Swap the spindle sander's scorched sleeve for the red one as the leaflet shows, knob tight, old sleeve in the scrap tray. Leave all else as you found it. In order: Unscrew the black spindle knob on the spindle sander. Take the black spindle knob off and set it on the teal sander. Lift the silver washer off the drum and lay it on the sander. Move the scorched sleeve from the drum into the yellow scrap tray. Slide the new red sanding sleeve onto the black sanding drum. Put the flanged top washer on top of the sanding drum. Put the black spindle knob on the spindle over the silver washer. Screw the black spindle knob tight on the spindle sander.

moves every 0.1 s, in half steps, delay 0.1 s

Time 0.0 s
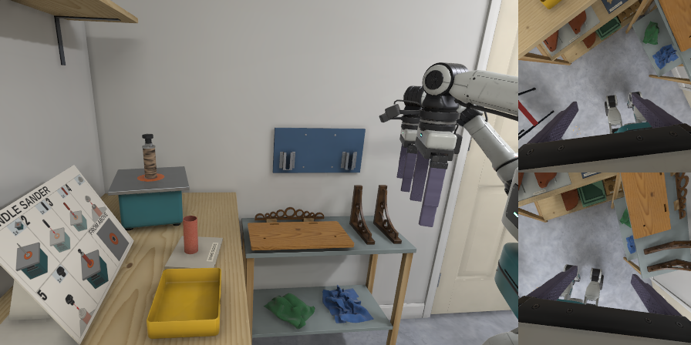C518 R615581488500600500529500596128e676526529 L587569405500600500529500596128e623517341

hold
R500496500 L500496500
R500488500e500488500 L500488500e500488500
R500476500e500474500 L500476500e500474500
R500466500e500464500 L500466500e500464500
R500456500e500460500 L500456500e500460500
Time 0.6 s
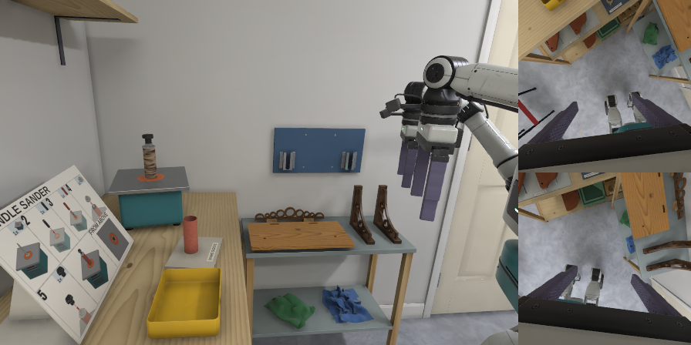C518 R615577488500600500529500596128e676523528 L587565405500600500529500596128e623514341

R500448500e500456498 L500448500e500456502
R500452500e500456498 L500452500e500456502
R500456500e500458498 L500456500e500458500
R500458500e500460500 L500458500e500460500
R500462500e500460500 L500462500e500460500
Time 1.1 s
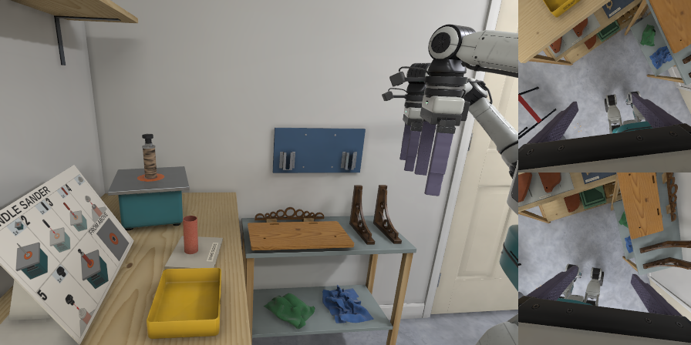C518 R615564488500600500529500596128e676512528 L587551405500600500529500596128e623502341

R500462500e500460500 L500462500e500460500
R500460500e500460500 L500460500e500460500
R500458500e500460500 L500458500e500460500
R500460500e500460500 L500460500e500460500
R500462500e500460500 L500462500e500460500
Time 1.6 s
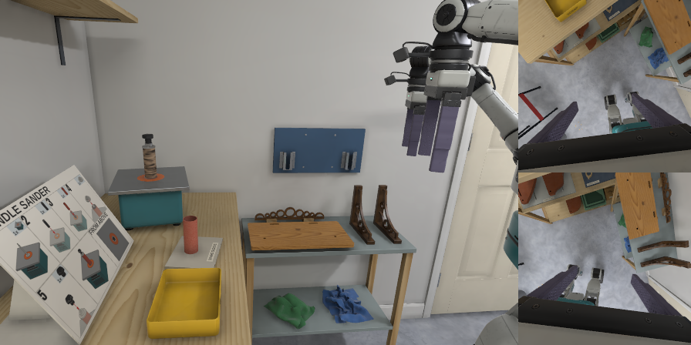C518 R615552488500600500530500596128e676501528 L587540405500600500529500596128e623491341

R500464500e500460500 L500464500e500460500
R500460500e500460500 L500460500e500460500
R500458500e500460500 L500460500e500460500
R500462500e500460500 L500462500e500460500
R500468500e500462502 L500466500e500462498
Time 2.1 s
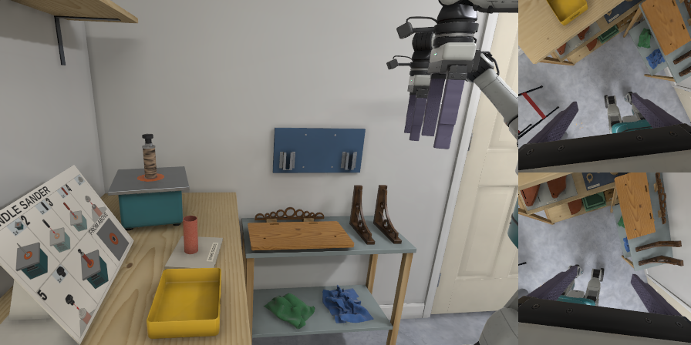C518 R615541488500600500529500596128e676489528 L587529405500600500529500596128e623480341

R500474500e501466504 L500474500e497464496
R500486500e500480502 L500486500e497478496
hold
L500500500
hold
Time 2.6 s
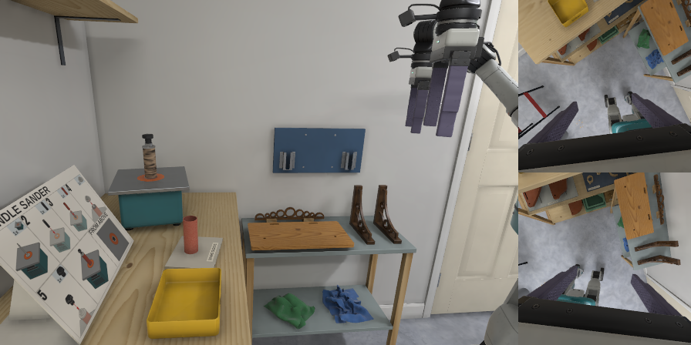C518 R615537488500600500530500596128e676482529 L587525405500600500529500596128e623473341

hold
hold
B500500496
B500500485
B500500470
L501500504 B500500455
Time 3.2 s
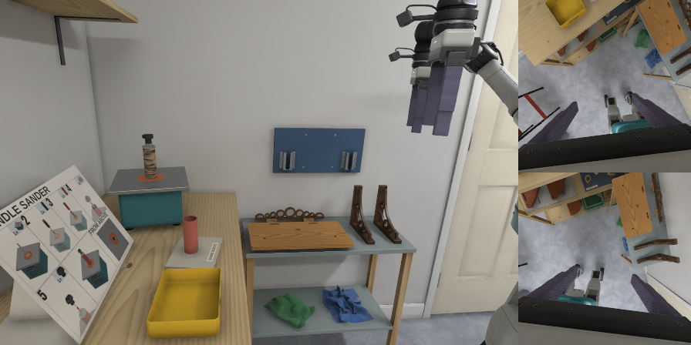C518 R617537490500600500532500595128e679483529 L587525408500600500532500595128e621473342

R503500504 B500500443
B500500435
B500500432
B500500433
B500500439
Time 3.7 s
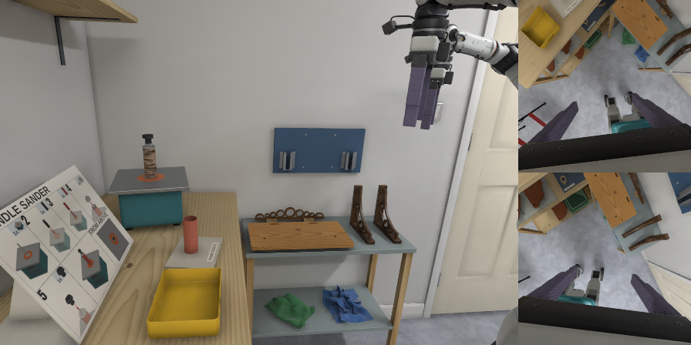C518 R637537507500600500553500585128e704483530 L589525435500600500553500585128e607473361

B500500447
B500500459
B500500474
R498500498
R496500499 L497500496 B504500503
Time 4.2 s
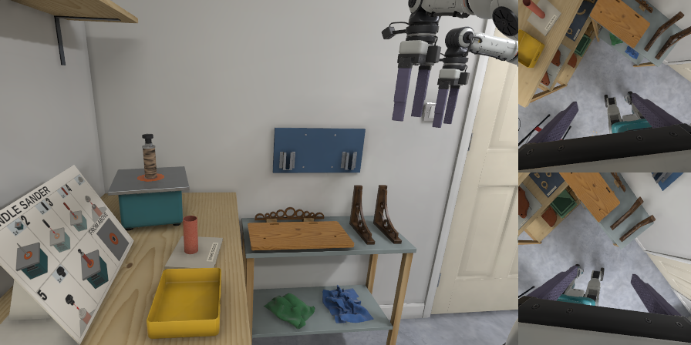C518 R652537515500600500566500575128e725483527 L593525452500600500566500575128e599473378

B511500513
B518500522
B526501530
R498500500 B533501538
B539502545
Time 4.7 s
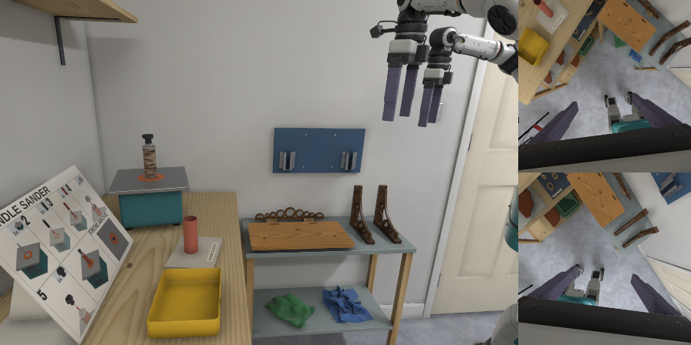C518 R637537517500600500560500580128e712483533 L583525449500600500560500580128e596473376

R496500499 B545502552
L498500498 B550503559
B555503565
B559504570
B563504574
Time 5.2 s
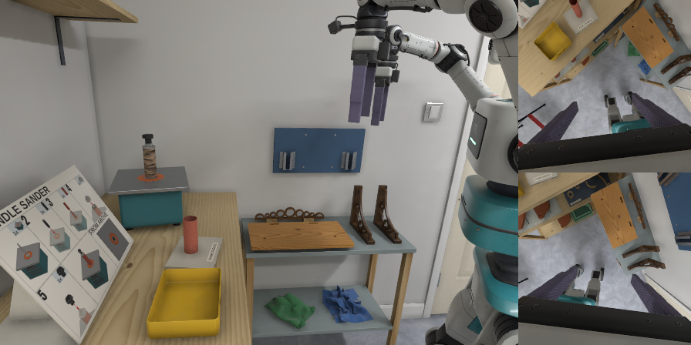C518 R593537517500600500541500591128e666482549 L556525438500600500541500591128e585473371

B565505577
B567505579
B568505580
B568505580
B568505579
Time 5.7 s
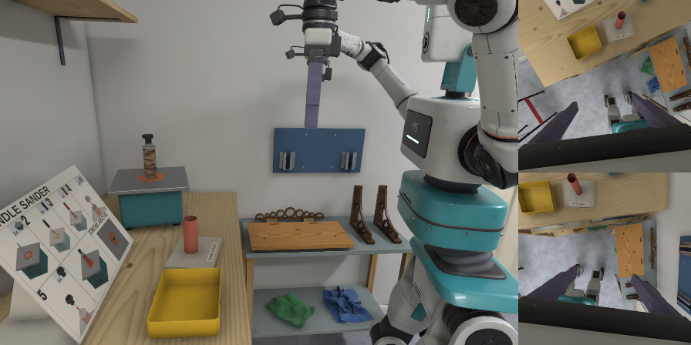C518 R537537501500600500512500599128e597482553 L525525415500600500512500599128e572473360

L502500498 B566505578
B564504575
B561504572
B557504567
B552503562
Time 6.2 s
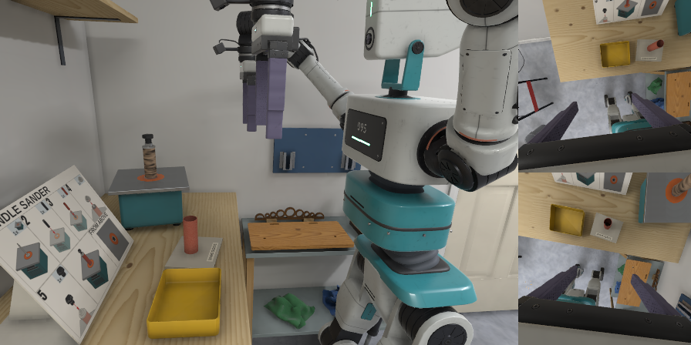C518 R489537471500600500483500599128e531482537 L502525385500600500483500598128e564473345

B547502555
B541502549
B535502542
B529501534
L500498502 B522500525
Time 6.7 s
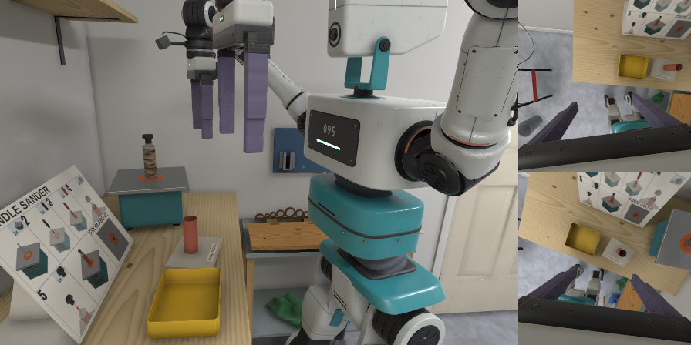C518 R463537443500600500464500593128e489482515 L493525362500600500464500593128e561473334

R501500504 B514500516
L501500504 B506500508
hold
hold
hold
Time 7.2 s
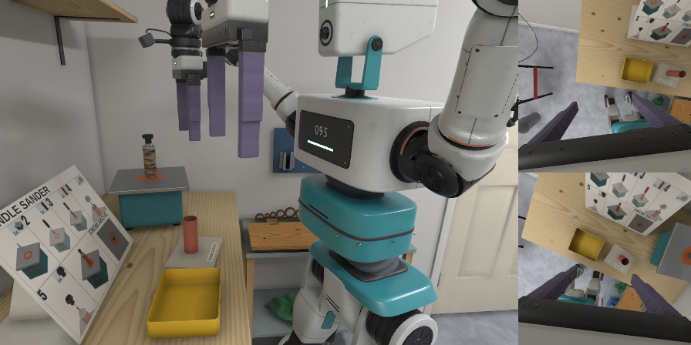C518 R458537437500600500460500592128e478483508 L491525357500600500460500592128e560473331

hold
R500500500
hold
hold
hold
R487502522500550500460
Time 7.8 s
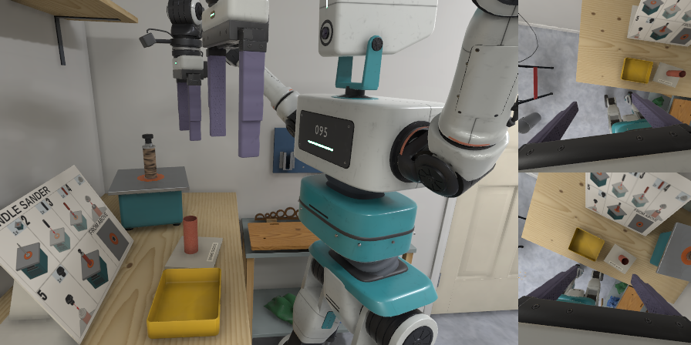C518 R458537437500600500460500592128e479483509 L491525357500600500460500592128e560473331

R475504545500598500460e521494531
R468506556500614500460e526492536
R469504558500616500460e516504536
R468504556500616500460e506516538
R467506558500616500468e500522536
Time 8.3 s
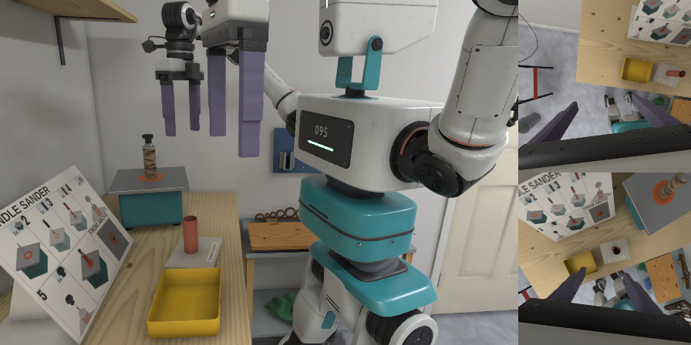C518 R451538450500600500549500587087e483482516 L491525357500600500460500592128e560473331

R467506558500616500500e497528535
R469506558502616500500e501524530
R468506556502616500500e502522528
R468504556500616500500e504520528
R469506558500616500500e500524528
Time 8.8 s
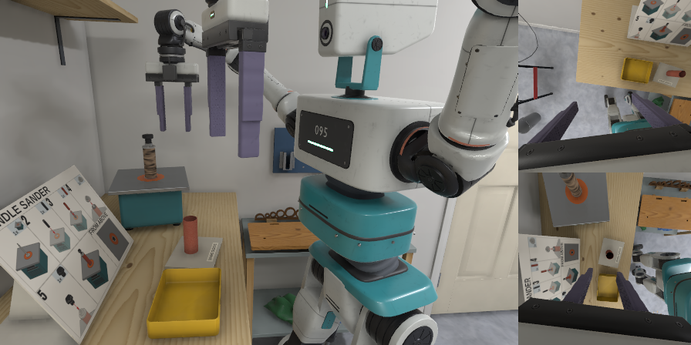C518 R442540465500600500600500494056e483489525 L491525357500600500460500592128e560473331

R467504558502616502500e504520524
R468506556502616500500e501520520
R468504556500616500500e503520520
R468506556502614500500e503518518
R469506558502614500500e501518516
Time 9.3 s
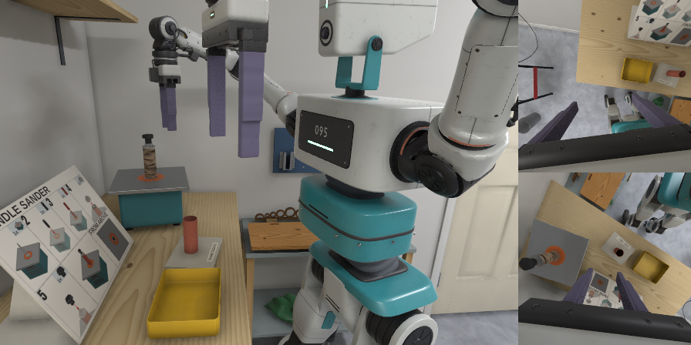C518 R433541481500600499539499408056e484495532 L491525357500600500460500592128e560473331

R468506556502616500500
R468506556502616500500
R469504558502616502500e500516510
R467504558502616502500e499514508
R466506556500616500500
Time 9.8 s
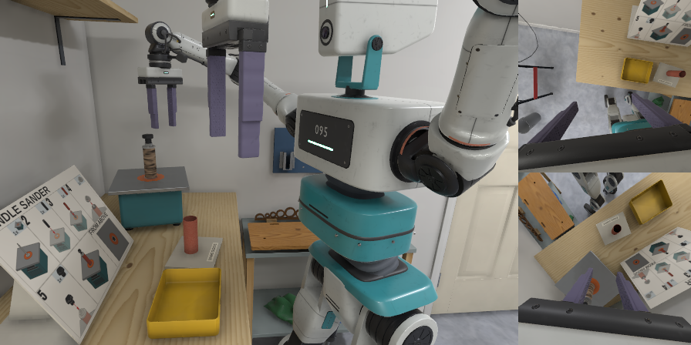C518 R424542497500600500435500424056e484499536 L491525357500600500460500592128e560473331

R468506556500616500500e496510503
R469506558502616500500e494510499
R469506558502616500500e493502495
R468504556502614500500
R470504553502614500500
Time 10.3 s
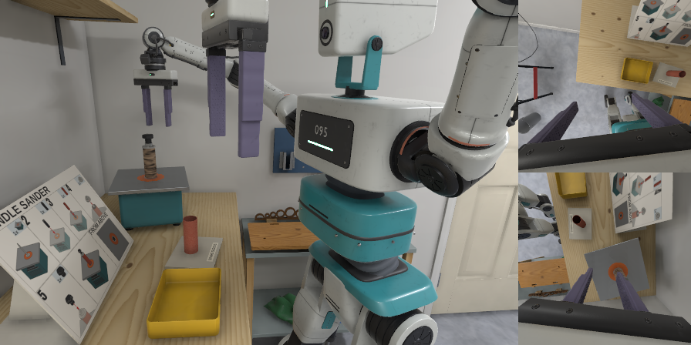C518 R415544513500600499403501525056e482501536 L491525357500600500460500592128e560473331

R475504545502616500500
R481504531502608502500
R490502516502566502500
R497500507500522500500
hold
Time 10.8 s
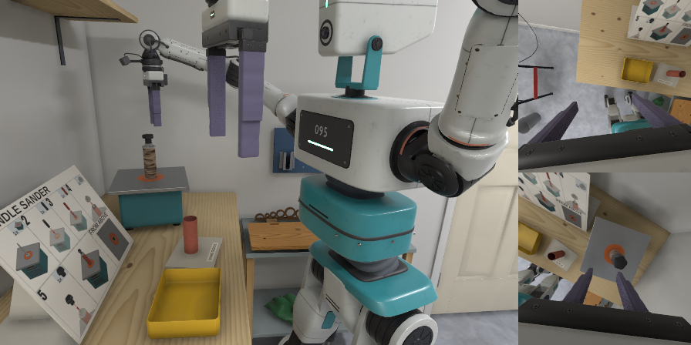C518 R410545521500600500455500589056e480501533 L491525357500600500460500592128e560473331

hold
R476518514502512502494
R454536528502526502500
R454548528500526500500
R463552522500520500500
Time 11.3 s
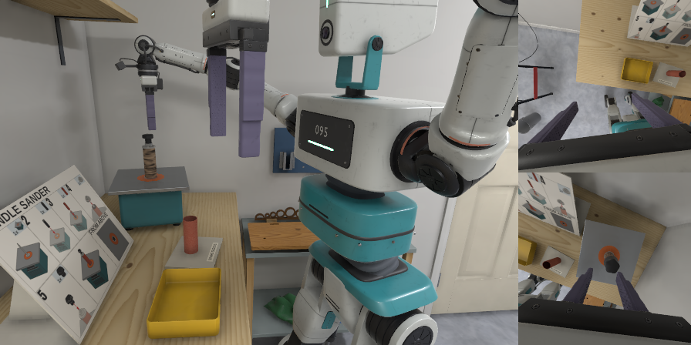C518 R404550525500600500467500594050e477502530 L491525357500600500460500592128e560473331

R480550513e488530502
R495546505e501530520
R500528500e505518517
R500508500500500502460
R500500500500500500460
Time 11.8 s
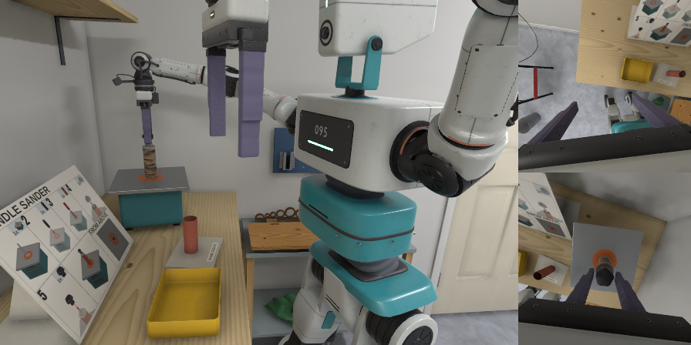C518 R400561528500600500473500596040e474508530 L491525357500600500460500592128e560473331

R500498500500500500490
R500498500500500500490
R500498500500492500490
R500498500500454500500
R500498500500412500500
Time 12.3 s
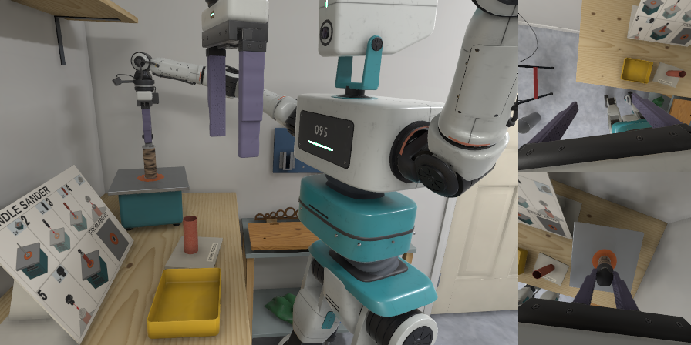C518 R400561528500600500466500594036e474509530 L491525357500600500460500592128e560473331

R500498500500394500500
R500498500500390500500
R500498500500390500500
R500496500500390500500
R500496500500390500500
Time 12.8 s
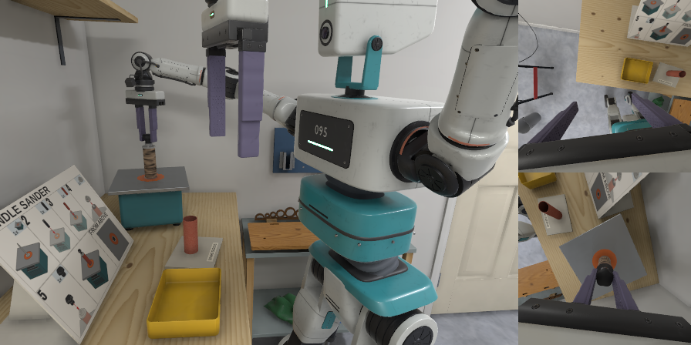C518 R400561528500600500402500521036e474510530 L491525357500600500460500592128e560473331

R500496500500390500500
R500496500500390500500e499494496
R502496500500390500500
R502496500500390500500
R502494500500390498500
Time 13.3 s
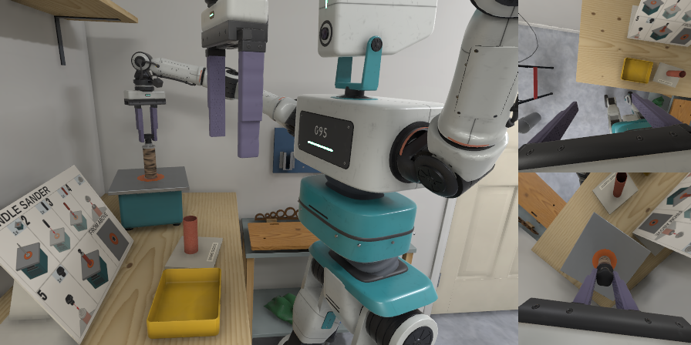C518 R400561528499600500433500426036e474510531 L491525357500600500460500592128e560473331

R502494500500390500500
R502494500500390500500
R502494500500390500500
R502494500500390500500
R502494500500390500500
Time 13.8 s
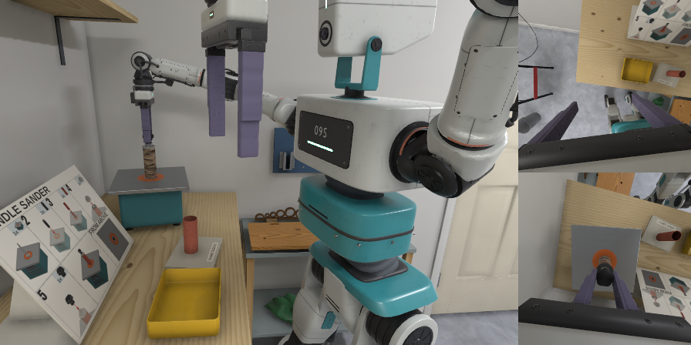C518 R400561528500600500531500405036e473511530 L491525357500600500460500592128e560473331

R502492500500390500500e500494498
R502492502500390500500e502492498
R502492502500390500500
R500492502500390500500
R500492500500390500500
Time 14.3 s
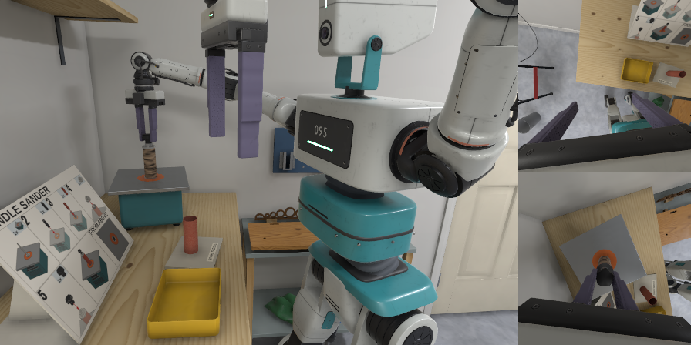C518 R400561527500600500598500480036e473511531 L491525357500600500460500592128e560473331

R500492502500390500500
R500492502500390500500
R500490502500390500500
R500490502500390500500
R500490500500390500500
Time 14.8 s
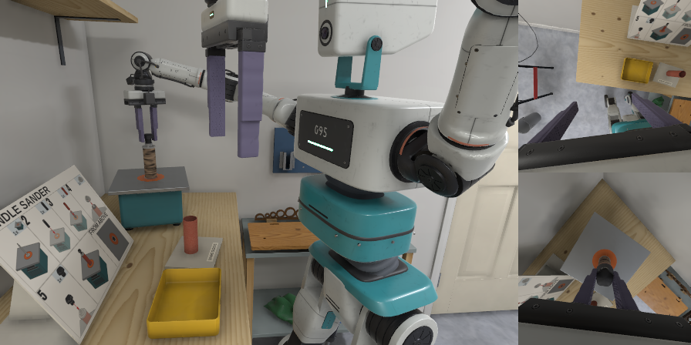C518 R400561527500600500566500575036e473512531 L491525357500600500460500592128e560473331

R500490500500398500500e499492494
R500490500500438500500
R500490500500478500500
hold
hold
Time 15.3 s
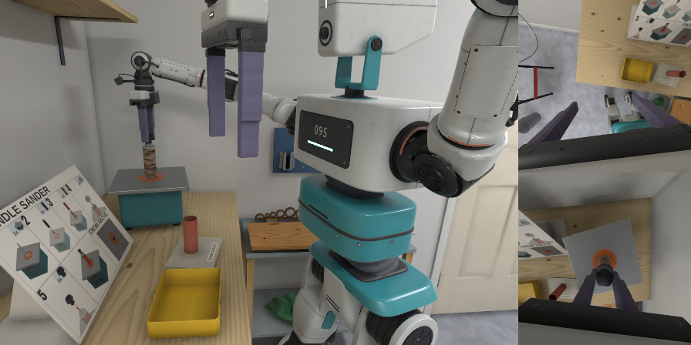C518 R400561528500600500512500599036e473512531 L491525357500600500460500592128e560473331

R500490500500502500510
hold
hold
hold
R500502500500508500500
R500504500500550500500
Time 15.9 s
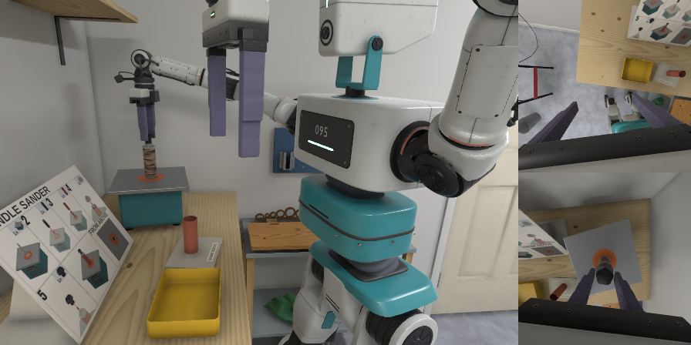C518 R400559528500600500513500599046e473511530 L491525357500600500460500592128e560473331

R500502500500594500500
R500500500500614500500
R500500500500618500500
R500502500500618500500
R500502500500618500500e502494500
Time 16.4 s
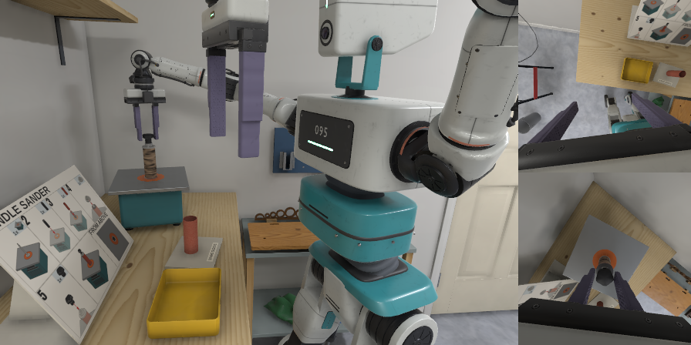C518 R400559528500600500587500549046e473512530 L491525357500600500460500592128e560473331

R500500500500618500500
R500500500500618500500
R500502502500618500500
R500500500500616502500
R500500500500616502500
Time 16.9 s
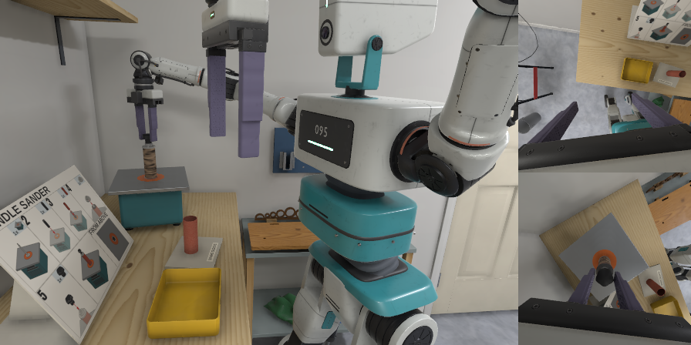C518 R400560528500600500582500442046e472511530 L491525357500600500460500592128e560473331

R500500500498618500500e502494500
R500502500498618500500
R500500500500618500500
R500502500502618500500
R500500500500618500500
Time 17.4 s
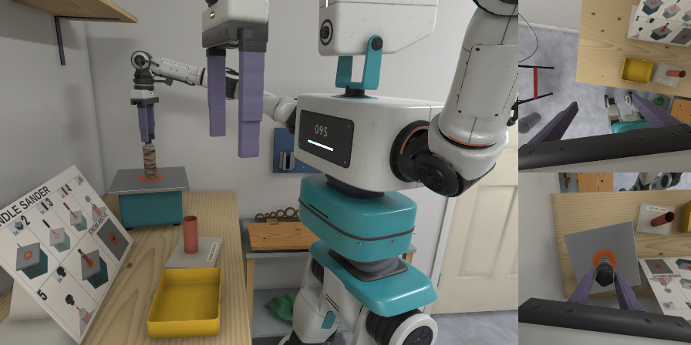C518 R400560528500600500483500401046e473510530 L491525357500600500460500592128e560473331

R500500500500618500500
R500500500500618500500e502494498
R500502500500616500500
R500500500500616500500
R500500500500618500500
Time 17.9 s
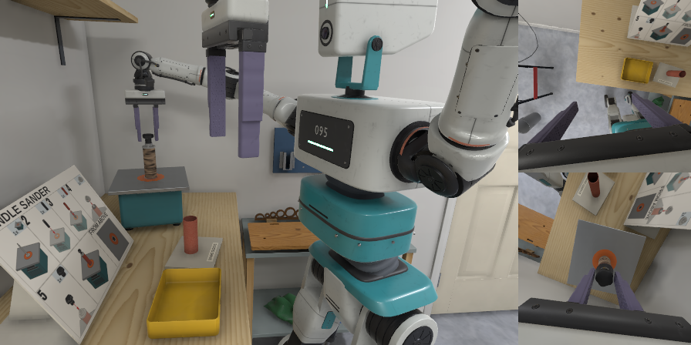C518 R400560528500600500404500472046e473510530 L491525357500600500460500592128e560473331

R500502500500610500460
R500502500500568500460
R500500500500524500460
hold
hold
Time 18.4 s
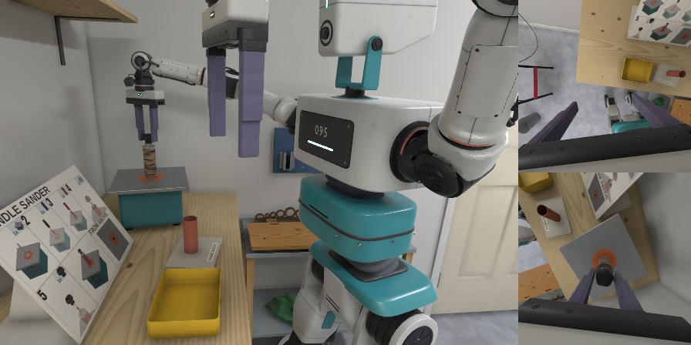C518 R400561528500600500407500536038e473510530 L491525357500600500460500592128e560473331

R500500500500498500490
R500500500500490500490
R500498500500450500490
R500498500500406500500e500496498
R500498500500386500500
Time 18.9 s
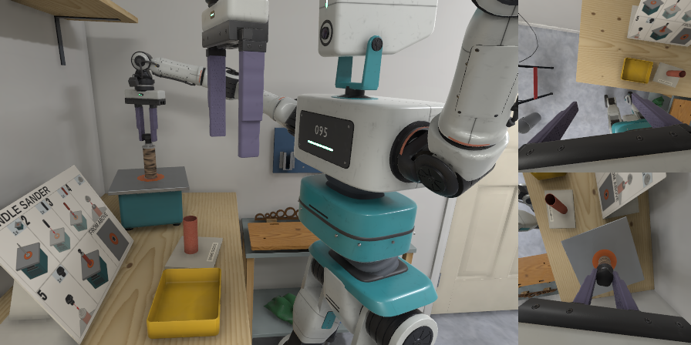C518 R400560528500600500400500509036e473510530 L491525357500600500460500592128e560473331

R500498500500382500500
R500498500500382500500
R500496500500384500500
R500496500500384500500
R500496500500382500500
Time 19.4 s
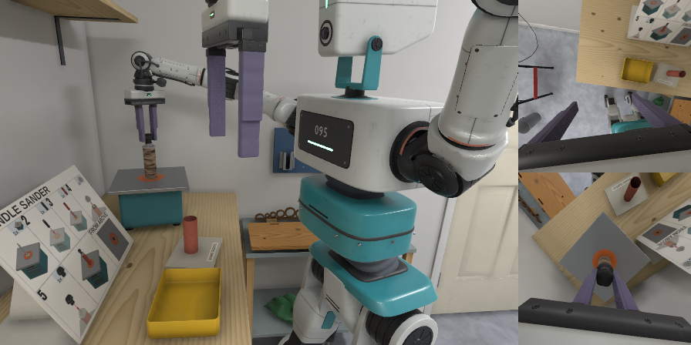C518 R400560528500600500448500415036e473511530 L491525357500600500460500592128e560473331

R500496500500382500500e499494496
R500496500500382500500
R500494500500382500500
R500494500500382500500
R500494500500382500500
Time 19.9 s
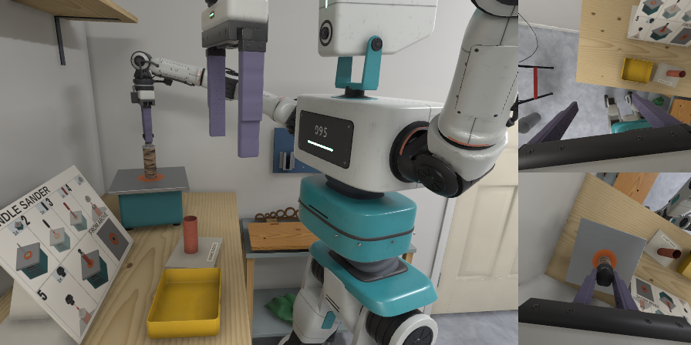C518 R400560528500600500554500416036e473511530 L491525357500600500460500592128e560473331

R500494500500382500500
R500494500500382500500
R500492500500382500500
R500492500500382500500
R500492500500382500500e499494496
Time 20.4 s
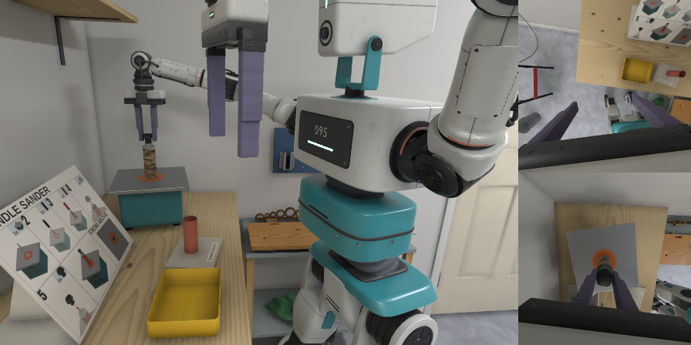C518 R400560528500600500599500513036e473512530 L491525357500600500460500592128e560473331

R500492500500382500500e499492496
R500492500500382500500e499494496
R500490500500382500500
R500490500500390500500
R500490500500432500500
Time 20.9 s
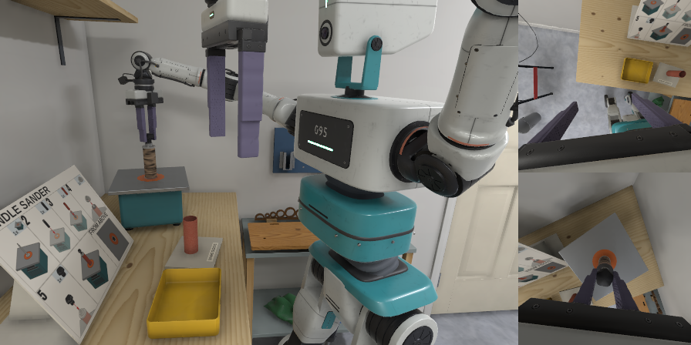C518 R400560528500600500532500595036e473512531 L491525357500600500460500592128e560473331

hold
hold
R500490500500500500500
hold
R500490500500500500510
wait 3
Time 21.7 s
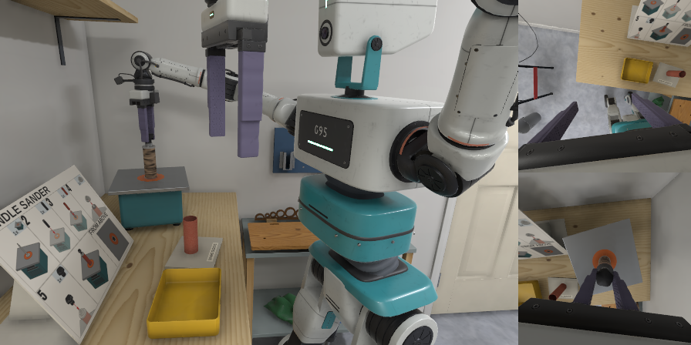C518 R400560528500600500512500599036e473512531 L491525357500600500460500592128e560473331

hold
hold
R500502500500510500500
R502502500500550500500
R502502500500594500500
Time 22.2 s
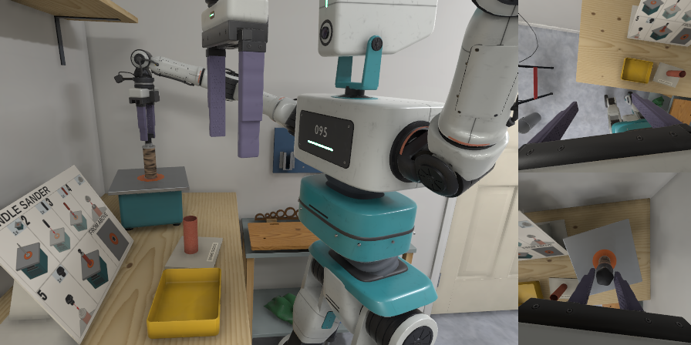C518 R400559528500600500515500599046e473511530 L491525357500600500460500592128e560473331

R500502500500614500500
R500500500500618500500
R500500500500618500500
R500500500500618500500e502492498
R500502500500618500500
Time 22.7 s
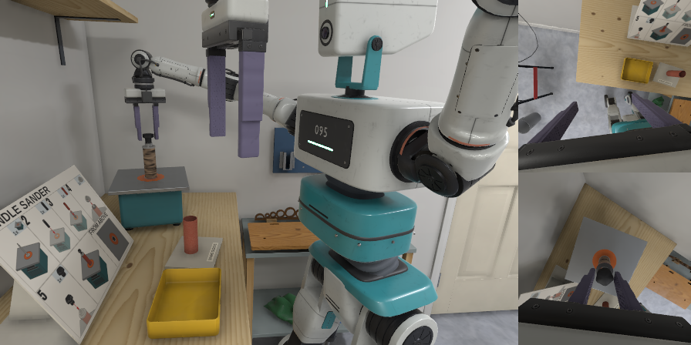C518 R400559528500600500592500539046e473512530 L491525357500600500460500592128e560473331

R500500500498618500500
R500500502498618500500
R500502502500616500500
R500502500502616500500
R500500498500618500500
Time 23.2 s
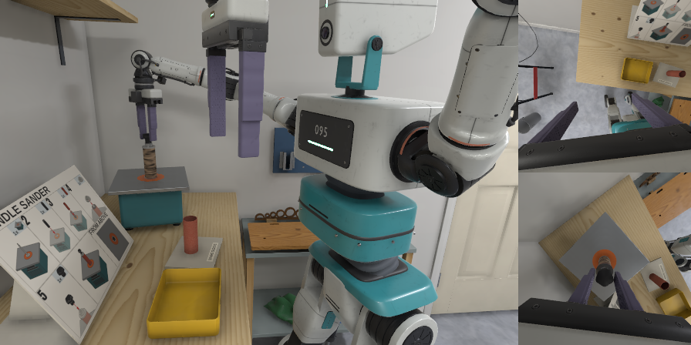C518 R400560528500600500575500434046e473511530 L491525357500600500460500592128e560473331

R500500498500618500500e506492499
R500500500500618500500
R500500500500618502500
R500502500500618500500
R500500502500618500500
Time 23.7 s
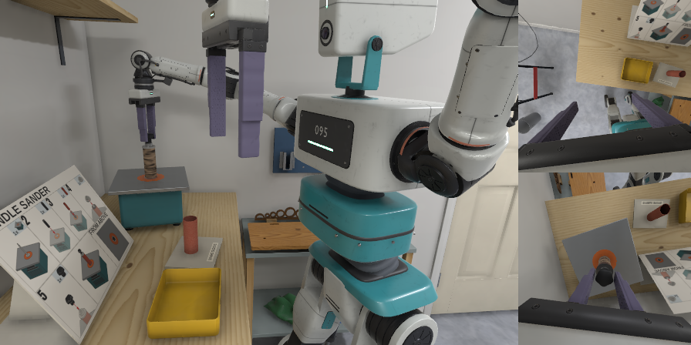C518 R400560527500600500472500404046e473510530 L491525357500600500460500592128e560473331

R500500500500616500500
R500500500500616500500
R500502500500618500500
R500502500500618500500e500490498
R500500500500610500460
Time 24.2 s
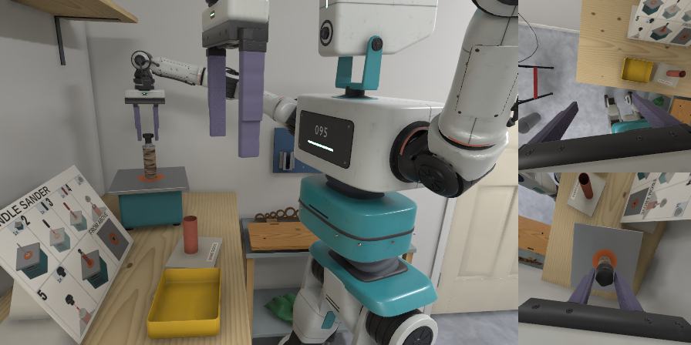C518 R400560528500600500401500483046e473510530 L491525357500600500460500592128e560473331

R500498500500568500460
R500500500500522500460
hold
R500500500500500500500
R500500500500500500464
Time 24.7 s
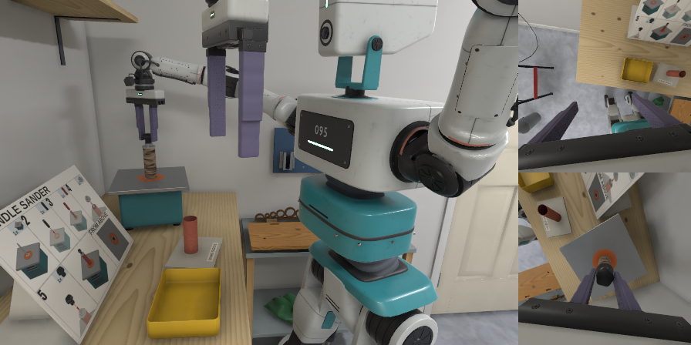C518 R400560528500600500406500535036e474509530 L491525357500600500460500592128e560473331

R500500500500492500500
R500500500500450500500
R500500500500406500500
R500498500500386500500
R500498500500382500500
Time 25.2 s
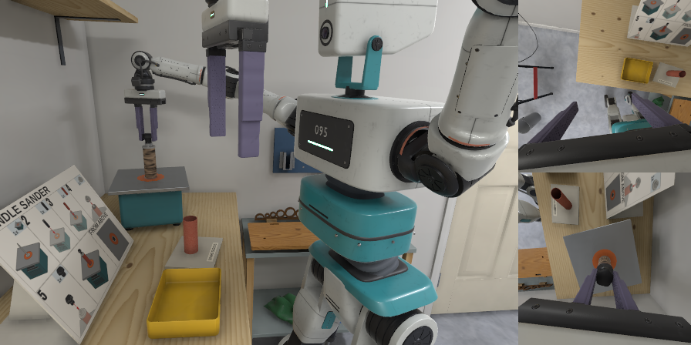C518 R400560528500600500400500499035e473509530 L491525357500600500460500592128e560473331

R500498500500382500500
R500498500500382500500
R502498500500382500500
R502496500500384500500
R502496500500384500500e500494498
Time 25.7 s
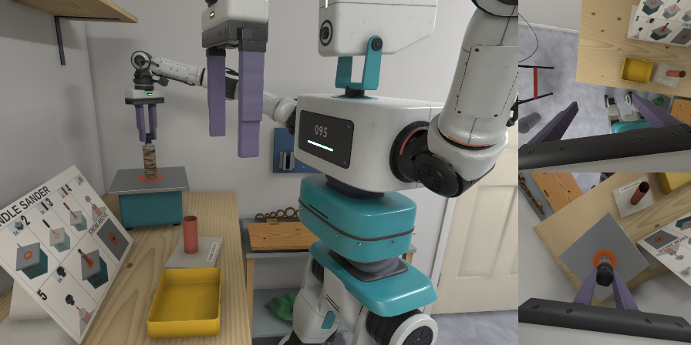C518 R400560528500600500458500409035e473511530 L491525357500600500460500592128e560473331

R502496500500382500500
R500496500500382500500
R500494500500382500500
R502494500500382500500
R502494500500382500500
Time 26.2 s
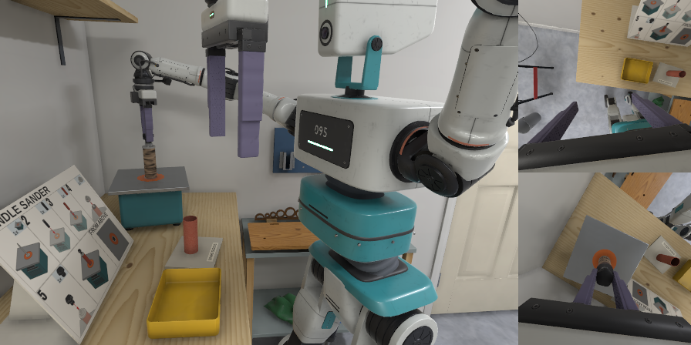C518 R400560528500600500563500423035e473511530 L491525357500600500460500592128e560473331

R500494500500382500500
R500494500500382500500
R500492500500382500500e501494496
R500492500500382500500e501492496
R500492500500382500500
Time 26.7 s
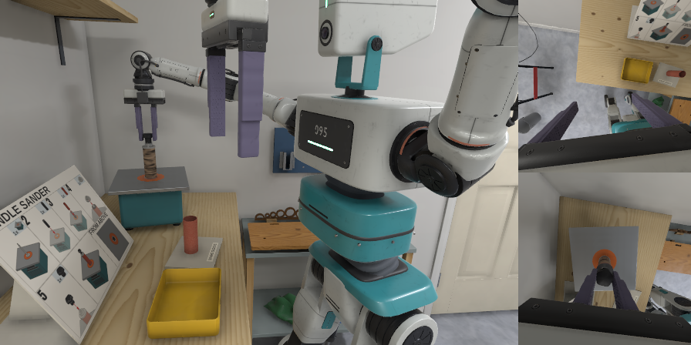C518 R400560527500600500597500524035e473511530 L491525357500600500460500592128e560473331

R500492500500382500500
R500492500500382500500
R500490500500390500500
R500490500500432500500
hold
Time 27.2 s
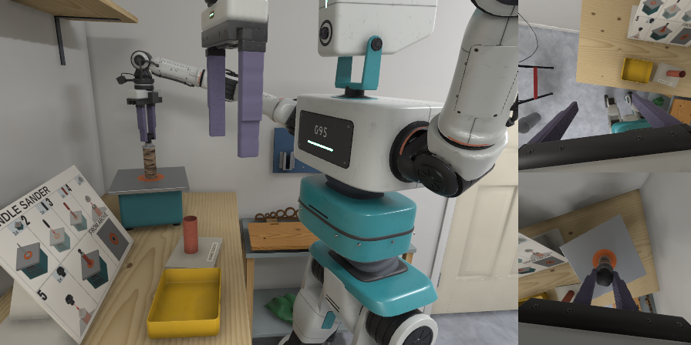C518 R400560528500600500523500597035e473512530 L491525357500600500460500592128e560473331

hold
R500492500500500500500
hold
hold
R500492500500500500510
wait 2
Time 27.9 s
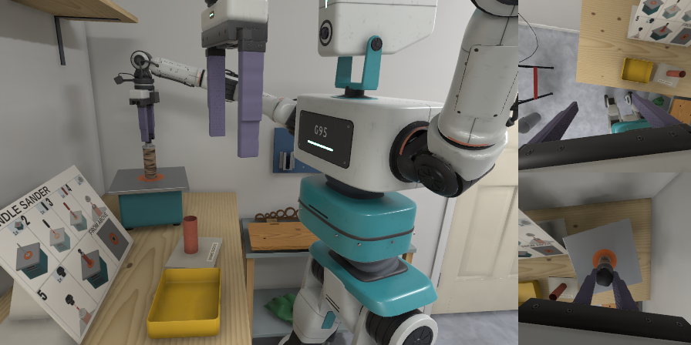C518 R400560528500600500512500599036e473512530 L491525357500600500460500592128e560473331

R500494500500502500500
R500500500500510500500
R500502500500550500500
R500502500500594500500
R500502500500614500500e502494500
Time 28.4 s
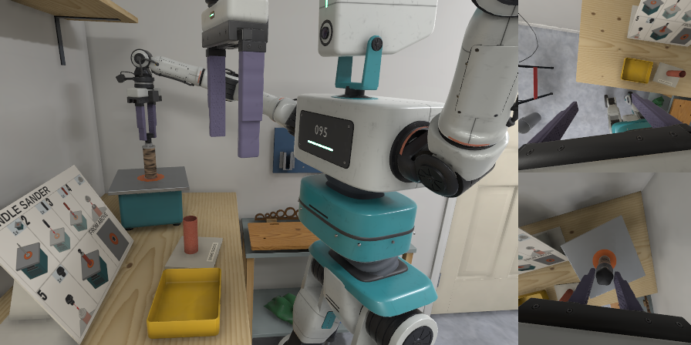C518 R400559528500600500538500593045e472512530 L491525357500600500460500592128e560473331

R500502500500618500500
R502500500500618500500
R502500500500618500500
R500500500500618500500
R500502500500618500500
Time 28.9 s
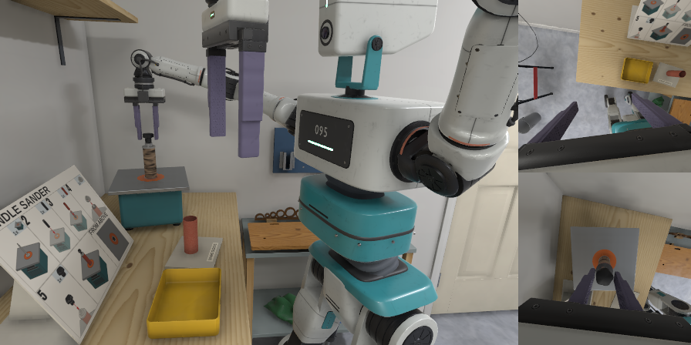C518 R400559528500600500600500506045e473511530 L491525357500600500460500592128e560473331

R500502500500616500500
R500502500500616500500e504494499
R500500500500618502500
R500498500500618502500
R500500500500618500500
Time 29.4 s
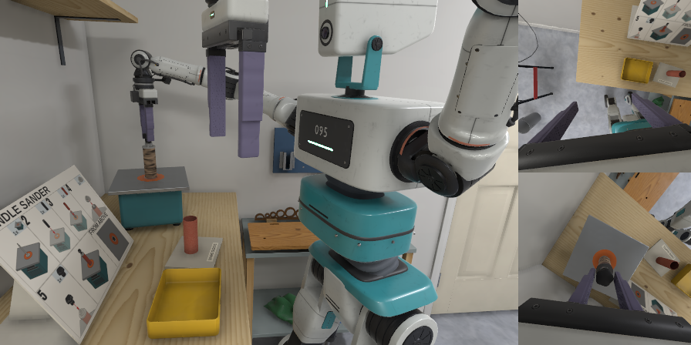C518 R400559528500600500549500413045e473510530 L491525357500600500460500592128e560473331

R500502500500618500500
R500502500500618500500
R500500500500618500500
R500500500500618500500e502492498
R500502500500616500500
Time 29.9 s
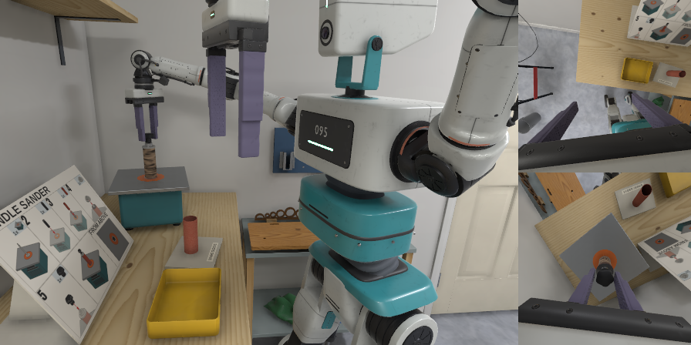C518 R400560528500600500442500419045e473511530 L491525357500600500460500592128e560473331

R500500500500616502500
R500500500500618500500
R500500500500618500500
R500502500500610500460
R500502500500568500460
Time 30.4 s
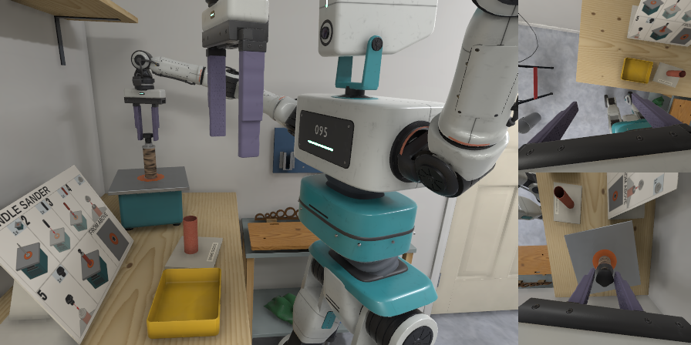C518 R400560527500600500401500516045e473510530 L491525357500600500460500592128e560473331

R500500500500522500460
R500500500
R500500500500500500500
R500500500500500500490
R500500500500492500490
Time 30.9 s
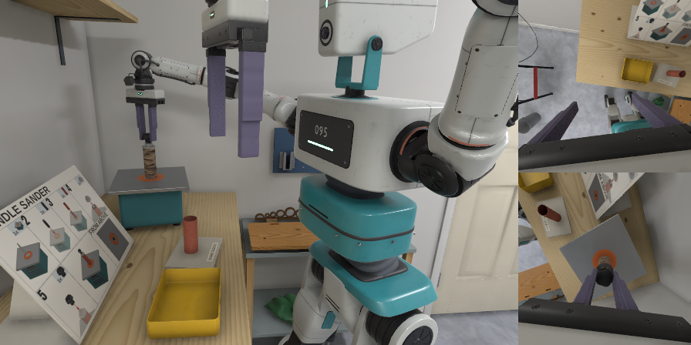C518 R400560528500600500406500535035e473510530 L491525357500600500460500592128e560473331

R500500500500450500490
R500500500500406500500
R500498500500386500500e500496498
R500498500500382500500
R500498500500382500500
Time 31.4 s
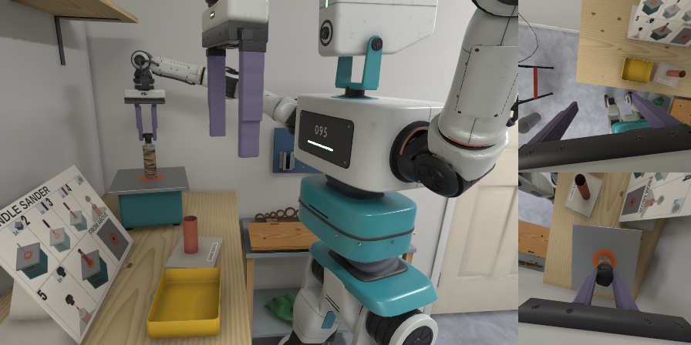C518 R400560528500600500406500466035e473510530 L491525357500600500460500592128e560473331

R500498500500384500500
R500498500500384500500
R500496500500382500500
R500496500500382500500
R500496500500382500500
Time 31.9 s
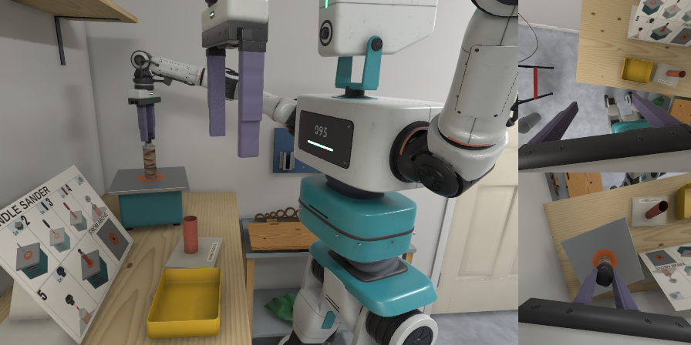C518 R400560528500600500490500400035e473511530 L491525357500600500460500592128e560473331

R500496500500382500500e502494498
R500496500500382500500
R500494500500382500500
R500494500500382500500
R500494500500382500500
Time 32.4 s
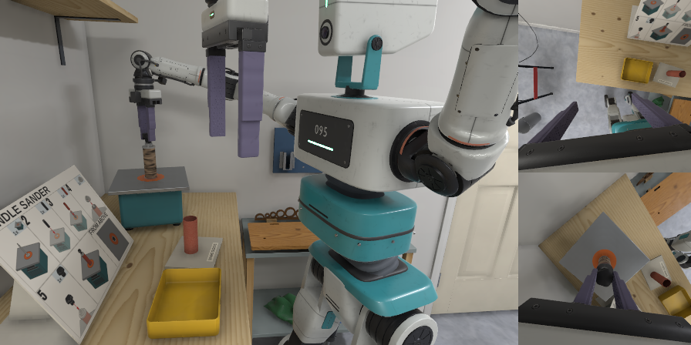C518 R400560528500600500585500448035e473511530 L491525357500600500460500592128e560473331

R500494500500382500500
R500492500500382500500
R500492500500382500500
R500492500500382500500e501494496
R500492500500382500500e501494496
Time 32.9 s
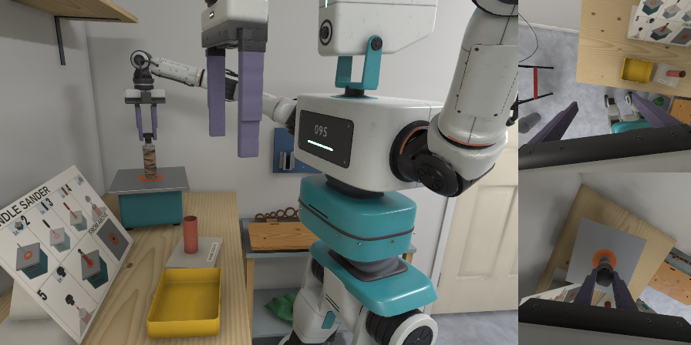C518 R400560528500600500584500555035e472512530 L491525357500600500460500592128e560473331

R500492500500382500500e499496496
R500492500500390500500
R500492500500432500500
hold
hold
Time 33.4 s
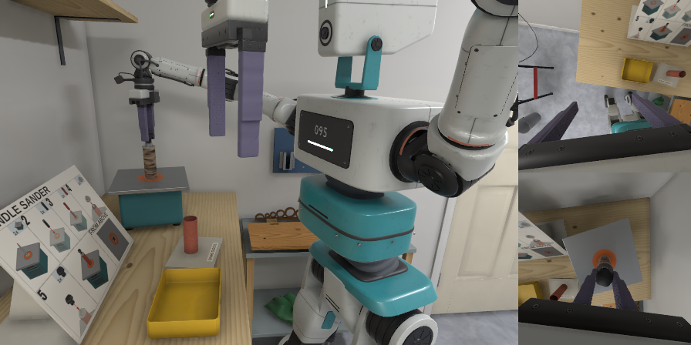C518 R400560528500600500513500599035e473512530 L491525357500600500460500592128e560473331

R500492500500500500500
hold
hold
R500492500500500500510
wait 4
R502496500500502500500
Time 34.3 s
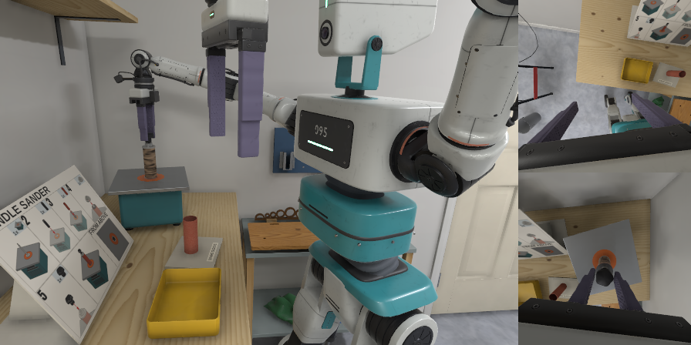C518 R400559528500600500512500599045e473511530 L491525357500600500460500592128e560473331

R500500500500510500500
R500502500500550500500
R500502500500594500500
R500502500500614500500
R500500500500618500500
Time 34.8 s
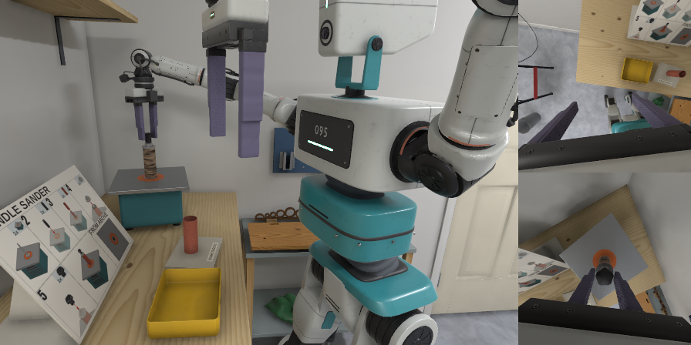C518 R400559528500600500557500582045e473511530 L491525357500600500460500592128e560473331

R500500500500618500500
R500502500500618500500e502494500
R500502500500618500500
R502500500498616500500
R502500500500616500500
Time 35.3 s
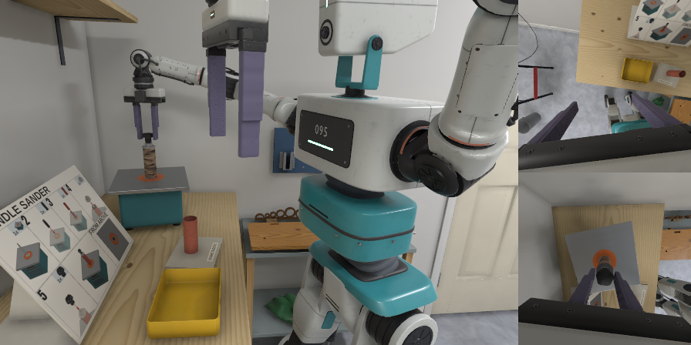C518 R400559528500600500599500484045e472511530 L491525357500600500460500592128e560473331

R500500500500618500500
R500500500500618500500
R500502500500618500500
R500502500500618500500e504492499
R500500500500618502500
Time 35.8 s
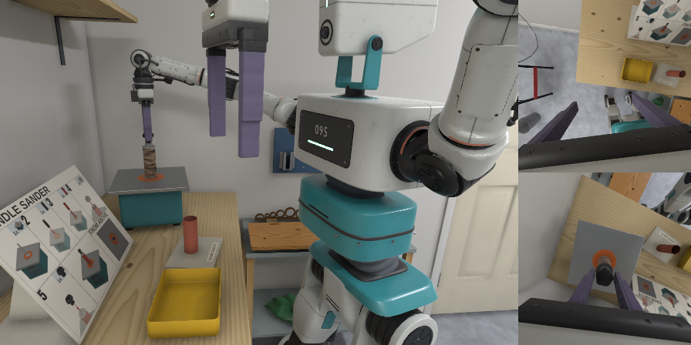C518 R400559528500600500528500404045e472511530 L491525357500600500460500592128e560473331

R500498500500618502500
R500500500500618500500
R498502500500618500500
R500502500500616500500
R500502500500616500500
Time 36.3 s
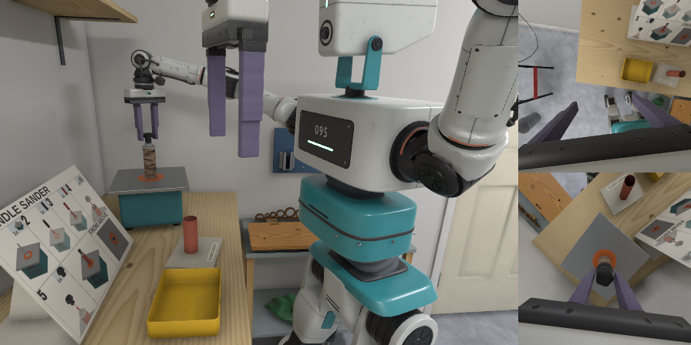C518 R400559527500600500425500433045e473510530 L491525357500600500460500592128e560473331

R500500500500618500500
R500500500500618500500e497492496
R500500500500610500460
R500500500500568500460
R500500500500522500460
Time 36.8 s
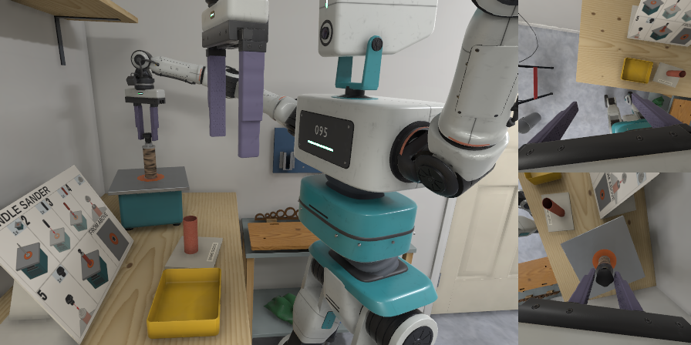C518 R400560528500600500405499531045e473509530 L491525357500600500460500592128e560473331

hold
R500500500500500500500
R500500500500500500490
R500500500500492500490
R500500500500450500490
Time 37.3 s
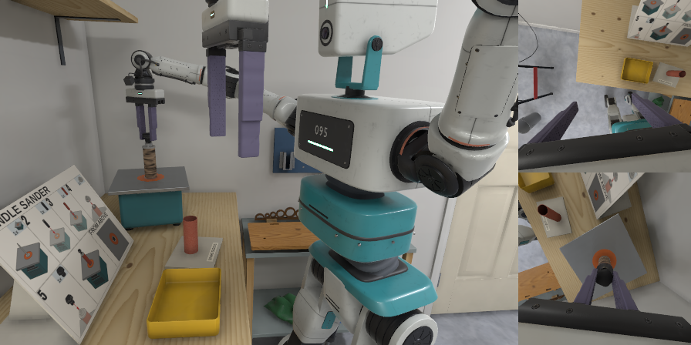C518 R400560528500600500406500534034e473509530 L491525357500600500460500592128e560473331

R500500500500406500500
R500498500500386500500
R500498500500382500500
R500498500500382500500
R500498500500382500500e500496498
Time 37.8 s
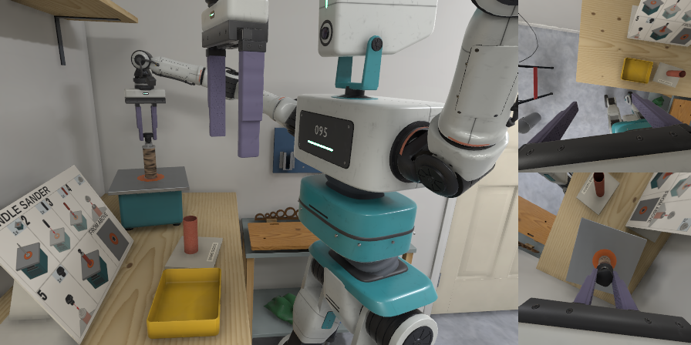C518 R400560528500600500416500445034e473510530 L491525357500600500460500592128e560473331

R500498500500382500500
R500496500500382500500
R500496500500384500500
R500496500500384500500
R500496500500382500500
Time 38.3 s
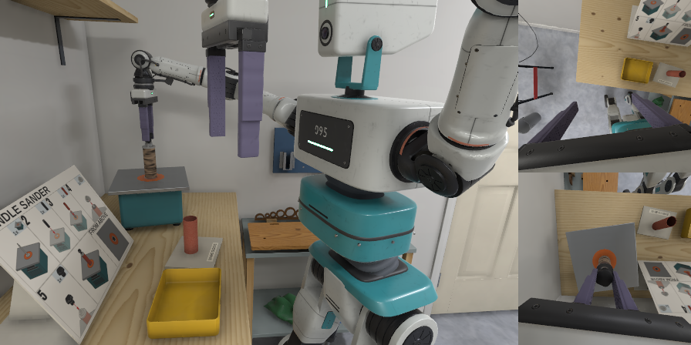C518 R400559528500600500512500401034e473510530 L491525357500600500460500592128e560473331

R500496500500382500500
R500494500500382500500
R500494500500382500500e504496497
R500494500500382500500
R500494500500382500500
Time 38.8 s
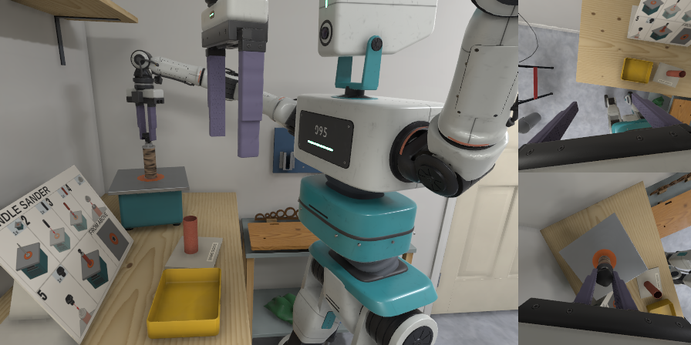C518 R400559528500600500595500468034e473511530 L491525357500600500460500592128e560473331

R500492500500382502500
R500492500500382502500
R500492500500382500500
R500492500500382500500
R500492500500382502500e500492500
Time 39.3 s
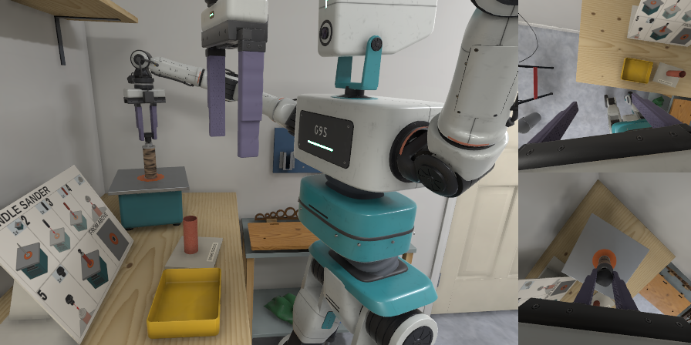C518 R400559528500600500570500572034e472512530 L491525357500600500460500592128e560473331

R500492500500390500500
R502498500500432500500
R500502500500476500500
hold
hold
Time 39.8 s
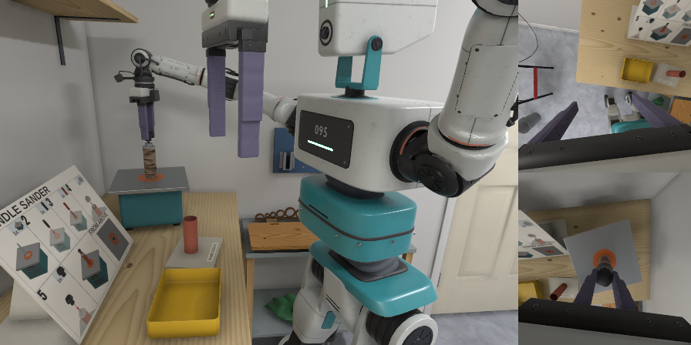C518 R400558528500600500512500599034e473511530 L491525357500600500460500592128e560473331

R511472508500514500500
R528450522500526500500
R556462544500530500500
R574490555500530498500
R574524559500530498500
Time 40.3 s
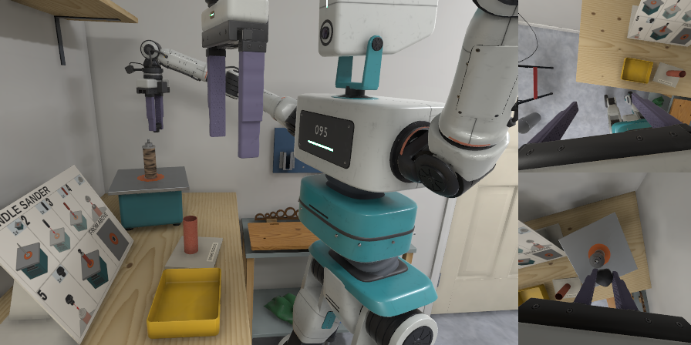C518 R408551534499600500530500595034e477510535 L491525357500600500460500592128e560473331

R565550550500530498500
R542574532500530498500
R516594514500528498500
R505604503500528498500
R500604500498530500500
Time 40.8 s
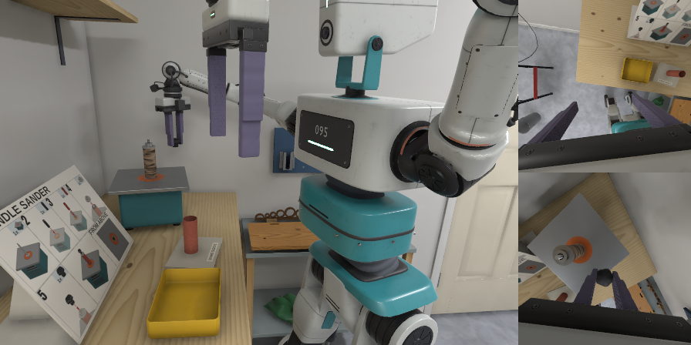C518 R420570544500600501556499583034e490524551 L491525357500600500460500592128e560473331

R500596500498530502500
R500586500500528502500
R500560498500516500500
R500534500
R500514500
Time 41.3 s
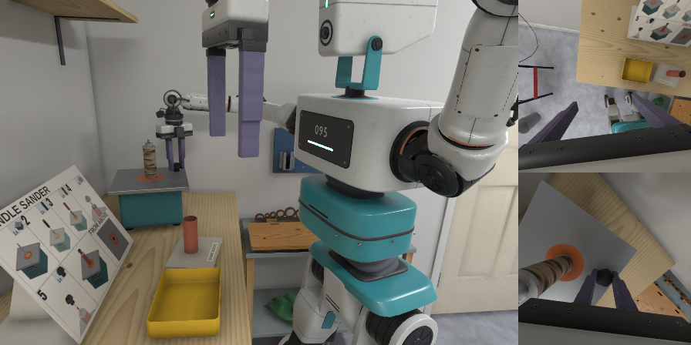C518 R420592543500600500572499569034e494530553 L491525357500600500460500592128e560473331

hold
R500500500
hold
R500500500500500500518
hold
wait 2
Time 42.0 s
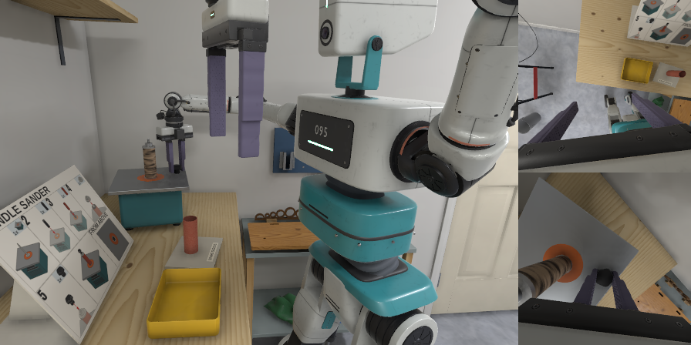C518 R420593543500600500572500569035e494531554 L491525357500600500460500592128e560473331

hold
hold
R500492500
R500460500
R498422500502500502500
R496400503512500512500
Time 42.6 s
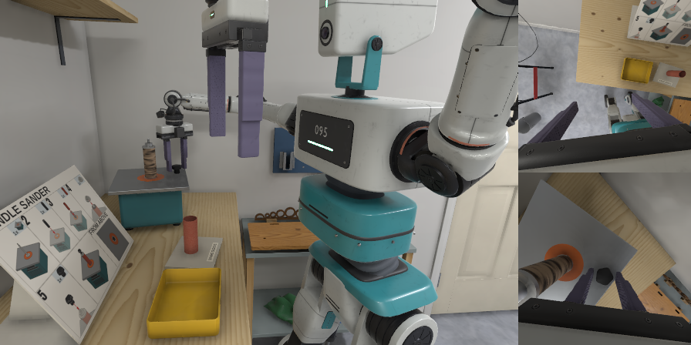C518 R420589544500600500572500569052e494530553 L491525357500600500460500592128e560473331

R492394501524500523492
R481404481533500529500
R466422455536500533500e491476491
R454452430535500531500e477462481
R450476417531500529500
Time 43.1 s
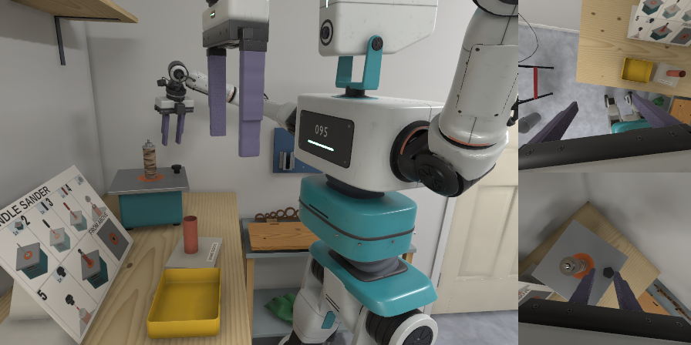C518 R415563539478595522572500569044e494527553 L491525357500600500460500592128e560473331

R457488424524500525500
R468494438519500517500
R482498466509500509500
R494500489
hold
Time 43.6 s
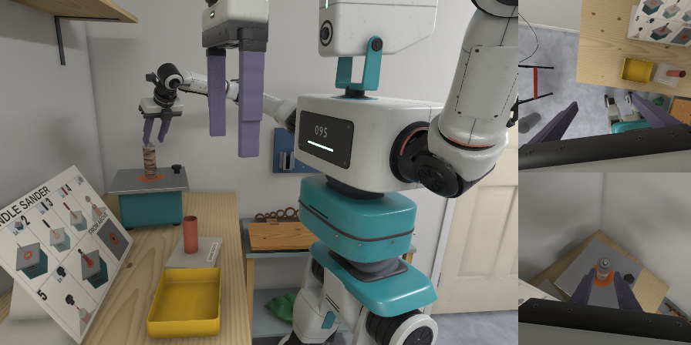C518 R406559522461582542573500569044e485518545 L491525357500600500460500592128e560473331

hold
hold
hold
R486506516
R472514531
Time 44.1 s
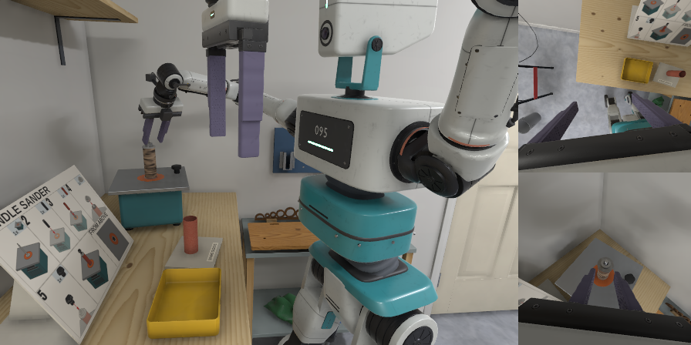C518 R405560522461582541572500569044e485518545 L491525357500600500460500592128e560473331

R469516535
R472514531
R481508519
R490502512
R495500505
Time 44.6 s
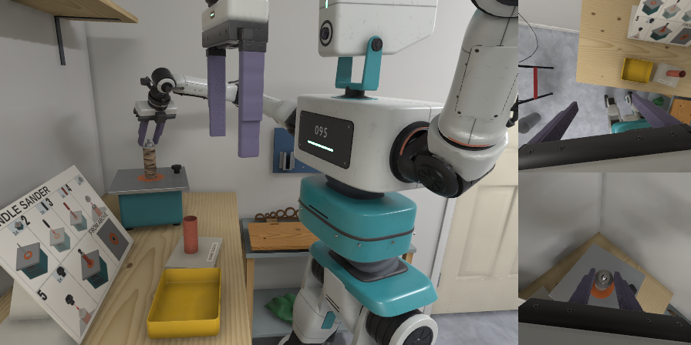C518 R398563529461582541572500569044e485519545 L491525357500600500460500592128e560473331

R498500502
hold
R500500500500500502460
R500500500500500502460
R500500500500500500460
R500500500500500500460
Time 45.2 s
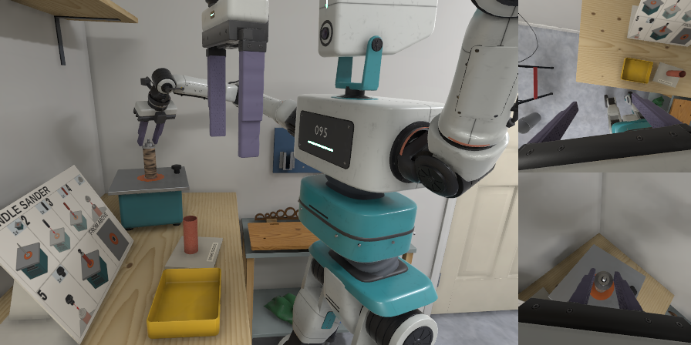C518 R398563530460582541572500569040e485520546 L491525357500600500460500592128e560473331

hold
hold
R500496500
R500474500
R502450498
R507442493
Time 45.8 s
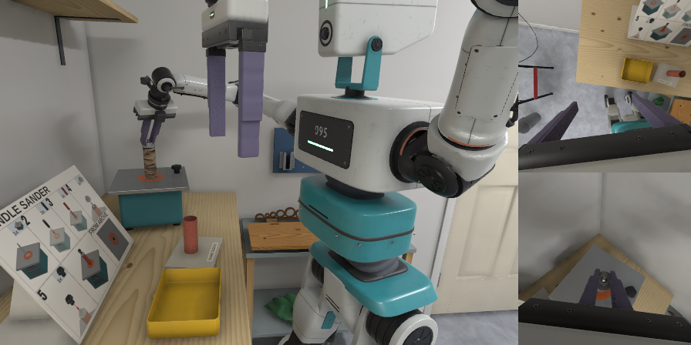C518 R398561530460582541572500569024e485519545 L491525357500600500460500592128e560473331

R514448486
R534468462
R555492439e502488498
R560520434e504492501
R554546443e500506502
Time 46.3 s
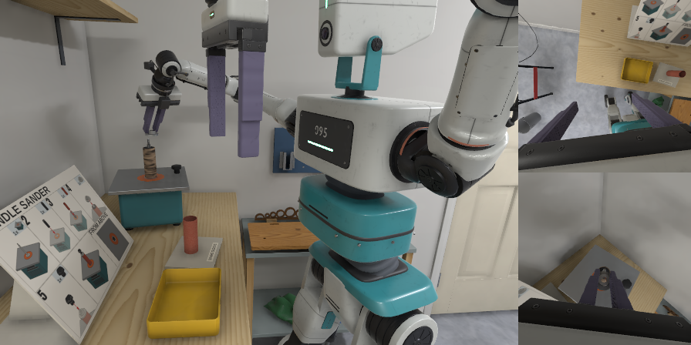C518 R405551522460581542572501569024e485515544 L491525357500600500460500592128e560473331

R533576466e499520504
R512598488
R502606500
R502604500
R502596500
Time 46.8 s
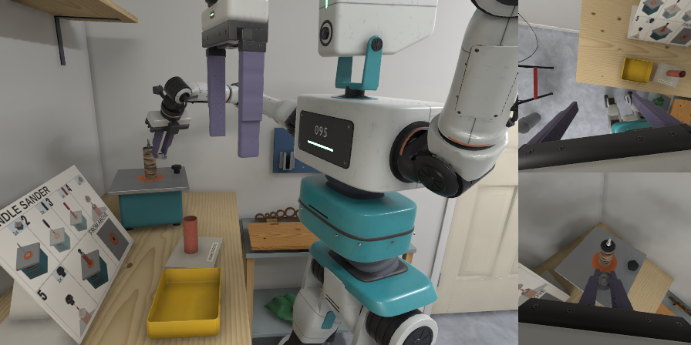C518 R413571514460582542573500569024e485521546 L491525357500600500460500592128e560473331

R500584498
R502560500
R502534500
hold
R500502500
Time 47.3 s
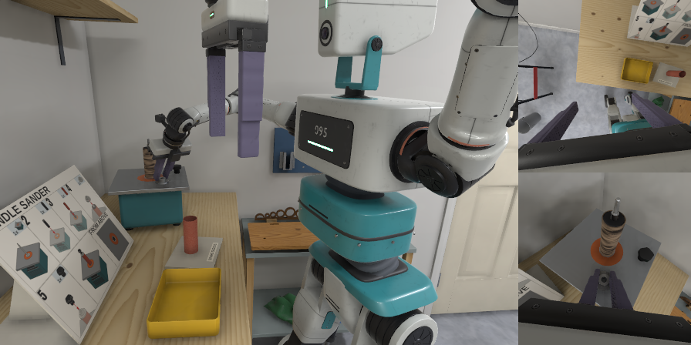C518 R413591514460582542572500569024e484525546 L491525357500600500460500592128e560473331

hold
hold
R500500500500500500513
hold
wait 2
R500494500500500500520
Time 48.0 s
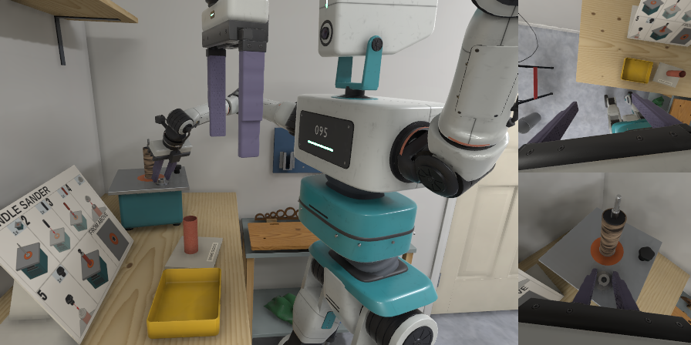C518 R413591514460582541572500569037e484525546 L491525357500600500460500592128e560473331

R498468500
R495442507
R479444524
R464460540
R451476550
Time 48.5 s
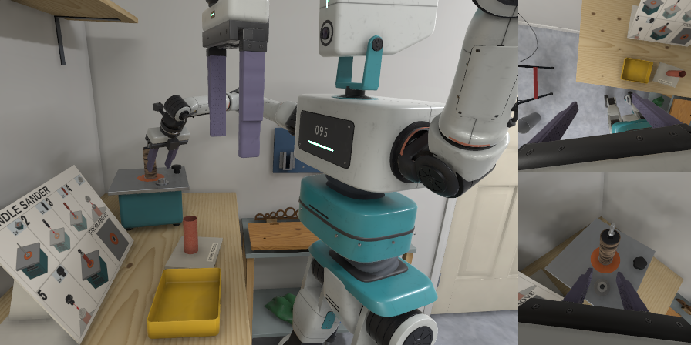C518 R410581517460582541572501569057e485524547 L491525357500600500460500592128e560473331

R450488553
R455494548
R464494538
R479496522
hold
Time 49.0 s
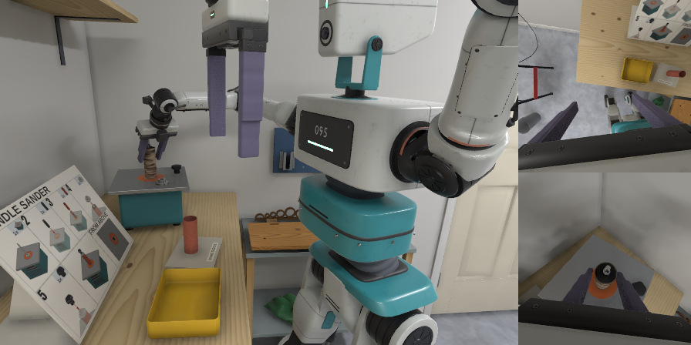C518 R398578529461582541573500569057e485524547 L491525357500600500460500592128e560473331

hold
hold
R500500500500500500497
R500500500500500500496
hold
hold
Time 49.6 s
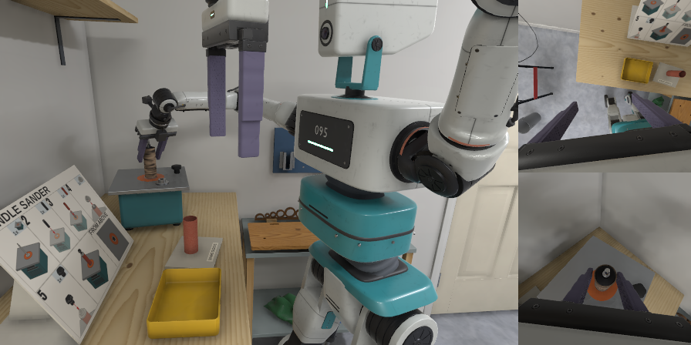C518 R398578530460582541572500569053e485524547 L491525357500600500460500592128e560473331

R500500500500500500497
hold
R500500500500500500497
hold
R500500500500500500497
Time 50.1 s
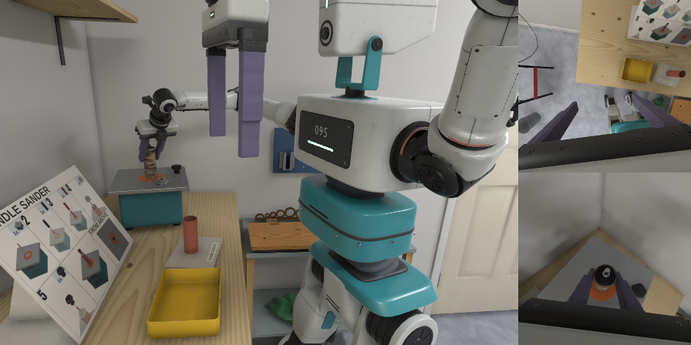C518 R398578530460582541572500569047e485524547 L491525357500600500460500592128e560473331

hold
R500500500500500500497
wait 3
R500486500500500500497
R500458500
R500434498
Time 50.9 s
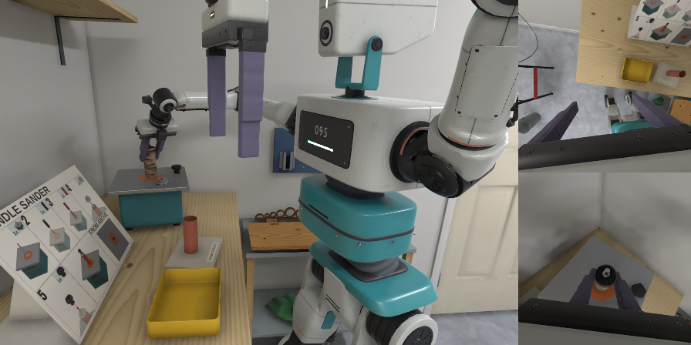C518 R398577530460582541572500569042e485524547 L491525357500600500460500592128e560473331

R502424498
R500424500
R500424500
R500422500e494468487
R500422500
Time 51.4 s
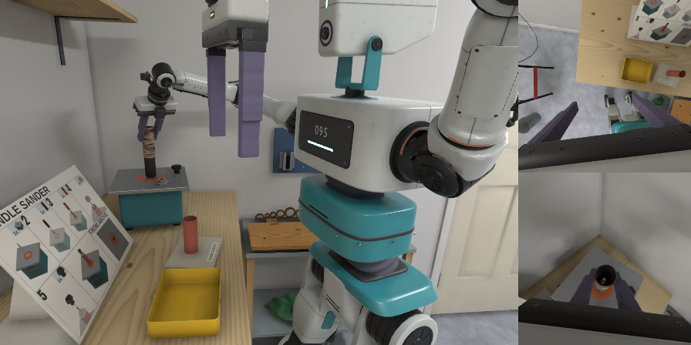C518 R398557530460582541572501569041e484520545 L491525357500600500460500592128e560473331

R500430500
R500444498
R500464500
R500484500
hold
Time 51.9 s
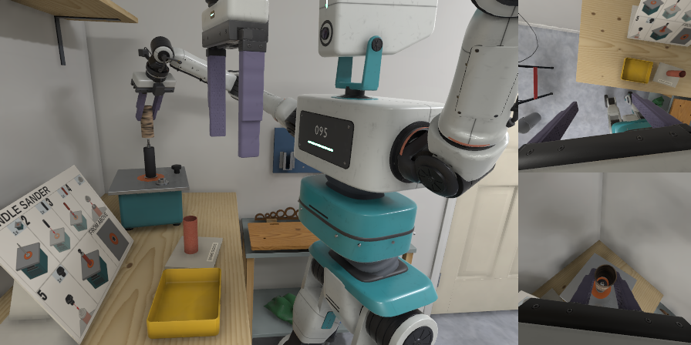C518 R398540529460582541572501569041e483513542 L491525357500600500460500592128e560473331

hold
R515498465502498500500
R531498430502496500500
R540506411500492500500
R542522406498486500500
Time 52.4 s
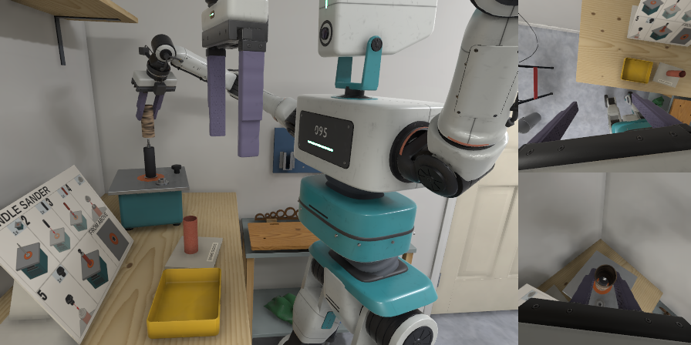C518 R402539522459581541571500570041e482512540 L491525357500600500460500592128e560473331

R542538410500484498500e495496495
R541550412500484498500e493496491
R539554413498486498500e488498488
R537556415498488498500
R537556417498490498500
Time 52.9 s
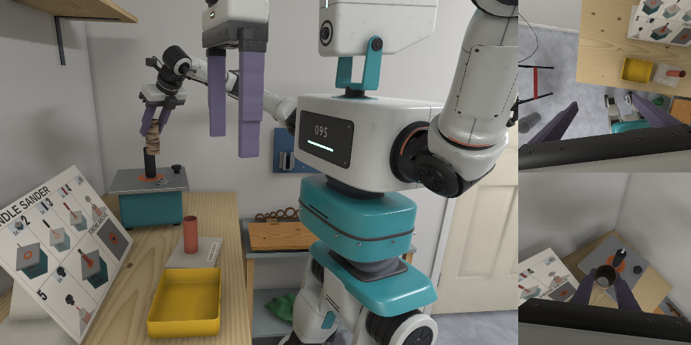C518 R413550497454581536561500579041e479511538 L491525357500600500460500592128e560473331

R539556415500490498500
R539556415500490498500
R539556417498490498500e470490454
R539556417498490500500e469490446
R539554417498492500500e466494437
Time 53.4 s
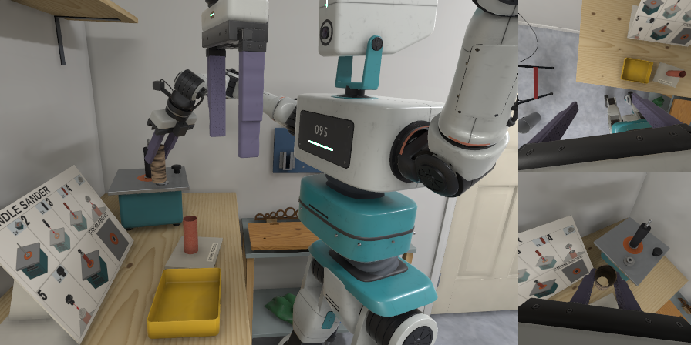C518 R424565474451582531553500585041e471509527 L491525357500600500460500592128e560473331

R539556417500494498500e462500427
R539556417500494498500e464500417
R539554417
R539554417
R540556419498504498500
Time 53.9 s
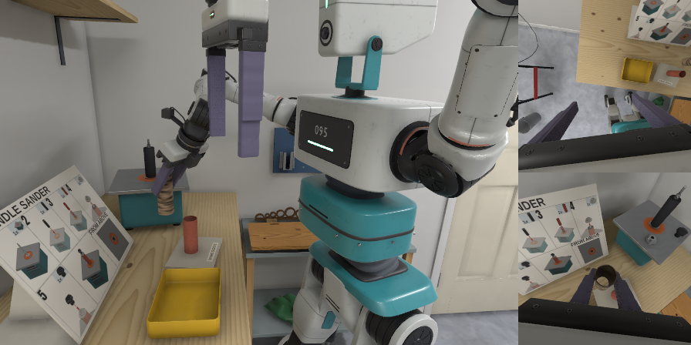C518 R435581451450581529549499587041e462509505 L491525357500600500460500592128e560473331

R540556419498510500500
R540554421498516500500
R540552421500520498500
R539550425500516500500
R534546434498508500500
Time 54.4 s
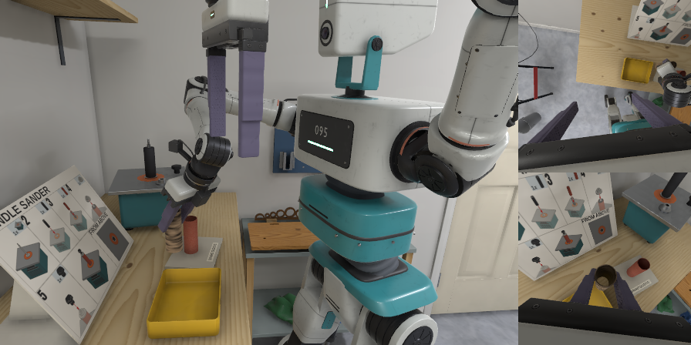C518 R446596429454582534559499581041e458517475 L491525357500600500460500592128e560473331

R523534454
R514518473
R506508487
hold
hold
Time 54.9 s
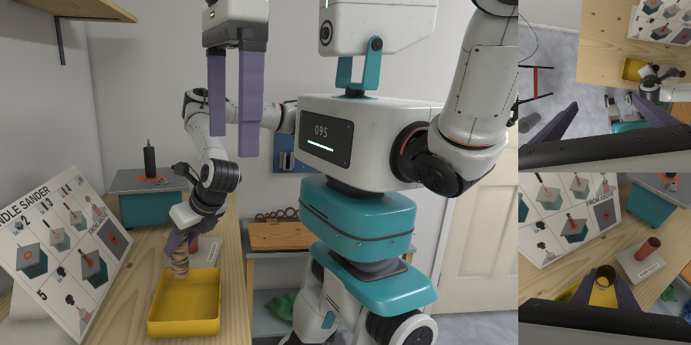C518 R452603418455582536562500578041e460523461 L491525357500600500460500592128e560473331

hold
R498528500
R500556500
R500560500
R500550500
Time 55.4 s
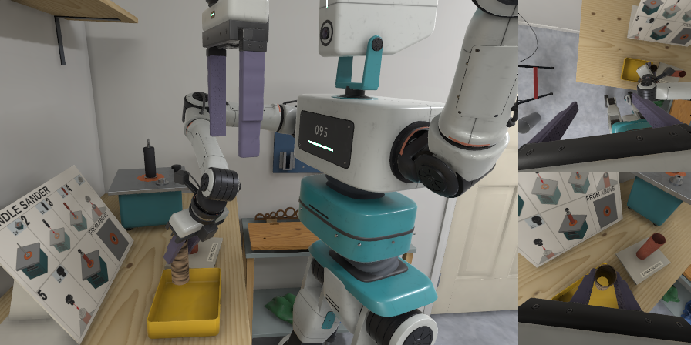C518 R452610418455582535562500579041e460527460 L491525357500600500460500592128e560473331

R500536500
R500524500
R500512500
hold
hold
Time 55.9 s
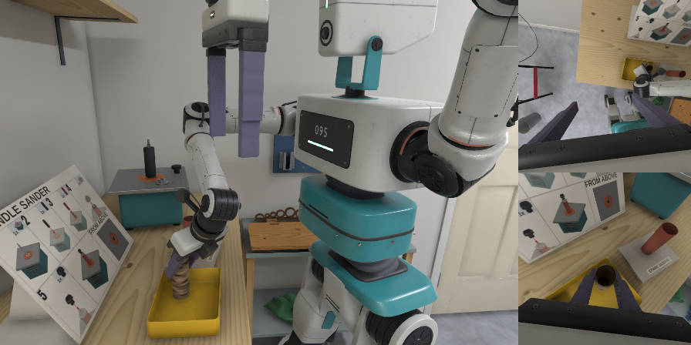C518 R452618418455582536562500579041e460532458 L491525357500600500460500592128e560473331

R500502500500500500525
hold
hold
hold
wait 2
R502494500
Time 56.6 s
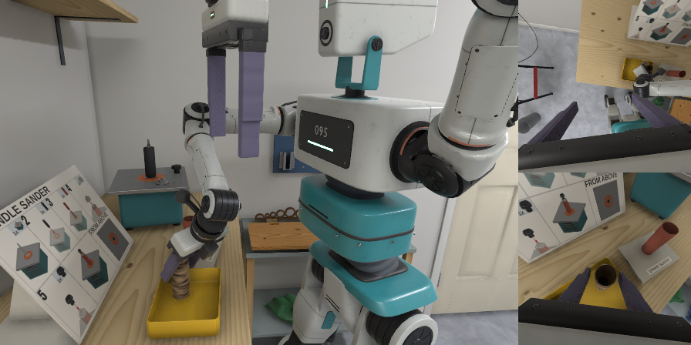C518 R452619418455582536562500579066e460532458 L491525357500600500460500592128e560473331

R505464495
R509434493500502500500
R512420500500506500500e505442503
R512426514500512500500e507432507
R507454545500520500500e498456527
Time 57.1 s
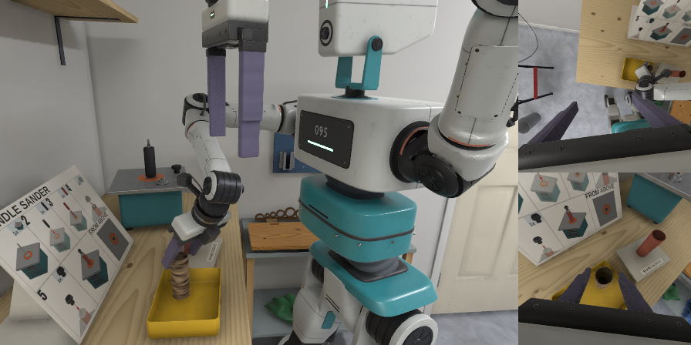C518 R454607417455582536563500578066e461524459 L491525357500600500460500592128e560473331

R502484575502528498500e487484549
R498500591502532498500e484494563
R497504596500530500500
R497502596500532500500
R498502591502534500500
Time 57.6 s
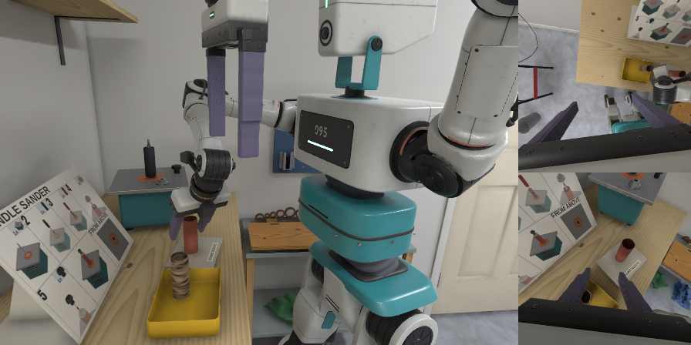C518 R454601437466582545580500560066e458517473 L491525357500600500460500592128e560473331

R500504577502528500500
R501504557502520500500
R501500530502512500500
hold
R500500500
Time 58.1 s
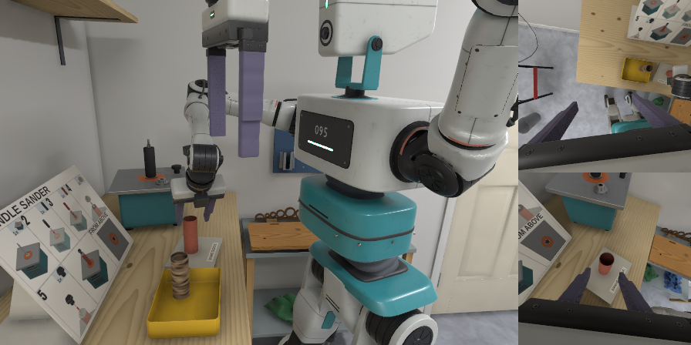C518 R454602455477582552592500540066e457518488 L491525357500600500460500592128e560473331

hold
R498504502500500500497
R492518515500500500496
R487536530
R484544539
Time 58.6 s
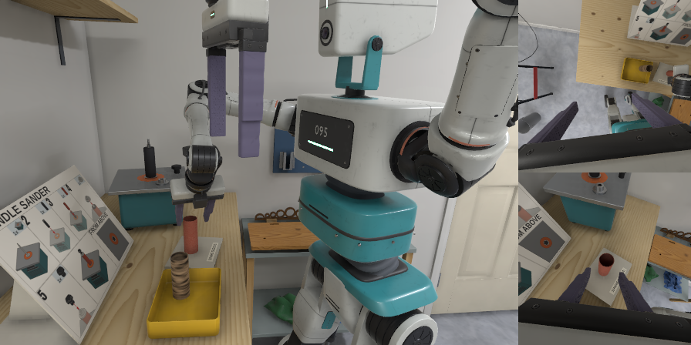C518 R453603456477582553592500540066e457519489 L491525357500600500460500592128e560473331

R484546541500500500497
R486544539
R487538532498500500497
R491526522
R494514513
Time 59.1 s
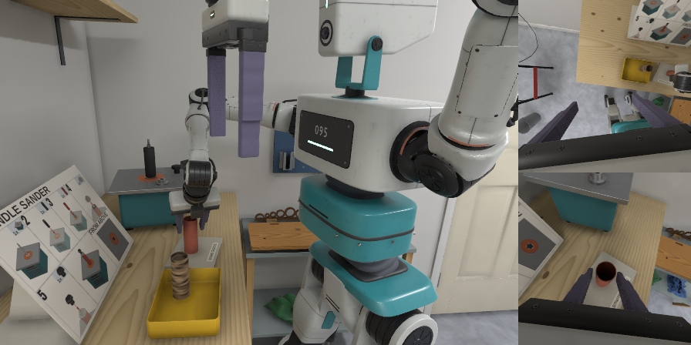C518 R449615467478582553592500540056e456525497 L491525357500600500460500592128e560473331

R497506507
hold
hold
R500500500500500502497
R500500500500500502496
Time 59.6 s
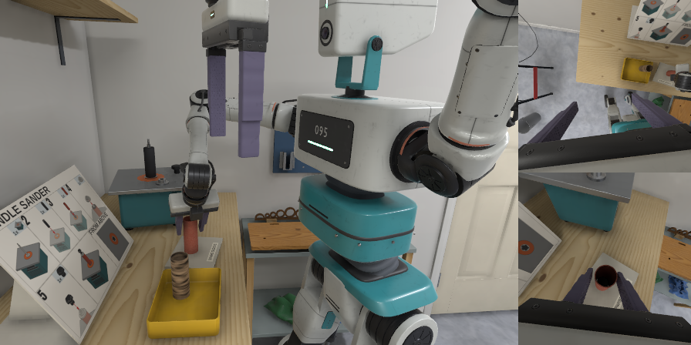C518 R448617468477582552592500540056e457526499 L491525357500600500460500592128e560473331

hold
hold
R500500500500500498497
hold
R500500500500500500497
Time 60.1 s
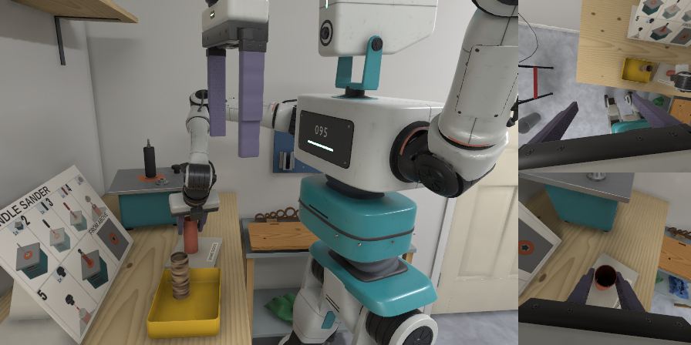C518 R448617469477582552592500540049e457526499 L491525357500600500460500592128e560473331

hold
R500500500500500500497
hold
R500500500500500500497
hold
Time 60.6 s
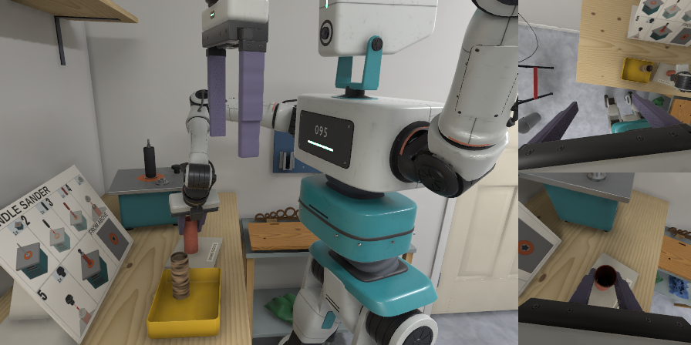C518 R448617469477582552592500540042e457526499 L491525357500600500460500592128e560473331

R500496500
R500480498
R500464498
R500460500e505472505
R500466502
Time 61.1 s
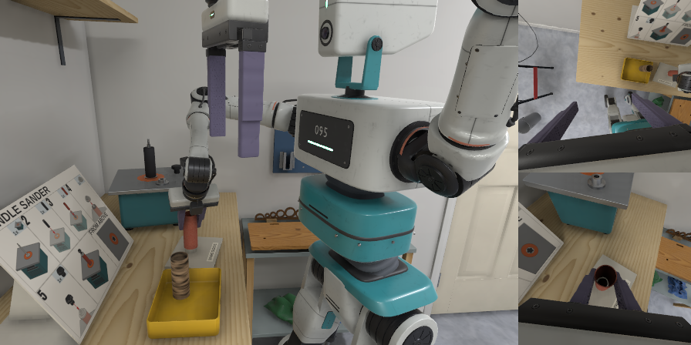C518 R448612468477582552592500540042e457523500 L491525357500600500460500592128e560473331

R500480500
R500494500
hold
hold
R488470516500496500500
R472440531500490500500
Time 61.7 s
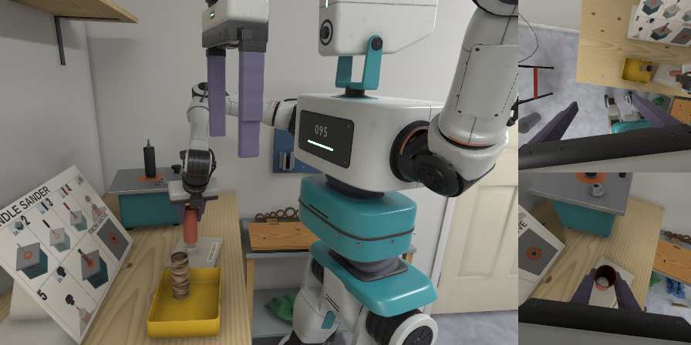C518 R448608468477582552592500540042e458520501 L491525357500600500460500592128e560473331

R464422540500482500500
R461414545502476500500
R459410547502474500500
R459408547500476500500
R459408547500482502500
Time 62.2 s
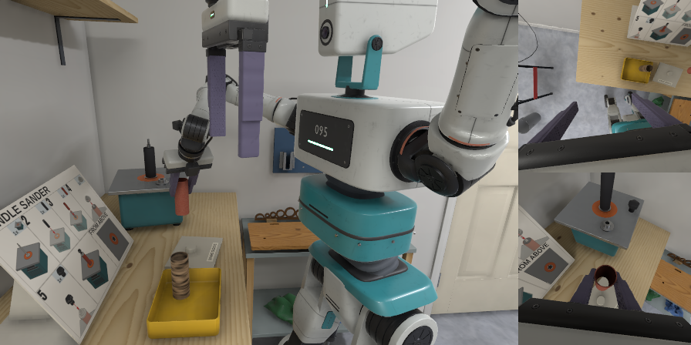C518 R439587479468582547583500556042e466511519 L491525357500600500460500592128e560473331

R461410547502486502500e543484554
R461410547502488500500e539486544
R461410547502490500500e534492537
R461410549502492502500e529494530
R460412551502492502500e526492522
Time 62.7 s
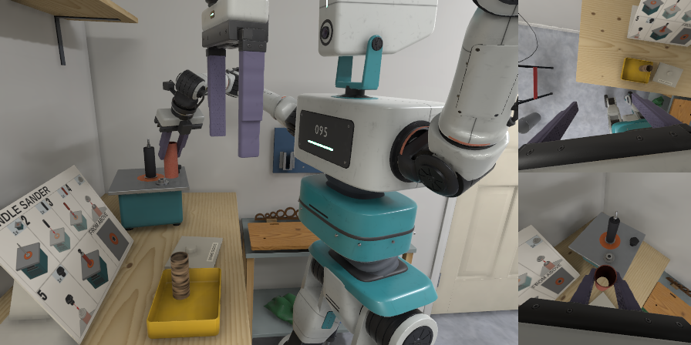C518 R428562492462583542574500567042e478508535 L491525357500600500460500592128e560473331

R454418556
R449428563
R443446572502502500500
R440466580502506502500
R437484585
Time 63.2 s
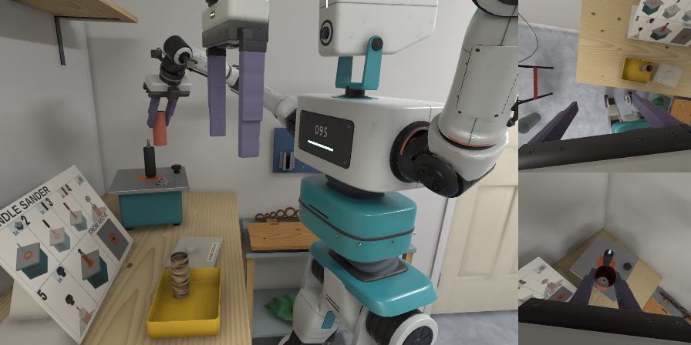C518 R414541509461583541572500569042e483507540 L491525357500600500460500592128e560473331

R434498583
R442502570502498502500
R456504554
R476504528500498502500
R493502507
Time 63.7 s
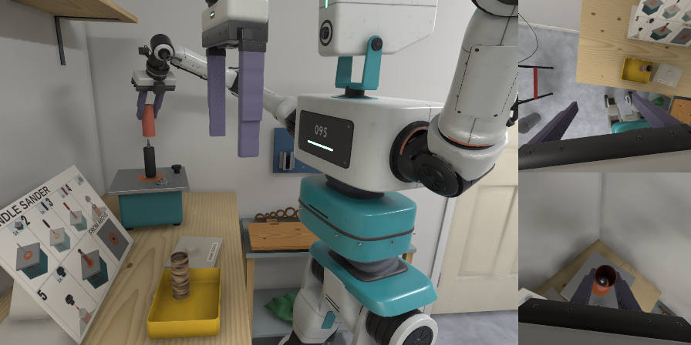C518 R399540529461582542573500568042e483510541 L491525357500600500460500592128e560473331

hold
hold
R498524500
R496546503e506512509
R498544502
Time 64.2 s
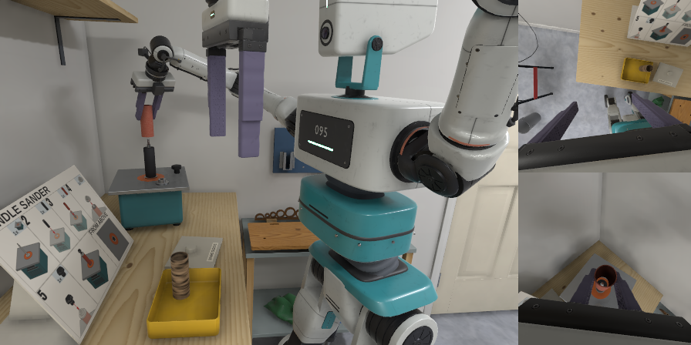C518 R398542530460582541573500569042e483511542 L491525357500600500460500592128e560473331

R500530500
R500522498
R500520500
R500526500
R500532500
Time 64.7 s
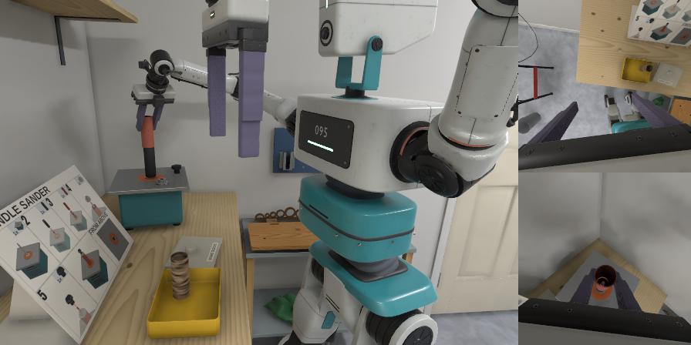C518 R397550530460582542573500569042e484514543 L491525357500600500460500592128e560473331

R500548500
R502562500
R500566500
R500566500
R502564500
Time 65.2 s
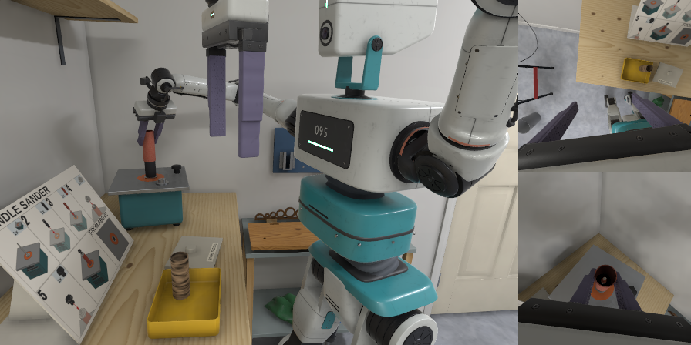C518 R398564530461582542573500569042e485519545 L491525357500600500460500592128e560473331

R502558500
R500542500
R500524500
R500512500
hold
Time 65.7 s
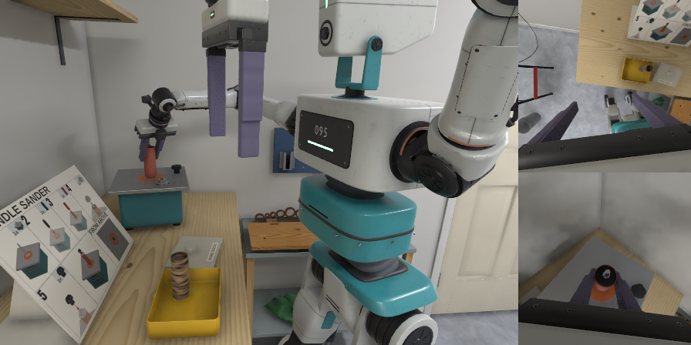C518 R398578530460582542573500569042e485523546 L491525357500600500460500592128e560473331

R500502500
hold
R500502500500500500512
hold
hold
hold
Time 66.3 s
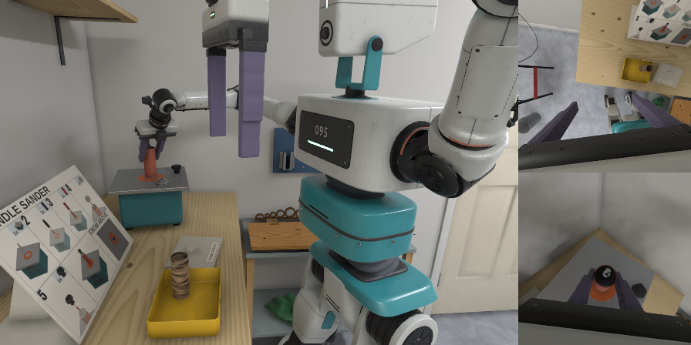C518 R398578530460582542573500569054e485523546 L491525357500600500460500592128e560473331

R503500495
R522502474
R545504452
R556506443
R557506440
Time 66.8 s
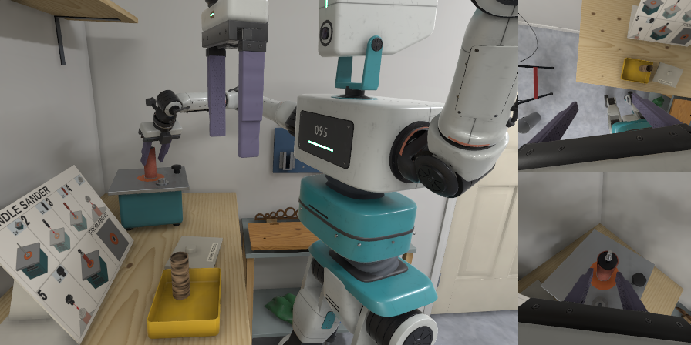C518 R404579523460582542573500569054e485523547 L491525357500600500460500592128e560473331

R552506445
R541506455
R524504474
hold
hold
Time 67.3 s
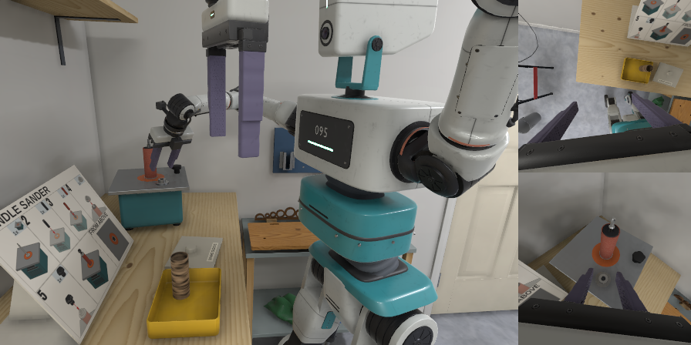C518 R415580512460582542573500569054e484523546 L491525357500600500460500592128e560473331

hold
R493522507500498500490
R488542512
R490548512
R495540505
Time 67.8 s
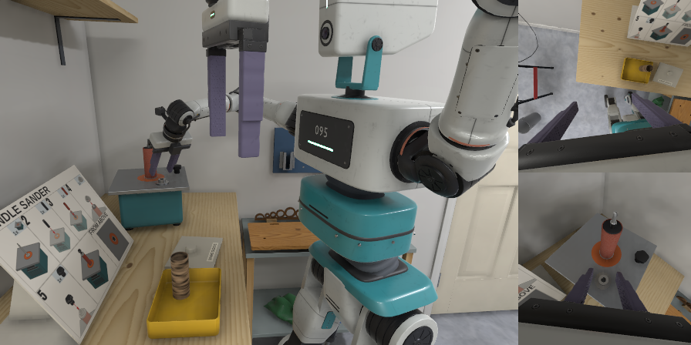C518 R413586513460582541572500569054e484524546 L491525357500600500460500592128e560473331

R500528502
R500514500
R500506500
hold
hold
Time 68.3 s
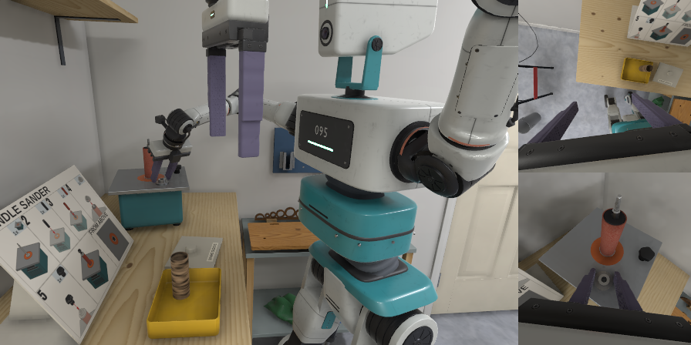C518 R413591514460582541572500569044e484526546 L491525357500600500460500592128e560473331

R500500500500500500460
R500500500500500500460
R500500500500500500460
hold
R500500500500500500467
hold
R500494500
R500466500
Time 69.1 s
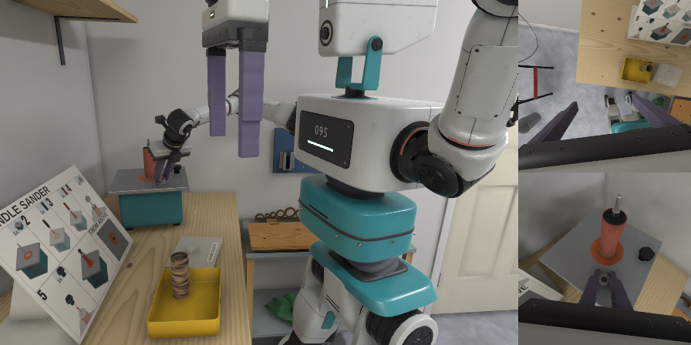C518 R413591514460582541572500569024e484526546 L491525357500600500460500592128e560473331

R500434500
R500412500
R500404500
R500400500
R496402503
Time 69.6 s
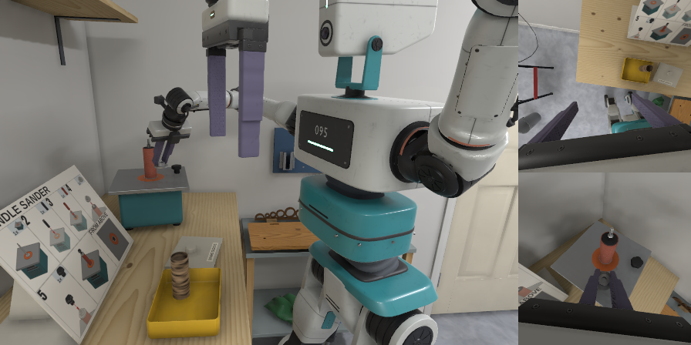C518 R413574514460582541572501569024e485523547 L491525357500600500460500592128e560473331

R486410512e494466487
R474424526
R455456548
R441488564
R443504560
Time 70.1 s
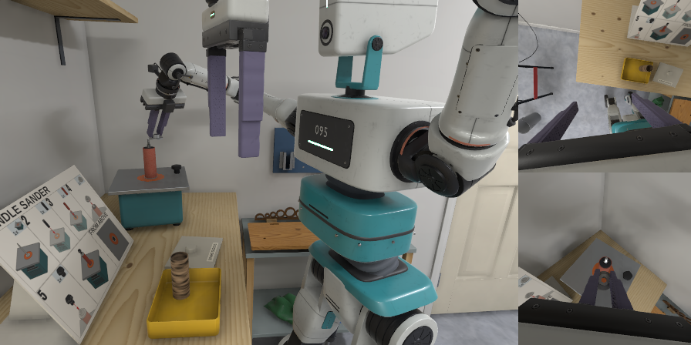C518 R407552520460582541572500569024e484517544 L491525357500600500460500592128e560473331

R457506545
R477502524
R493502507
hold
hold
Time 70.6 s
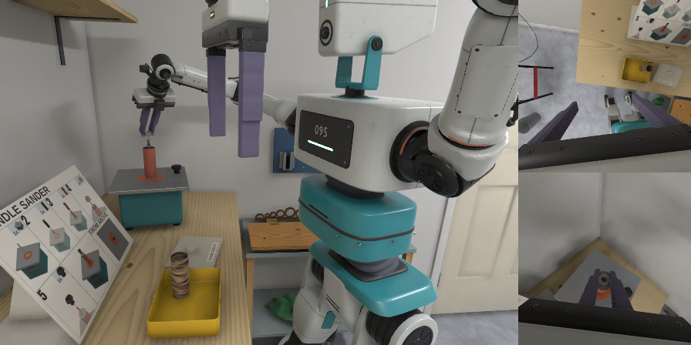C518 R398553530460582541572500569024e484518544 L491525357500600500460500592128e560473331

R500512500
R500524500
R502530502
R502530500
R500530498
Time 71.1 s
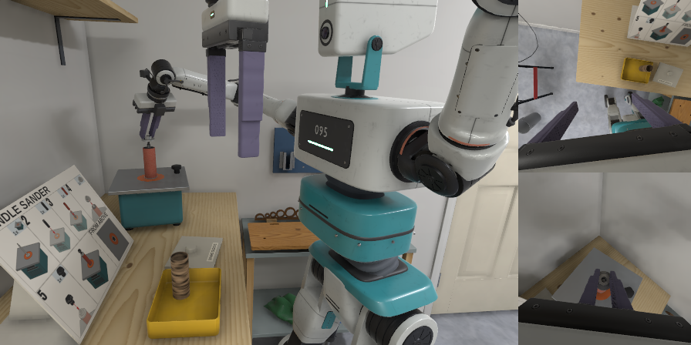C518 R398557530460582542572500569024e484519545 L491525357500600500460500592128e560473331

R500528500
R500516500
R500506500
hold
hold
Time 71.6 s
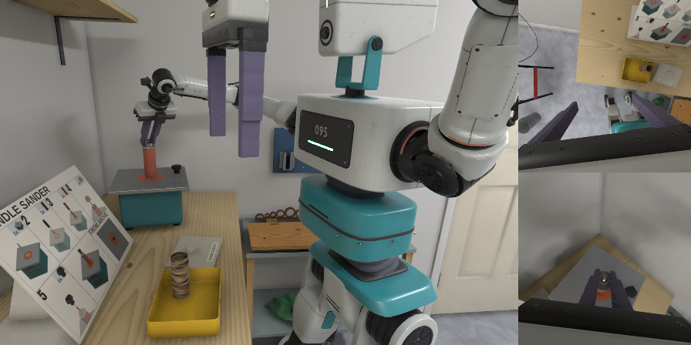C518 R398563530460582542572500569024e485521546 L491525357500600500460500592128e560473331

R500500500500500498521
hold
hold
hold
hold
hold
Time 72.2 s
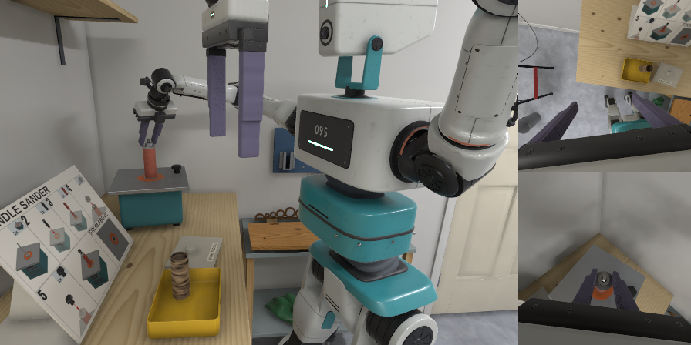C518 R398563530461582541572500569045e484521546 L491525357500600500460500592128e560473331

R503500495
R523492476
R544486461498500498510
R554490481486500488500
R553500514474502476500
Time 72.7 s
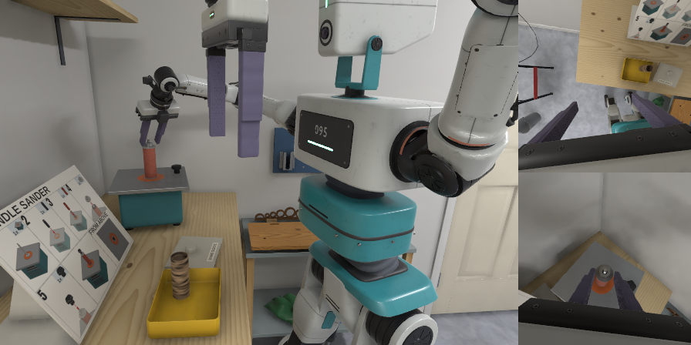C518 R403561525461582541572500569045e485521546 L491525357500600500460500592128e560473331

R550506547464502467500
R547512565461500462500
R541518566459500460500
R535528555462500464500
R525554541476500477500
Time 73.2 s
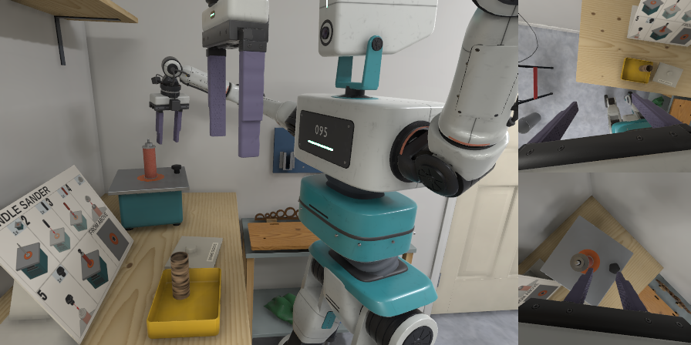C518 R416563537489599511572500569055e490524550 L491525357500600500460500592128e560473331

R514576526493500491500
R508576513
R503560504
R500534502
hold
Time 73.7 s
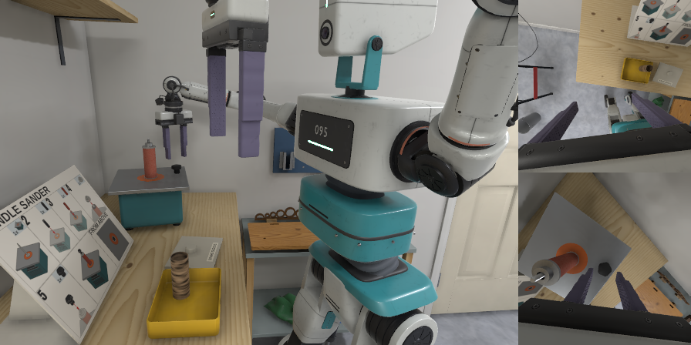C518 R420581543500600500572500569055e493529553 L491525357500600500460500592128e560473331

hold
hold
R498520500
R498540500
R500546500
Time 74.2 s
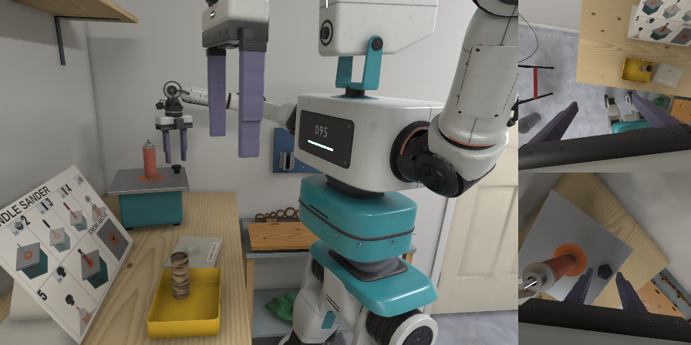C518 R420585543500600501572500569055e493530553 L491525357500600500460500592128e560473331

R502540500
R500528500498500500500
R500516500
R500506498
hold
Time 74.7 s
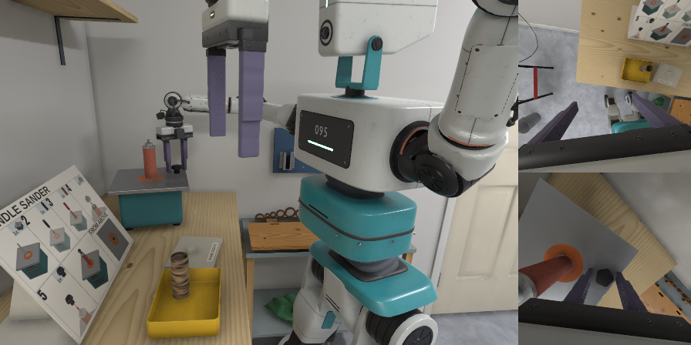C518 R420593543500600500572500569055e494531554 L491525357500600500460500592128e560473331

R500500500
R500500500500500500460
R500500500500500500460
R500500500500500500460
R500500500500500500460
R500500500500500500490
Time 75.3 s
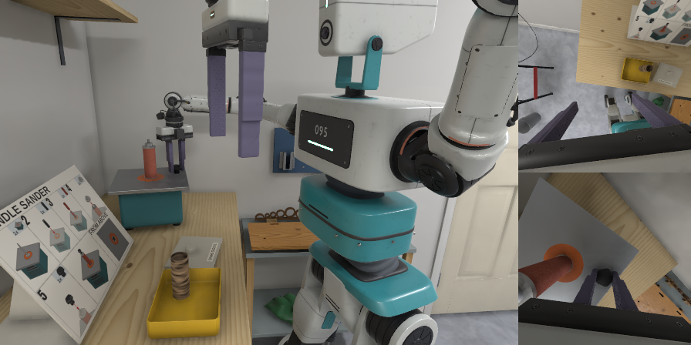C518 R420593543500600500572500569034e494531554 L491525357500600500460500592128e560473331

R500500500500500500490
R500494500500500500490
R500466500
R500434500500498500500
R500414500500488500500
R500406500502476500500e486468486
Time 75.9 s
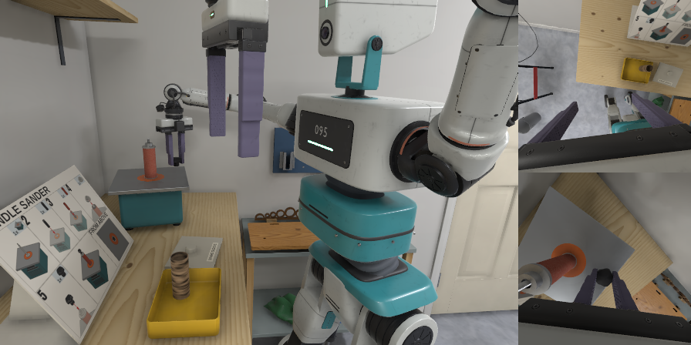C518 R420583543500600499571501571034e494530553 L491525357500600500460500592128e560473331

R500402500502472500500e484462486
R498398498500472500500e477460481
R484410488500470498500
R468424475502470498500
R447450458502472500500
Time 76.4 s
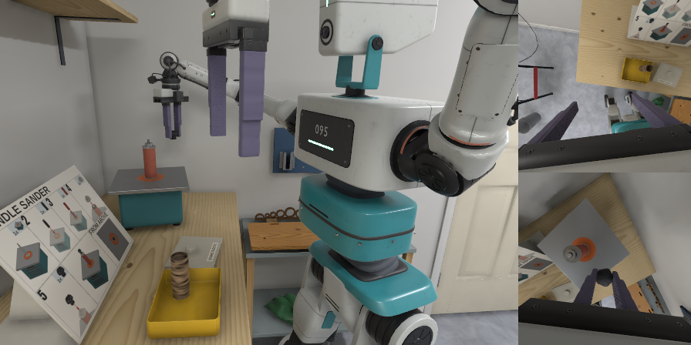C518 R417557542500600499549501587034e488520548 L491525357500600500460500592128e560473331

R431478446502472500500
R429496447502472502500
R438506453500470502500
R461514472498470502500
R484520488500474502500
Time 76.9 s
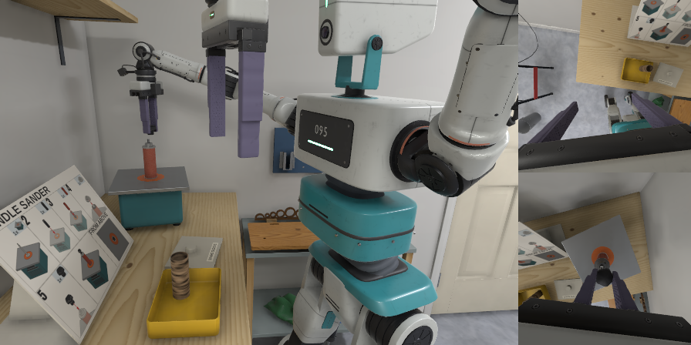C518 R401553528501600500523500597034e473510530 L491525357500600500460500592128e560473331

R496514499500484502500
hold
hold
R500502498
R500506498
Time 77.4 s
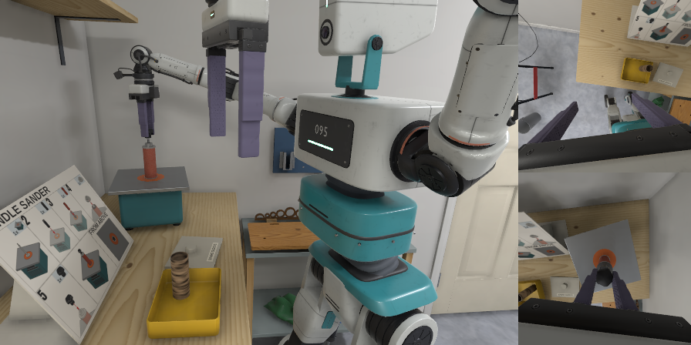C518 R400556528500600500513500599034e472511529 L491525357500600500460500592128e560473331

R500510500
R500514500
R500516500
R500516500
hold
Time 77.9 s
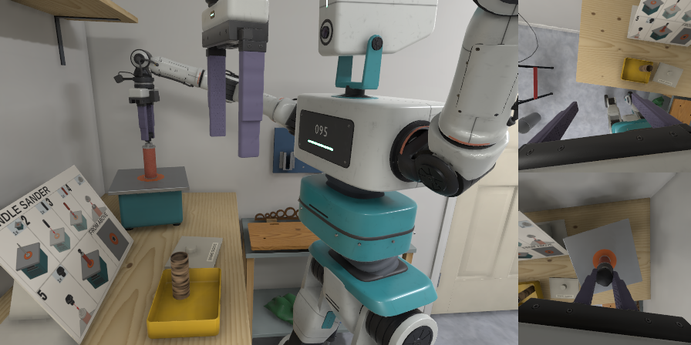C518 R400559528500600500513500599034e472513530 L491525357500600500460500592128e560473331

hold
hold
R500506500500550500500
R500506500500600500500
R500506500500616500500e502496502
R500506500500618500500
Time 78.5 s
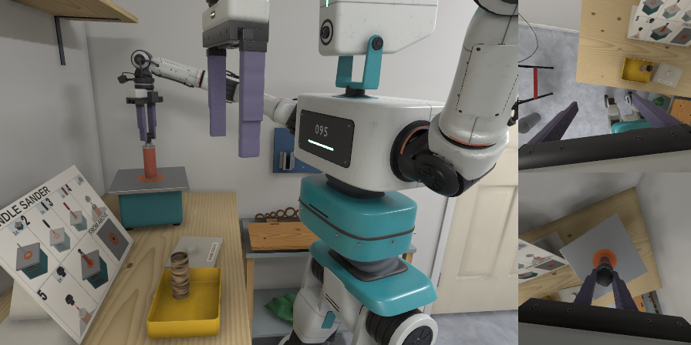C518 R400559527500600500548500588034e472513530 L491525357500600500460500592128e560473331

R500506500500620500500
R500506500500620500500
R500506500500618500500
R500504500500618500500
R500504500500618500500
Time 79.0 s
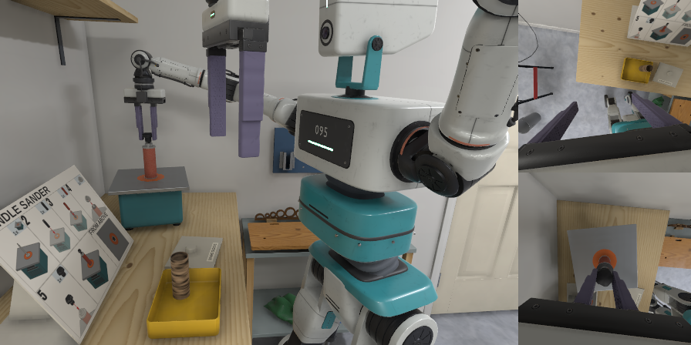C518 R400559527500600500600500495034e472513530 L491525357500600500460500592128e560473331

R500504500500620500500e502496502
R500504500500620500500
R502504500500618500500
R502504500500618500500
R502504500500620500500
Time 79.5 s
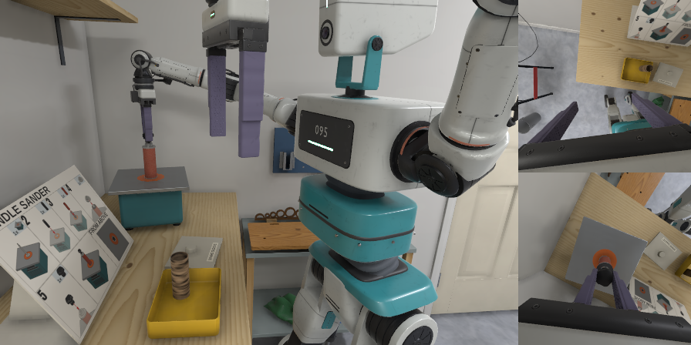C518 R400559528500600500539500408034e472512530 L491525357500600500460500592128e560473331

R502504500500620500500
R502504500500618500500
R502504498500618500500e502494502
R502504498500618500500
R502504498500618500500
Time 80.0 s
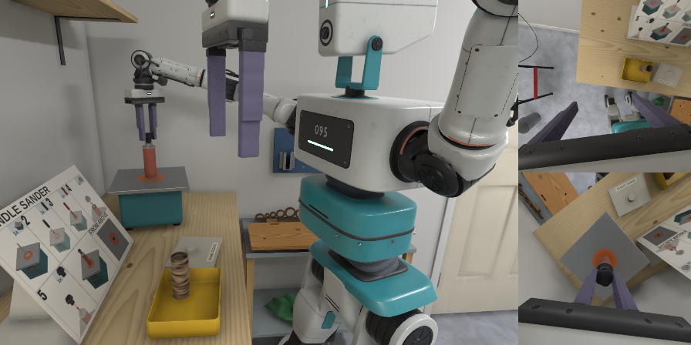C518 R400560528500600500434500425034e473512530 L491525357500600500460500592128e560473331

R502504498500620500500
R502504498500620500500
R502504498500618500500
R500504498500618500500
R500504498500618500500e502494500
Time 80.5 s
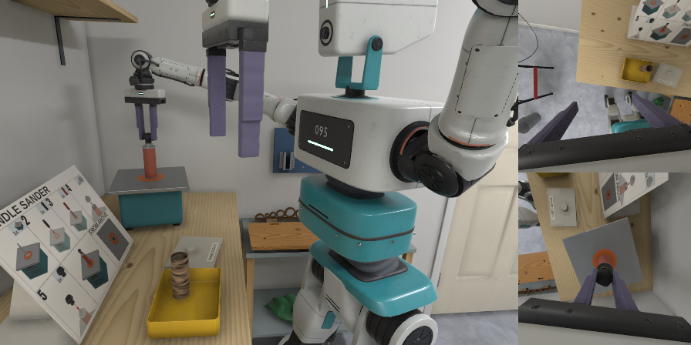C518 R400560528500600500404500527034e473512530 L491525357500600500460500592128e560473331

R500504498500618500500
R500504498500610500511
R500504498500570500500
hold
R500502500500504500500
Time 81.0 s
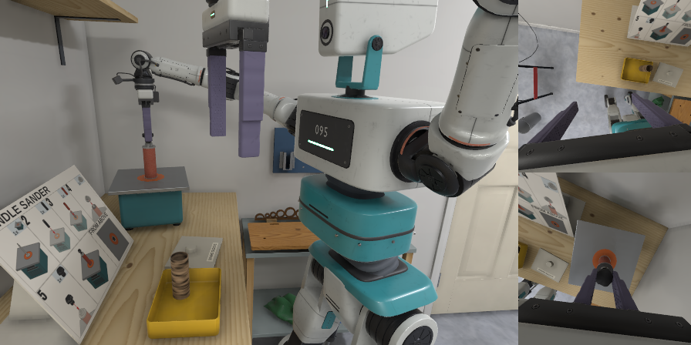C518 R400560528500600500467500594041e473511530 L491525357500600500460500592128e560473331

hold
hold
hold
hold
R500500500500450500500
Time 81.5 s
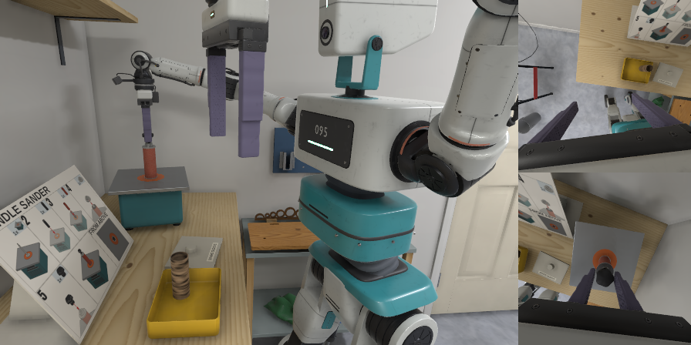C518 R400560528500600500468500595045e473511530 L491525357500600500460500592128e560473331

R500500500500400500500
R500500500500384500500
R500500500500384500500
R500500500500382500500
R500500500500382500500
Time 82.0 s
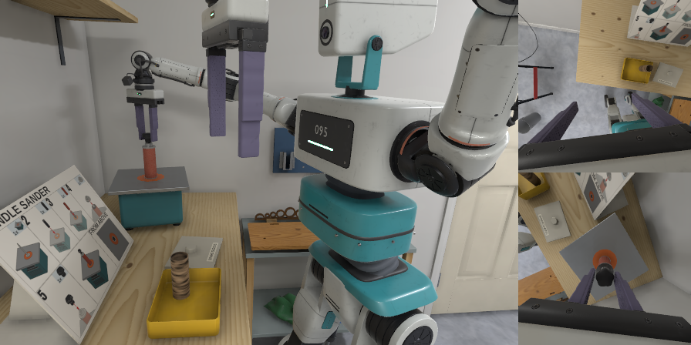C518 R400560528500600500405500532045e473512530 L491525357500600500460500592128e560473331

R500500500500382500500e500496498
R500500500500382500500
R500500498500382500500
R500500500500384500500
R500500500500384500500
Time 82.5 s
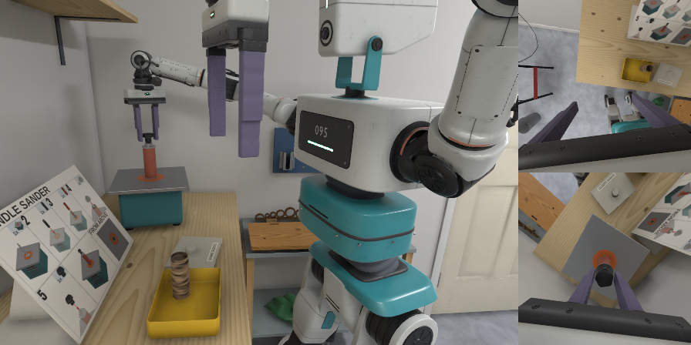C518 R400560527500600500431500428045e473512530 L491525357500600500460500592128e560473331

R498500500500382500500
R498500500500382500500
R500500500498382500500
R500500500500382500500e502496502
R500500500500382500500
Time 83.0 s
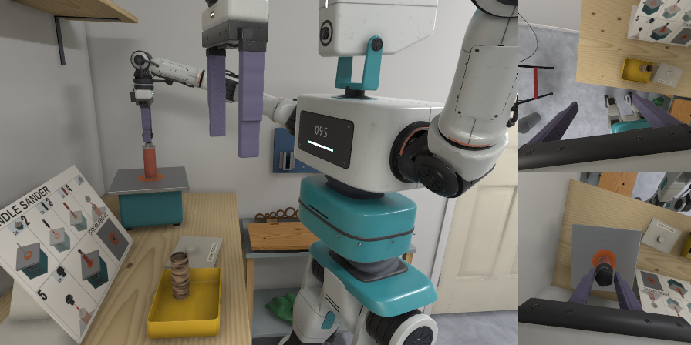C518 R400560527500600500535500406045e472513530 L491525357500600500460500592128e560473331

R500498500500382500500
R500500500500384500500
R500500500500384500500
R500500500500382500500
R500500500500382500500
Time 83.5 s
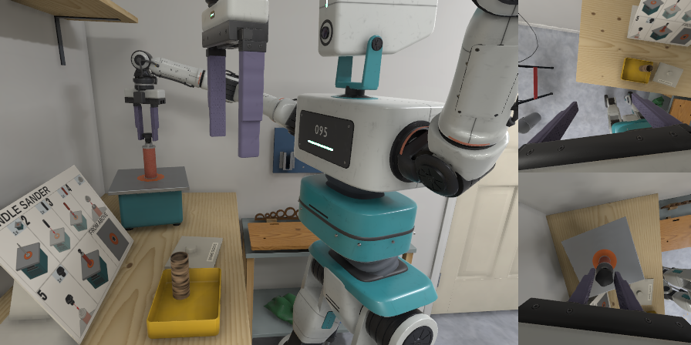C518 R400560527500600500600500491045e472513531 L491525357500600500460500592128e560473331

R500502500500382498500
R500500500500382498500e499494494
R500500500500392500460
R500498500500432500460
R500500500500476500460
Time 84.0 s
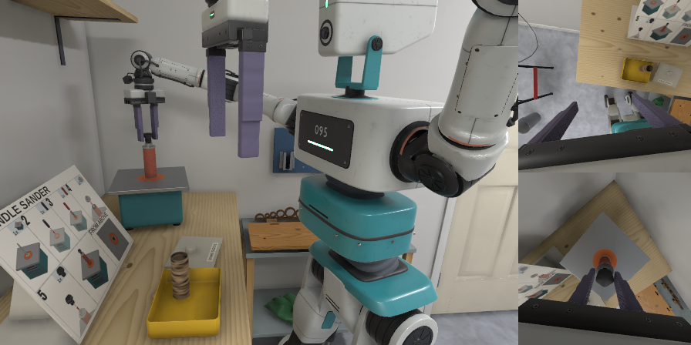C518 R400560527500600500558500582045e472513530 L491525357500600500460500592128e560473331

hold
R500500500
R500500500500500500490
R500500500500508500490
R500500500500550500490
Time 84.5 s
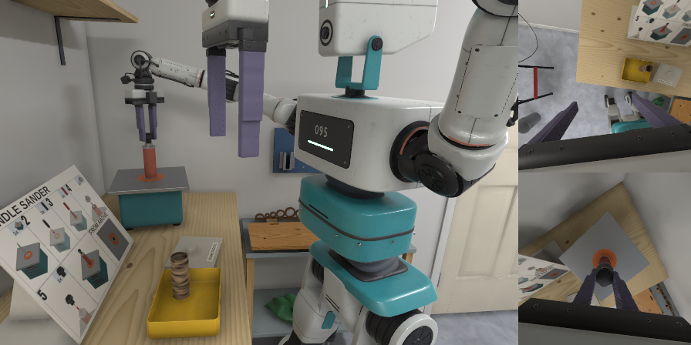C518 R400560528500600500554500584036e472513530 L491525357500600500460500592128e560473331

R500500500500596500500
R500500500500614500500
R500500500500616500500
R500500500500618500500
R500500500500618500500
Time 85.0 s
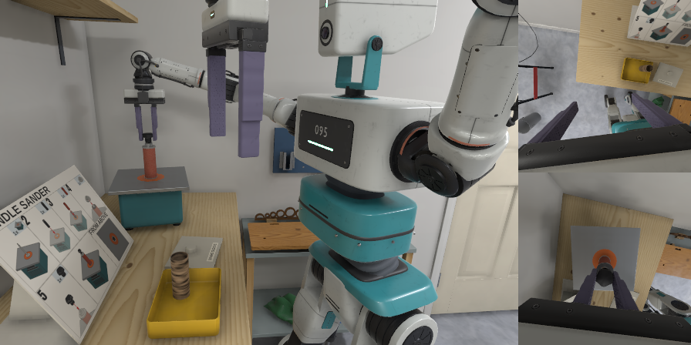C518 R400560527500600500600500507036e472513530 L491525357500600500460500592128e560473331

R500500500500618500500e502492500
R500500500500618500500
R500500500500618500500
R502500500500618500500
R502500500500618500500
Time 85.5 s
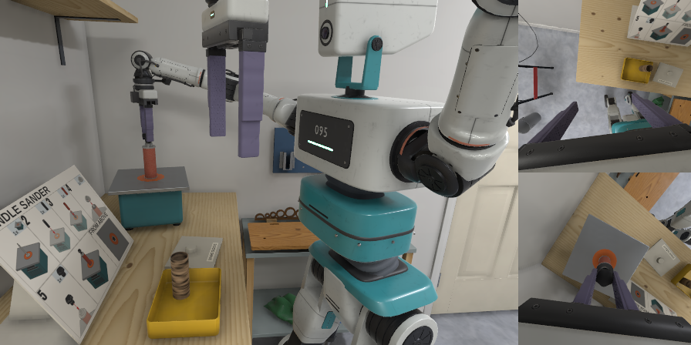C518 R400560527500600500549500413036e473512530 L491525357500600500460500592128e560473331

R502500500500618498500
R502500500500618500500
R502500500500618500500
R502500498500618498500e499490494
R502500498500618498500
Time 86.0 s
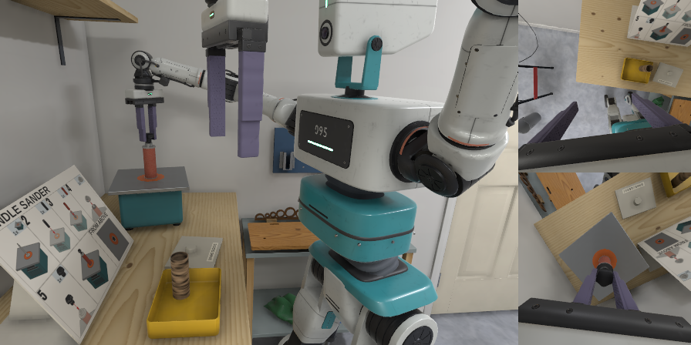C518 R400560528500600500443500418036e473512531 L491525357500600500460500592128e560473331

R502500498500618500500
R502500498500618500500
R502500498500616498500
R500500498500616500500
R500500498500618500500
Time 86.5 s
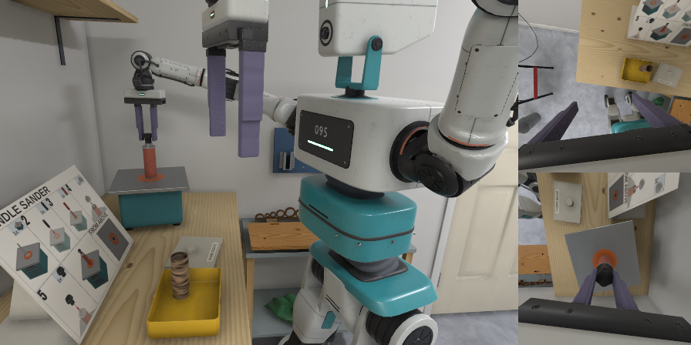C518 R400560528500600500401500516036e473511530 L491525357500600500460500592128e560473331

R500500498500610500500
R500500498500568500500
R500500498500524500500
hold
hold
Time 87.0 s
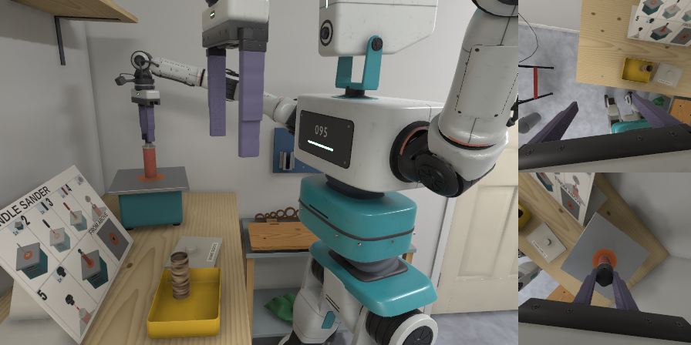C518 R400560528500600500431500572036e473512530 L491525357500600500460500592128e560473331

R500500498500498500510
hold
hold
R500500500500500500500
R500500502500492500500
R500500502500450500500
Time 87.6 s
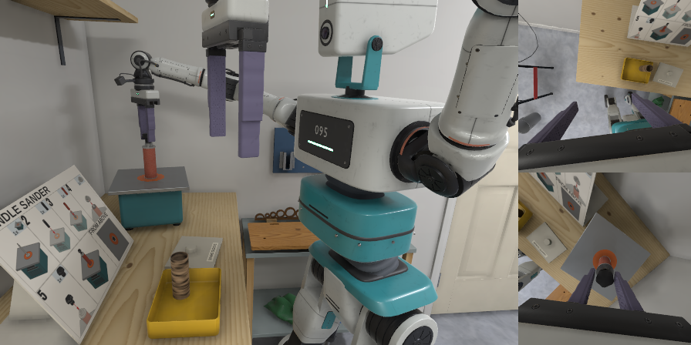C518 R400560527500600500430500572046e473511530 L491525357500600500460500592128e560473331

R500500500500406500500
R500500500500386500500e502496500
R500500500500382500500
R500500500500382500500
R500500502500384500500
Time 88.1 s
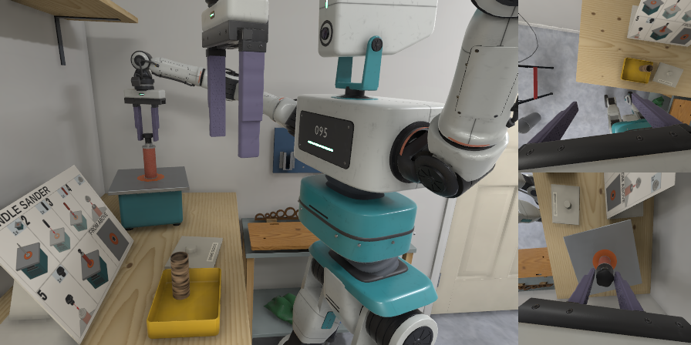C518 R400560527500600500400500498046e473511530 L491525357500600500460500592128e560473331

R500500500500384500500
R500500500500382500500
R500500500500382500500
R500500500500382500500
R500500500500382500500
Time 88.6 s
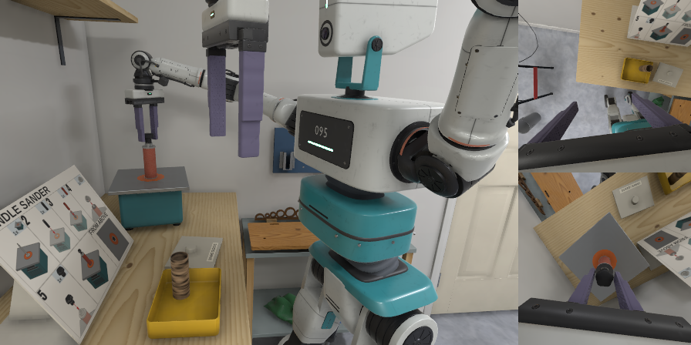C518 R400560527500600500458500409046e473512530 L491525357500600500460500592128e560473331

R500500500500382500500e500496500
R500500500500382500500
R498500498500382500500
R500502500500384500500
R500500500500384500500
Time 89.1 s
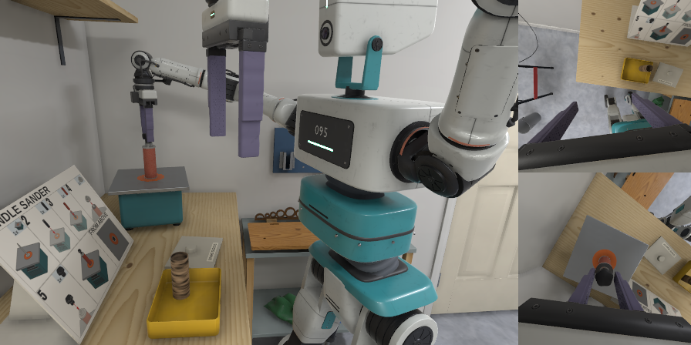C518 R400560527500600500564500423046e473513530 L491525357500600500460500592128e560473331

R500500502500382500500
R500500500500382498500
R500500500500382498500e501494496
R500500500500382500500
R500498500500382500500
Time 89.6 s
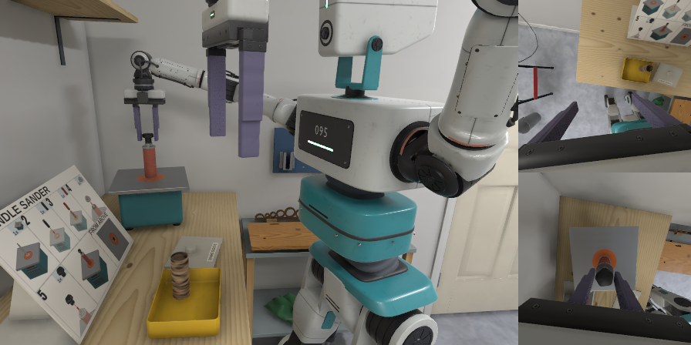C518 R400560527500600500597500525046e472513530 L491525357500600500460500592128e560473331

R500500500500392500460
R500500500500432500460
R500500500500476500460
R500500500500498500460
R500500500500502500490
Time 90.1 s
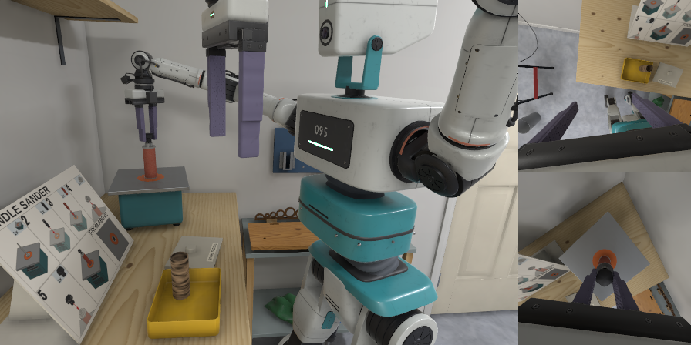C518 R400560527500600500554500584036e472513531 L491525357500600500460500592128e560473331

R500500500500500500490
R500500500500508500490
R500502500500550500500
R500502500500594500500
R500502500500614500500
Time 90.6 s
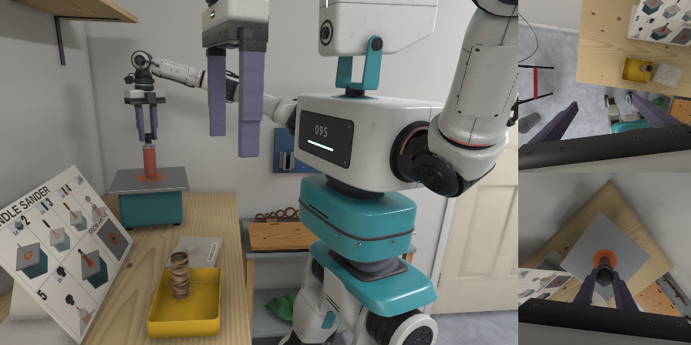C518 R400560527500600500574500567036e472513531 L491525357500600500460500592128e560473331

R500502500500618500500
R500502500500618500500
R500502500500618500500e502492500
R500502500500618500500
R500502500500618500500
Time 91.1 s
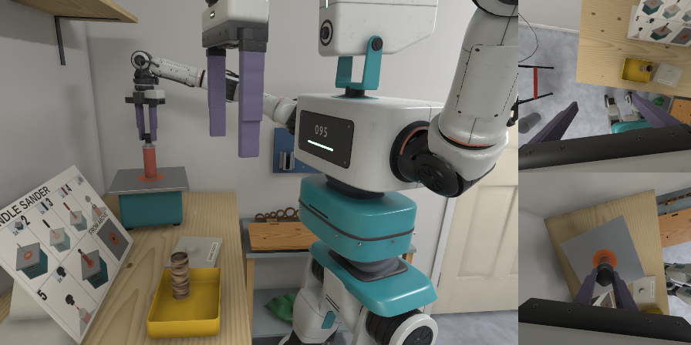C518 R400560527500600500593500463036e473513531 L491525357500600500460500592128e560473331

R502502500500618500500
R502502500500618500500
R502502500500618500500
R502502500500618500500
R502502500500618500500
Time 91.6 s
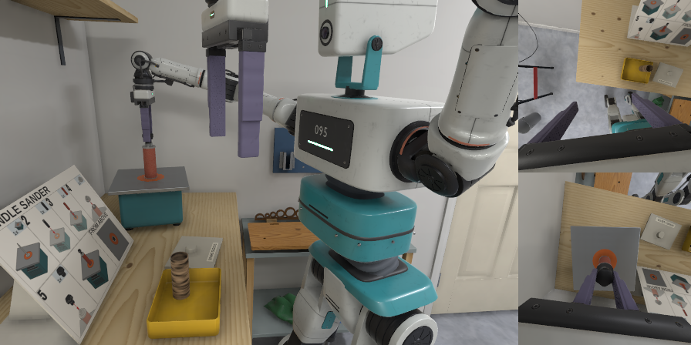C518 R400560528500600500506500400036e473512531 L491525357500600500460500592128e560473331

R502502500500616500500e502494500
R502502498500616500500
R502502498500618500500
R502502498500618500500
R502502498500618500500
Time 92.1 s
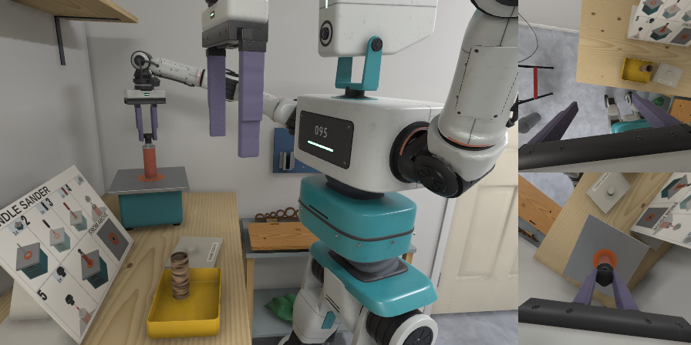C518 R400560528500600500413500451036e473512530 L491525357500600500460500592128e560473331

R502502498500618500500
R502502498500618500500
R500502498500618500500
R500502498500608500500e502494500
R500502498500566500500
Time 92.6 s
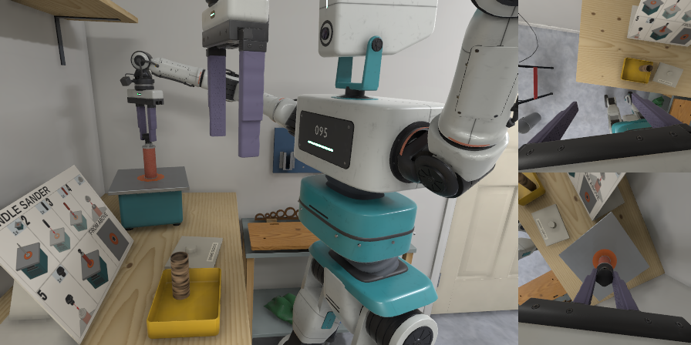C518 R400560528500600500418500557036e473512530 L491525357500600500460500592128e560473331

R500502498500524500500
hold
hold
R500502498500498500510
hold
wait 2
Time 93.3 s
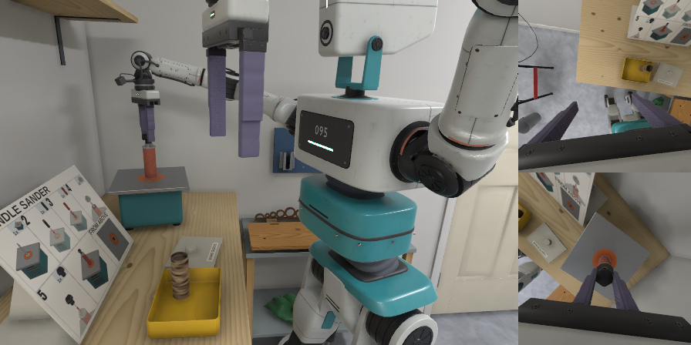C518 R400560528500600500431500572036e473511530 L491525357500600500460500592128e560473331

R500500500500492500500
R500498500500450500500
R500500500500406500500
R500500500500386500500
R500500502500382500500
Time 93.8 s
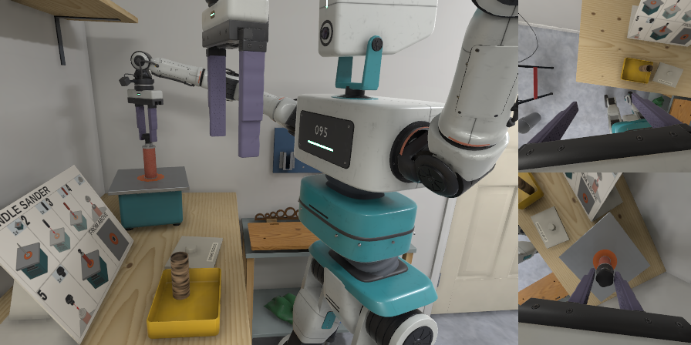C518 R400560527500600500409500542046e473511530 L491525357500600500460500592128e560473331

R500500500500382500500
R500500500500382500500
R498500500500382500500
R500500500500382500500e500496500
R500500500498382500500
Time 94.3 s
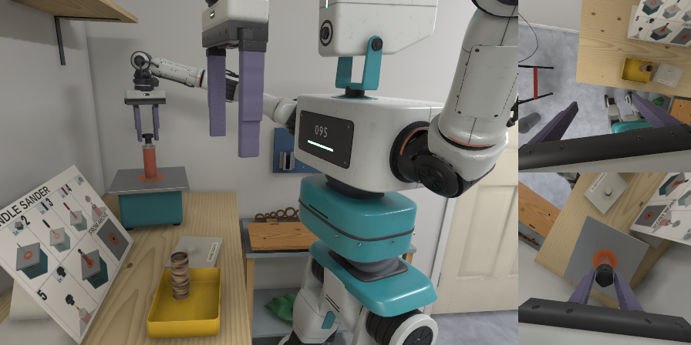C518 R400560528500600500423500436046e472513530 L491525357500600500460500592128e560473331

R500498500498382500500
R500500500500384500500
R500500500500384500500
R500500500500382500500
R500500500500382500500
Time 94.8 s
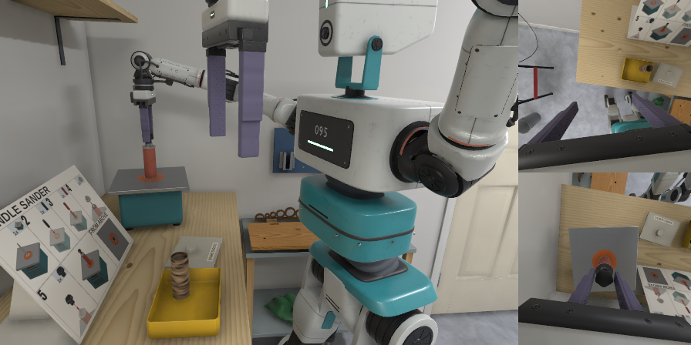C518 R400560527500600500524500403046e472513530 L491525357500600500460500592128e560473331

R500502500500382500500
R500502500500382500500e502496502
R500500500500382500500
R500498500500382500500
R500500500500384500500
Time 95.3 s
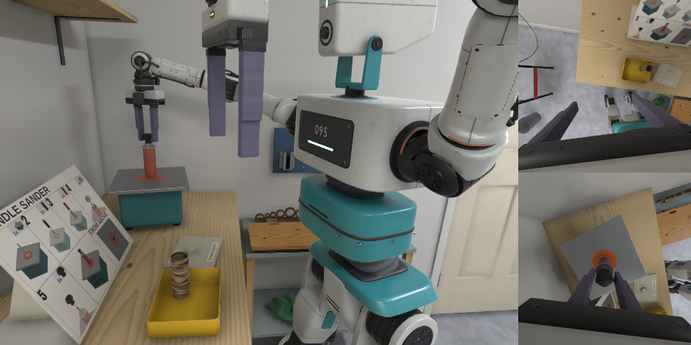C518 R400560527500600500598500480046e473513531 L491525357500600500460500592128e560473331

R500500500500384500500
R500500500500382498500
R500500500500390498460
R500500500500432500460
R500500500500476500460
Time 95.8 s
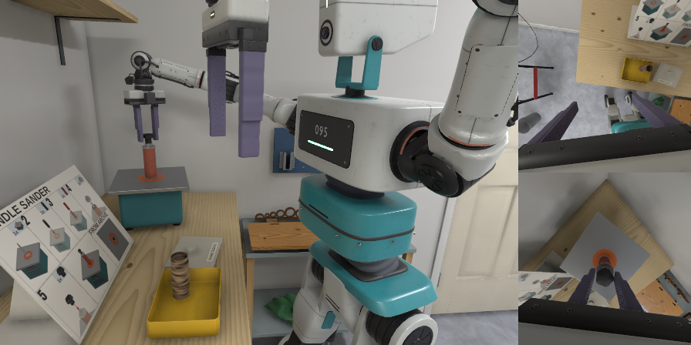C518 R400560527500600500562500578046e472513530 L491525357500600500460500592128e560473331

R500500500500496500464
R500500500500510500500
R500500500500552500500
R500500500500594500500e502494500
R500500500500614500500
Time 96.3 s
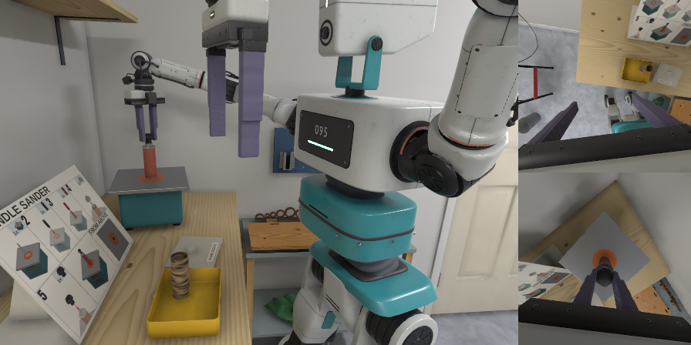C518 R400560527500600500567500574035e472514531 L491525357500600500460500592128e560473331

R500500500500618500500
R500500500500618500500
R500500500500618500500
R500500500500618500500
R500500500500618500500e502494500
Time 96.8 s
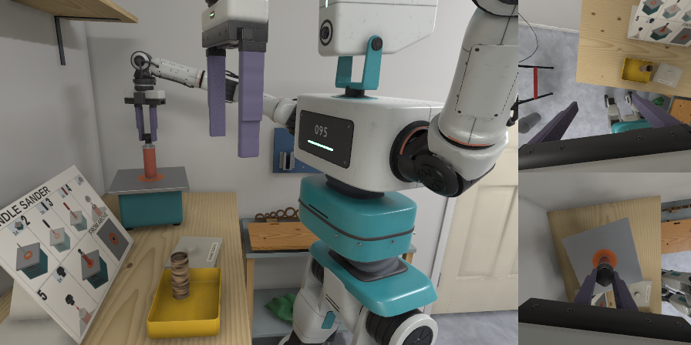C518 R400560527500600500596500473035e472513530 L491525357500600500460500592128e560473331

R502500500500618500500
R502500500500618500500
R502500500500616500500
R502500500500616500500
R502500500500618500500
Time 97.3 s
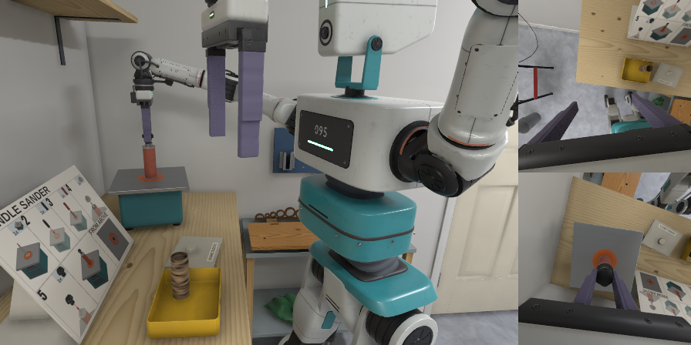C518 R400560528500600500518500402035e473512531 L491525357500600500460500592128e560473331

R502500500500618500500
R502500500500618498500e504494497
R502500498500618498500
R502500498500618500500
R502500498500618500500
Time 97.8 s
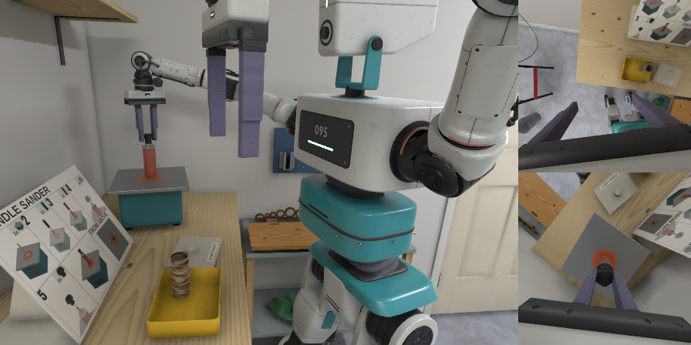C518 R400560528500600500419500442035e473512531 L491525357500600500460500592128e560473331

R502500498500618498500
R502500498500616500500
R500500498500616500500
R500500498500610500500e497494496
R500500498500568500500
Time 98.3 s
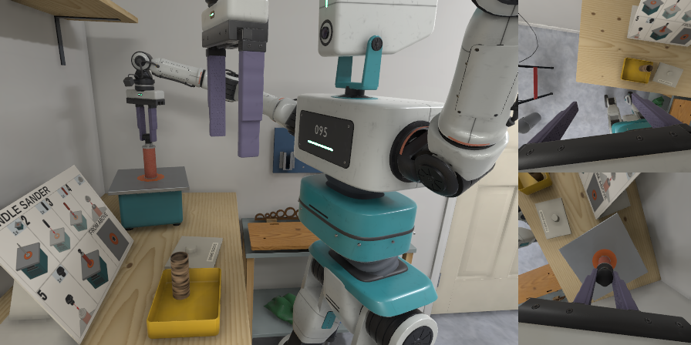C518 R400560528500600500412500548035e473512531 L491525357500600500460500592128e560473331

R500500498500524500500
hold
hold
R500500498500498500510
hold
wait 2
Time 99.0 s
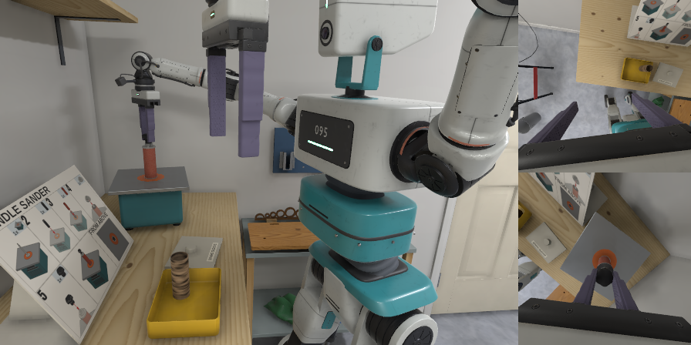C518 R400561528500600500431500572035e473511531 L491525357500600500460500592128e560473331

hold
R500500500500500500500
R500500500500492500500
R500500500500450500500
R500500502500406500500
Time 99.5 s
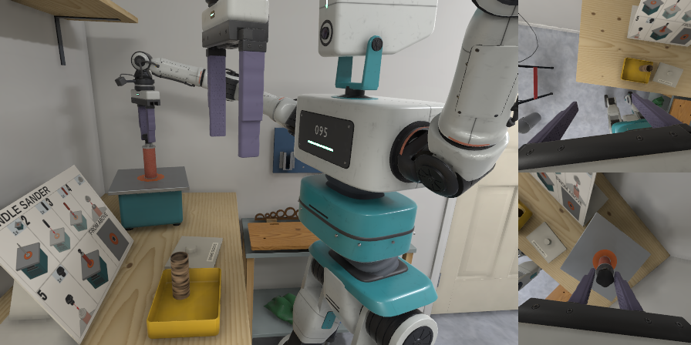C518 R400560527500600500429500570045e473511531 L491525357500600500460500592128e560473331

R500500502500386500500
R500500500500382500500
R500502500500382500500
R500502500500384500500
R500500500500384500500e500494498
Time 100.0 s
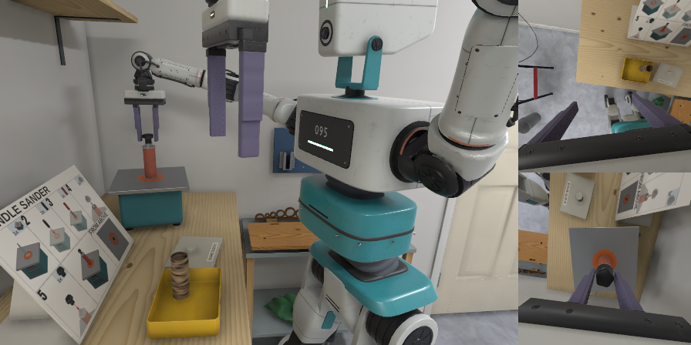C518 R400561527500600500403500476045e473512531 L491525357500600500460500592128e560473331

R500498500500382500500
R500498500500382500500
R500502500500382500500
R500502500500382500500
R500500500500382500500
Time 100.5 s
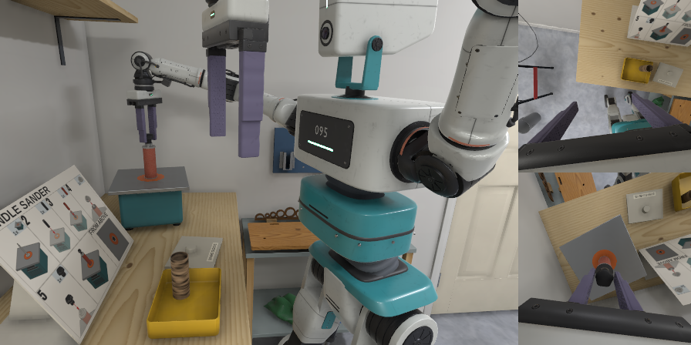C518 R400561527500600500480500402045e473512531 L491525357500600500460500592128e560473331

R500498500500382500500
R500500500500382500500
R500502500500384500500
R500500500500384500500e500496500
R500500500500382500500
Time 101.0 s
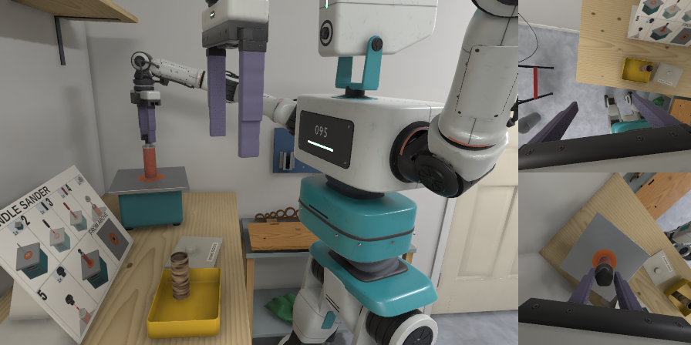C518 R400561527500600500579500439045e473513531 L491525357500600500460500592128e560473331

R500498500500382500500
R500500500500382498500
R500500500500382500500
R500500500500382500500
R500500502500384500500
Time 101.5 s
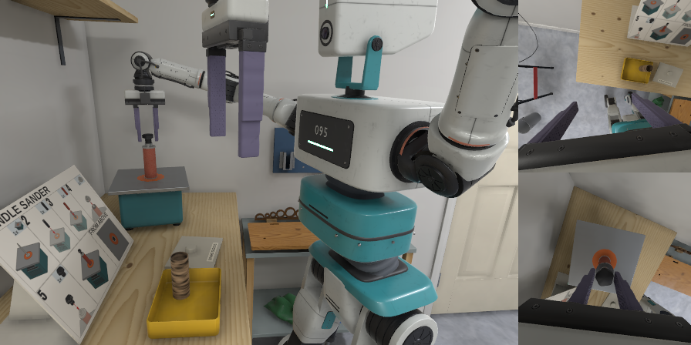C518 R400561527500600500589500546045e473513531 L491525357500600500460500592128e560473331

R500500500500384500500e500498500
R500500500500390500460
R500500500500432500460
R500500500500476500460
R500500500500496500464
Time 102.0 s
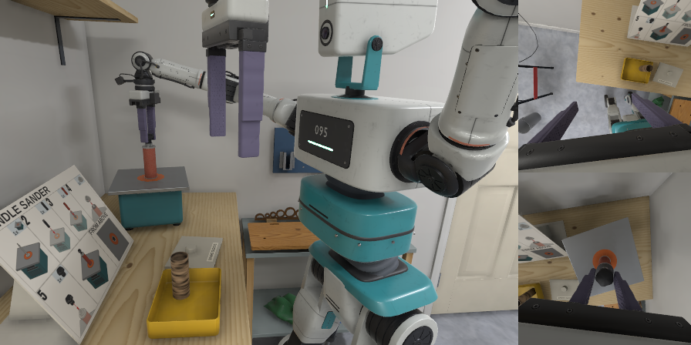C518 R400561528500600500514500599036e473514531 L491525357500600500460500592128e560473331

hold
hold
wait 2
R500500500500550500500
R500500500500600500500
R500500500500616500500
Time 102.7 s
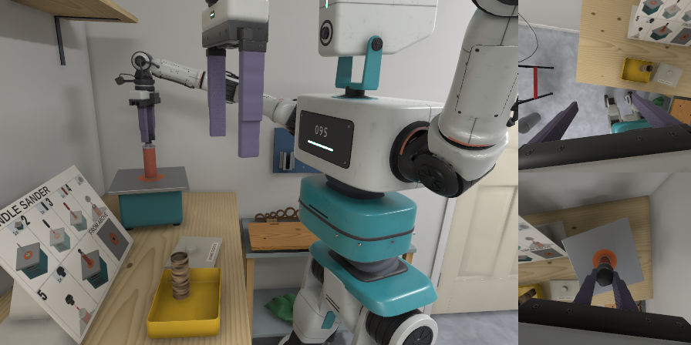C518 R400561528500600500527500596035e473514531 L491525357500600500460500592128e560473331

R500500500500618500500e500490498
R500500500500618500500
R500500500500618500500
R500500500500618500500
R500500500500618500500
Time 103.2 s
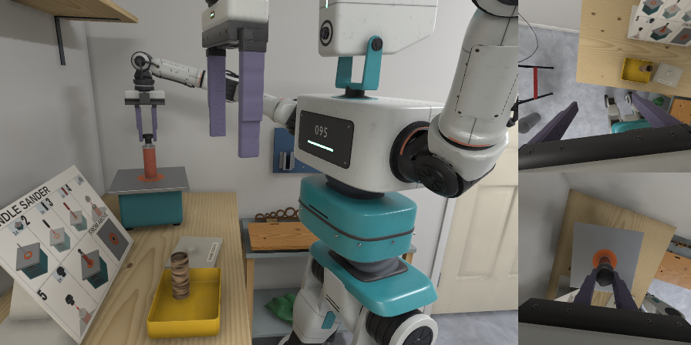C518 R400561527500600500598500518035e473513531 L491525357500600500460500592128e560473331

R500500500500618500500
R500500500500618500500
R502500500500618500500
R502500500500618500500
R502500500500618500500e502494500
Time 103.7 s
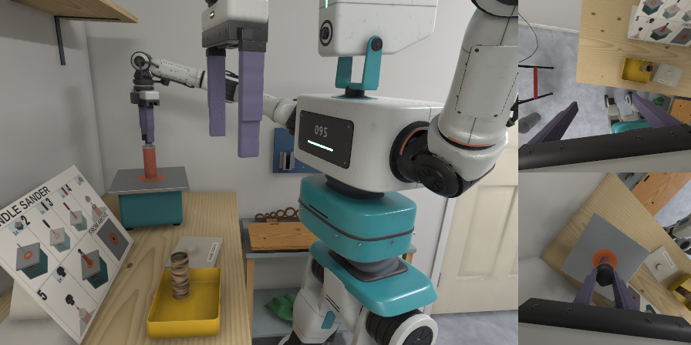C518 R400561527500600500558500419035e472513531 L491525357500600500460500592128e560473331

R502500500500618500500
R502500500500618500500
R502500500500616500500
R502500498500616500500
R502500498500618500500
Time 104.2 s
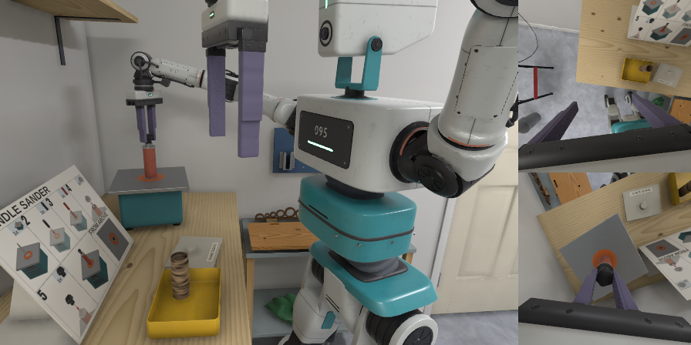C518 R400561528500600500452500412035e473512530 L491525357500600500460500592128e560473331

R502500498500618500500
R502500498500618500500e502494502
R502500498500618500500
R502500498500616500500
R500500498500610500500
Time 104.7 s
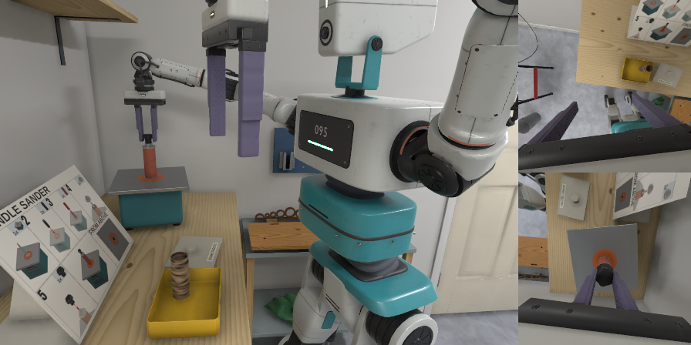C518 R400561528500600500400500505035e473512531 L491525357500600500460500592128e560473331

R500500498500604500500
R500500498500596500500
R500500498500588500500
R500500500500578500500
R502500500500562500500e502492500
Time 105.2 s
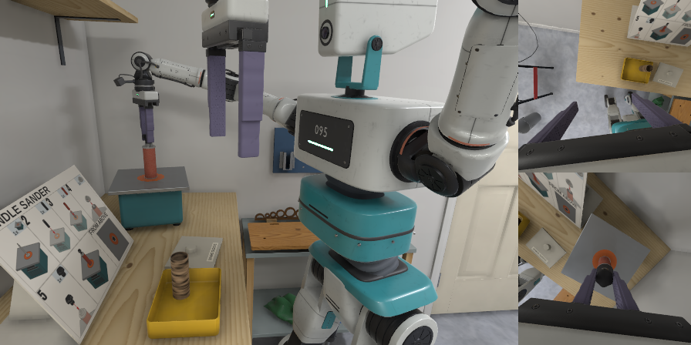C518 R400561527500600500443500582037e473512531 L491525357500600500460500592128e560473331

R502500500500536500500
hold
hold
R502500500500506498526
hold
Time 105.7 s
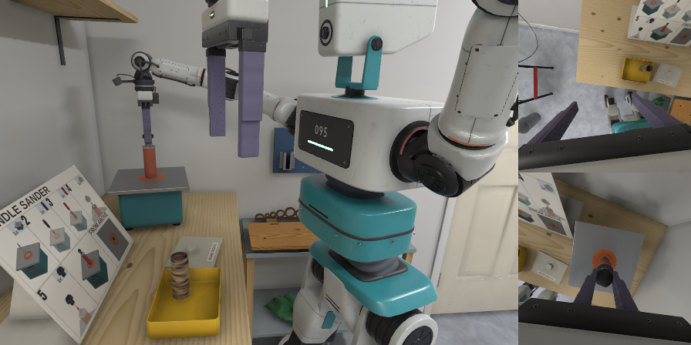C518 R400561528500600500467500594034e473511531 L491525357500600500460500592128e560473331

hold
hold
hold
hold
R498494500
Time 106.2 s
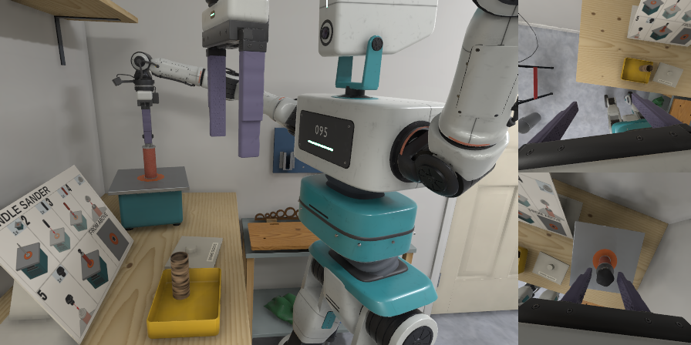C518 R400561527500600500469500595060e473511530 L491525357500600500460500592128e560473331

R500464498
R501436496500498502500
R511442482500486502500
R521464468500476500500
R528482457500468498500
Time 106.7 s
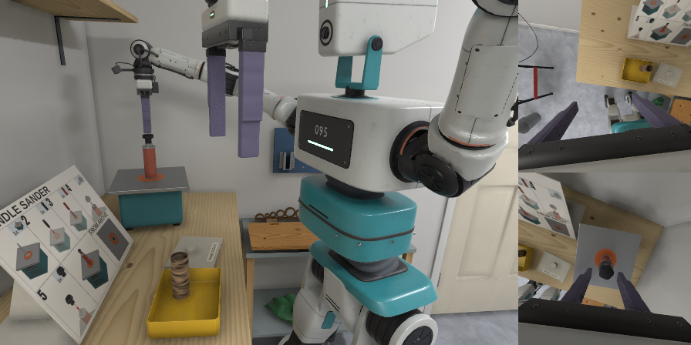C518 R401551526499600500465500594060e473507528 L491525357500600500460500592128e560473331

R531490453500464498500
R529492453500464500500
R528494459500470500500
R516496475498482498500
R505500491498494498500
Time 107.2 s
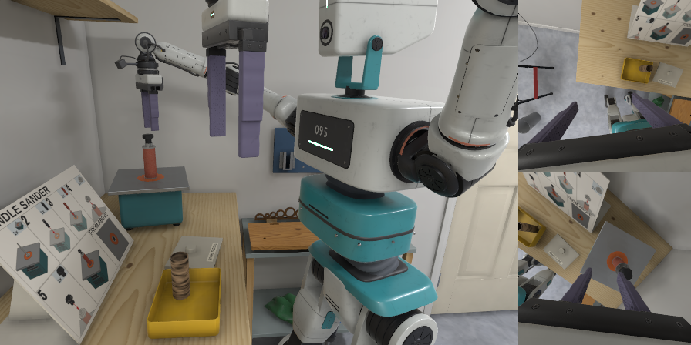C518 R409547514499600501438499579060e477507533 L491525357500600500460500592128e560473331

hold
hold
R535492490500490500500
R571482477500480500500
R591476471500474500500
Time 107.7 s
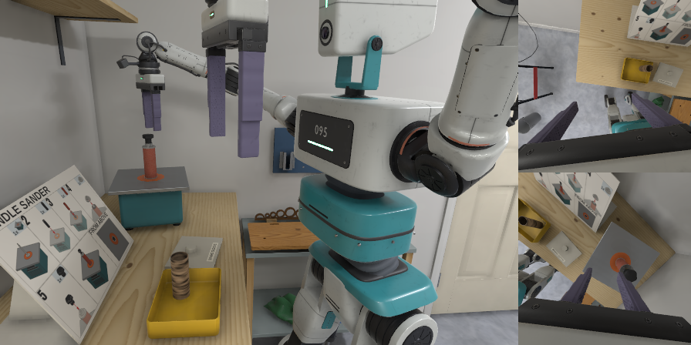C518 R412547512500600500434500575060e478507535 L491525357500600500460500592128e560473331

R593476471500474500500e545498539
R581480475500478498500e541488530
R564484480499482496500e531488519
R535494488e518492509
R512498496498496498500
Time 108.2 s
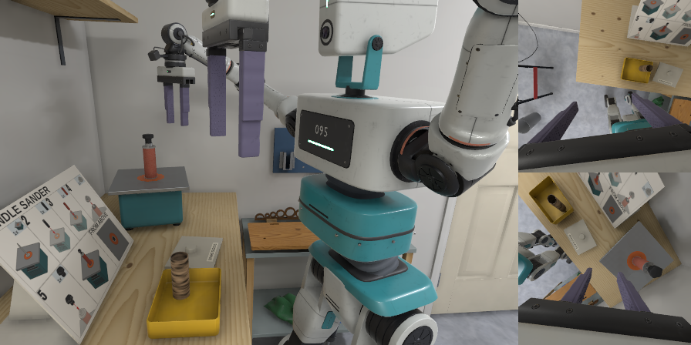C518 R434541505499600501419499559060e489507545 L491525357500600500460500592128e560473331

hold
R500500500500500498500
hold
hold
hold
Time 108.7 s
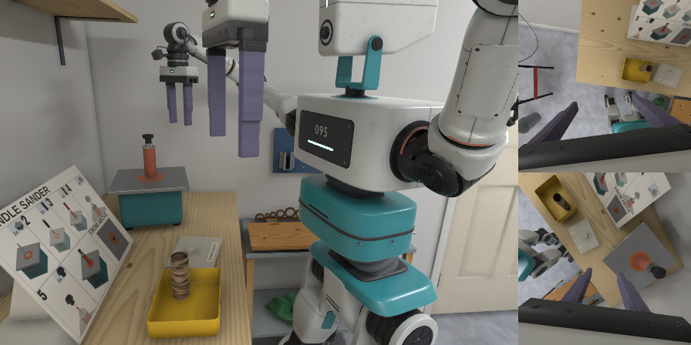C518 R436541505500600500418500558060e489507545 L491525357500600500460500592128e560473331

hold
hold
hold
hold
hold
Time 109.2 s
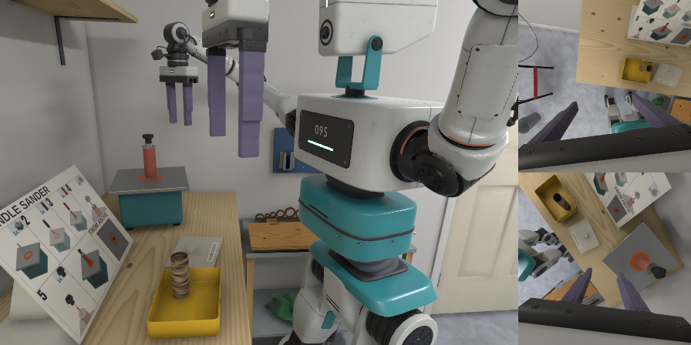C518 R436541505500600500418500558060e489507545 L491525357500600500460500592128e560473331

hold
hold
hold
hold
hold
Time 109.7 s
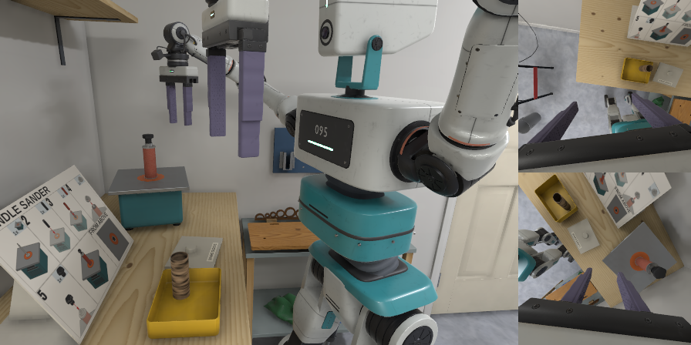C518 R436541505500600500418500558060e489507545 L491525357500600500460500592128e560473331

done
